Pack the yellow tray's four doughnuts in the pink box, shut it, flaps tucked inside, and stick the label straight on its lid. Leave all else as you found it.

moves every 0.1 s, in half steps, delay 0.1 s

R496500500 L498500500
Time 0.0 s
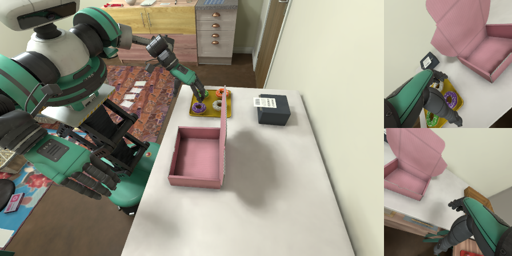C549 R436593297499600500593501464096t515488623i521606624m504606625r487607622l472604602e327545292 L488615393500600500407500536096t515512623i521394624m504394625r488393622l472396602e457599481

B501495501
B502484503
B503470505
B505458507
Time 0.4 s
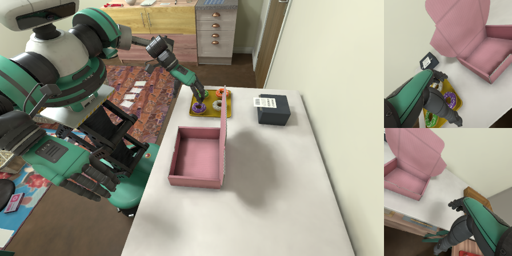C549 R436592294499600499593501464096t515488623i521606624m504606625r487607622l472604602e327545289 L487615390499600499407500536096t515512623i521394624m504394625r487393622l472396602e456599479

L493498490 B506452508
B506453507
B505460506
B503473505
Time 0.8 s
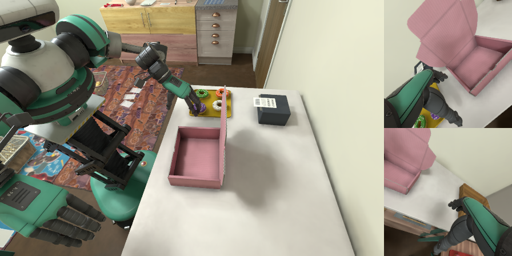C549 R433593274499600500594501466096t515488623i521606624m504606625r487607622l472604602e325545269 L482615371500600500406500534096t515512623i521394624m504394625r488393622l472396602e450599462

B501488503
hold
hold
hold
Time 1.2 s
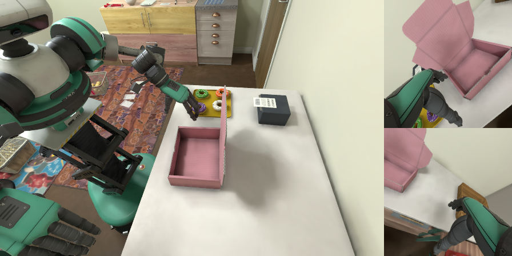C549 R433593271499600500594501467096t515488623i521606624m504606625r487607622l472604602e325545262 L481615368500600500406500533096t515512623i521394624m504394625r488393622l472396602e447599456

hold
hold
hold
hold
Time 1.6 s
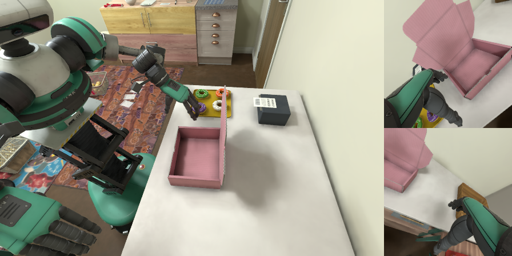C549 R433593270499600500594501467096t515488623i521606624m504606625r487607622l472604602e325545262 L481615368500600500406500533096t515512623i521394624m504394625r488393622l472396602e447599456

hold
hold
hold
Rr500499500
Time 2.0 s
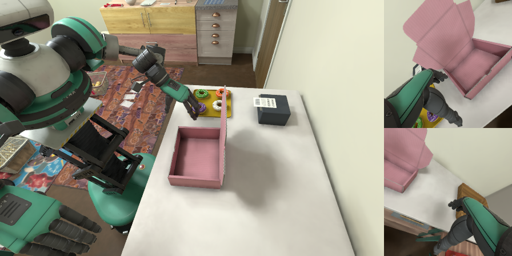C549 R433593271499600500594501467096t515488623i521606624m504606625r487607622l472604602e325545262 L481615368500600500406500533096t515512623i521394624m504394625r488393622l472396602e447599456

Ri501500500m501500500r500482501l500495503
Ri502500500r501452490l503467506
Ri502500500m502500500r502439461l507440489
Rr502459450l507445459
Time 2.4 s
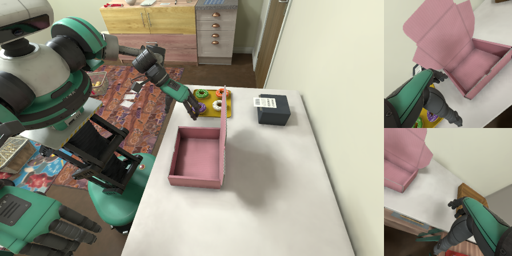C549 R433593271499600500594501467096t515488623i523605624m505606625r488568617l474580609e325545262 L481615368500600500406500533096t515512623i521394624m504394625r488393622l472396602e447599456

Rr501485464l502474455
Rr501498482l501496472
Rl500500493
Rr500501496l501500498
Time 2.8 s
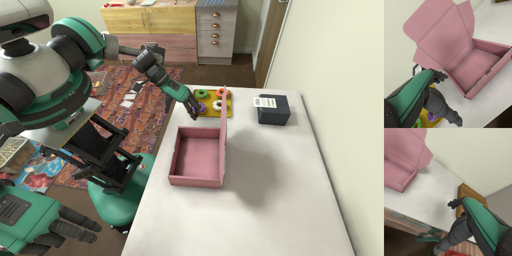C549 R433593271499600500594501467096t515488623i523606624m506606625r490540569l478539562e325545262 L481615368500600500406500533096t515512623i521394624m504394625r488393622l472396602e447599456

Rr500500498l501500498 Lr500501500
Rr500500499 Li501500500m501500500r500518501l500506503
Rl500500499 Li502500500r501548490l503533507
Li502500500m502500500r502561461l507559489
Rl500501499 Lr502541450l507555459
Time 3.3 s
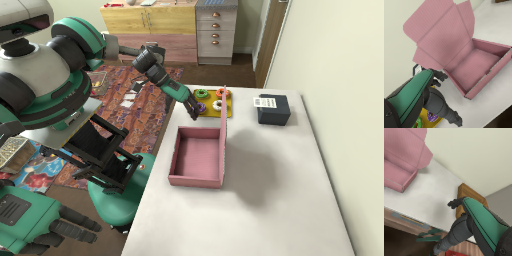C549 R433593271499600500594501467096t515488623i523606624m506606625r490540566l479538560e325545262 L481615368500600500406500533096t515512623i522395624m505394625r488418621l473408608e447599456

Lr501515460l502527455
Lr501502482l501504474
Ll500499493
L498500502t500498501i500505501m500502500r500500498l501499496
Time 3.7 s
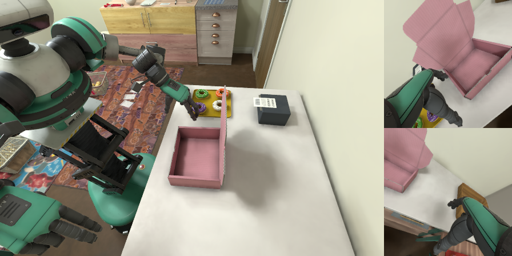C549 R433593271499600500594501467096t515488623i523606624m506606625r490540566l479539559e325545262 L481615368500600500406500533096t515512623i523394624m506394625r490460568l478462564e447599456

L505506516502506498500t500493501i500511501m500508500
L514512531506512496500t500489501i501507501m500512500
L525520555510520493500t500493501i501505500m500511500l500500499
L534528572514526491500t500495500i500504500m500505500
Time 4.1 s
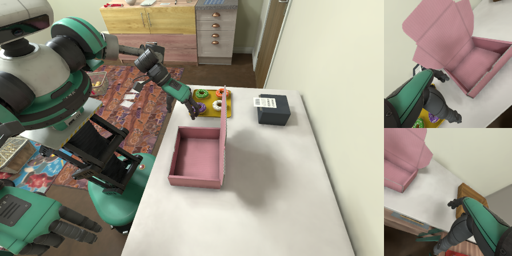C549 R433593271499600500594501467096t515488623i523606624m506606625r490540566l479539559e325545262 L483616372501600502407500537087t515505624i523404626m506402625r490460566l479461560e446599460

L538532584516530491500t500496500i500502500m500501500r500500499
L538532586516530491500t500484501i499507501m500506500r500500497l500500498
L538532584513530489500t500498500i500501500m500501500r501500500l501500500
L536532580513530489500t500503500r500500501
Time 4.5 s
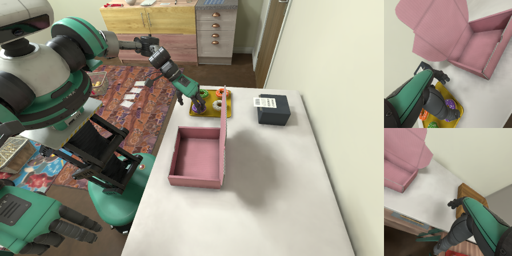C549 R433593271499600500594501467096t515488623i523606624m506606625r490540566l479539559e325545262 L492623389509599512417501556072t515496625i524408626m506408625r490460565l479461559e438594476

L527524565512524491500l500500501
L518514545508516496500
L509508524504508498500
L503506510502504498500
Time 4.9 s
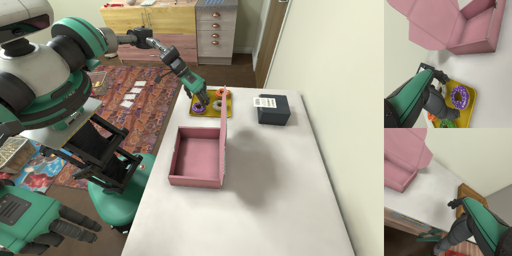C549 R433593271499600500594501467096t515488623i523606624m506606625r490540566l479539559e325545262 L498628403517597518428500570075t515498625i524408626m506408625r490460566l479461560e430588486

L500502504
hold
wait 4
L496500500
L494500500
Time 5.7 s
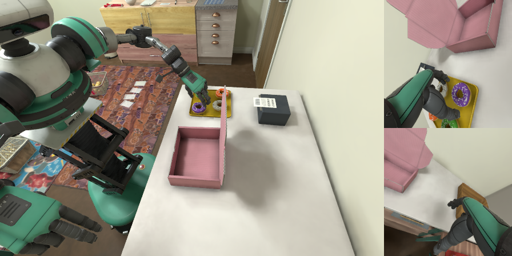C549 R433593271499600500594501467096t515488623i523606624m506606625r490540566l479539559e325545262 L499629404519597518430500571076t515499625i524408626m506408625r490460566l478461560e430588486

hold
hold
hold
L498508500500492500500
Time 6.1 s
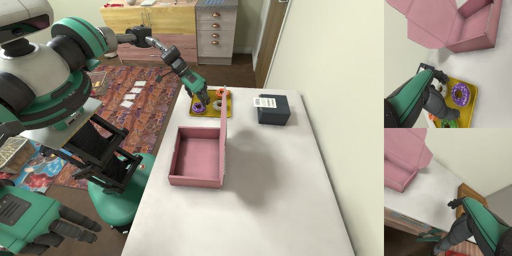C549 R433593271499600500594501467096t515488623i523606624m506606625r490540566l479539559e325545262 L499629404519597518430500571076t515499625i524408626m506408625r490460566l478461560e430588487

L498518498500484500500
L496528496500480500500
L496536496500480500500
L496540496500486500500
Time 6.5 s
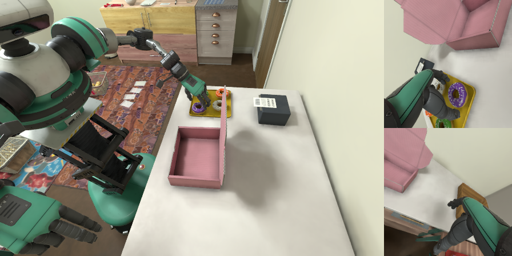C549 R433593271499600500594501467096t515488623i523606624m506606625r490540566l479539559e325545262 L499633403516597520422500563076t515499625i524408626m506408625r490460566l478461560e430590485

L498536498
L498522502
L498510502
hold
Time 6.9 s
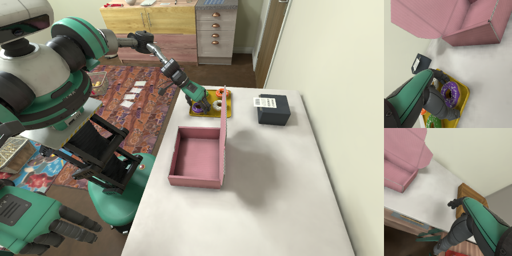C549 R433593271499600500594501467096t515488623i523606624m506606625r490540566l479539559e325545262 L498640403515597521419500559076t515499625i524408626m506408625r490460566l478461560e430594484

hold
L498500502t500500499
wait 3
Lt500493500i500504500m500505500
hold
Lt500493501i500504500m500505500
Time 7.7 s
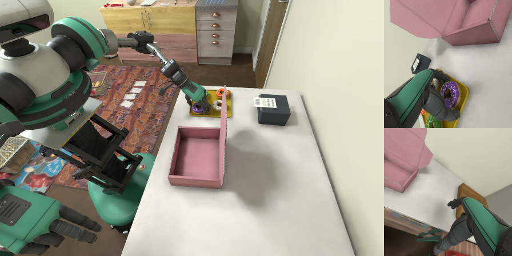C549 R433593271499600500594501467096t515488623i523606624m506606625r490540566l479539559e325545262 L498640403515597521419500559073t515497624i524409626m506409625r490460566l478461560e430594484

Lt500494501i500504500m500505500
Lt500494500i500504500m500505500
Lt500501500i500504500m500499500
Li500504500m500499500
Lt500497500i500501500m500502500
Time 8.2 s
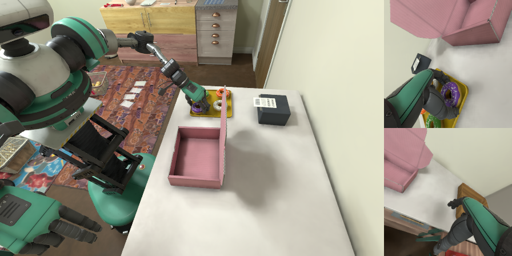C549 R433593271499600500594501467096t515488623i523606624m506606625r490540566l479539559e325545262 L498640403515597521419500559064t515494624i524415626m506414625r490460566l478461560e430594484

Lt500494500i500499500r500499498l500500498
Li500499500r500500497
L498490500t500495500r500500497l501500497e508496496
L498474500i500502500r500500498e510490495
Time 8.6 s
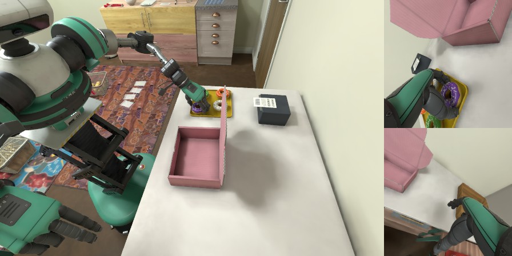C549 R433593271499600500594501467096t515488623i523606624m506606625r490540566l479539559e325545262 L498640403515597521419500559064t515493624i524415626m506414626r490460564l478461558e430594484

L498452498m500503499r500499498
L498432492
L493426474500504500500
L491428448500512500500
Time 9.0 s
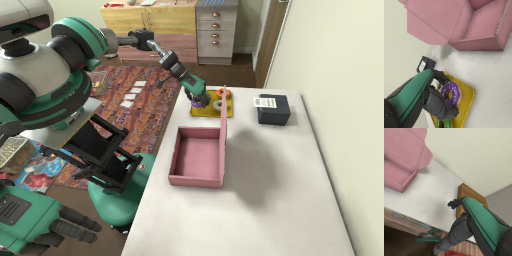C549 R433593271499600500594501467096t515488623i523606624m506606625r490540566l479539559e325545262 L498629402515597521420500559062t515493624i524416626m506415625r490459562l479461556e432591483

L492444426500518500500
L493466410500518500500
L493484402500516500500
L497492400500514500500
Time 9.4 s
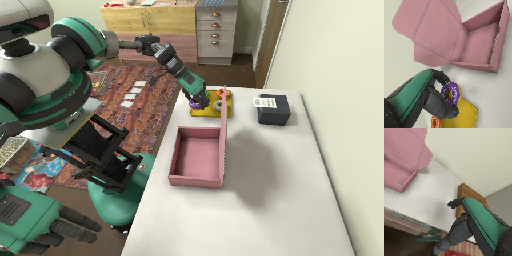C549 R433593271499600500594501467096t515488623i523606624m506606625r490540566l479539559e325545262 L497618385517597519427500569062t515493624i524416626m506415625r490459562l479461556e441594472

L499496400500512500500e541510410
L501498398500510498500e535504410
L503498400500510498500
L501500400500510498500
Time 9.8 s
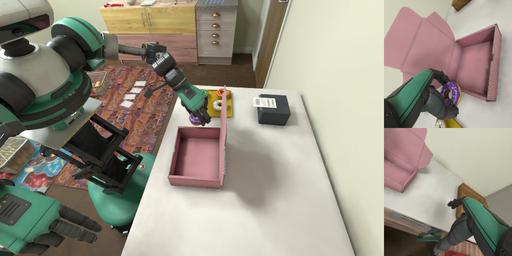C549 R433593271499600500594501467096t515488623i523606624m506606625r490540566l479539559e325545262 L498618363519597518434499575062t515492624i524416626m506415625r490459562l479461556e450596454

L501500400498508498500
L501500400498508498500
L503504404498508500500
L505508406498508500500
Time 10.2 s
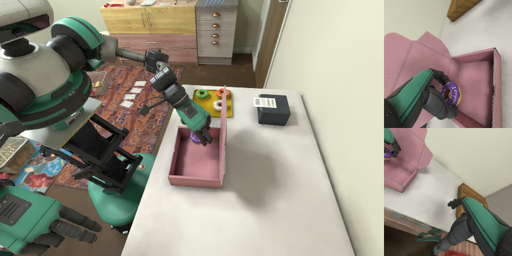C549 R433593271499600500594501467096t515488623i523606624m506606625r490540566l479539559e325545262 L498618341520597517439499579061t515492624i524416626m506415625r490459562l479461556e454596434

L504516424498506498500
L504522452
L505522478
L504514492
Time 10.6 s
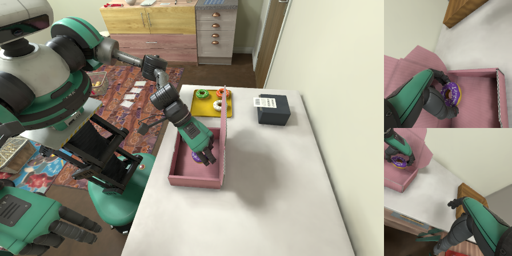C549 R433593270499600500594501467096t515488623i523606624m506606625r490540566l479539559e325545262 L499621326521597516441499581061t515492624i524416626m506415625r490459562l479461556e453595419

L500506498
hold
hold
hold
hold
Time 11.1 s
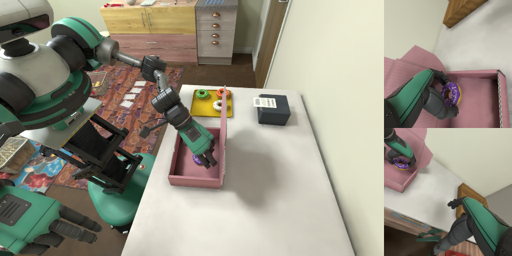C549 R433593271499600500594501467096t515488623i523606624m506606625r490540566l479539559e325545262 L500623325521597515441500581061t515492624i524416626m506415625r490459562l479461556e453595418

hold
L500520502
L504542500e496510498
L504562500e494516498
L504566500
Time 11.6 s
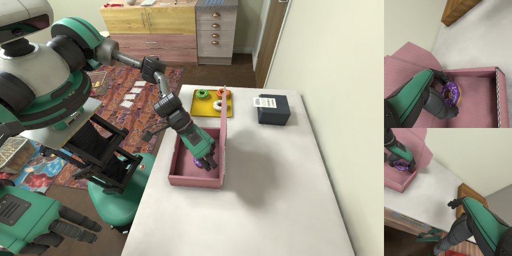C549 R433593271499600500594501467096t515488623i523606624m506606625r490540566l479539559e325545262 L501629325521597515441500581061t515492624i524416626m506415625r490459562l479461556e452597418

L500558502
L498540502
L498520500
L498506500
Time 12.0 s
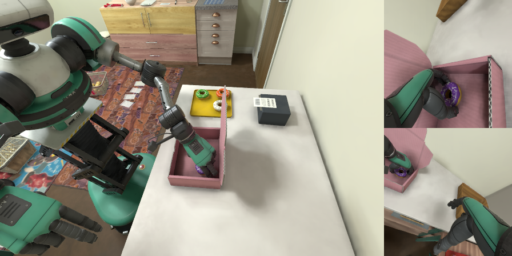C549 R433593271499600500594501467096t515488623i523606624m506606625r490540566l479539559e325545262 L501640325521597515441500581061t515492624i524416626m506415625r490459562l479461556e450601419

hold
Lt501497500i500502500l500499499
Li500501500m500502500
L498498502t500499500m500501500l500501500
L498496502t500501500i500499500m500499500l500501501
Lt500502500i500498500m500498500
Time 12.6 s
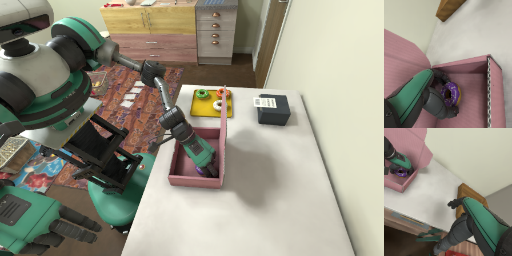C549 R433593271499600500594501467096t515488623i523606624m506606625r490540566l479539559e325545262 L501640325521597515441500581060t515492624i524416626m506416625r490459561l479460556e450601419

L496492500t500502500i500497500m500497500
L494478500t500503500i500497500m500497500
L494458502t500503500i500496500m500497500r500500501
L492434502r500500502l501500502
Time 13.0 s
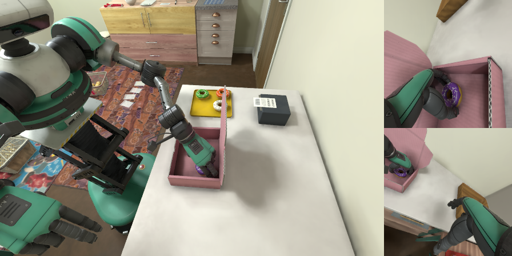C549 R433593271499600500594501467096t515488623i523606624m506606625r490540566l479539559e325545262 L501638325521597515441500581066t515494624i524413626m506413625r490459562l478461556e451601419

L490416509r500501503
L492418532500502500500r500500502l500500502
L493438562500506500500r500500502
L497466588500506502500l500500501e508494578
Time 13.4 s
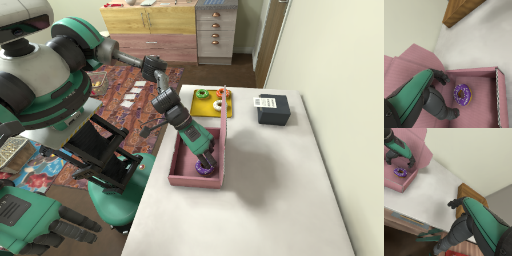C549 R433593270499600500594501467096t515488623i523606624m506606625r490540566l479539559e325545262 L500622328521597515442501581070t515496624i524411626m506411625r490459564l479461558e453596421

L499490602502506502500e501500592
L499500606502508500500
L499502606500508500500
L499500606500508502500
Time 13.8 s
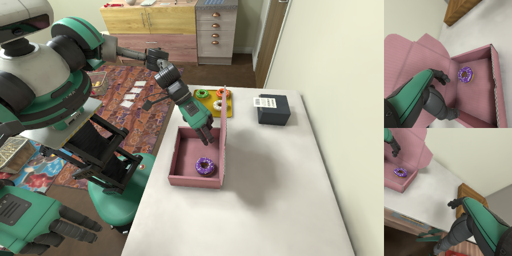C549 R433593271499600500594501467096t515488623i523606624m506606625r490540566l479539559e325545262 L500618348523596514446500584070t515496624i524411626m506411625r490459566l479461559e453596440

L499502606500508502500
L503504606500508502500
L509506606502508502500
L521510601502508502500
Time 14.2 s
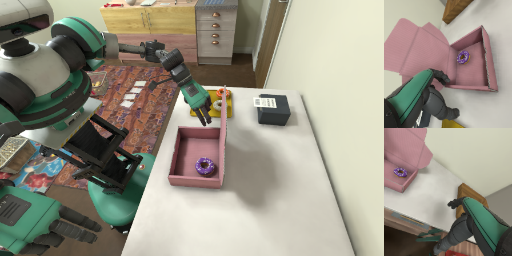C549 R433593271499600500594501467096t515488623i523606624m506606625r490540566l479539559e325545262 L500618370523597512451501587070t515496624i524411626m506411625r490459566l479461559e447595461

L533516594500510500500
L547522588500510500500
L558526579500510500500
L566530569500510500500
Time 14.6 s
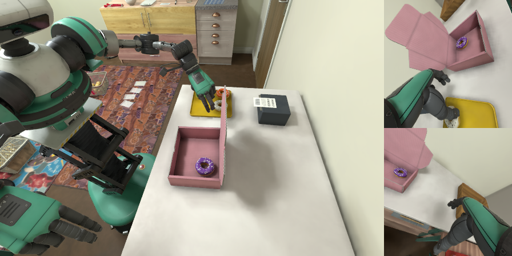C549 R433593271499600500594501467096t515488623i523606624m506606625r490540566l479539559e325545262 L507621391524597511458500591070t515496624i524411626m506411625r490459566l479461559e439592475

L565530561500510500500
L550524543500508500500
L532516528502506500500
L517506517502504498500
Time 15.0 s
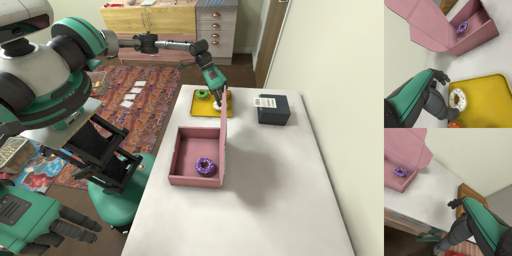C549 R433593271499600500594501467096t515488623i523606624m506606625r490540566l479539559e325545262 L521627403524597509465500593070t515496624i524411626m506411625r490459566l479461559e438593476

L506502508
hold
hold
hold
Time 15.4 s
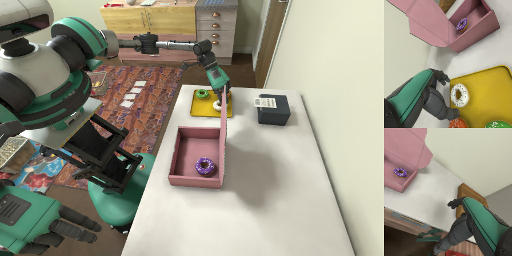C549 R433593271499600500594501467096t515488623i523606624m506606625r490540566l479539559e325545262 L523629405524597509466500594070t515496624i524411626m506411625r490459566l479461559e439593475

L502514502t500503500i500497500m500497500
L506528502e505506490
L506538500t500502500e505508488
L504540500
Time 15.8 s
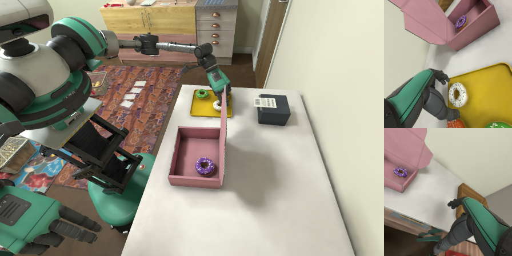C549 R433593271499600500594501467096t515488623i523606624m506606625r490540566l479539559e325545262 L525633405524597509466500594075t515498624i524408626m506408625r490459566l479461559e439593475

L502538502
L500528502
L498516500
L496508500
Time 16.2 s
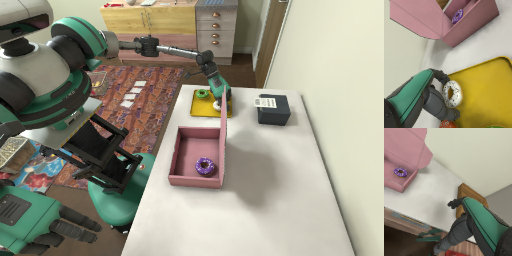C549 R433593271499600500594501467096t515488623i523606624m506606625r490540566l479539559e325545262 L525640405524597509466500594075t515499624i524408626m506408625r490459566l479461559e439595474

hold
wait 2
Lt500495500i500504500m500505501
hold
Lt500495500i500504500m500505500
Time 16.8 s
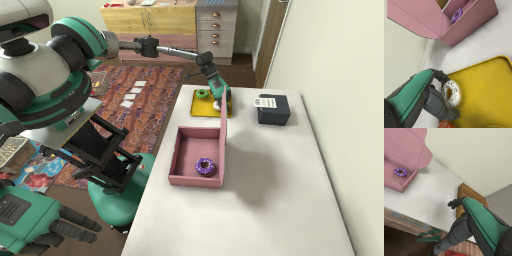C549 R433593271499600500594501467096t515488623i523606624m506606625r490540566l479539559e325545262 L525640405525597509466500594073t515498624i524409626m506409625r490459566l479461559e439596474

Lt500496500i500504500m500505500
Lt500496500i500504500m500505500
Lt500501500i500499500m500501500
Lt500496500i499500500m500501499l500500499
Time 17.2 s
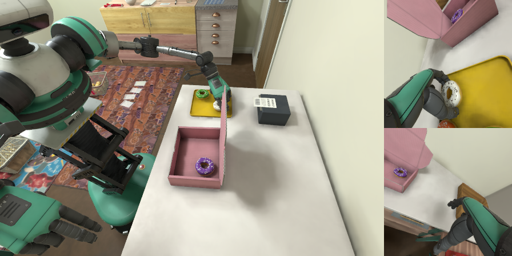C549 R433593271499600500594501467096t515488623i523606624m506606625r490540566l479539559e325545262 L525640405525597509466500594064t515493624i524414626m506415626r490459566l479461559e439596474

Lr500500498l500500498
L498488500i500502500r500500497
L498470500m500502500r500500497l501499498
L492446496
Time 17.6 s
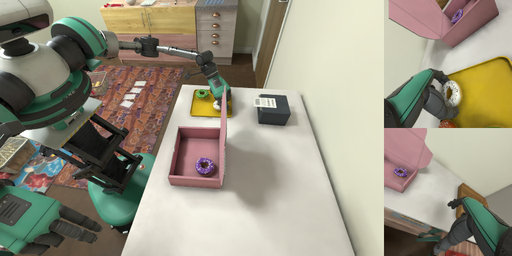C549 R433593271499600500594501467096t515488623i523606624m506606625r490540566l479539559e325545262 L525639405525597509466500594063t515493624i524413626m506415625r490459563l478461558e439596474

L479426489
L461424474t500496500m500502500r500500499l500500499
L440438455
L423456442
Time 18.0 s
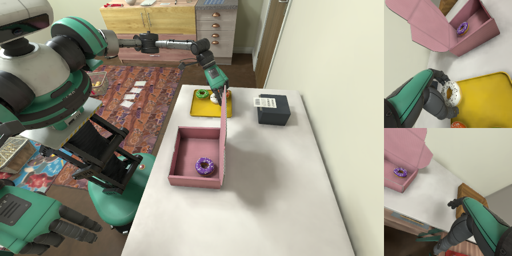C549 R433593271499600500594501467096t515488623i523606624m506606625r490540566l479539559e325545262 L520624401525596509466500594063t515492624i524413626m506415625r490459562l479460556e439592475

L418472432
L424484422
L437490411e528512459
L451494402
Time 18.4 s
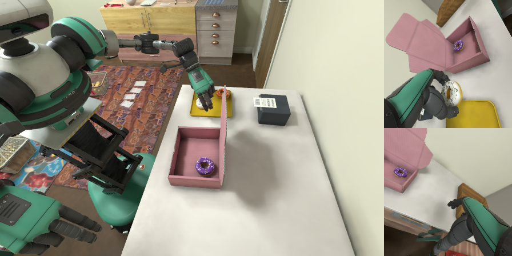C549 R433593271499600500594501467096t515488623i523606624m506606625r490540566l479539559e325545262 L504619385525596509466500594062t515492624i524413626m506416625r490459562l479460556e440592474

L463496398
L468498393i500502500m500502500
L472500393
L474500393
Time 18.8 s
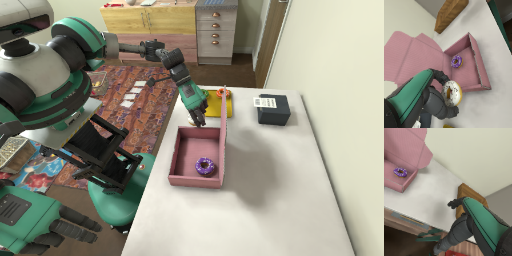C549 R433593271499600500594501467096t515488623i523606624m506606625r490540566l479539559e325545262 L496618363524597509466500594061t515491624i524414626m506416625r490459562l479460556e448595460

L474498393
L475502395
L475506397e511496407
L476514415e504496426
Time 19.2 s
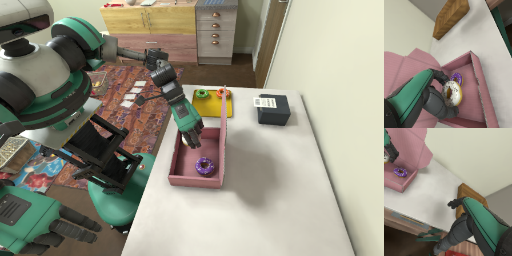C549 R433593271499600500594501467096t515488623i523606624m506606625r490540566l479539559e325545262 L491618340524597509466499594061t515491624i524414626m506416625r490459562l479460556e453597440

L479522447
L485524475
L491516490
L496506498498500500500
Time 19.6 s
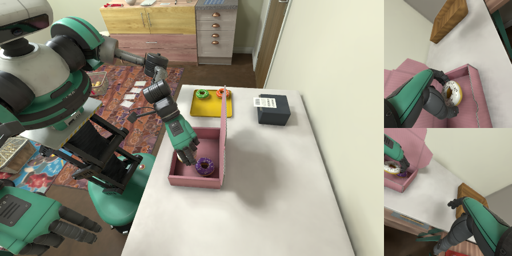C549 R433593271499600500594501467096t515488623i523606624m506606625r490540566l479539559e325545262 L487623329524597509466499594061t515491624i524414626m506416625r490459562l479460556e453597429

hold
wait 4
L498500502
hold
hold
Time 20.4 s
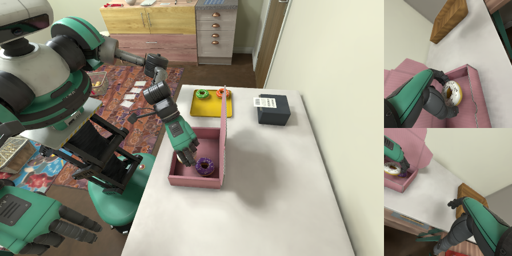C549 R433593271499600500594501467096t515488623i523606624m506606625r490540566l479539559e325545262 L487623329524597509466500594061t515491624i524414626m506416625r490459562l479460556e453598429

L494520502t500497500i499502500m500502500
L490542501
L490560501
L492566500
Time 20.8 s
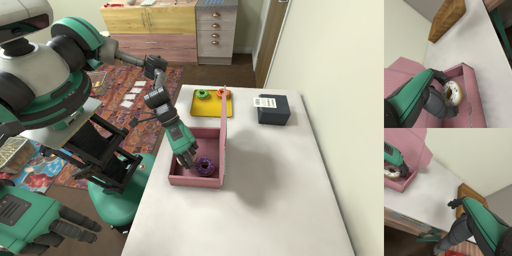C549 R433593271499600500594501467096t515488623i523606624m506606625r490540566l479539559e325545262 L486629329524597509466500594060t515491624i523415626m506417625r490459562l479460556e452600429

L494560502
L496542502
L498520502
L498506500
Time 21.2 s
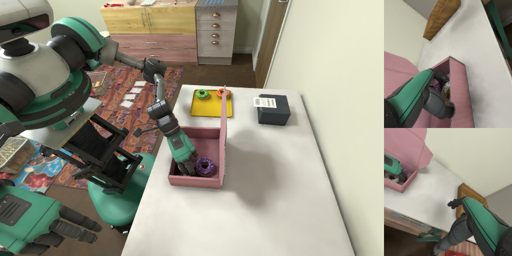C549 R433593271499600500594501467096t515488623i523606624m506606625r490540566l479539559e325545262 L486640329524597509466500594060t515491624i523415626m506417625r490459562l479460556e449605430

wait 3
L498498502t500499500i500501500m500501500
L498496502t500501500i500499500m500499500
L498492500t500502500i500498500m500498500
L500478500t500502500i500497500m500497500
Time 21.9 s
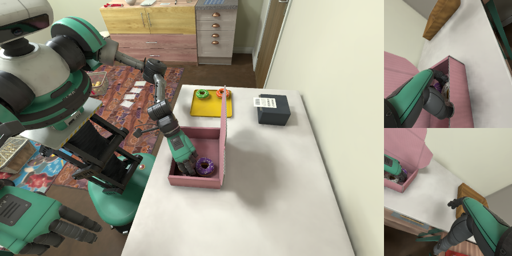C549 R433593271499600500594501467096t515488623i523606624m506606625r490540566l479539559e325545262 L486640329524597509466500594061t515492624i523415626m506417625r490459562l479460556e449605431

L502458500t500503500i500497500m500497500
L504430500t500504500i500497500m500495500r500500501l500500501
L506412506t500503500r500500502l500500502
L512418533e519462515
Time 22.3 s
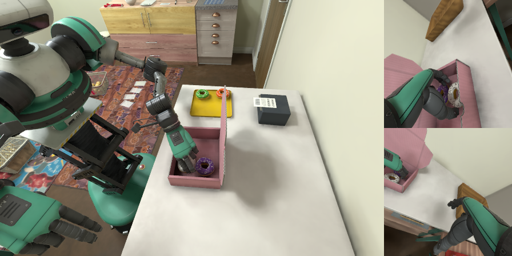C549 R433593271499600500594501467096t515488623i523606624m506606625r490540566l479539559e325545262 L487631329524597508466500594068t515495624i523411626m506413625r490459562l479460556e451602430

L517438563r500500502l500500502
L521466587r500500502
L521488599r500500502
L519498603500498500500l501500501
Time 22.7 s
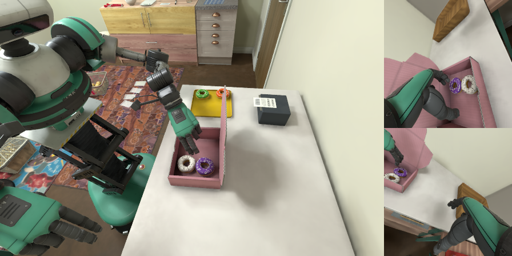C549 R433593271499600500594501467096t515488623i523606624m506606625r490540566l479539559e325545262 L490618340525597508466500594071t515496624i523410626m506410625r490459564l478460558e453596439

L519500603
L519500603l500501501
L519500603502498502500
L519502603
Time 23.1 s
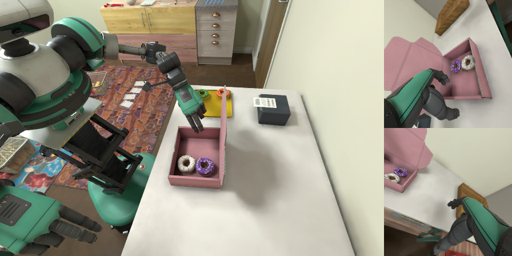C549 R433593271499600500594501467096t515488623i523606624m506606625r490540566l479539559e325545262 L495618363525596508465501594071t515496624i523410626m506410625r490459566l479461559e448596458

L517506603
L517508603
L515510603500498500500e456470570
L513516603
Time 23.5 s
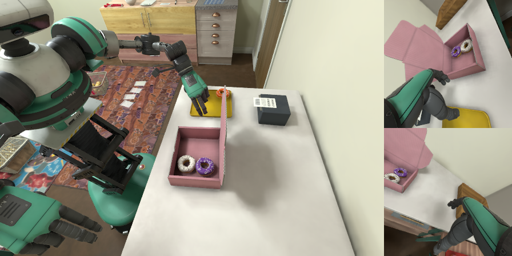C549 R433593271499600500594501467096t515488623i523606624m506606625r490540566l479539559e325545262 L499619385524597509465500594071t515496624i523410626m506410625r490459566l478461560e439592475

L511520604
L511522602
L509524602500498500500
L509526602
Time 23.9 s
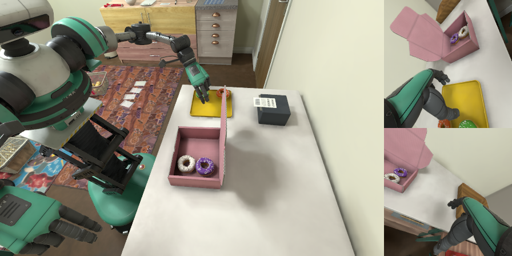C549 R433593271499600500594501467096t515488623i523606624m506606625r490540566l479539559e325545262 L502623407524597509464500593071t515496624i523410626m506410625r490459566l478461560e428584489

L509524596
L506516574
L502510548
L501506526
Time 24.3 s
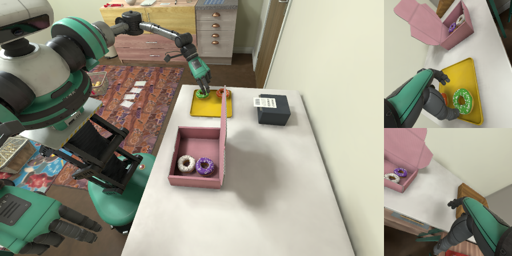C549 R433593271499600500594501467096t515488623i523606624m506606625r490540566l479539559e325545262 L504628426524597509463500593071t515496624i523410626m506410625r490459566l478461560e418574496

L499504512
hold
hold
hold
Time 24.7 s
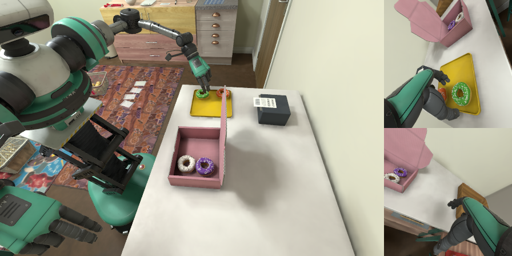C549 R433593271499600500594501467096t515488623i523606624m506606625r490540566l479539559e325545262 L505629430524597509463500593071t515496624i523410626m506410625r490459566l478461560e417572497

hold
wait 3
L496514496t500502500i500498500m500497500
L496528494
L496538496t500502500
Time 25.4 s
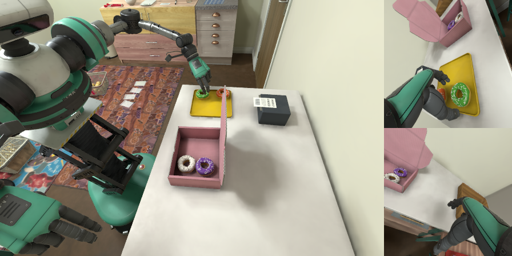C549 R433593271499600500594501467096t515488623i523606624m506606625r490540566l479539559e325545262 L505631429524597509463500593073t515497624i523409626m506409625r490459566l478461560e417573497

L496540498
L496536498
L496526500
L496516502
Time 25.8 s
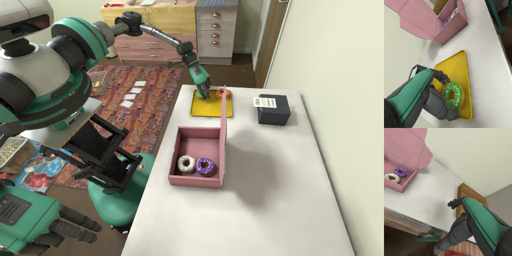C549 R433593271499600500594501467096t515488623i523606624m506606625r490540566l479539559e325545262 L504639428524597509463500593075t515499624i523408626m506407625r490459566l478461560e418575496

L498508502
hold
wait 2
Lt500495500i500504500m500505500
hold
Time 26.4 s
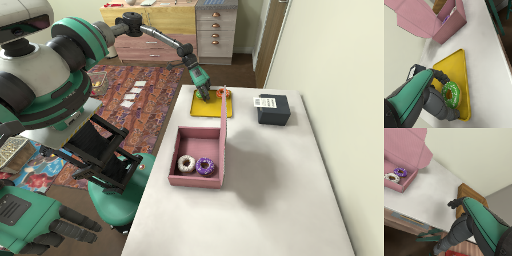C549 R433593271499600500594501467096t515488623i523606624m506606625r490540566l479539559e325545262 L504640428524597509463500593075t515499624i523408626m506407625r490459566l478461560e419576496

Lt500495500i500504500m500505500
Lt500496500i500504500m500505500
Lt500496500i500504500m500505500
Lt500501500i501500500m501500500
Lt500496500i501500500m500501500r500500499l501500499
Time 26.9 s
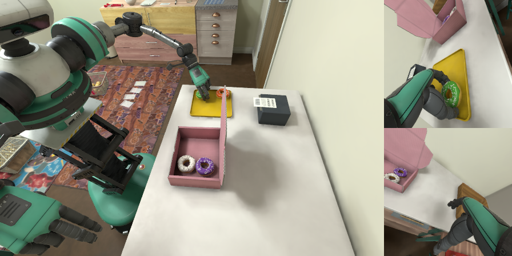C549 R433593271499600500594501467096t515488623i523606624m506606625r490540566l479539559e325545262 L504640428524597509463500593064t515494624i523414626m506414626r490459566l478461560e419576496

Lr500500498l501499498
L498490500i500501500r500500497l501500497
L498472500i499502500m500503500l500500498
L496452492r500500498l500499498
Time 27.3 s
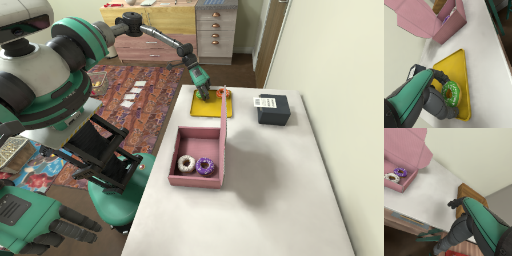C549 R433593271499600500594501467096t515488623i523606624m506606625r490540566l479539559e325545262 L504640428524597509463500593064t515493624i524414626m506414626r490459564l479461558e418576496

L495436480
L492430458t500496500
L491438434
L488454415
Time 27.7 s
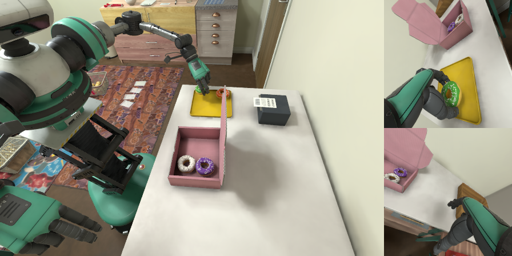C549 R433593271499600500594501467096t515488623i523606624m506606625r490540566l479539559e325545262 L504627424524597509463500593063t515493624i523414626m506415626r490459562l479460556e419575496

L487472405e558550453
L487484399
L489488396
L489490396
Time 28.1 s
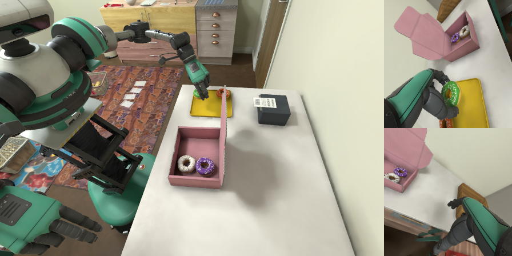C549 R433593271499600500594501467096t515488623i523606624m506606625r490540566l479539559e325545262 L502620404524597510463500593062t515492624i523414626m506415626r490459562l479460556e430584487

L493492398
L495494398i501502500
L499496398
L501496398
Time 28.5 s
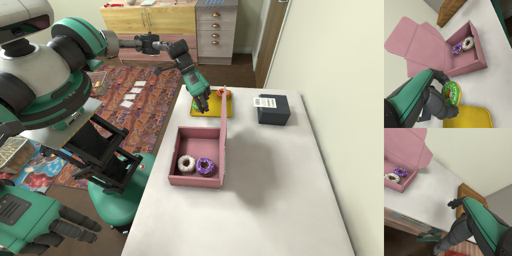C549 R433593271499600500594501467096t515488623i523606624m506606625r490540566l479539559e325545262 L501618381524597510463500593062t515492624i524415626m506415626r490459562l479460556e442593471

L503498398
L505502400
L505508404e527500410
L506516422t500496500m500503499
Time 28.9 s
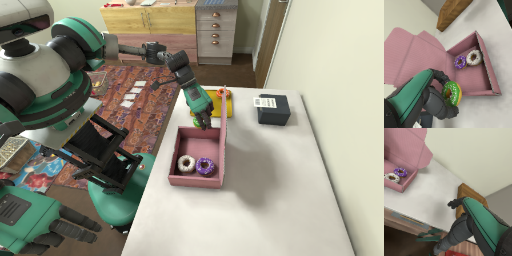C549 R433593271499600500594501467096t515488623i523606624m506606625r490540566l479539559e325545262 L502618359524597510463500593061t515492624i524415626m506415626r490459562l479460556e450596452

L507522450
L505522478
L502514492
hold
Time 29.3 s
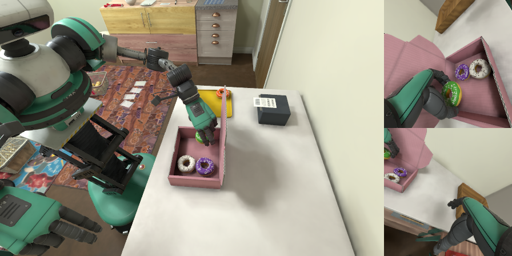C549 R433593271499600500594501467096t515488623i523606624m506606625r490540566l479539559e325545262 L503622347524597510463500593061t515491624i524415626m506416625r490459562l479460556e453597441

hold
L498500502
hold
hold
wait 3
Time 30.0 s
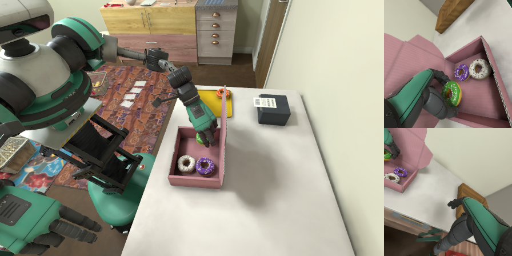C549 R433593271499600500594501467096t515488623i523606624m506606625r490540566l479539559e325545262 L504623346524597509463500593060t515491624i524416626m506416625r490459562l479460556e453597441

L498500502
Li499502500
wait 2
L502518502
L506540502
L506560502
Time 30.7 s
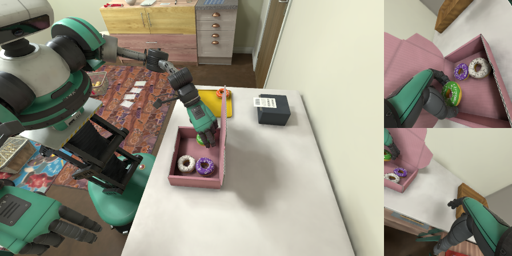C549 R433593271499600500594501467096t515488623i523606624m506606625r490540566l479539559e325545262 L504626347524597510463500593060t515491624i524416626m506416625r490459562l479460556e452598441

L504568500
L502558500
L498540502
L498520502
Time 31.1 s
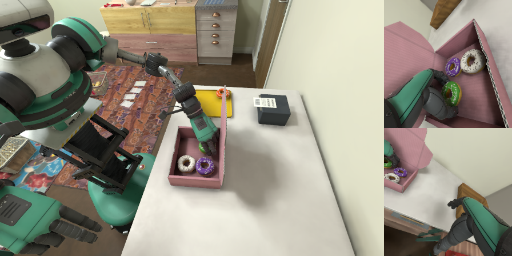C549 R433593271499600500594501467096t515488623i523606624m506606625r490540566l479539559e325545262 L505638346524597509463500593059t515491624i524416626m506416625r490459562l479460556e450602441

hold
hold
Li500501500
L496496500t500499500m500501500
Lt500501500i500499500m500499500
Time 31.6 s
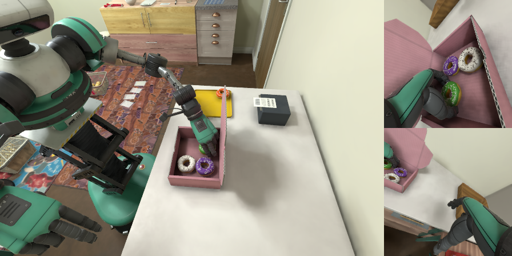C549 R433593271499600500594501467096t515488623i523606624m506606625r490540566l479539559e325545262 L505640346524597509463500593059t515491624i524416626m506416625r490459562l479460556e450603441

L498492502t500502500i500498500m500498500
L496478502t500502500i500497500m500497500
L494458500t500503500i500497500m500497500
L492434502t500504500i500496500m500496500r500500501l500500501
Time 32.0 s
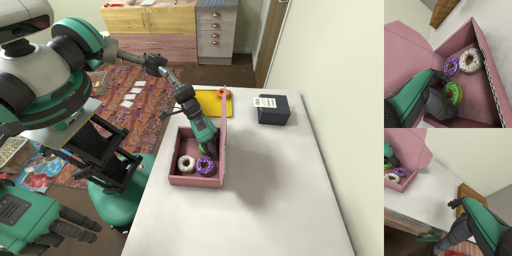C549 R433593271499600500594501467096t515488623i523606624m506606625r490540566l479539559e325545262 L505638346524597509463500593063t515493624i524414626m506414625r490459562l479460556e450603441

L488416509r500500502l500500502
L488418533500496500500l500501503e511466519
L487436559500494500500r500500502
L488466585500492502500r500500502
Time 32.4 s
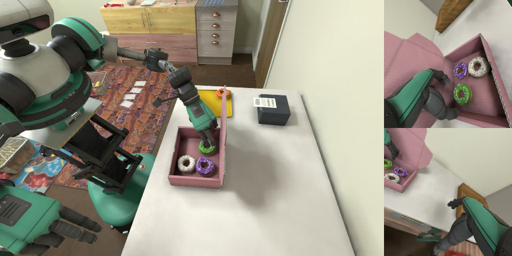C549 R433593271499600500594501467096t515488623i523606624m506606625r490540566l479539559e325545262 L503622349524597509462501593070t515496624i524410626m506411625r490459564l479460558e452597444

L491488599500490502500
L495500604502490502500
L497504604502490500500
L505506602500490500500
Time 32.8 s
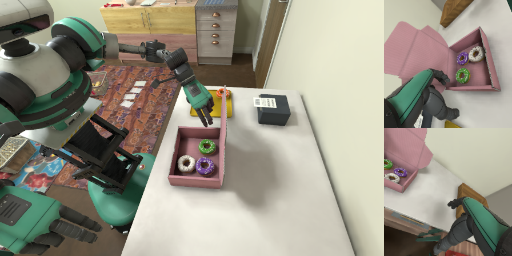C549 R433593271499600500594501467096t515488623i523606624m506606625r490540566l479539559e325545262 L502618369523597511456500590071t515496624i524410626m506411625r490459565l479461559e448595460

L515508601500490500500
L529512599500492502500
L539516594500492502500
L549520588500492500500
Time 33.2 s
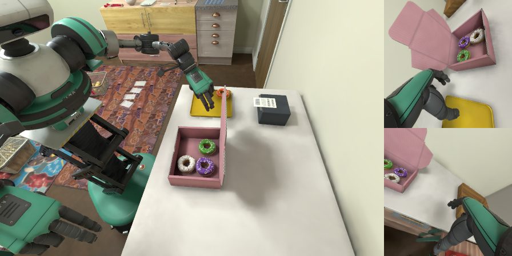C549 R433593271499600500594501467096t515488623i523606624m506606625r490540566l479539559e325545262 L505619391523597513450500587071t515496624i524410626m506411625r490459565l479461559e439592476

L552520585502494500500
L554520583502494500500
L556520583500494500500e494492508
L556522579500494498500e498494504
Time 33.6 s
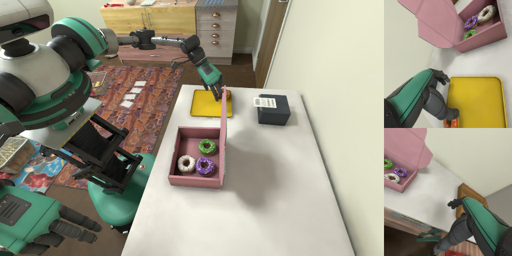C549 R433593271499600500594501467096t515488623i523606624m506606625r490540566l479539559e325545262 L517624409521597514446500584071t515496624i524410626m506411625r490459565l479461559e434589482

L552518575500494498500
L537514558500494500500
L524510539
L511506519
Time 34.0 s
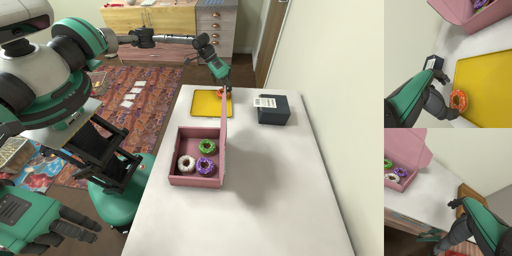C549 R433593271499600500594501467096t515488623i523606624m506606625r490540566l479539559e325545262 L528628425521597515442500582071t515496624i524410626m506411625r490459565l479461559e434588483

L505502510
hold
hold
hold
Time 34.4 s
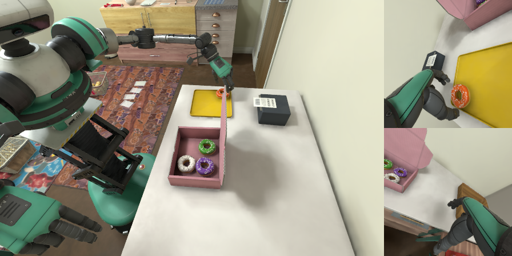C549 R433593271499600500594501467096t515488623i523606624m506606625r490540566l479539559e325545262 L530629427521597515442500581071t515496624i524410626m506411625r490459565l479461559e434588483

L498512502500496498500t500502500i500497500m500497500
L500526506500492498500
L500538506500492500500t500502500
L500540504500494500500
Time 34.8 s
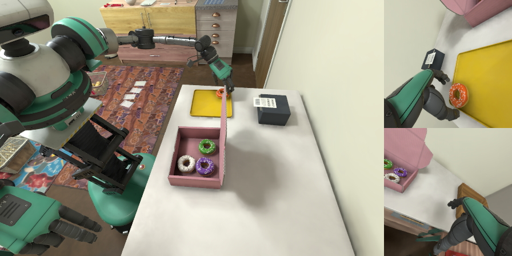C549 R433593271499600500594501467096t515488623i523606624m506606625r490540566l479539559e325545262 L530632428521597516439500579075t515498624i524408626m506408625r490459565l479461559e433589483

L498536502
L498528500
L496518500
L498506500
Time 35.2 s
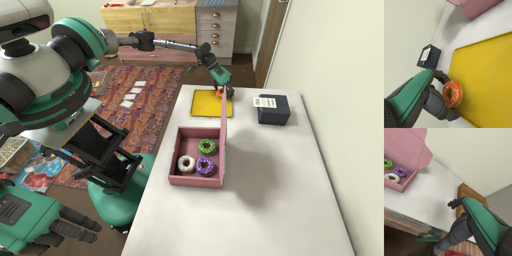C549 R433593271499600500594501467096t515488623i523606624m506606625r490540566l479539559e325545262 L530640428520597516438500578076t515499624i524408626m506408625r490459565l479461559e433591482

hold
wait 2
Lt500495500i500504500m500505500
hold
Lt500495500i500504500m500505500
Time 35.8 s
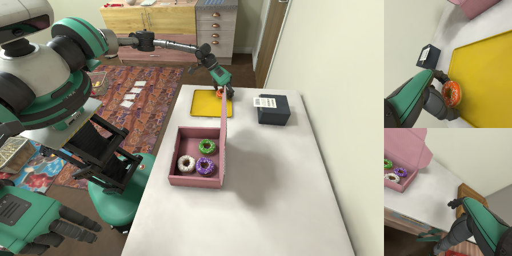C549 R433593271499600500594501467096t515488623i523606624m506606625r490540566l479539559e325545262 L530640428520597516438500578071t515496624i524410626m506410625r490459565l479461559e433592482

Lt500496500i500504500m500505500
Lt500496500i500504500m500505500
Lt500501500i500504500m500501500
Lt500496500i500501500m500501500
Li500499500r500500498l500500498
L496490500t500495500r500500497
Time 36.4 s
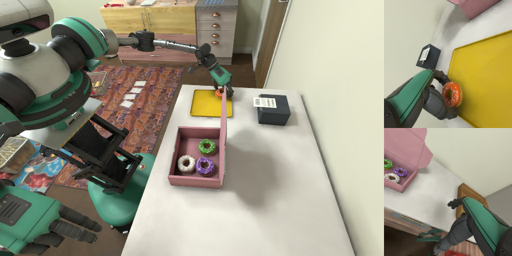C549 R433593271499600500594501467096t515488623i523606624m506606625r490540566l479539559e325545262 L530640428520597516438500578064t515493624i524414626m506415625r490459565l479461559e433592482

L496470500i500502500m500502500l500500498
L492446492
L481430477m500503500r499500499l501499499
L466430456
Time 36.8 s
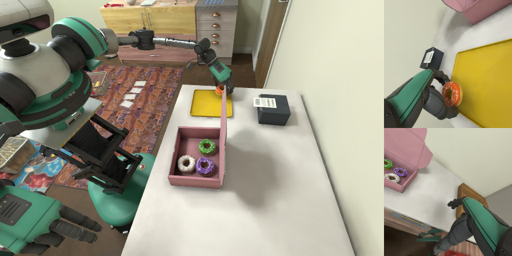C549 R433593271499600500594501467096t515488623i523606624m506606625r490540566l479539559e325545262 L529632427520597516438500578063t515492624i524414625m506415625r490460563l478461557e433590483

L453440436500502500500
L442460421500504502500
L437476413500506502500
L435486411500508500500e519508477
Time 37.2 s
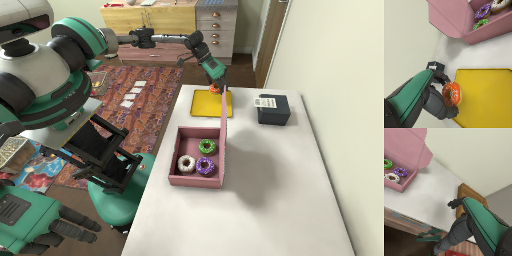C549 R433593271499600500594501467096t515488623i523606624m506606625r490540566l479539559e325545262 L519621412521597516439500579062t515492624i524414625m506416625r490459562l479460556e434588483

L435490411500508500500
L439490409500508500500
L443492405498508500500
L449494403498508500500
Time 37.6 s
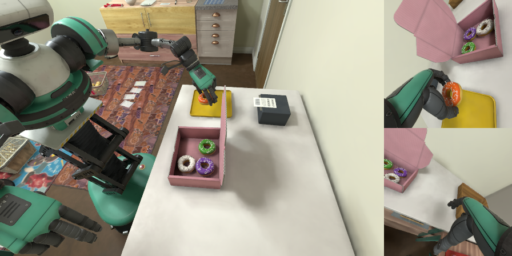C549 R433593271499600500594501467096t515488623i523606624m506606625r490540566l479539559e325545262 L506619392522596515444500583062t515492624i524414626m506416625r490459562l479460556e438590477

L453496400500508502500
L459496398500510500500
L467498396500510500500
L469502395500510500500t500496500i499502500e534510416
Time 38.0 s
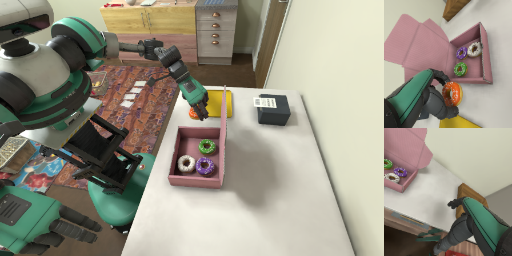C549 R433593271499600500594501467096t515488623i523606624m506606625r490540566l479539559e325545262 L497618371522597513449500586061t515492624i524414626m506416625r490459562l479460556e445595464

L469506397500510500500
L474514417498508500500
L479524447
L485524475
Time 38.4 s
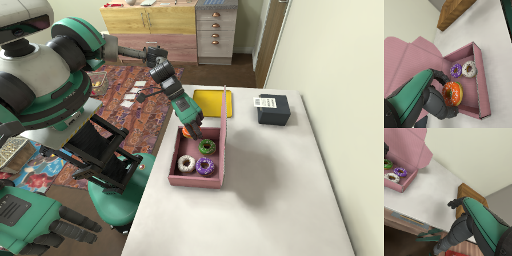C549 R433593270499600500594501467096t515488623i523606624m506606625r490540566l479539559e325545262 L492620351522597512455500589061t515491624i523414625m506416625r490459562l479460556e451598447

L491514490500500498500
hold
hold
L496500500
hold
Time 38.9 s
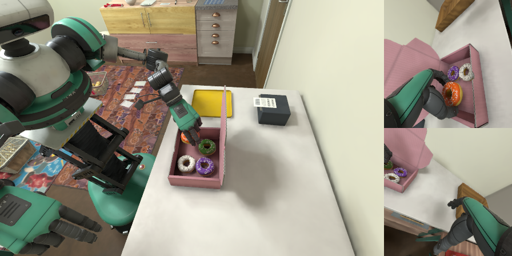C549 R433593271499600500594501467096t515488623i523606624m506606625r490540566l479539559e325545262 L490623348523597512455500589060t515491624i523415625m506416625r490459562l479460556e451599445

hold
L494520502
L490542503i500502500m500503500
L488560503
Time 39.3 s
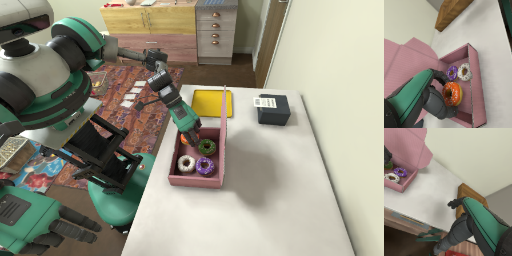C549 R433593271499600500594501467096t515488623i523606624m506606625r490540566l479539559e325545262 L490626348523597512455500589060t515491624i523415625m506416625r490459562l479460556e451600445

L492564502
L494556502
L496540502
L498520502
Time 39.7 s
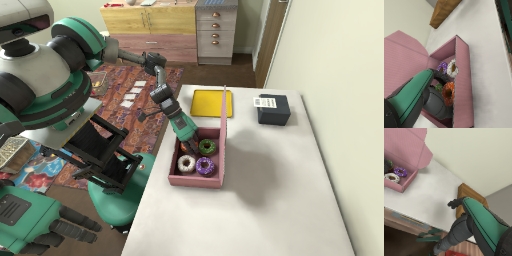C549 R433593271499600500594501467096t515488623i523606624m506606625r490540566l479539559e325545262 L488638348523597512455500589060t515491624i523415625m506417626r490459562l479460556e448605447

hold
hold
Rt500503501i500494501m500497500 Lm500501500
Rt500508501i500489501m500492500 Lt500499500i500501500
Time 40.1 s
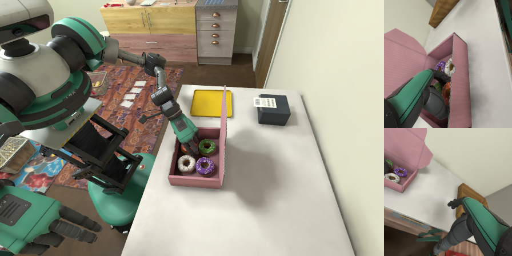C549 R433593271499600500594501467096t515488623i523605624m506606625r490540566l479539559e325545262 L488640349523597512455500589059t515491624i523415626m506417626r490459562l479460556e447606447

Rt500512501i500486500m500488500 L498496500t500501500i500499500m500499500
Rt500512500i501488500m500488500 L500492500t500502500i500498500m500498500
Rt500511500i501488500m500488500 L500478500t500502500i500497500m500498500
Rt500512500i500494500m500488500 L502458502t500503500i500497500m500497500
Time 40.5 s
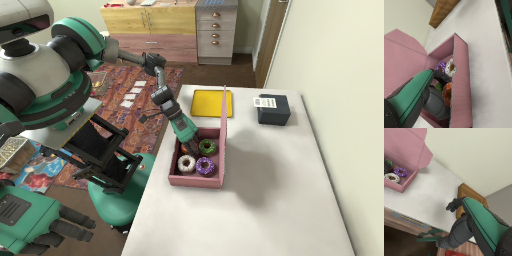C549 R433593271499600500594501467073t515502624i524588625m506592625r490540566l479539559e325545262 L489639348523597512455500589062t515492624i523414626m506416626r490459562l479460556e447606447

Rt500507500i500495500m500494500 L504430504t500504500i500497500m500495500r500500502l500500501
Rt500505500i500497500m500495500 L505416510498498504500l500500502e520464495
Rt500503500m500498500 L498428532493490512500r500500502l500501502
Rt501515499i499493500m500492499r500501498l500500499 L493456558487482519500r500500502l500501502
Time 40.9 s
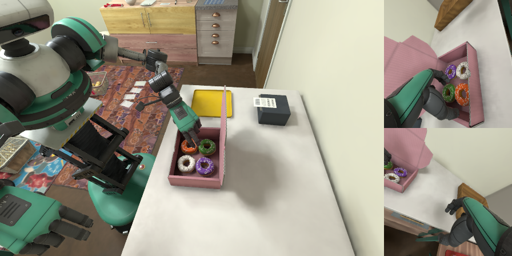C549 R433593271499600500594501467056t515511624i524581625m506583625r490540566l479539559e325545262 L490624350521597511453500589070t515496624i523411626m506411626r490460564l478460558e450601446

Rt500502500i500499500m500499500r500501500l500499500 L490482573485478523500
Ri500501500m501500500l500500501 L488498573487478523500
Rm500502500r500500501l500500501 L489504557489484517500r500500501
L492504536493490510500
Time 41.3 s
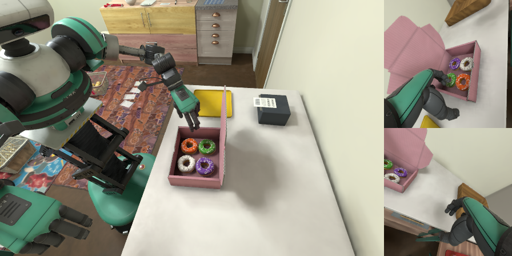C549 R433593271499600500594501467050t515515624i524579625m507580625r490541566l479539560e325545262 L487621364504600503440501580071t515496624i523411626m506411626r490460565l478461559e446600458

L495502518496494506500
L496502508500496504500
hold
hold
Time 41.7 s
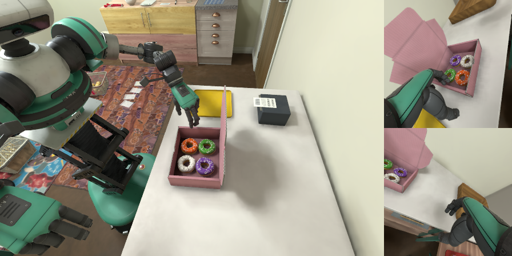C549 R433593271499600500594501467052t515514624i524580625m506580625r490541566l478539560e325545262 L486621368500600500437500578071t515496624i523411626m506411626r490460566l478461559e444600464

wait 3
R492500500
R490500501
hold
hold
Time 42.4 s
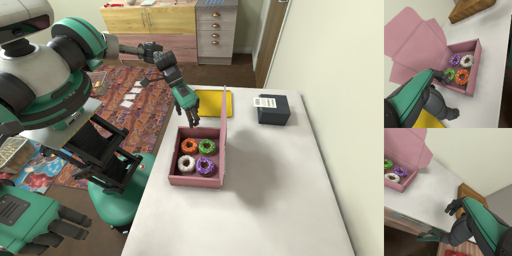C549 R432593271499600500594501467052t515514624i524580625m506580625r490541566l478539560e324545262 L486621368500600500437500578071t515496624i523411626m506411626r490460566l478461559e444600464

hold
hold
R498500502504502498500
R502498508512506495500
R507496516520508491500
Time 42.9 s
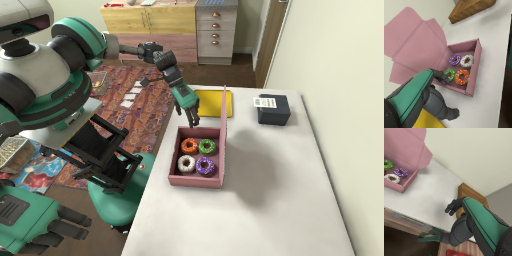C549 R432593271500600502594501466052t515514624i524580625m506580625r490541566l478539560e324545262 L486621368500600500437500578071t515496624i523411626m506411626r490460566l478461559e444600464

R511492523527512487500
R518490531539518484500
R524484537549522483500
R528476543559524481500
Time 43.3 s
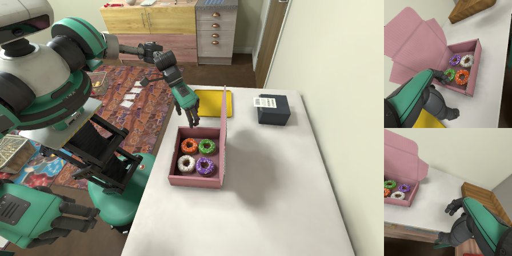C549 R437591278511596526590501456052t515514624i524580625m506580625r490541566l478539560e323548261 L486621368500600500437500578071t515496624i523411626m506411626r490460566l478461559e444600464

R532464544567526481500
R534454546577528480500e513542485
R538444546587530481500e515548483
R540432544595530485500e521548483
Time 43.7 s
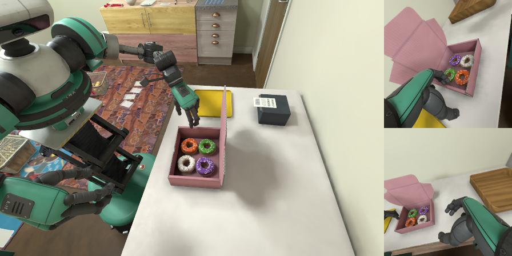C549 R446582289533568566580517443052t515514624i524580625m506580625r490541566l478539560e324554259 L486621368500600500437500578071t515496624i523411626m506411626r490460566l478461559e444600464

R540424538604530489500e525552483
R539416528612528492500e531552484
R541408520618524498500
R541410510624518504500
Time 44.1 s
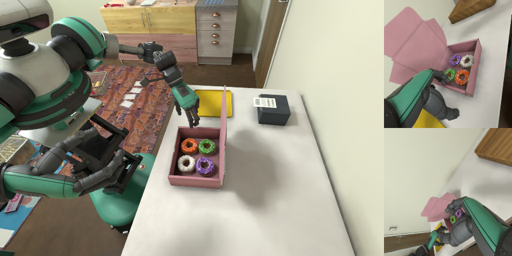C549 R456562297553502585570555455052t515514624i524580625m506580625r490541566l478539560e328563257 L486622368500600500437500578071t515496624i523411626m506411626r490460566l478461559e444599464

R540412500631512507500e549544485
R540422492633508513500e554536489
R541432488633502519500e560530491
R545448488633494523500e564526493
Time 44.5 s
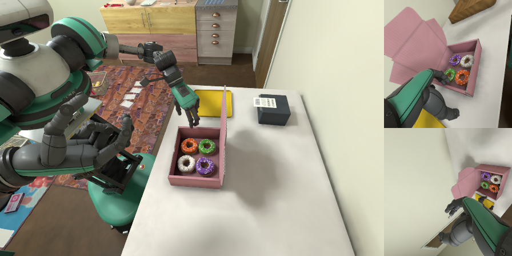C549 R466541295563438547562576517052t515514624i524580625m506580625r490541566l478539560e337571254 L486621368500600500437500578071t515496624i523411626m506411626r490460566l478461559e444599464

R550464491634488527500
R552476497632486531500
R552490507628484533500
R553500517622482536500e570494504
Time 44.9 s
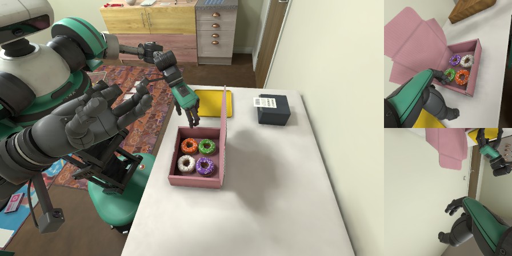C549 R479534292577438485545536582052t515514624i524580625m506580625r490541566l478539560e350574253 L486621368500600500437500578071t515496624i523411626m506411626r490460566l478461559e444600464

R554512529616480536500e568486506
R548518538610482536500e565482509
R544526544606486537500e565480513
R539526550598490537500e561474515
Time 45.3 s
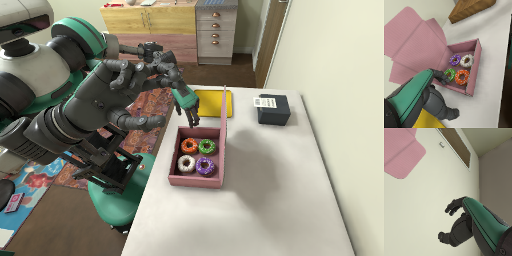C549 R491539297592487462533468589052t515514624i524580625m506580625r490541566l478539560e364572254 L486622368500600501437500578071t515496624i523411626m506411626r490460566l478461559e444600464

R533530552590492535500e557472517
R527532553584496534500e553468519
R521530549576500532500e545462520
R516528545568504531500e541466520
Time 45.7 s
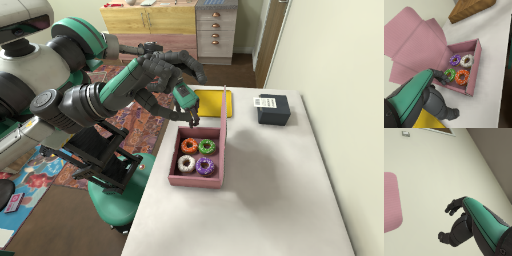C549 R498547308590535473544429555052t515514624i524580625m506580625r490541566l478539560e375565258 L486622368500600501437500578071t515496624i523411626m506411626r490460566l478461559e444600464

R510528540561508527500e533466518
R508526534553510523500e533470520
R505520528545510520500e529470521
R501520524539510518500e523476517
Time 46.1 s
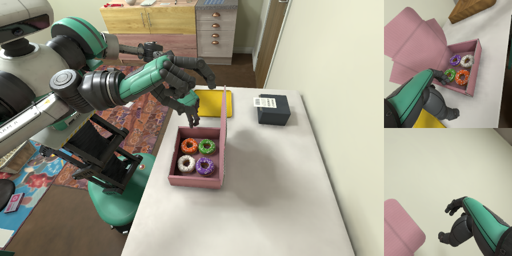C549 R501554317580560489560422518052t515514624i524580625m506580625r490541566l478539560e382558262 L486622368500600500437500578071t515496624i523411626m506411626r490460566l478461559e444600464

R499514520531510514500e521476517
R499514514523510513500e517480513
R499510510516508509500e515486511
R498504506512506505500e509490510
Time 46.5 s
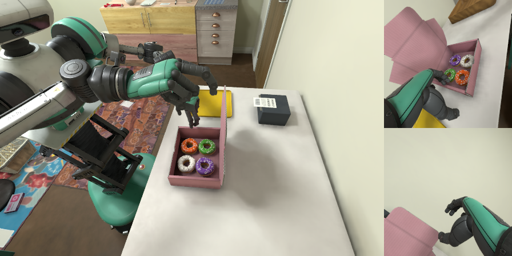C549 R501558321572569498569428497052t515514624i524580625m506580625r490541566l478539560e385553265 L486621368500600500437500578071t515496624i523411626m506411626r490460566l478461559e444600464

hold
hold
R496498500500500500500
R496500500
hold
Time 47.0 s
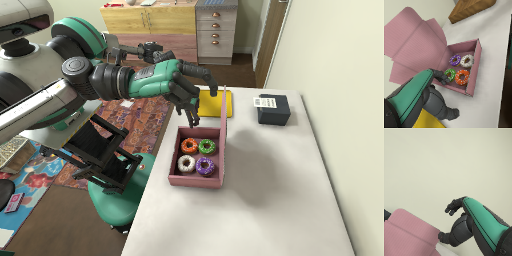C549 R501559322571571499570429493052t515514624i524580625m506580625r490541566l478539560e386551265 L486621368500600500437500578071t515496624i523411626m506411626r490460566l478461559e444600464

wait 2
R500500500
R500498502
R498498502
hold
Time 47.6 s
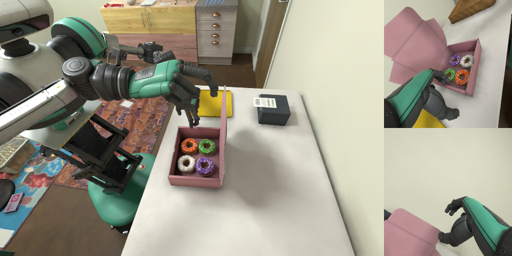C549 R501559322571571499571429493052t515514624i524580625m506580625r490541566l478539560e386551266 L486621368500600500437500578071t515496624i523411626m506411626r490460566l478461559e444600464

hold
R508508502t500502500i500499500m500499500 L498504502t500499500m500501500
R522518503t500506500i500495500m500495500 L498510502t500493500i500506500m500507500
R538532504500500498500 L498514504t500488500i500511500m500512500
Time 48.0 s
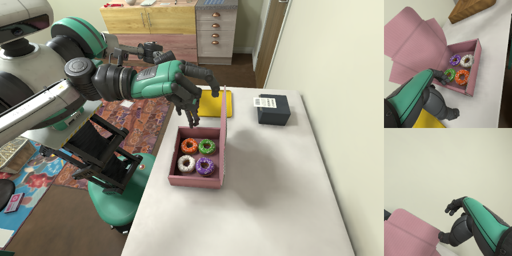C549 R503560322571571499570429493050t515515624i524579625m506580625r490541566l478539560e387551266 L486622368500600500437500578070t515496624i523411626m506411626r490460566l478461559e444600464

R548544504t500505500i500495500m500496500 L498514504t500489500i500511500
R548552502502502498500t500504500i500495500m500496500e537528520 L498514502t500496500i500501500m500502499l501500500
R538552502t500504500i500495500m500496500e531524518 L500512500t500501500i500501500m500502500
R522544503500500498500t500504500i500495500m500496500 L498512500t500501500m500501500
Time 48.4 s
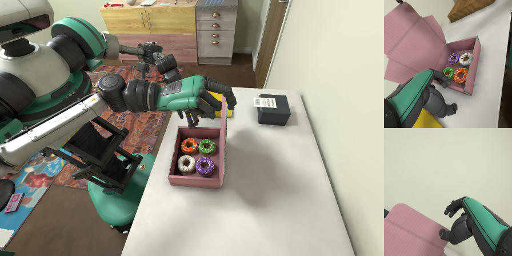C549 R513569322571570499570429492037t515521624i524572625m506574625r490541566l478539560e394556269 L486625368500600500437500578050t515485625i523420626m506421625r490460566l479461559e443601464

R508534502t500504500i500495500m500496500 L496512502t500494499i500505499m500505499r500500499l500500499
R502518500t500504500i500495500m500496500 L496510502t501486498i500508499m500506499r500500497l500500497
R498506500t500504500i500495500m500496500 Lt501483497i500510499m500508499l501500497
Rt500505500i500495500m500496500 Lt500504501i500499501m500496502r500500501l500500502
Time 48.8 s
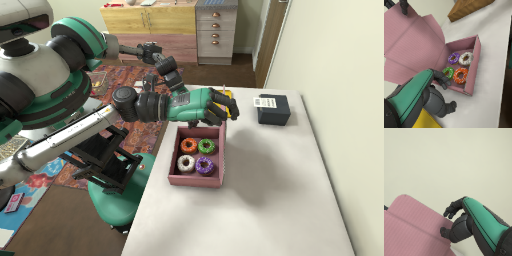C549 R516576322572570499569428492026t516526625i524566625m506568625r490541566l478539560e396560271 L486626368501600500437500578035t516477623i524425625m506428624r490460564l479461557e442601465

Rt499505500i500495500m500496500 Lm500492502l500500502
R498502500500500498500t499505500i500495500m500496500 Li500495500m500490502
R500506500500500494500t500504500i500495500m500496500 Li500497500m501491502r500500501l500500501
R500510500499500490500t500505500i500494500m500496500 Lt500501500i500499500m501492502
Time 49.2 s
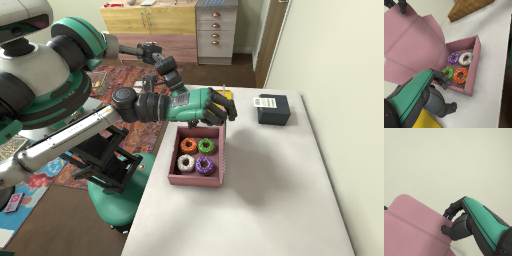C549 R515576322573569499569428492015t515532625i524559626m506563625r490541566l478539560e396560270 L486626368501600500437501578044t515483625i524422625m506426624r490460566l478461559e442601465

R500510500497500486500t500505500i500494500m500496500
R498510500497500478500t500499500i500499499m500496500 Li500501500m500493503
R498514500496500470500m500496500 Li500502500m500493503
R498518500496500464500m500496500e502556502
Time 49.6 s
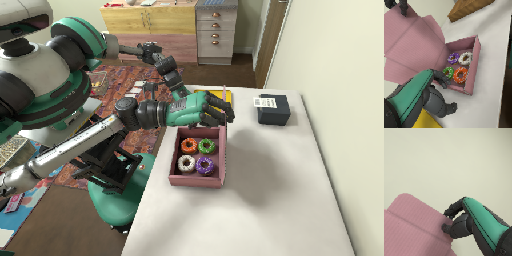C549 R515577322581559498558419493010t515534625i525560626m506558625r490541566l478539560e396566270 L486626368501600500437501578046t515483625i524421626m506424625r490460566l478461560e442601465

R500520500496500462500t500501500i499496499m501500500e504556506 Li499503500m500493502
R500522500496500462500t500508498i498492498m500498498r500500499l501500499 Lm500493502
R500524500496500464500t501514496i497488496m500494496r500500497l501500497 Li499504499
R500524502496500468500t501516495i497484495m499490495
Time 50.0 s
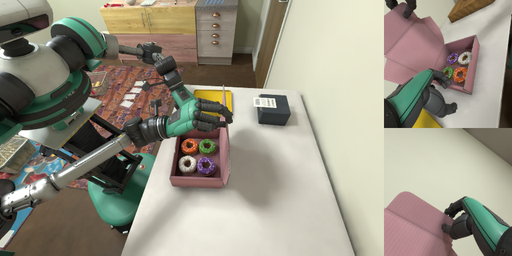C549 R515579322594535496535406496011t515535624i525563627m506560626r490541566l479539559e396577270 L486626368501600500437501578046t515483625i524421626m506423626r490460566l478461560e442601465

R502524500497500474500r500500497l501500497 Li499505499
R502526500499500482500r500500497 Lm501494501
R502528500499500488500r500500497l500500498 Li499506500
R502524500r500500497l500500498
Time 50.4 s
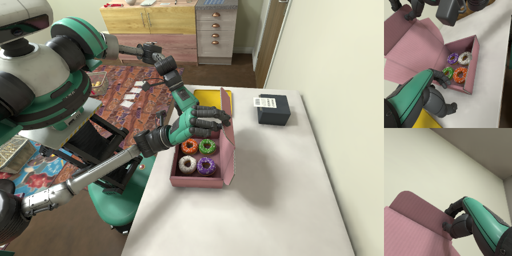C549 R515581322598519496519402497003t515540623i524559626m506557625r490540562l479539556e397585272 L486626368501600500437501578046t515483625i524421625m506423626r490460566l478461560e442601465

R502518500498500498500
Rt501509496i498492497r500501497l500501498 Li499507499
hold
Li499507499
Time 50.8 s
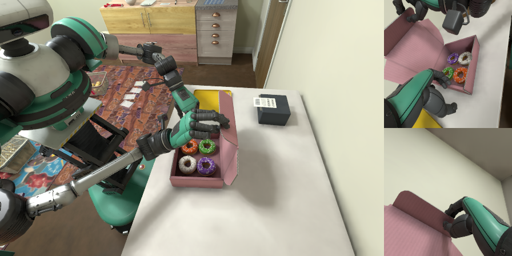C549 R515583322598517496517401498000t515541622i524556625m506556624r490541558l479540553e397586273 L486626368501600499437501578046t515483625i524421625m506423626r490460566l478461560e442601465

Rt501508497m500492496r499501498l500501498
R502508500t501506498i499494498m500494497r500501499l500501499 Li499508500
R504514502500496504500t500502499i500498499m500498499r500500501l500500501
R504524504500494508500t500499500i500501500m499501500 Li499508499
R504528506501496510500t500498500i500501500m499501500e504496502 Li499508499m500494501
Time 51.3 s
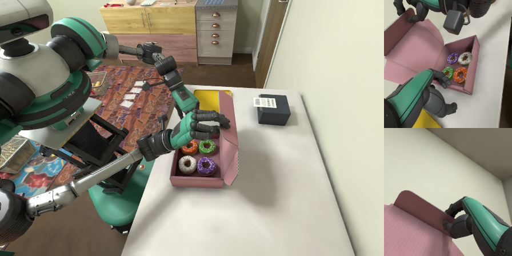C549 R516584322598518498518402498000t515542622i524558625m507557624r490542558l478541552e397586273 L486626368501600499437501578046t515483625i524422626m506423626r490460566l478461560e442601465

R500528504501498510500t500497501i499501500m500501500
R498530504501498510500t500497500i499500499m500501499 Li498508499
R496534504501498510500t500493501i500504499m500503499r500499500l500499501 Lm501493501
R496536504501498510500t500486502i500509499m500508499r500499502l501498503 Li499509499
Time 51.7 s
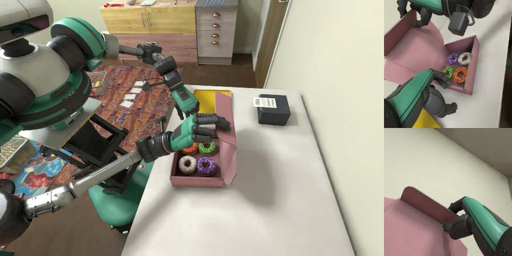C549 R515589323597524499524403498011t515538622i524564626m506564626r490541558l478540553e396586272 L486626368501600499437501578045t515483625i524422626m506423625r490460566l478461560e442601465

R496538502501498510500t500481502i499513498m500513498r500500505
R496536502500500508500t500485501i499511498m500511498r500500506l501499503
R494532502500500506500t500491500i499506498m500506498r499500506
R494530502500498506500r499500505l500500502 Li498509498
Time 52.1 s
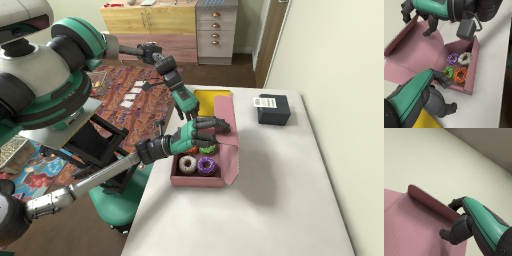C549 R514595323596529499529404498048t515519624i523583624m506583625r490541564l479538557e395587272 L486626368501600499437501578045t515483625i524423626m506423625r490460566l478461560e442601465

R494532502500498508500i500497500m500496499r500499504
R494534502502500508500i500493500m500492499
R492530502500500508500i500489501m500489500l500501501e500502502
R486502503i500488501m500488500r500500499e496488492
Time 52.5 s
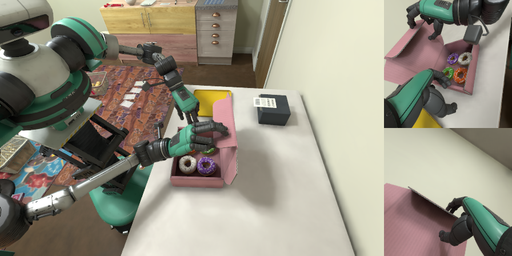C549 R512599323595532500532405497055t515517624i524585624m506588624r490540569l479538558e394589272 L486626368501600499437501578045t515483625i524423625m506423625r490460566l478461560e442601465

R476472503500500506500i500489500m500485499r500500498e489478485
R466446504500500508500i500491500m500488499r500500498e481470477
R458428502502498506500m500491499r500500498e475464473 L498504502i499508499
R444436493508496508500i500498501m500496500e460466468 L496488502500498502500
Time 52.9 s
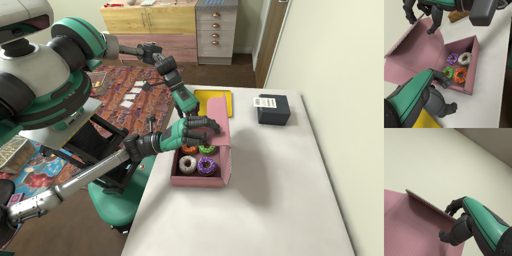C549 R507591324593536500536407497041t515517624i524573625m506573624r490540567l479539559e391585268 L486626368501600499437501578044t515483625i524424625m506423625r490460566l478461560e442601465

R433452481514496509500i500503501m500503501e446474465 L496470500498494502500i499507500
R438476471524492509500i500504500m500505501e440486467 L500460504490486503500i499502500m500497501
R454496464531490510500m500505501 L505464510478482503500i501494501m499504499
R478508461535488512500i500502500 L509472516472480503500i501493501m499506499
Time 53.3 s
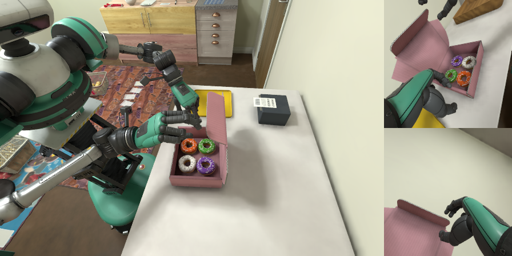C549 R494583319591541510542410486043t515517624i524575625m506575625r490540566l479539559e380579260 L486620368499600494432504573045t515483625i523430625m507417626r490460566l478461560e443600465

R494512462535488512500 L509480518470478504500
R502516462535490510500 L507484518470478504500
R506514462535490510500 L507484516470478502500
R508516462535490512500 L507484516470478502500
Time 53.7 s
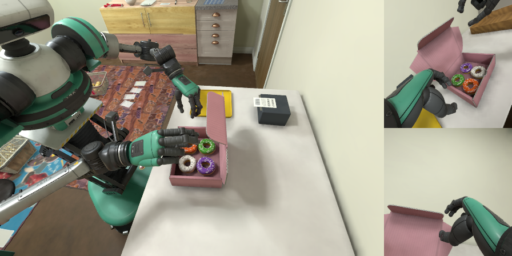C549 R493586312586544528551421467045t515517624i524577626m507577625r490540566l479539559e371579257 L489615371500596472421517559045t515483625i524424626m506423625r490460566l478461560e437600473

R508514464535490512500 L509484518470480504500
R508516466535490510500e494506500 L509486518468480504500
R512516465535490510500e496506500 L509486516468478502500
R514516465535492510500e502514504 L509486514470478502500
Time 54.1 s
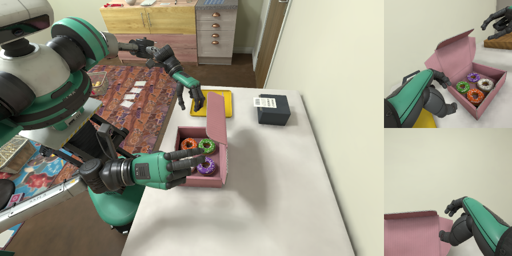C549 R495590305579541546561436453045t515517624i524577626m507577625r490540566l479539559e367580256 L491611374504587451412527540045t515483625i524424626m506423625r490460566l478461560e430600480

R516516467535494510500e504528506 L511486513470478504500
R520518469535494510500e511536509 L511486513470478504500
R522518469535494510500e517538513 L513488513470478502500
R525516471537494510500e521534515 L515488511470478502500
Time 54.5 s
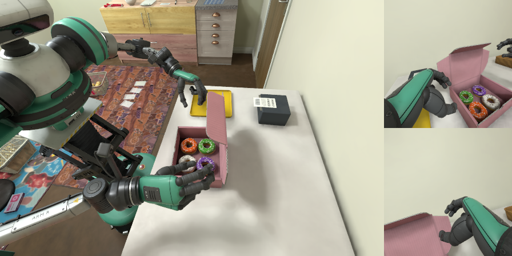C549 R500593298573534560568455442045t515517624i524577626m507577625r490540566l479539559e367585257 L494608376512574434407531518045t515483625i524424626m506423625r490460566l478461560e424602484

R527516473537496510500e527530517 L514488509470478502500
R529516474535498510500e531522514 L516488507470478502500
R529514474532498508500 L518490507470478502500
R523514481526498507500 L520490507470478502500
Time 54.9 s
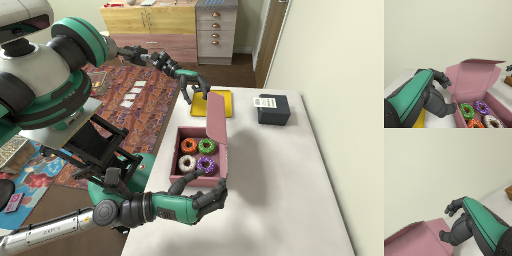C549 R506596292569522569573478435045t515517624i524577626m507577625r490540566l479539559e371591260 L499604377523558422405532496045t515483625i524424626m506423625r490460566l478461560e418611482

R513508487520498505500 L522488505472478501500
R504504494 L522490505472478501500
L522490503470476502500
R498500500 L524490503470476502500
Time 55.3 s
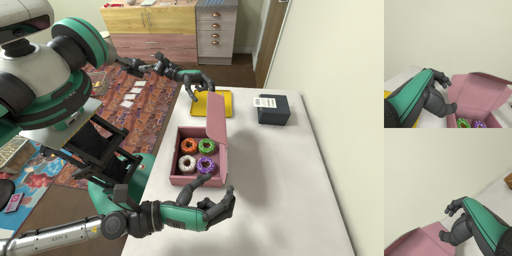C549 R509597290567515573574488434045t515517624i524577626m507577625r490540566l479539559e374592261 L505602379536541416407527474045t515483625i524424626m506423625r490460566l478461560e413623472

L526490503472476501500
L524492503472478501500e484540423
L522490501472478501500e486532425
L516492501478482501500e491522436
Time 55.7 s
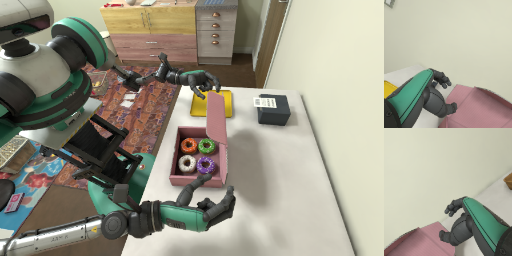C549 R509598290567515572574488434045t515517624i524577626m507577625r490540566l479539559e374591261 L511599379550523416413518453045t515483625i524424626m506423625r490460566l478461560e408634457

L510494499486488501500e496514452
L504496500492494500500e498508470
L502498502
hold
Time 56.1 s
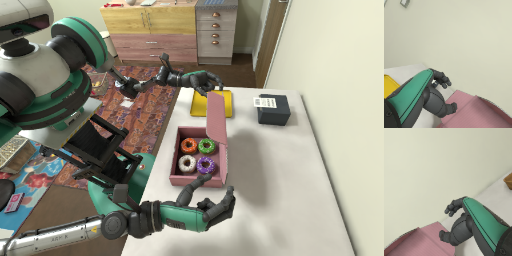C549 R509598289567515572574488434045t515517624i524577626m507577625r490540566l479539559e374591261 L514598379556516419417512445045t515483625i524424626m506423625r490460566l478461560e406638447

hold
hold
R507500510500502500500t500503500i500497500m500497500 L506500492500498500500t500497500i500503500m500503500
R515502521500506500500t500505500i500495500m500495500 L515500481500496500500t500495500i500506500m500505500
R522504533500508500500t500505500i500495500m500495500 L520502469500494500500t500495500m500505500
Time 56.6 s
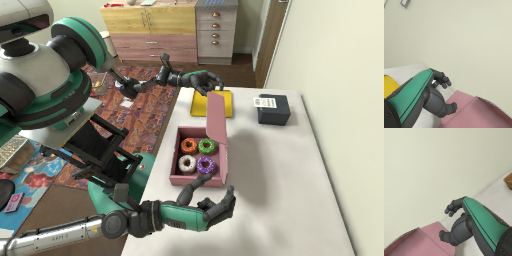C549 R509598290568515572574488433043t515518624i524576626m507576625r490540566l479539559e375592261 L514598379557516419418512445044t515483625i524424626m506423625r490460566l478461560e406638446

R520504541500508500500t500504500i500494500m500495500 L520504463500492500500t500495500i500506500m500505500e522500453
R514502541500508500500t500503500i500494500m500495500 L510502463500492500500t500496500i500506500m500505500e524496469
R506500534500506500500t500503500i500494500m500495500 L502500468500494500500t500495500i500506500m500505500e523494485
R501500520t500504500i500494500m500495500 L497498482t500495500i500506500m500505500e516494493
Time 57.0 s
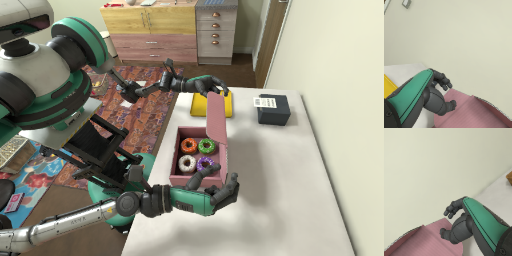C549 R514598298572515568570488429031t515523624i524568626m506569625r490540566l479539559e379596265 L519598371561516422420512441030t515477625i524432626m506430625r490460566l478461560e410638438

R498500506500502500500t500504500i500494500m500495500 Lt500495500i500506500m500505500e508496498
Rt500504500i500494500m500495500 Lt500495500i500506500m500505500
Rt500504500i500494500m500495500 Lt500495500i500507500m500505500
Rt500504500i500494500m500495500 Lt500495500i500507500m500505500
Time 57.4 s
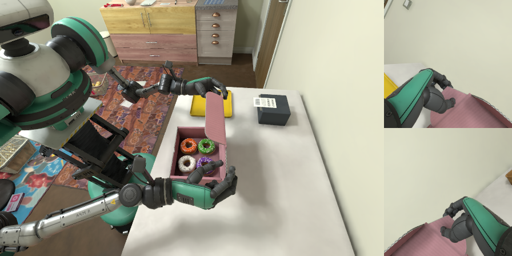C549 R515599300573515567568488428019t515528624i524561626m506563625r490540566l479539559e380597266 L519598369561516423421512440017t515471625i524440626m506437626r490460566l478461560e412637437

Rt500504500i500494500m500495500 L498500500500498500500t499495500i500507500m500505500
R496498502500506500500t500502500i500499500m500494500 L496500500500492500500t500499500i500501499m500506500e501500486
R492500504500514500500t500499500m500494500 L494502498500486500500t500499499m500506499e497502478
R488500509500526500500m500494500 L490502497500476498500m500506500e496504466
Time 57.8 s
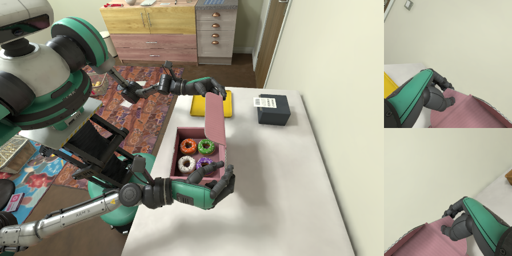C549 R514598300574516565567488427011t515530625i524556626m506556626r490540566l479539559e380598266 L519598369563516424423512438010t515469625i525444627m506443626r490460566l478461560e411638436

R486500509500534500500t501509498i498492498m500497498r500501499 L486500495500468498500t500492498i499506499m500501499e498502458
R486500509500536500500t501518495i497487496m499495496r500500497l500500497 L486498493500464500500t500483496i498512497m500504497r500500497l501500498e510496461
R487498511502536500500t502525491i497485494m499493494l501500497 L486498493500464500500t501476492i496516495m499507495e522490469
R487500513502534498500r500500497 L486500493500466500500t502475491i496515494m499508495r500500497l501499497e527488475
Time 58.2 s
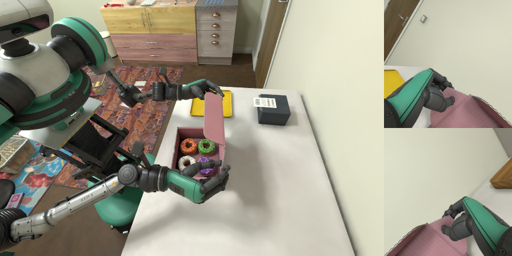C549 R513598301586516548550488414006t515532624i524555626m506551624r490540565l478539558e380604270 L517598369578516439437512423006t515467625i525444626m506447625r490460565l478461559e411638429

R485500513500530498500t503522492i498490496m499492495r500500497l501501498e518534535 L484500491500470498500t503476491m499509495r500500497e527488477
R479498517500524500500t502514496i499496499m499495498r500500497l501501498 L477498487500478498500i498510496r500500497l501500498e525488483
R473498525500516500500r500500497l500500498 L471498481500484500500i498508497r500500497l500500498e525488489
R478498533500510498500t502514495i499494498m500494497r500500497l500500498 L473498475500490500500i498509497r500500497l500500498e528484491
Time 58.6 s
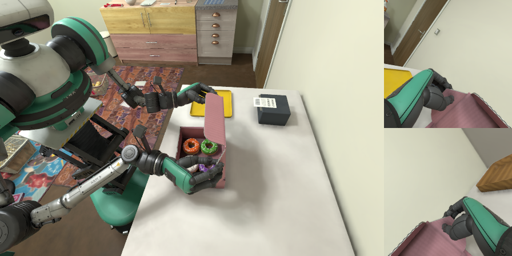C549 R510599303595516529531489405001t515536624i523551625m506551624r490540561l479540555e382611275 L514598367589516457455512412000t515464624i523449625m505449624r490460562l479460556e416636425

R484498537t502515495i498492497m500491495l500500498 L480498469e528484493
R492498538500500500500t502514495i497489496m500489494r500501498l500501498 L488500467t502482493i497512495m501510495r500499497l500499498e525484489
R500500536t502514494i497488495 L492500468e523486487
R501498528t502515494r500501498l500501499 L495500476i497514494m500508496l500499498e520488491
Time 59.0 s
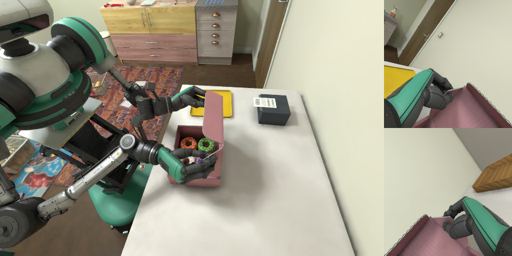C549 R506598308596515523525489404000t515539623i524553626m507551624r490540558l479540552e383613278 L510598362591515461460512409000t516461624i523447626m506449623r490460559l479460553e421633424

R501500522i497489495m497491495r499501499l500501499 L495500484e518490497
Lr500499499l500499499
R499500518r500502499
hold
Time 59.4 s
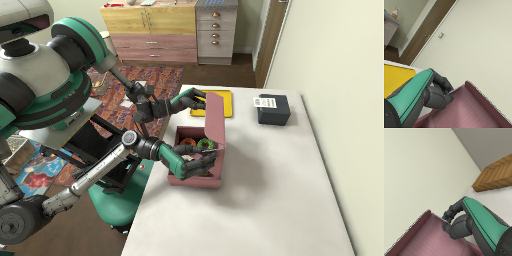C549 R507598310596515522524488404000t516537623i524552625m508551624r490541557l478542551e385613280 L510598360591515463461512409000t516461624i523446626m507448624r490459557l478459552e423632424

Lm498510495r499498499
R497500516 L495500488
R485504517 L482504491e507496510
R469508518500496500500 L466510492e509496522
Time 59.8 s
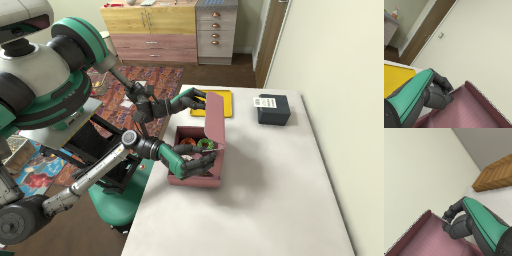C549 R506598310596515522524488404000t516537623i524553625m507551624r490543556l478542551e385614280 L510598360591515463461512409000t516461624i523446626m507448624r490457556l478458551e423632424

R459514518 L458516494e499502522
R455520520 L456522494502506502500t500483493i498513495
R457526518 L456528494
R459532516 L458532494
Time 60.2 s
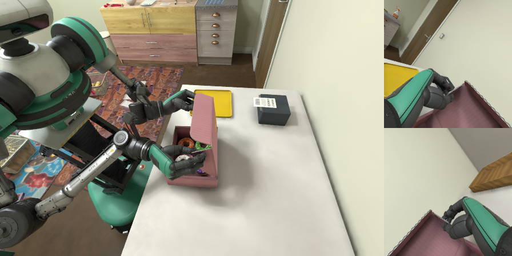C549 R498600311597515521523488403000t516538623i524553626m508552624r490543556l478542551e379615278 L502600361591515462460512409000t516461624i524446626m507447625r489457556l478458551e423632429

R463536516 L460536494
R465540516 L464540494
R469544516 L468544492
R471546516e468522508 L470544494
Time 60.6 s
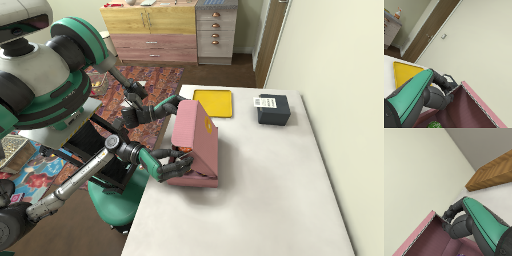C549 R490606312597514522523488404000t516538623i524554626m508552625r490543556l478542551e372618276 L493606362591515462460512409000t516461624i525445627m507447625r489457556l478458551e417635432

R475546513e469524512 L472544495
R476544509e469522514 L476542497i496516493m498511494
R480542503e469522516 L480540503e477508515
R486536499e471522518 L486534507
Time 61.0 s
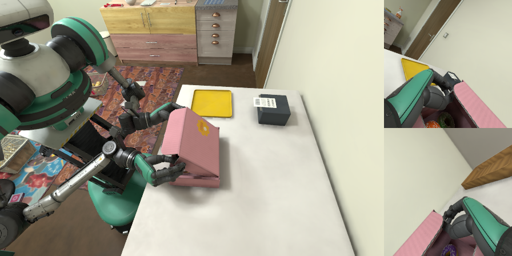C549 R484615312596515522524488404000t516538623i524553626m508552624r490543556l478542551e364622278 L488615362591515462460512409000t515461624i525445627m506448624r489457556l478458551e413637435

R492524500e481518515 L492522502m500508496
R496514502e491512512 L496512500t501481493i496512495
hold
R498506502t500517493i498490496 L498504500
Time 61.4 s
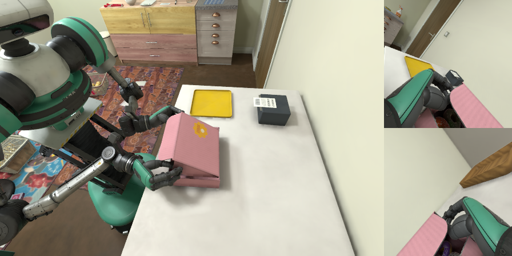C549 R482619312596515523525488404000t516537623i524552625m507551624r490543556l478542551e359626281 L486619363591515461459512410000t515463624i525448625m505450624r489457556l478458551e410638437

hold
hold
Rt500514495i497494497m499494497
Rt500505498i499498499m499498499
Rt500499500i500501500m500501500 L500500500500502500500
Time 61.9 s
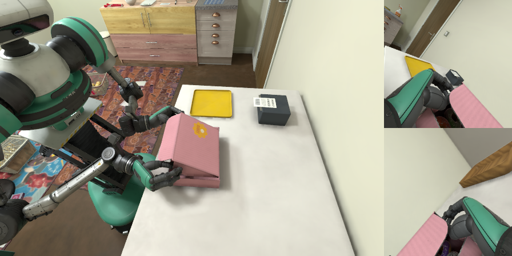C549 R482620312596515523525488404000t516536624i524552625m508550624r490543556l478542551e358626281 L486620363591515461459512410000t515463624i525448625m505450624r489457556l478458551e410638437

Rt500499500i500501500m500502500
R500500502t500498500i500501500m500502500
Rt500498500i500502500m500503500 L498500498
Rt499494500i500507499m501507500r500499501l500499501
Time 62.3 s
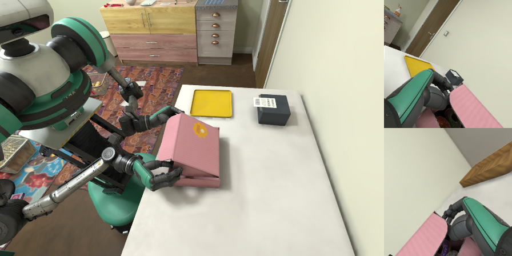C549 R482620312596516524526488404004t516534624i525554625m507553624r490543556l478542551e358626281 L486619363590515460458512410000t515463624i525448625m505450624r489457556l478458551e410638438

Rt499489501i501515500m500514501r500497503
Ri499515500m499513502r500498506l501498505
Rt500495500i499508500m499509501l500499504
Rt500499500r500500503
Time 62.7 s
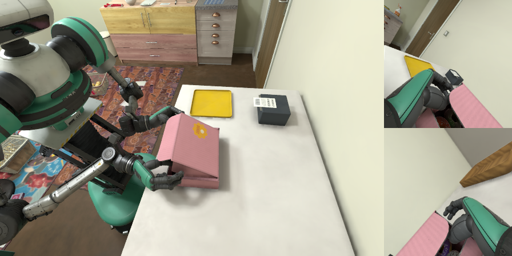C549 R482620312596516524526488404029t515524624i525569625m507567625r490540561l479540554e359626281 L486619363590515460458512410000t515463624i525448625m505450624r489457556l478458551e410638438

Rr500500502l500500502 Lt502480492i496513495m501506496
Rr500500502
Rr500500502
Rr500500502l500500502
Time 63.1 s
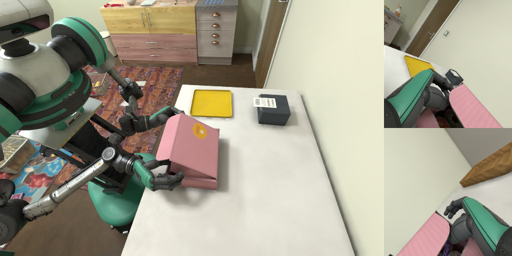C549 R482620312596516524526488404031t515524624i524570625m507569625r490540564l478540557e359626281 L486620363590515460458512410000t515463624i526448626m507450623r489457556l478458551e410638438

R498498500r500500502
R498496500
Rl501499501
R494498500
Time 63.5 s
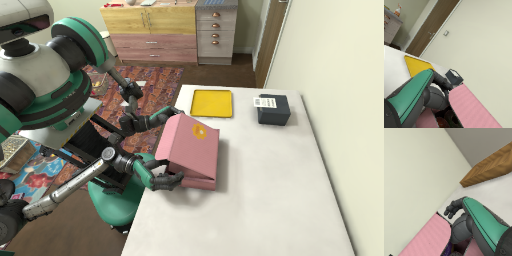C549 R482620312596516524526488404031t515524624i524570625m507569625r490540566l478540559e359626280 L486620363590515460458512410000t515463624i526448626m507450623r489457556l478458551e410638438

R480498501
R462498500
R446498495498500500500
R441496489496498502500
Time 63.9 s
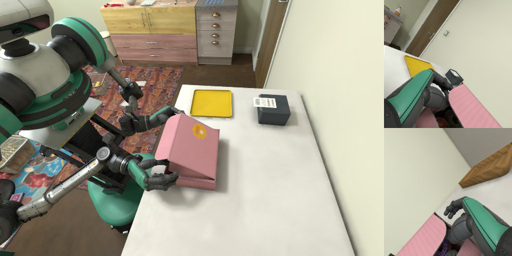C549 R477619312596516524526488404031t515524624i524570625m507569625r490540566l479539559e355625279 L486620363590515460458512410000t515463624i526448626m507450623r489457556l478458551e410638438

R461494476488492509500 Lt502479491i495512494m498505497
R486488463481486515500e483438443
R504480460477482519500
R510472461475482521500
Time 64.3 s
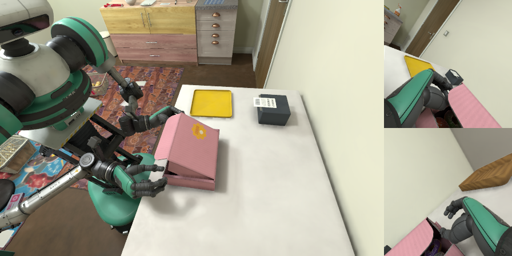C549 R470618306592526528534481408031t515524624i524570625m507569625r490540566l479539559e347617270 L486619363590515460458512410000t515463624i524448625m505450623r489457556l478458551e410638438

R517456471475482521500
R521444479477482519500
R525436485477482519500
R528436491475482521500
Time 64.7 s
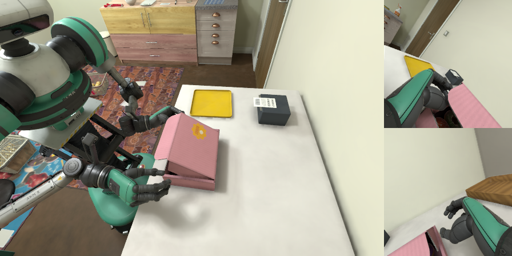C549 R474608300583545534549471418031t515524624i524570625m507569625r490540566l479539559e349603261 L486619363590515460458512410000t515462624i524448625m505450623r489457556l478458551e410638438

R530442500475482521500
R531454510477482521500 Lt503480492i496513494m501504498
R531468526477482519500e562480501
R532482540477480519500
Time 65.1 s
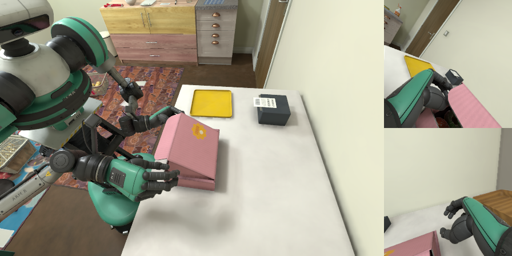C549 R481597300570562535564467431031t515524624i524570625m507569625r490540566l479539559e357594258 L486620363590515460458512410000t515463624i524448625m506450623r489457556l478458551e410638438

R535496550475480519500
R535506560475482521500
R535510564475482521500
R535512566475482519500
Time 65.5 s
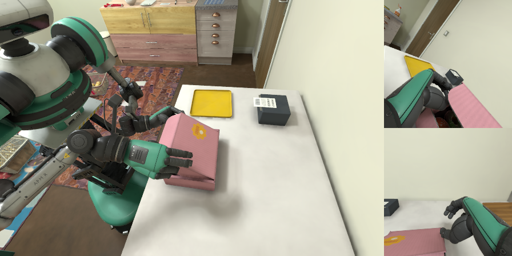C549 R488598312555578531578466447031t515524624i524570625m507569625r490540566l479539559e373593261 L486620363590515460458512410000t516463624i524448625m507450623r489457556l478458551e410638438

R538516568477482519500
R542522572477482519500e585486548
R546530572479484517500e581486554
R546536570481488515500e573492558
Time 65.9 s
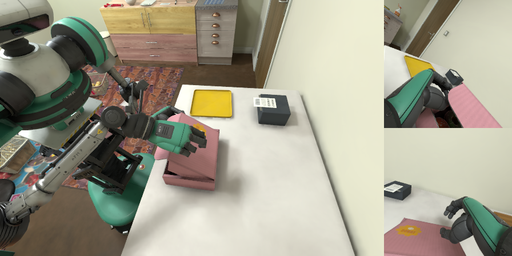C549 R497602326539590522589471464031t515524624i524570625m507569625r490540566l479539559e390591269 L486620363590515460458512410000t516463624i524448625m507450623r489457556l478458551e410638438

R537532554486490509500
R524522535492494504500
R511512515496498502500
R502504506
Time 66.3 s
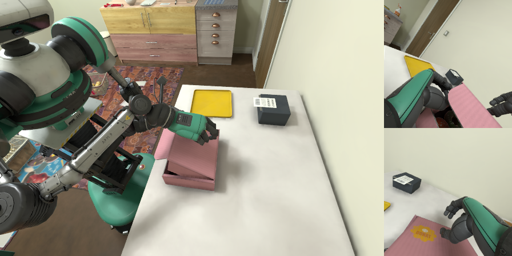C549 R504609336531594516593474472031t515524624i524570625m507569625r490540566l479539559e402590279 L486620363590515460458512410000t516463624i524448625m507450623r489457556l478458551e410638438

R500502502500500500500
hold
hold
hold
R494502498500504500500 Lt501490496i498507497m499502499
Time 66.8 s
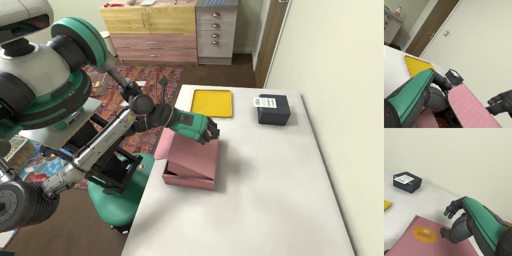C549 R504609337530594516593475473031t515524624i524570625m507569625r490540566l479539559e403590281 L486620363590515460458512410000t516463624i524448625m507450623r489457556l478458551e410638438

R490508499500510500500 Lt501500500i500501500m500501500
R488510499500512500500 Lt500501500i500499500m500499500
R488510499500510500500 L498498502t500501500i500498500m501498500
R492506498500506500500 Lt500501500i500498500m500497500
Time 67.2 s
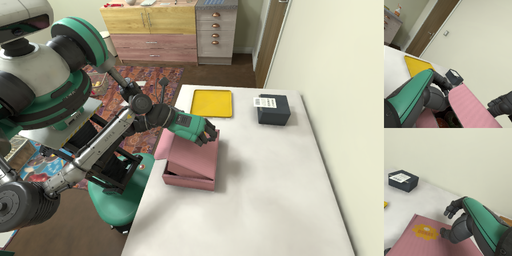C549 R503611336531594514591475467031t515524624i524570625m507569625r490540566l479539559e403591281 L486620363590515460458512410002t516465624i524447626m507449623r489457556l478458551e410638438

L498498500t500502500i500497500m500497500
L498498500t500508500i500490500m500489501r500502504l501502502
L496496502t500511500i500486500m500485502r500501503l500501503
L482496507t499508500r500502507l501502505
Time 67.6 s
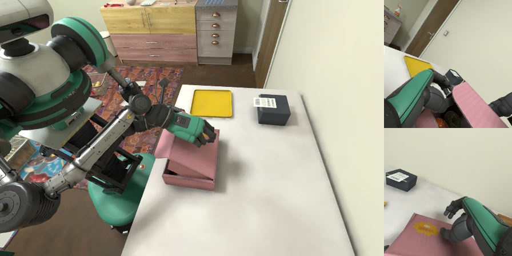C549 R502612336532594514590475465030t515524624i524570625m507569625r490540566l479539559e402591281 L486619363590516460458512410015t516470624i524440625m507441624r490458558l478459552e410638438

L465498512m500493501r500500504l500501504
L449498519502502500500r500500504l500500503
L445498523504504500500r500500502l500500502
L465496528510510499500r500500502
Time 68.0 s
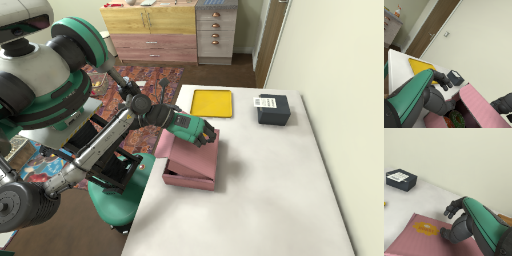C549 R502612336532594514590475465030t515524624i524570625m507569625r490540566l479539559e402591281 L478619366590516459457513411030t515476624i524431625m507431625r490459563l478460557e406639441

L490492533518518501500l501500501
L504482530522524501500r500501501l501500501e524472575
L505472526524524501500r500501501
L507452514528520499500
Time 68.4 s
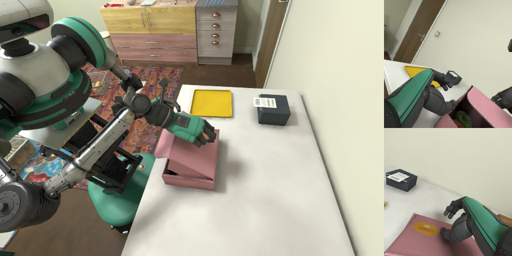C549 R502612336532594514590475465030t515525624i524570625m507569625r490540566l479539559e402591281 L476616372583523449445524420030t515476624i524431625m507431625r490459565l479460559e406636454

L502436502528518499500r500500501
L487434483526516499500
L470448465524514499500e532500468
L451474444518510499500e521514443
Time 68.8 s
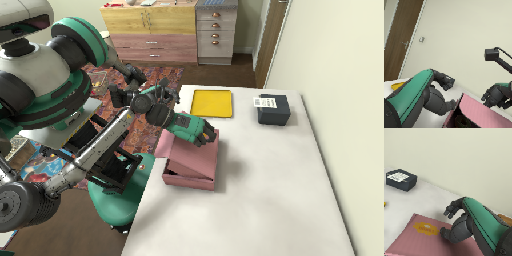C549 R502612336532594514590475465030t515525624i524570625m507569625r490540566l479539559e402591281 L474604370576533444435539434030t515476624i524431625m507431625r490460566l479460559e412631460

L442498431510506499500e502524426
L448512421504502500500e494524416
L462518420502502500500e496518418
L477516435e499510438
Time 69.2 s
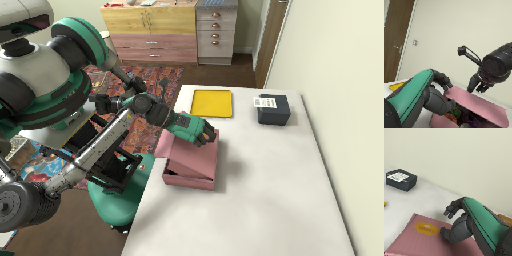C549 R502611336532594514590475465030t515525624i524570625m507569625r490540566l479539559e402591281 L464604355574538444433543440030t515476624i524431625m507431625r490460566l479460559e414635445

Rt499499500 L488510457
L495504478
L496504492
hold
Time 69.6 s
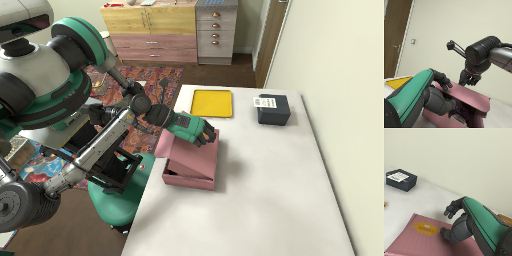C549 R502611336532594514590475465030t515525624i524570625m507569625r490540566l479539559e402591281 L462606346574538444433543440030t515476624i524431625m507431625r490460566l479460559e413637435

L498500500
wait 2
R498498500 L510498497
R498496500t500498500 L520498495
L518508495
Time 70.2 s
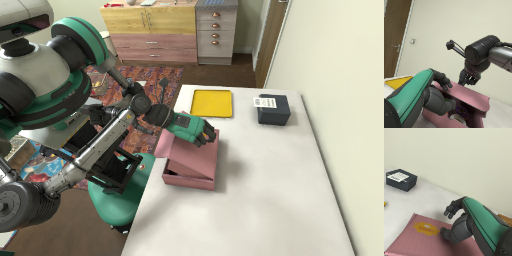C549 R502611336531594514590475465030t515525624i524570625m507569625r490540566l479539559e402591281 L463606346574538444432543440030t515476624i524431625m507431625r490460566l479460559e413637435

Rt500499500 L514518497
L514524499
L516524499m499499500
L520522497
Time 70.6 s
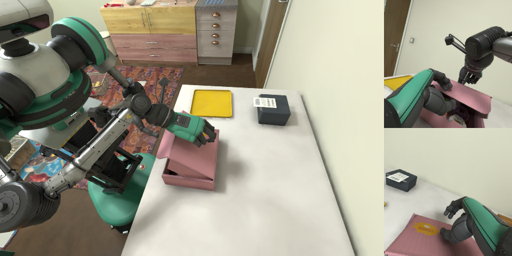C549 R502611336532594514590475465031t515524624i524570625m507569625r490540566l479539559e403591281 L467609345574538444432543440030t515476624i524431625m507431625r490460566l479460559e414637435

Rt500500501 L522518497
L522512497
L520508497
L514504497m500499501e514494497
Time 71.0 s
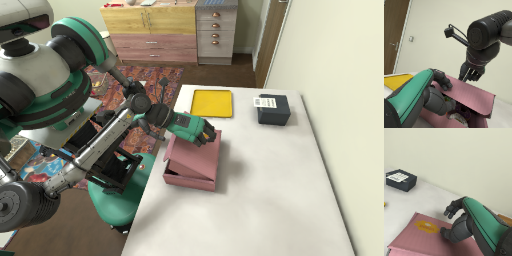C549 R502611336532594514590475465028t515526624i524570625m507569625r490540566l479539559e403591281 L472613344574538444432543440030t515476624i524431625m506431625r490460566l479460559e414636436

R498500500t500496500 L506502498
hold
Rt500495500 Lm501497501
Rt500494500 L500500500m501497501
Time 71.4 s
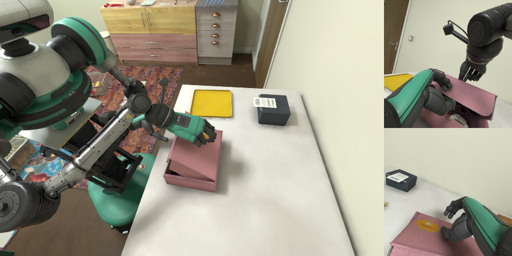C549 R502611336532594514590475465028t515527624i524570625m507569625r490540566l479539559e403591281 L474613344574538444432543440029t515476624i524431625m506432625r490460566l479460559e416636436

Rt500494501
Lm500496502
Rt499494501 L508502498
Rt499493501 L514504497
L512504499
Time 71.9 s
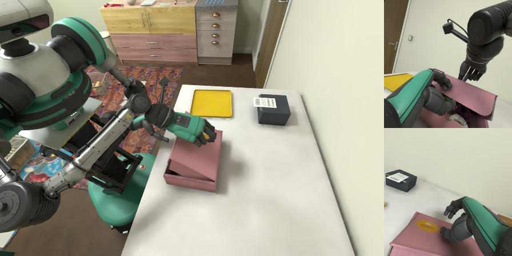C549 R502611336532594514590475465029t516526624i524570625m507569625r490540566l479539559e403591281 L475614344574538444432543440030t515476624i524431625m506432625r490460566l479460559e416636436

L504502500m500496501
Rt499493501
Lm500496501
R496502502t498492501
R492508502 L494510502m501496501
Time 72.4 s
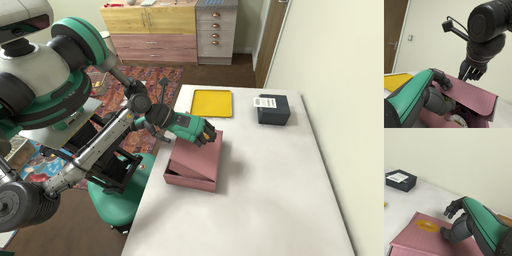C549 R503611336532594514590475465029t516526624i524570625m507569625r490540566l479539559e403591281 L476614343574538444432543440030t515476624i524431625m506431625r490460566l479460559e416636436

R486516505 L490524503
R484522505 L488532503
R484524505 L490534503
R486524503t498491501 L494536502i499499500m500497501
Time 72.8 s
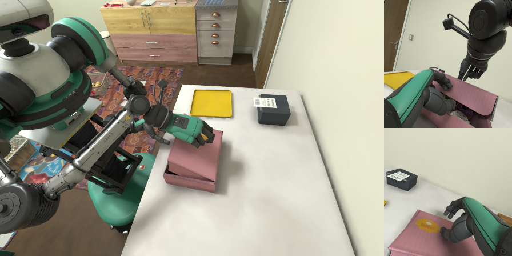C549 R501613336532594514590474465029t515526624i524570625m507569625r490540566l479539559e402592280 L474618344574538444432543440030t515476624i524432625m507430625r490460566l479460559e415636437

R488526503 L496536502
R488526503 L496536502e500500506
R488526503t499490501 L496534502i500497501e502498504
R488528503 L488524505i501496501m500498500
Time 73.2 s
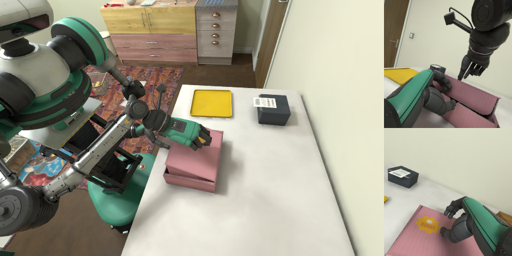C549 R499617337532594514590474465029t515526624i524570625m507569625r490540566l479539559e400595280 L472626344574538444432543440030t515476624i523433625m507429626r490460566l479460559e413637439

R490530503 L480510507m500499500
R492534502t498489501e496508500 L477504513
R492534502 L479500519i501497500m499502500
R496530502 L485494527m499503499
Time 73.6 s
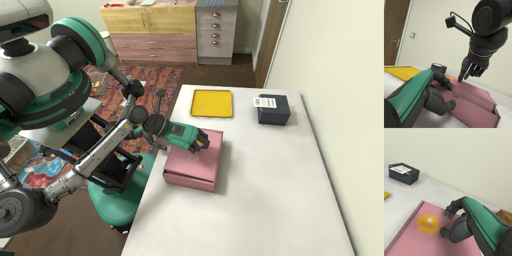C549 R497622337532594514590475465031t515523625i524570625m507569625r490540566l479539559e399596279 L469629346574537444433544440033t515476624i524430626m507426626r490460566l479460559e411637441

R498526500t498497500 L492488534502500500500i500501500m499504499
R498524500t498500500 L506476548506500498500
Rt498501500 L525466557512502495500
R502524498t498501500 L543456564520504493500i500501500e535464564
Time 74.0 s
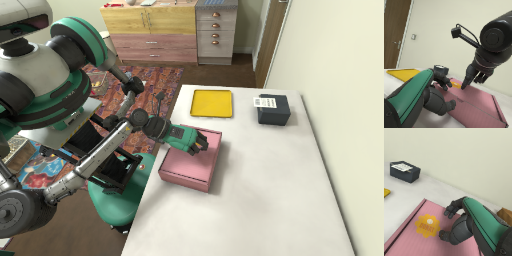C549 R496625337532594514590475465036t515519625i524570625m507569625r490540566l479539559e398598279 L468625353574538444433545441031t515476624i524430626m506430625r490460566l479460559e410636449

R504522498t498501500 L556448567528504491500e544452568
R502510498498494498500 L564446567531504488500e542446568
R500496496498486496500 L569454563531504488500e537440564
R500478492500476496500t497496501 L579472556529502488500e533440554
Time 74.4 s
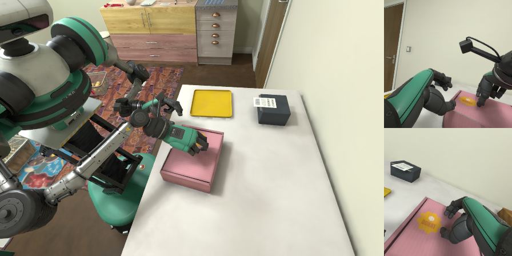C549 R497625338531594514591475467030t516525624i524570625m507569625r490540566l479539559e398598279 L479615367575543450434559454030t515476624i524431626m506431625r490460566l479460559e418626464

R499462484502468494500 L589490549529500488500e528446543
R497462472502464494500t501501500 L592504545529500488500e524454531
R496474458500464494500t502503500 L594508543529498488500e523464519
R499482446500464494500 L596510541529498488500e521470511
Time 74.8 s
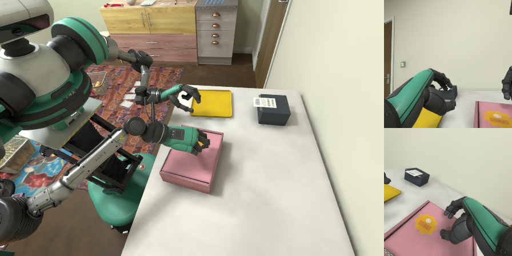C549 R497620334530593521595472487033t513521625i524570625m507569625r490540566l479539559e393593272 L497613378578548459439573470030t515476624i524431626m506431625r490460566l479460559e424614474

R499488442502464496500 L596512541529500488500e520476505
R497486440502464496500 L594512541529500488500e520480499
R497488440502464496500 L594514541529498488500e522486491
R499486442502462494500 L594512539529498488500e523488485
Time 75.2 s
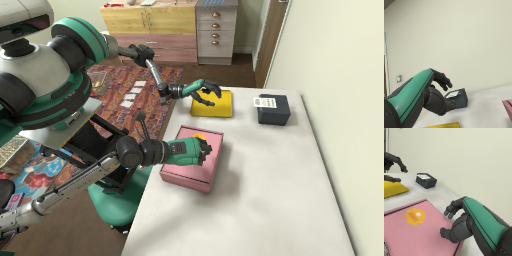C549 R497617322527592529594469512031t515524625i524570625m507569625r490540566l479539559e385588265 L519615388582549470446583487030t515476624i524431626m506431625r490460566l479460559e428608477

R499488442502462494500 L594516537530500490500
R497488444502464496500 L592524529526500493500
R497488450502466496500 L585534522520500493500
R498492462500472496500 L560536507512500495500
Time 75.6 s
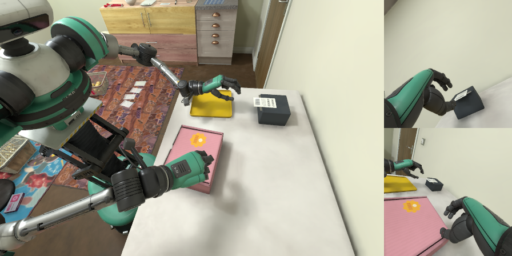C549 R497614309521591536587465536031t515524625i524570625m507569625r490540566l479539559e384587264 L540618396586548481452588505030t515476624i524431626m506431625r490460566l479460559e432606473

R497494476500480496500 L534532496
R495494488500490498500 L516520493
R496498496500496500500 L504510496
R498498498500498500500
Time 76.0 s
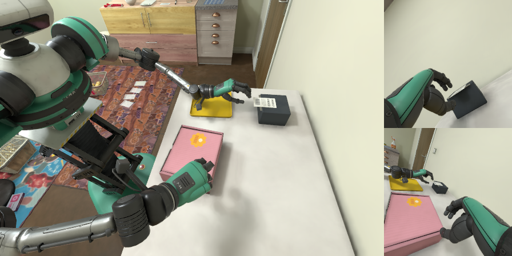C549 R497612303518590540579463548030t515524625i524570625m507569625r490540566l479539559e387589266 L550625397586547483454588509030t515476624i524431626m506431625r490460566l479460559e435609467

R498500500 L498502500
hold
hold
hold
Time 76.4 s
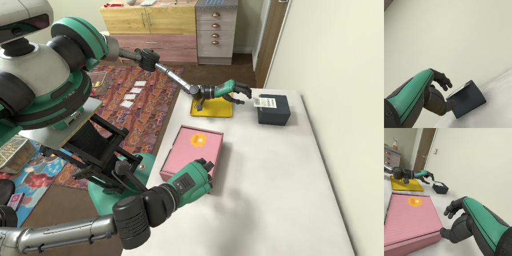C549 R497612303517590540579463549030t515524625i524570625m507569625r490540566l479539559e387589267 L550625397587547483454588509030t515476624i524431626m506431625r490460566l479460559e436609466

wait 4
Rt500506499i500496500m499495500 L508504496t500495500i500506500m500505500
Ri500491500 L518508491
Rt500505500m500495500 L527508489t500495500i500506500m500505500
Rt500503500i499496500m500495500 L534506490t500495500i500506500m500505500
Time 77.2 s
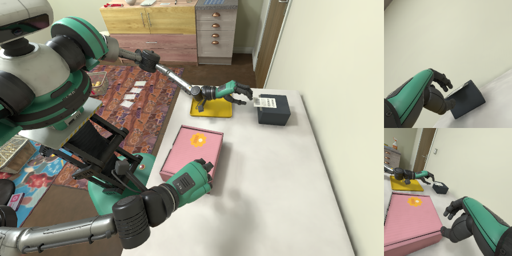C549 R497612303517590540579463549022t515528624i524566625m506565625r490540566l479539559e387589267 L552626396587547483454588509023t515473624i524435626m506435625r490460566l479460559e437610464

Rt500503500i500498500 L532502492t500496500i500506500m500505500
Rt500499500i500501500m500499500 L524500495t500495500i500506500m500505500e521494471
Rt500505499i500498500m500498499r500500499l500501499 L512500499t500495500i500506500m500505500
Rt500501500i500499500m500499500r499500500l500501500 L502498502t500495500i499507500m500505500
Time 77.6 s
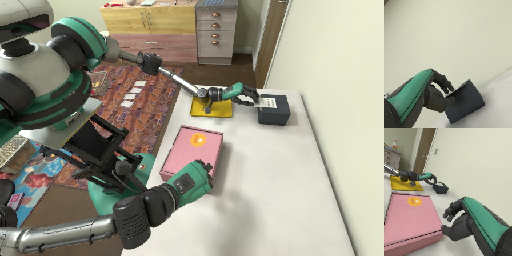C549 R497613303517590540579463549015t515531624i524561625m506561625r490540566l479539559e387589267 L559627393586547483454588509011t515467625i524442626m506441625r490460566l479460559e440610457

Rt500503500m500498500 Lt500495500i499502499m500505500
Rt501508498i499497499m500495499r500500498l500500499 Lt500495500m500505500
Rt500501500i499500500m500499500r501500500l500499500 Lt500494500m500501500
Rt499498501i500501501m500502501r500500501 Lt500496498i500505499m500503498
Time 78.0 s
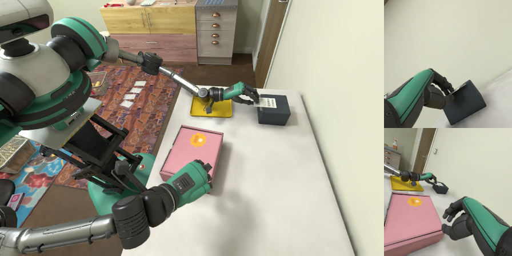C549 R497612303517590540579463549008t516536624i524559625m506558625r490540565l479540559e387589267 L560627394587547483454588509002t515462625i524445626m506445626r490460566l479460559e441610457

Lt501490495i499508498m500506496r500500498l500500498
L500500500t502484493i498511497m499510495r500500497
Rt500499500m500501500 L502492500m499510495r500500497l501500497
L504484498r500500497
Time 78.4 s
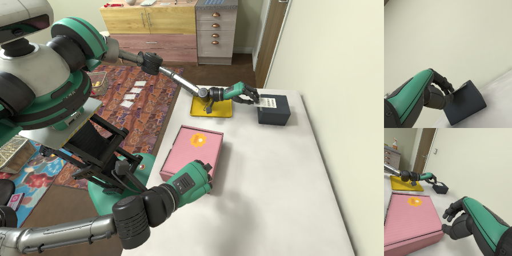C549 R497612303517590540579463549012t515534624i524560626m506560626r490540566l478539559e387589267 L560627394587547483454588509000t515460624i524447626m506446625r490460564l478460558e441610457

L510480497i497509496m500507496r500500497l501499498
L514476497r500500497l500500498
L512472497m499506497r500500497l500500498
L504464500
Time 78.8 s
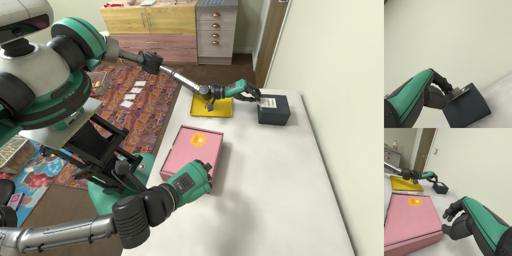C549 R497612303517590540579463549012t515533624i524560626m506560625r490540566l478539559e387589267 L562623393586547483454588509000t515459623i523448625m507448624r490460561l479460555e442608457

L488456503r500499497l500499498
L470456504
L446458497
L429460486500502500500r500499499l500499499e486488539
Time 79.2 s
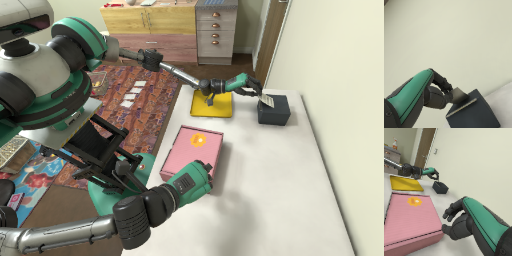C549 R497612303517590540579463549012t515533624i524560626m506560625r490540566l478539559e387589266 L560615393586547483454588509000t515458623i523448625m506448625r490459557l478459552e442606460

L420474460500504502500e491492522
L419490438500504504500e496504500
L420500426500504504500r500499499e501514484
L422500424502504504500
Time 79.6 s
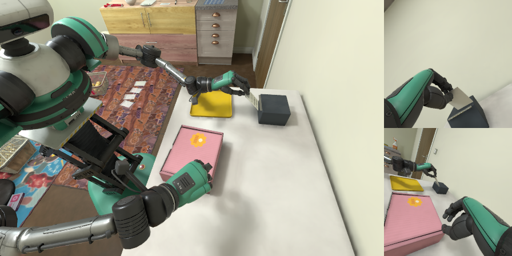C549 R497612303517590540579463549012t515533624i524560626m506560625r490540566l478539559e387589267 L544609386585549482453587510000t515458623i523448625m506448625r490458557l478458551e439605466

L420500424502504504500
L420498426500504504500
L420498426500504504500e506520462
L422500426500504504500e508518456
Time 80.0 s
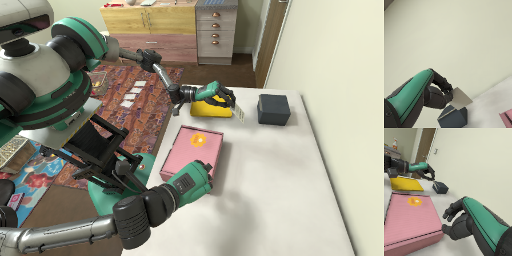C549 R497612303517590540579463549012t515533624i524560626m506560625r490540566l478539559e387589267 L527609369583551480450586512000t515458623i523448625m506448625r490457556l478458551e439609461

L422500426502504504500e506522452
L422500426502504504500e503524446
L420498426500504504500e501524442
L422498426500504504500e499522436
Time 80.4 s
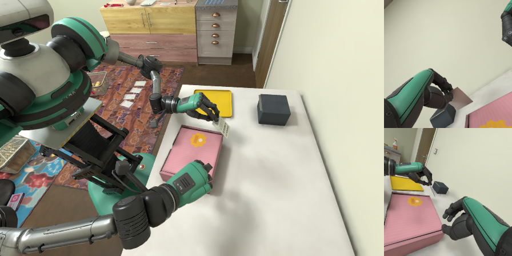C549 R497613303517590540579463549012t515533624i524560626m506560625r490540566l478539559e387589267 L510609353581554478448584515000t515458623i523448625m506448625r490457556l478458551e440614452

L422500428502506504500e497522434
L428500432e497518436
L443500447500502502500
L460498464500502502500
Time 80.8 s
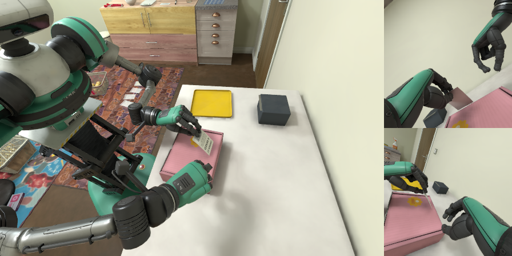C549 R497613303517590540579463549012t515533624i524560626m506560625r490540566l478539559e387589267 L494609337579556476446583517000t515458623i523448625m506448625r490457556l478458551e439619439

L477500481
L490500493t501487495m500508496
hold
hold
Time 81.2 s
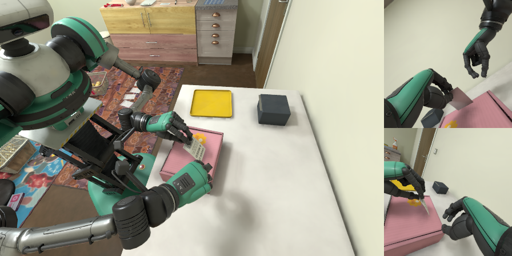C549 R497612303517590540579463549012t515533624i524560626m506560625r490540566l478539559e387589267 L489609332578557475446582517000t515458623i523448625m506448625r490457556l478458551e438620433

hold
hold
R499502516500504500500 L494514502498500502500
R502506532500508500500 L492528502498498504500
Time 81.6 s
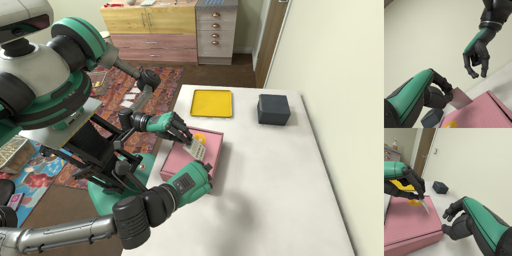C549 R497612303517590540579463549012t515533624i524560626m506560625r490540566l478539559e387589267 L489609332578557475446582518000t515458623i523448625m507448625r490457556l478458551e438620433

R502512546500510500500 L488534505501496510500
R505516554500510500500 L484534507505498518500
R507518558500508500500e512502509 L482532505507500524500e498502496
R509518558500506498500e519500511 L484530505509500526500
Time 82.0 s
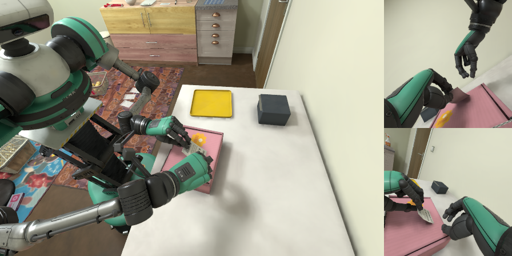C549 R498615312519590539582463544012t515533624i524560626m506560625r490540566l478539559e387590267 L487616333574563477439577517000t515458623i523448625m507448625r490457556l478458551e436623433

R511520556 L488524503507500524500
R513522551 L490518503505500518500
R510518544 L494508502
R508512532
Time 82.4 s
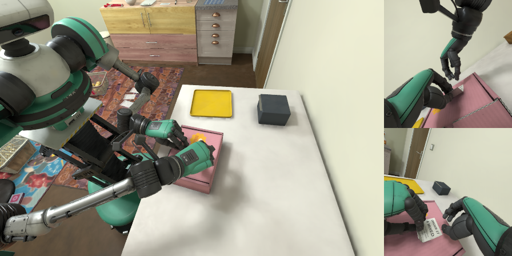C549 R501619323521590538583463541012t515533624i524560626m506560625r490540566l478539559e391590269 L484622333562576480427565521000t515458623i523448625m507448625r490457556l478458551e435623432

R503506518
R501502510
Li499507497
hold
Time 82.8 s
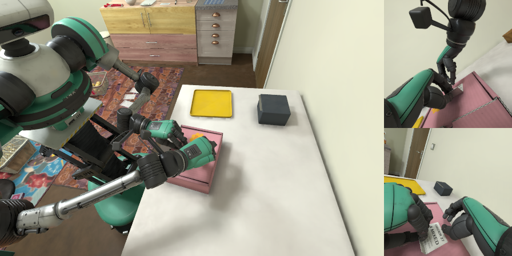C549 R502621328521590538583463542012t515533624i524560626m506560625r490540566l478539559e393591271 L484622333562576480427565521000t515458623i523448625m507448625r490457556l478458551e435623432

L498500502500500502500
hold
hold
hold
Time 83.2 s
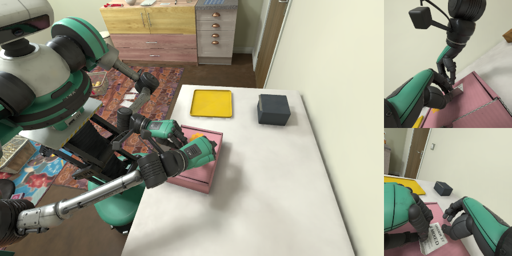C549 R502621328521590538583463542012t515533624i524560626m506560625r490540566l478539559e393591271 L484622333561577481426564521000t515458623i524448625m507448625r490457556l478458551e435623432

hold
L500500500
hold
hold
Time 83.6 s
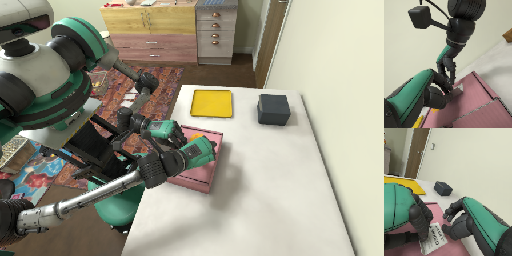C549 R502621328521590538583463541012t515533624i524560626m506560625r490540566l478539559e393591271 L484623333561577481426564521000t515458623i524448625m507448625r490457556l478458551e435623432

hold
R492510502500502500500 L498500502
R488522503
R490526503 Lt501488495m498509495
R494524502
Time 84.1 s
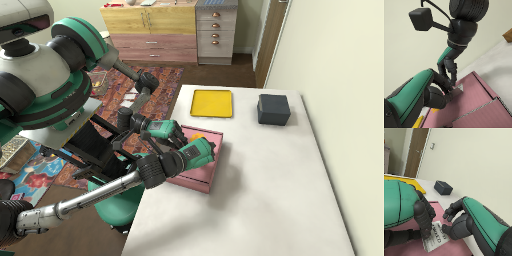C549 R501623328522590538583463541012t515533624i524560626m506560625r490540566l478539559e392592271 L484623334561577481426564521000t515458623i524448625m507448625r490457556l478458551e435623432

R498514502
R498512502 Lm500507496
Rt499496501
hold
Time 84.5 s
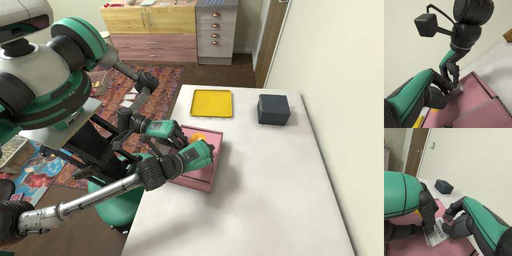C549 R501626328522590538583462541009t516537623i524560626m506560625r490540566l478539559e391593271 L484622334561577481426564521000t515459623i524448625m506448624r490457556l478458551e435623432

Rt499494502
hold
Rt498493502 Lt501490497i499505498m499506497
Rt498492502 L500500500t500497499i499502499m500502499
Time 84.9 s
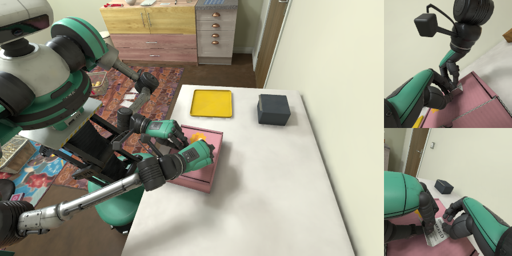C549 R501626328522590538583462541009t516537623i524560626m506560625r490540566l478539559e391593271 L484623334561577481426564521000t515459623i524448625m506448624r490457556l478458551e435623432

R498512502t498491502 Lt500501500i500499500m500499500
Lt500501500i500499500m500499500
Rt497490502 Lt500502500i500498500m500498500
Lt500502500i500497500m500497500
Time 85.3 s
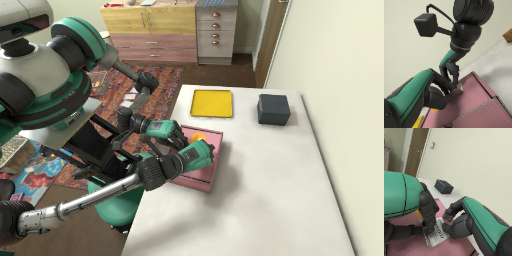C549 R501626328522590538583462541009t516537624i524560626m506560625r490540566l478539559e391593271 L484623334561577481426564521000t515460624i524447625m506447625r490457556l478458551e435623432

Rt497489503 Lt500506500i500493500m500493500r500501501l500501501
Rt497488503 Lt500508500i500493500r500503503l500500503
Lt500508500r500502506l501502505
Rt497487502 Lt500507501m500498501l500501503
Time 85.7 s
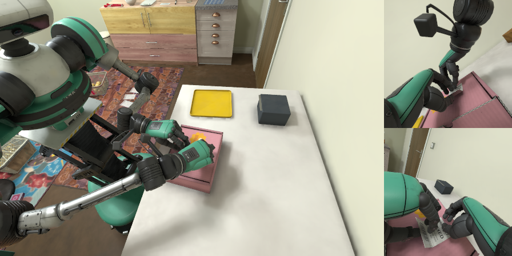C549 R501626328522590538583462541009t516536624i524560626m506560625r490540566l478539559e391593271 L484622334561577480426564521010t515466624i524441625m506441624r490459557l478459553e435623432

Lr500500503l501502503
Rt497486502 L502500500t500503501r500500502l501501503
L502498500r500500502
Rt497486502 L502496500t500499500r500500502l500500502
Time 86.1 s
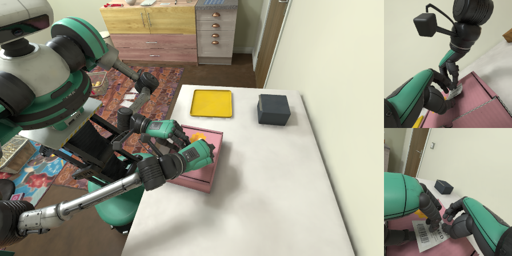C549 R501625328522590538583462541010t515536624i524560626m506560625r490540566l478539559e391593271 L484623334561577480426564521019t515473625i524439625m506439625r490460563l479461557e435623432

Rt497485502 Lr500500502
Lt500498500r500500502
Rt497485502 L498500500t500498500
Rt497485502 L492500502t500498500
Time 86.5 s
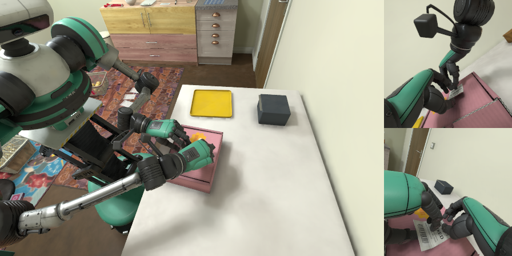C549 R501625329522590538583462541011t515535624i524560626m506560625r490540566l478539559e391593271 L484622334561577480426564521018t515472625i524439625m506439625r490460565l479461559e435623432

Rt497484502 L484500505t499498500
L482500505t499498500
L480500505
Rt494488502 L480498509
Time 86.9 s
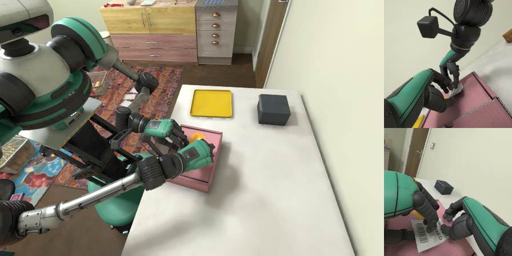C549 R501625329522590539583462541014t517531624i524560626m506560625r490540566l478539559e391593271 L482622334561577481426564521014t515468625i524439625m506439625r490460566l479461559e435624433

Rt492489502 L483496515
Rt491490502 L494490530500502498500
Rt491491501 L508486548500504498500e507486554
Rt491491501 L532482568500510498500e510472586
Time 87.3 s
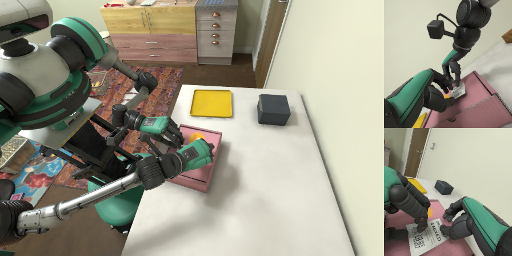C549 R501625329522590539583462541015t518531625i524560626m506560625r490540566l478539559e391593271 L479621338562576480427565521014t515468625i524439625m506439625r490460566l479461559e434624436

R498516500t493490501 L550480584500514496500e508460610
R492504502 L563480587500514496500e502450614
R486490505t493490501 L568478583498514496500e497442606
R472492507 L570476578498514496500e493438594
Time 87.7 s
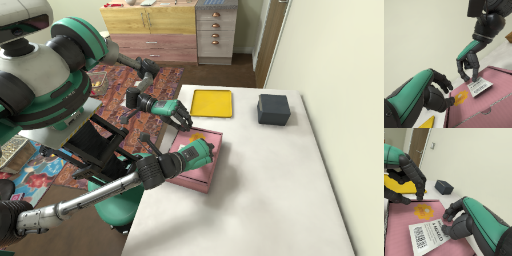C549 R500625329522590538583463541014t513532625i524560626m506560625r490540566l478539559e391593271 L488616354562575475431567528014t515468625i524439625m506439625r490460566l479461559e435616458

R463502512500500500500t499496500 L564476573500512496500e490438579
R468516510t503502500 L551478559500510496500
R482524507t505503500 L536486542498506496500
R492524504t505502500 L519496523
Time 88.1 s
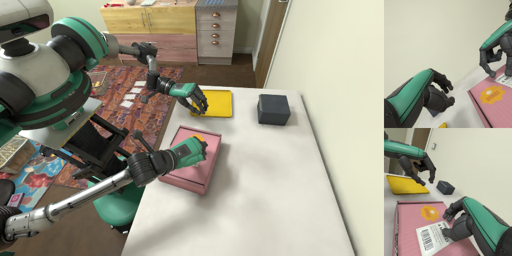C549 R495624330522590538583462541018t509528625i524560626m506560625r490540566l478539559e387592268 L502611369561572468436569534014t515468625i524439625m506439625r490460566l479461559e433603475

R496516502t505499500 L508500508500500500500
R492500502t503495501
R484484507t503493502
R473484511
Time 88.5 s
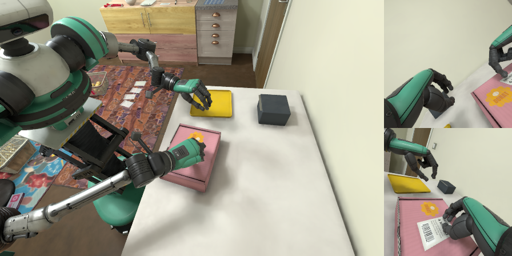C549 R494626330521590538583463541010t515536623i524560626m506560625r490540566l478539559e386593267 L505611372561572467437569534014t515468625i524439625m506439625r490460566l479461559e432601478

R463496514t500499500e483492487 L496498500
R469514512t499502500
R484520505t499503500
R494516502t499502500
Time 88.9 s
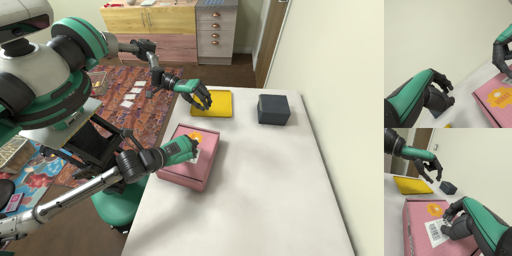C549 R488625333522590538583463541015t516531625i524560626m506560625r490540566l478539559e382591265 L505611372561572467437569534014t515468625i524439625m506439625r490460566l479461559e432601478

R496514502t499499500
R498512502
Rt498495501
Rt498493502
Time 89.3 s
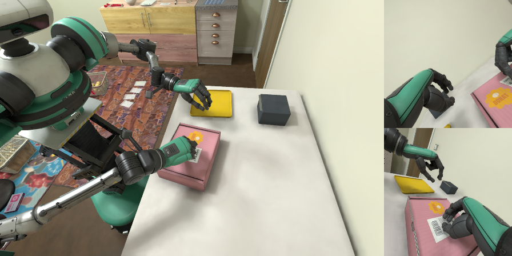C549 R487626333522590538583462541008t516538623i524560626m506560625r490540566l478539559e382592265 L505610372561572467437569534014t515468625i524439625m506439625r490460566l479461559e432601478

Rt498492502
Rt497491502
Rt497490502
Rt497490502 L500502500
Rt497489502
Rt497488502
Rt497488502
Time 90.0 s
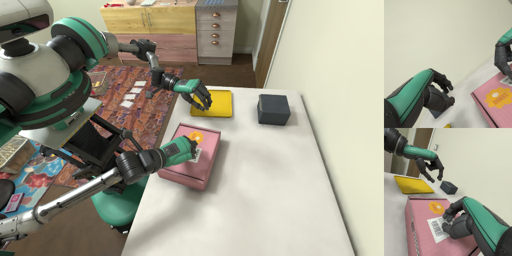C549 R487626333522590538583462541009t516537623i524560626m506560625r490540566l478539559e382592265 L505611372561572467436569534014t515468625i524439625m506439625r490460566l479461559e432602478

Rt497487503
hold
R496504500t497486503
R496490502
R492488506500502502500t497487502
R483496515500506500500 L498500500
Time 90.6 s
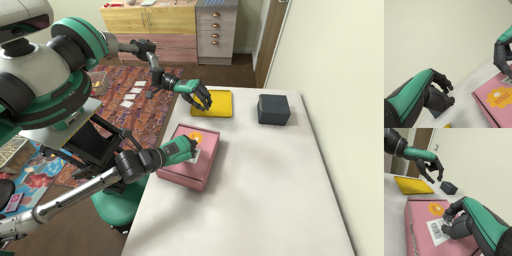C549 R487625333522590538583463541016t514530625i524560626m506560625r490540566l478539559e382591264 L505611372561572467436569534014t515468625i524439625m506439625r490460566l479461559e432602478

R481508515500506500500t500497500
R485518511t501500500
R492524504t501501500
R496522502t501500500
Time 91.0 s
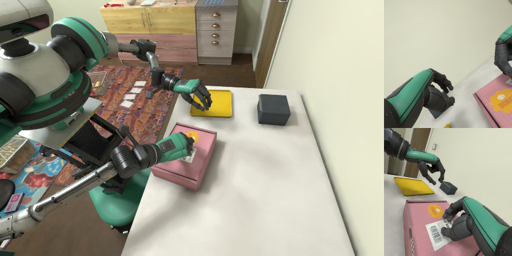C549 R484624336523590538585462538017t513528625i524560626m506560625r490540566l478539559e381591264 L505611372561572467437569534014t515468625i524439625m506439625r490460566l479461559e432602478

Rt501497500
hold
hold
Rt499492502
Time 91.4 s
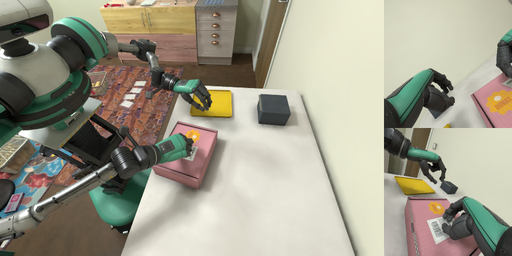C549 R484626336523590538585463538010t515536623i524560626m506560625r490540566l478539559e380591264 L505611372561572467436569534014t515468625i524439625m506439625r490460566l479461559e432602478

hold
R498504502t499491503
R498488502t499490503
R498476502
R494470502t499495501
R486476505t500504499
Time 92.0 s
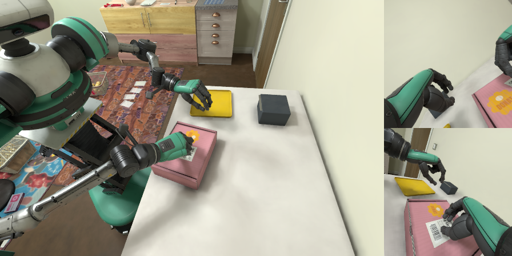C549 R484623336522590538585463538018t515527626i524560626m506560625r490540566l478539559e381591264 L505611372561572467436569534014t515468625i524439625m506439625r490460566l479461559e432602478

R481488511t501506499
R481506513
R484522509t500503499
R490528505
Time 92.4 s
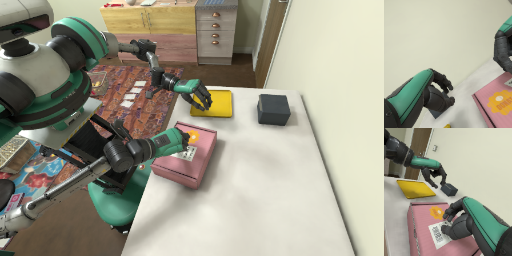C549 R481621338522590538585463538014t515532625i524560626m506560625r490540566l478539559e379590263 L505611372561572467437569534014t515468625i524439625m506439625r490460566l479461559e432602478

R496528502
R498522500
R498514500
R498512500
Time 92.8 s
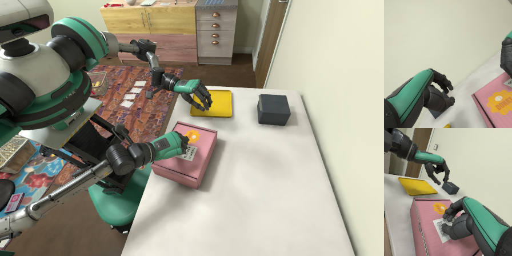C549 R480626338523590538585463538010t515536623i524560626m506560625r490540566l478539559e378592263 L505611372561572467436569534014t515468625i524439625m506439625r490460566l479461559e432602478

Rt499495502
Rt499494502
Rt498492503
R498510502t498491502
R498500502t498484502i500505500m500505500e506494502 L502496506t500505500i500494500m500494500
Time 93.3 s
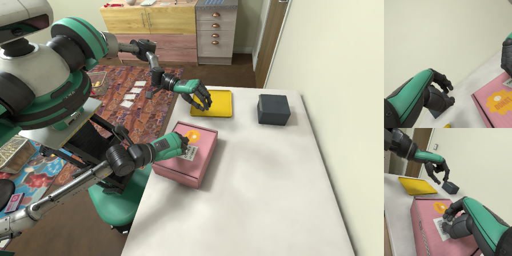C549 R480626338523590538585463538007t516538623i524560626m506560625r490540566l478539559e378592263 L505611372561572467436569534014t515468625i524439625m506439625r490460566l479461559e432602478

R498482502t498476501i500511500m500511500e508488500 L507490518t500511500i500489500m500489500
R494458496t498469500i500515500m500515500e504482496 L509484526t500515500i500485500m500484500
R489436485t499475499i500514500m500514500e495476490 L507482528t500513500i500488500m500487500
R480434463t500495500e479470483 L505482522m500493500
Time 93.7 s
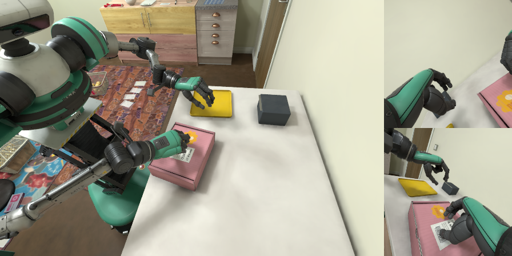C549 R480622338522590538585463538040t514516625i524571626m506571625r490540566l478539559e378590262 L506609375561572468436569534035t515478625i524428625m506428625r490460566l479461559e431599480

R467454436500502500500t501505500
R460468416500504500500t501508500 L498498502
R457474408 L498500500
R459474410500502500500
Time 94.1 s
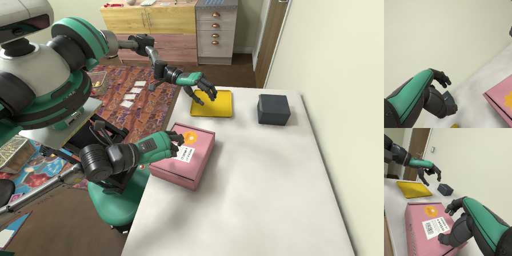C549 R474611325523590537585463536053t515512624i524579626m506580625r490540566l478539559e368584257 L507607377561572467436569534050t515486625i524421625m506421625r490460566l479461559e430597482

R460476414500502500500t500501500
R466480428500502500500
R475486447
R484492467
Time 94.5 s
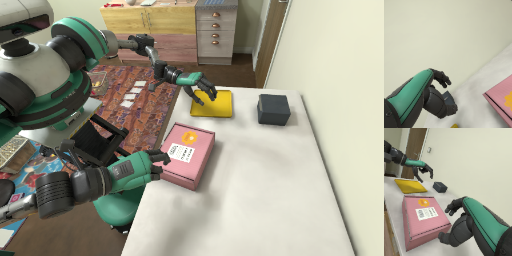C549 R466606306524590537586463535051t515514624i524579626m506580625r490540566l478539559e354579254 L507607377561572467437569534050t515486625i524421625m506421625r490460566l479461559e430597482

R491496484
R496498496
hold
hold
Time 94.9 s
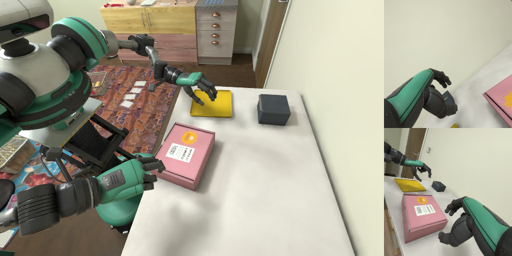C549 R465605302524590537586463535051t515514624i524579626m506580625r490540566l478539559e351578254 L507607377561572467436569534050t515486625i524421625m506421625r490460566l479461559e430597482

hold
hold
hold
L496498502
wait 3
R487508513496500500500
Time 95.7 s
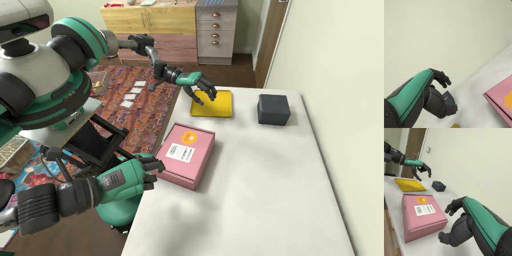C549 R465605302524590537586463535051t515514624i524579626m506580625r490540566l478539559e351578254 L507607377561572467436569534050t515486625i524421625m506421625r490460566l479461559e430596482

R475520529494500498500
R460532548490498499500
R449542563486496499500
R444548571484496497500
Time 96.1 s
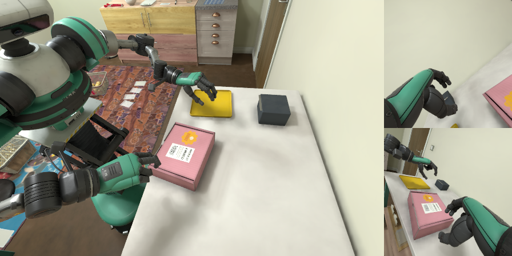C549 R459610309524592531585465538051t515514624i524580626m506580625r490540566l478539559e348578254 L507607377561572467436569534050t515486625i524421625m506421625r490460566l479461559e430596482

R444550573484496497500
R448552573484496499500
R457558568484496499500 L498500500
R479572555488498499500e534534504
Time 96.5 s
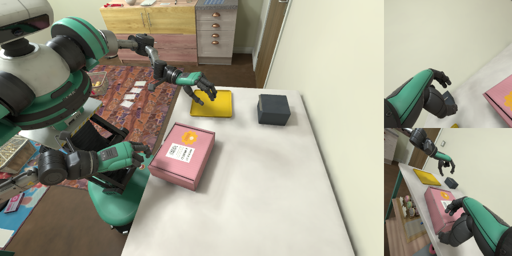C549 R447621324525595521584468545051t515514624i524580626m506580625r490540566l478539559e345578254 L507607378561572467436569534050t515486625i524421625m506421625r490460566l479461559e430596482

R502582542490498499500
R517566527
R523542513496498498500
R526518497
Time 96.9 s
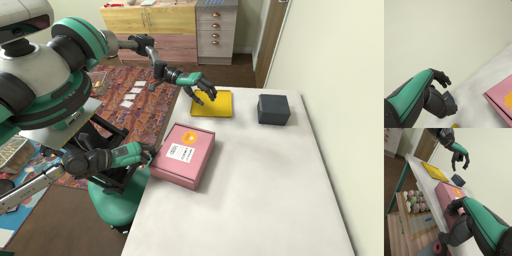C549 R448636332525596516583471548051t515514624i524580626m506580625r490540566l478539559e353587255 L507607377561572467436569534050t515486625i524421625m506421625r490460566l479461559e430597482

R529504488
R533500486
R533500486
R529500486
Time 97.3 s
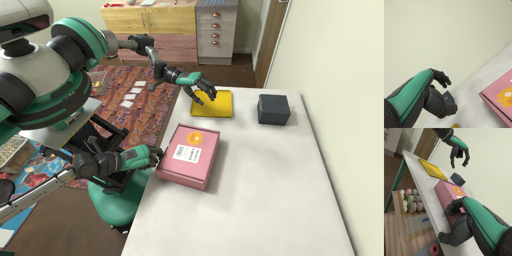C549 R455638330525596515582470548051t515514624i524580626m506580625r490540566l478539559e357589256 L507607377561572467437569534050t515486625i524421625m506421625r490460566l479461559e430597482

R523498489
R498490496
R474478499
R465446490
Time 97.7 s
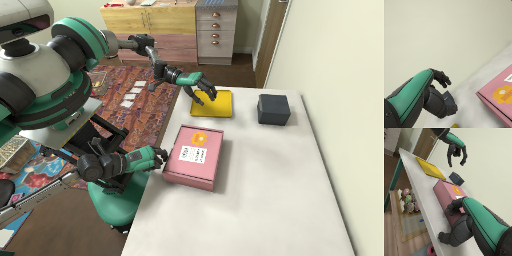C549 R458636328525596515582470548051t515514624i524580626m506580625r490540566l478539559e360589256 L507607377561572467436569534050t515486625i524421625m506421625r490460566l479461559e430597482

R471416473
R476412453
R479428437
R480446421
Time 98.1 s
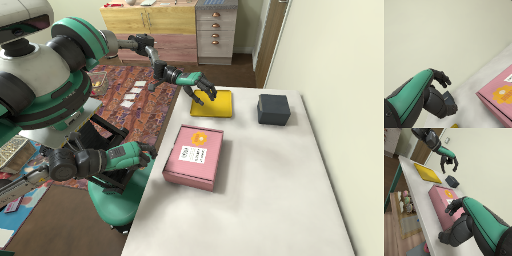C549 R452620320526595515582470548051t515514624i524580626m506580625r490540566l478539559e351580254 L507607377561572467437569534050t515486625i524421625m506421625r490460566l479461559e430597482

R482460417
R485474433
R488484457
R493492476
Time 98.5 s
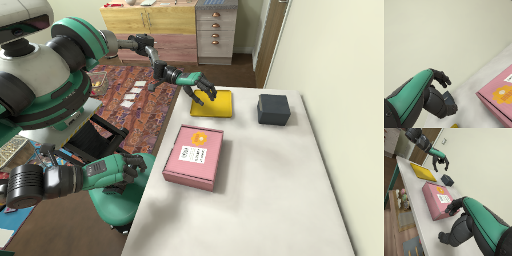C549 R449613305526595515582470548051t515514624i524580626m506580625r490540566l478539559e339573254 L507607377561572467437569534050t515486625i524421625m506421625r490460566l479461559e430597482

R497496490
hold
hold
hold
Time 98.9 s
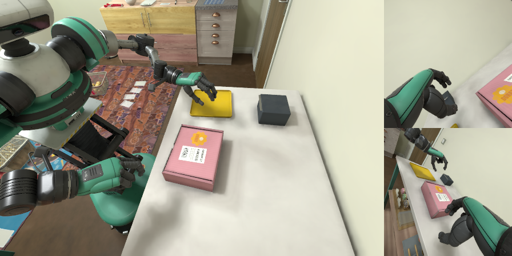C549 R449612302526595515582470548051t515514624i524580626m506580625r490540566l478539559e337572254 L507607377561572467436569534050t515486625i524421625m506421625r490460566l479461559e430597482

hold
hold
hold
hold
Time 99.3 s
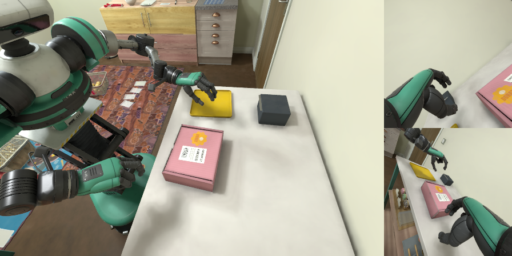C549 R449612302526595515582470548051t515514624i524580626m506580625r490540566l478539559e337572254 L507607377561572467436569534050t515486625i524421625m506421625r490460566l479461559e430597482

hold
hold
hold
hold
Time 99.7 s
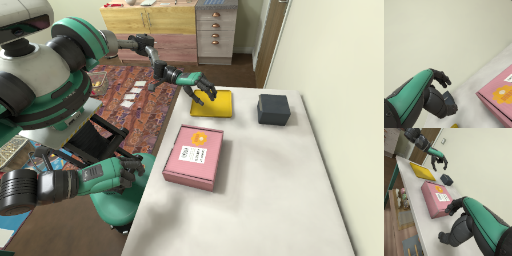C549 R449612303526595515582470548051t515514624i524580626m506580625r490540566l478539559e337572254 L507607377561572467436569534050t515486625i524421625m506421625r490460566l479461559e430597482

done
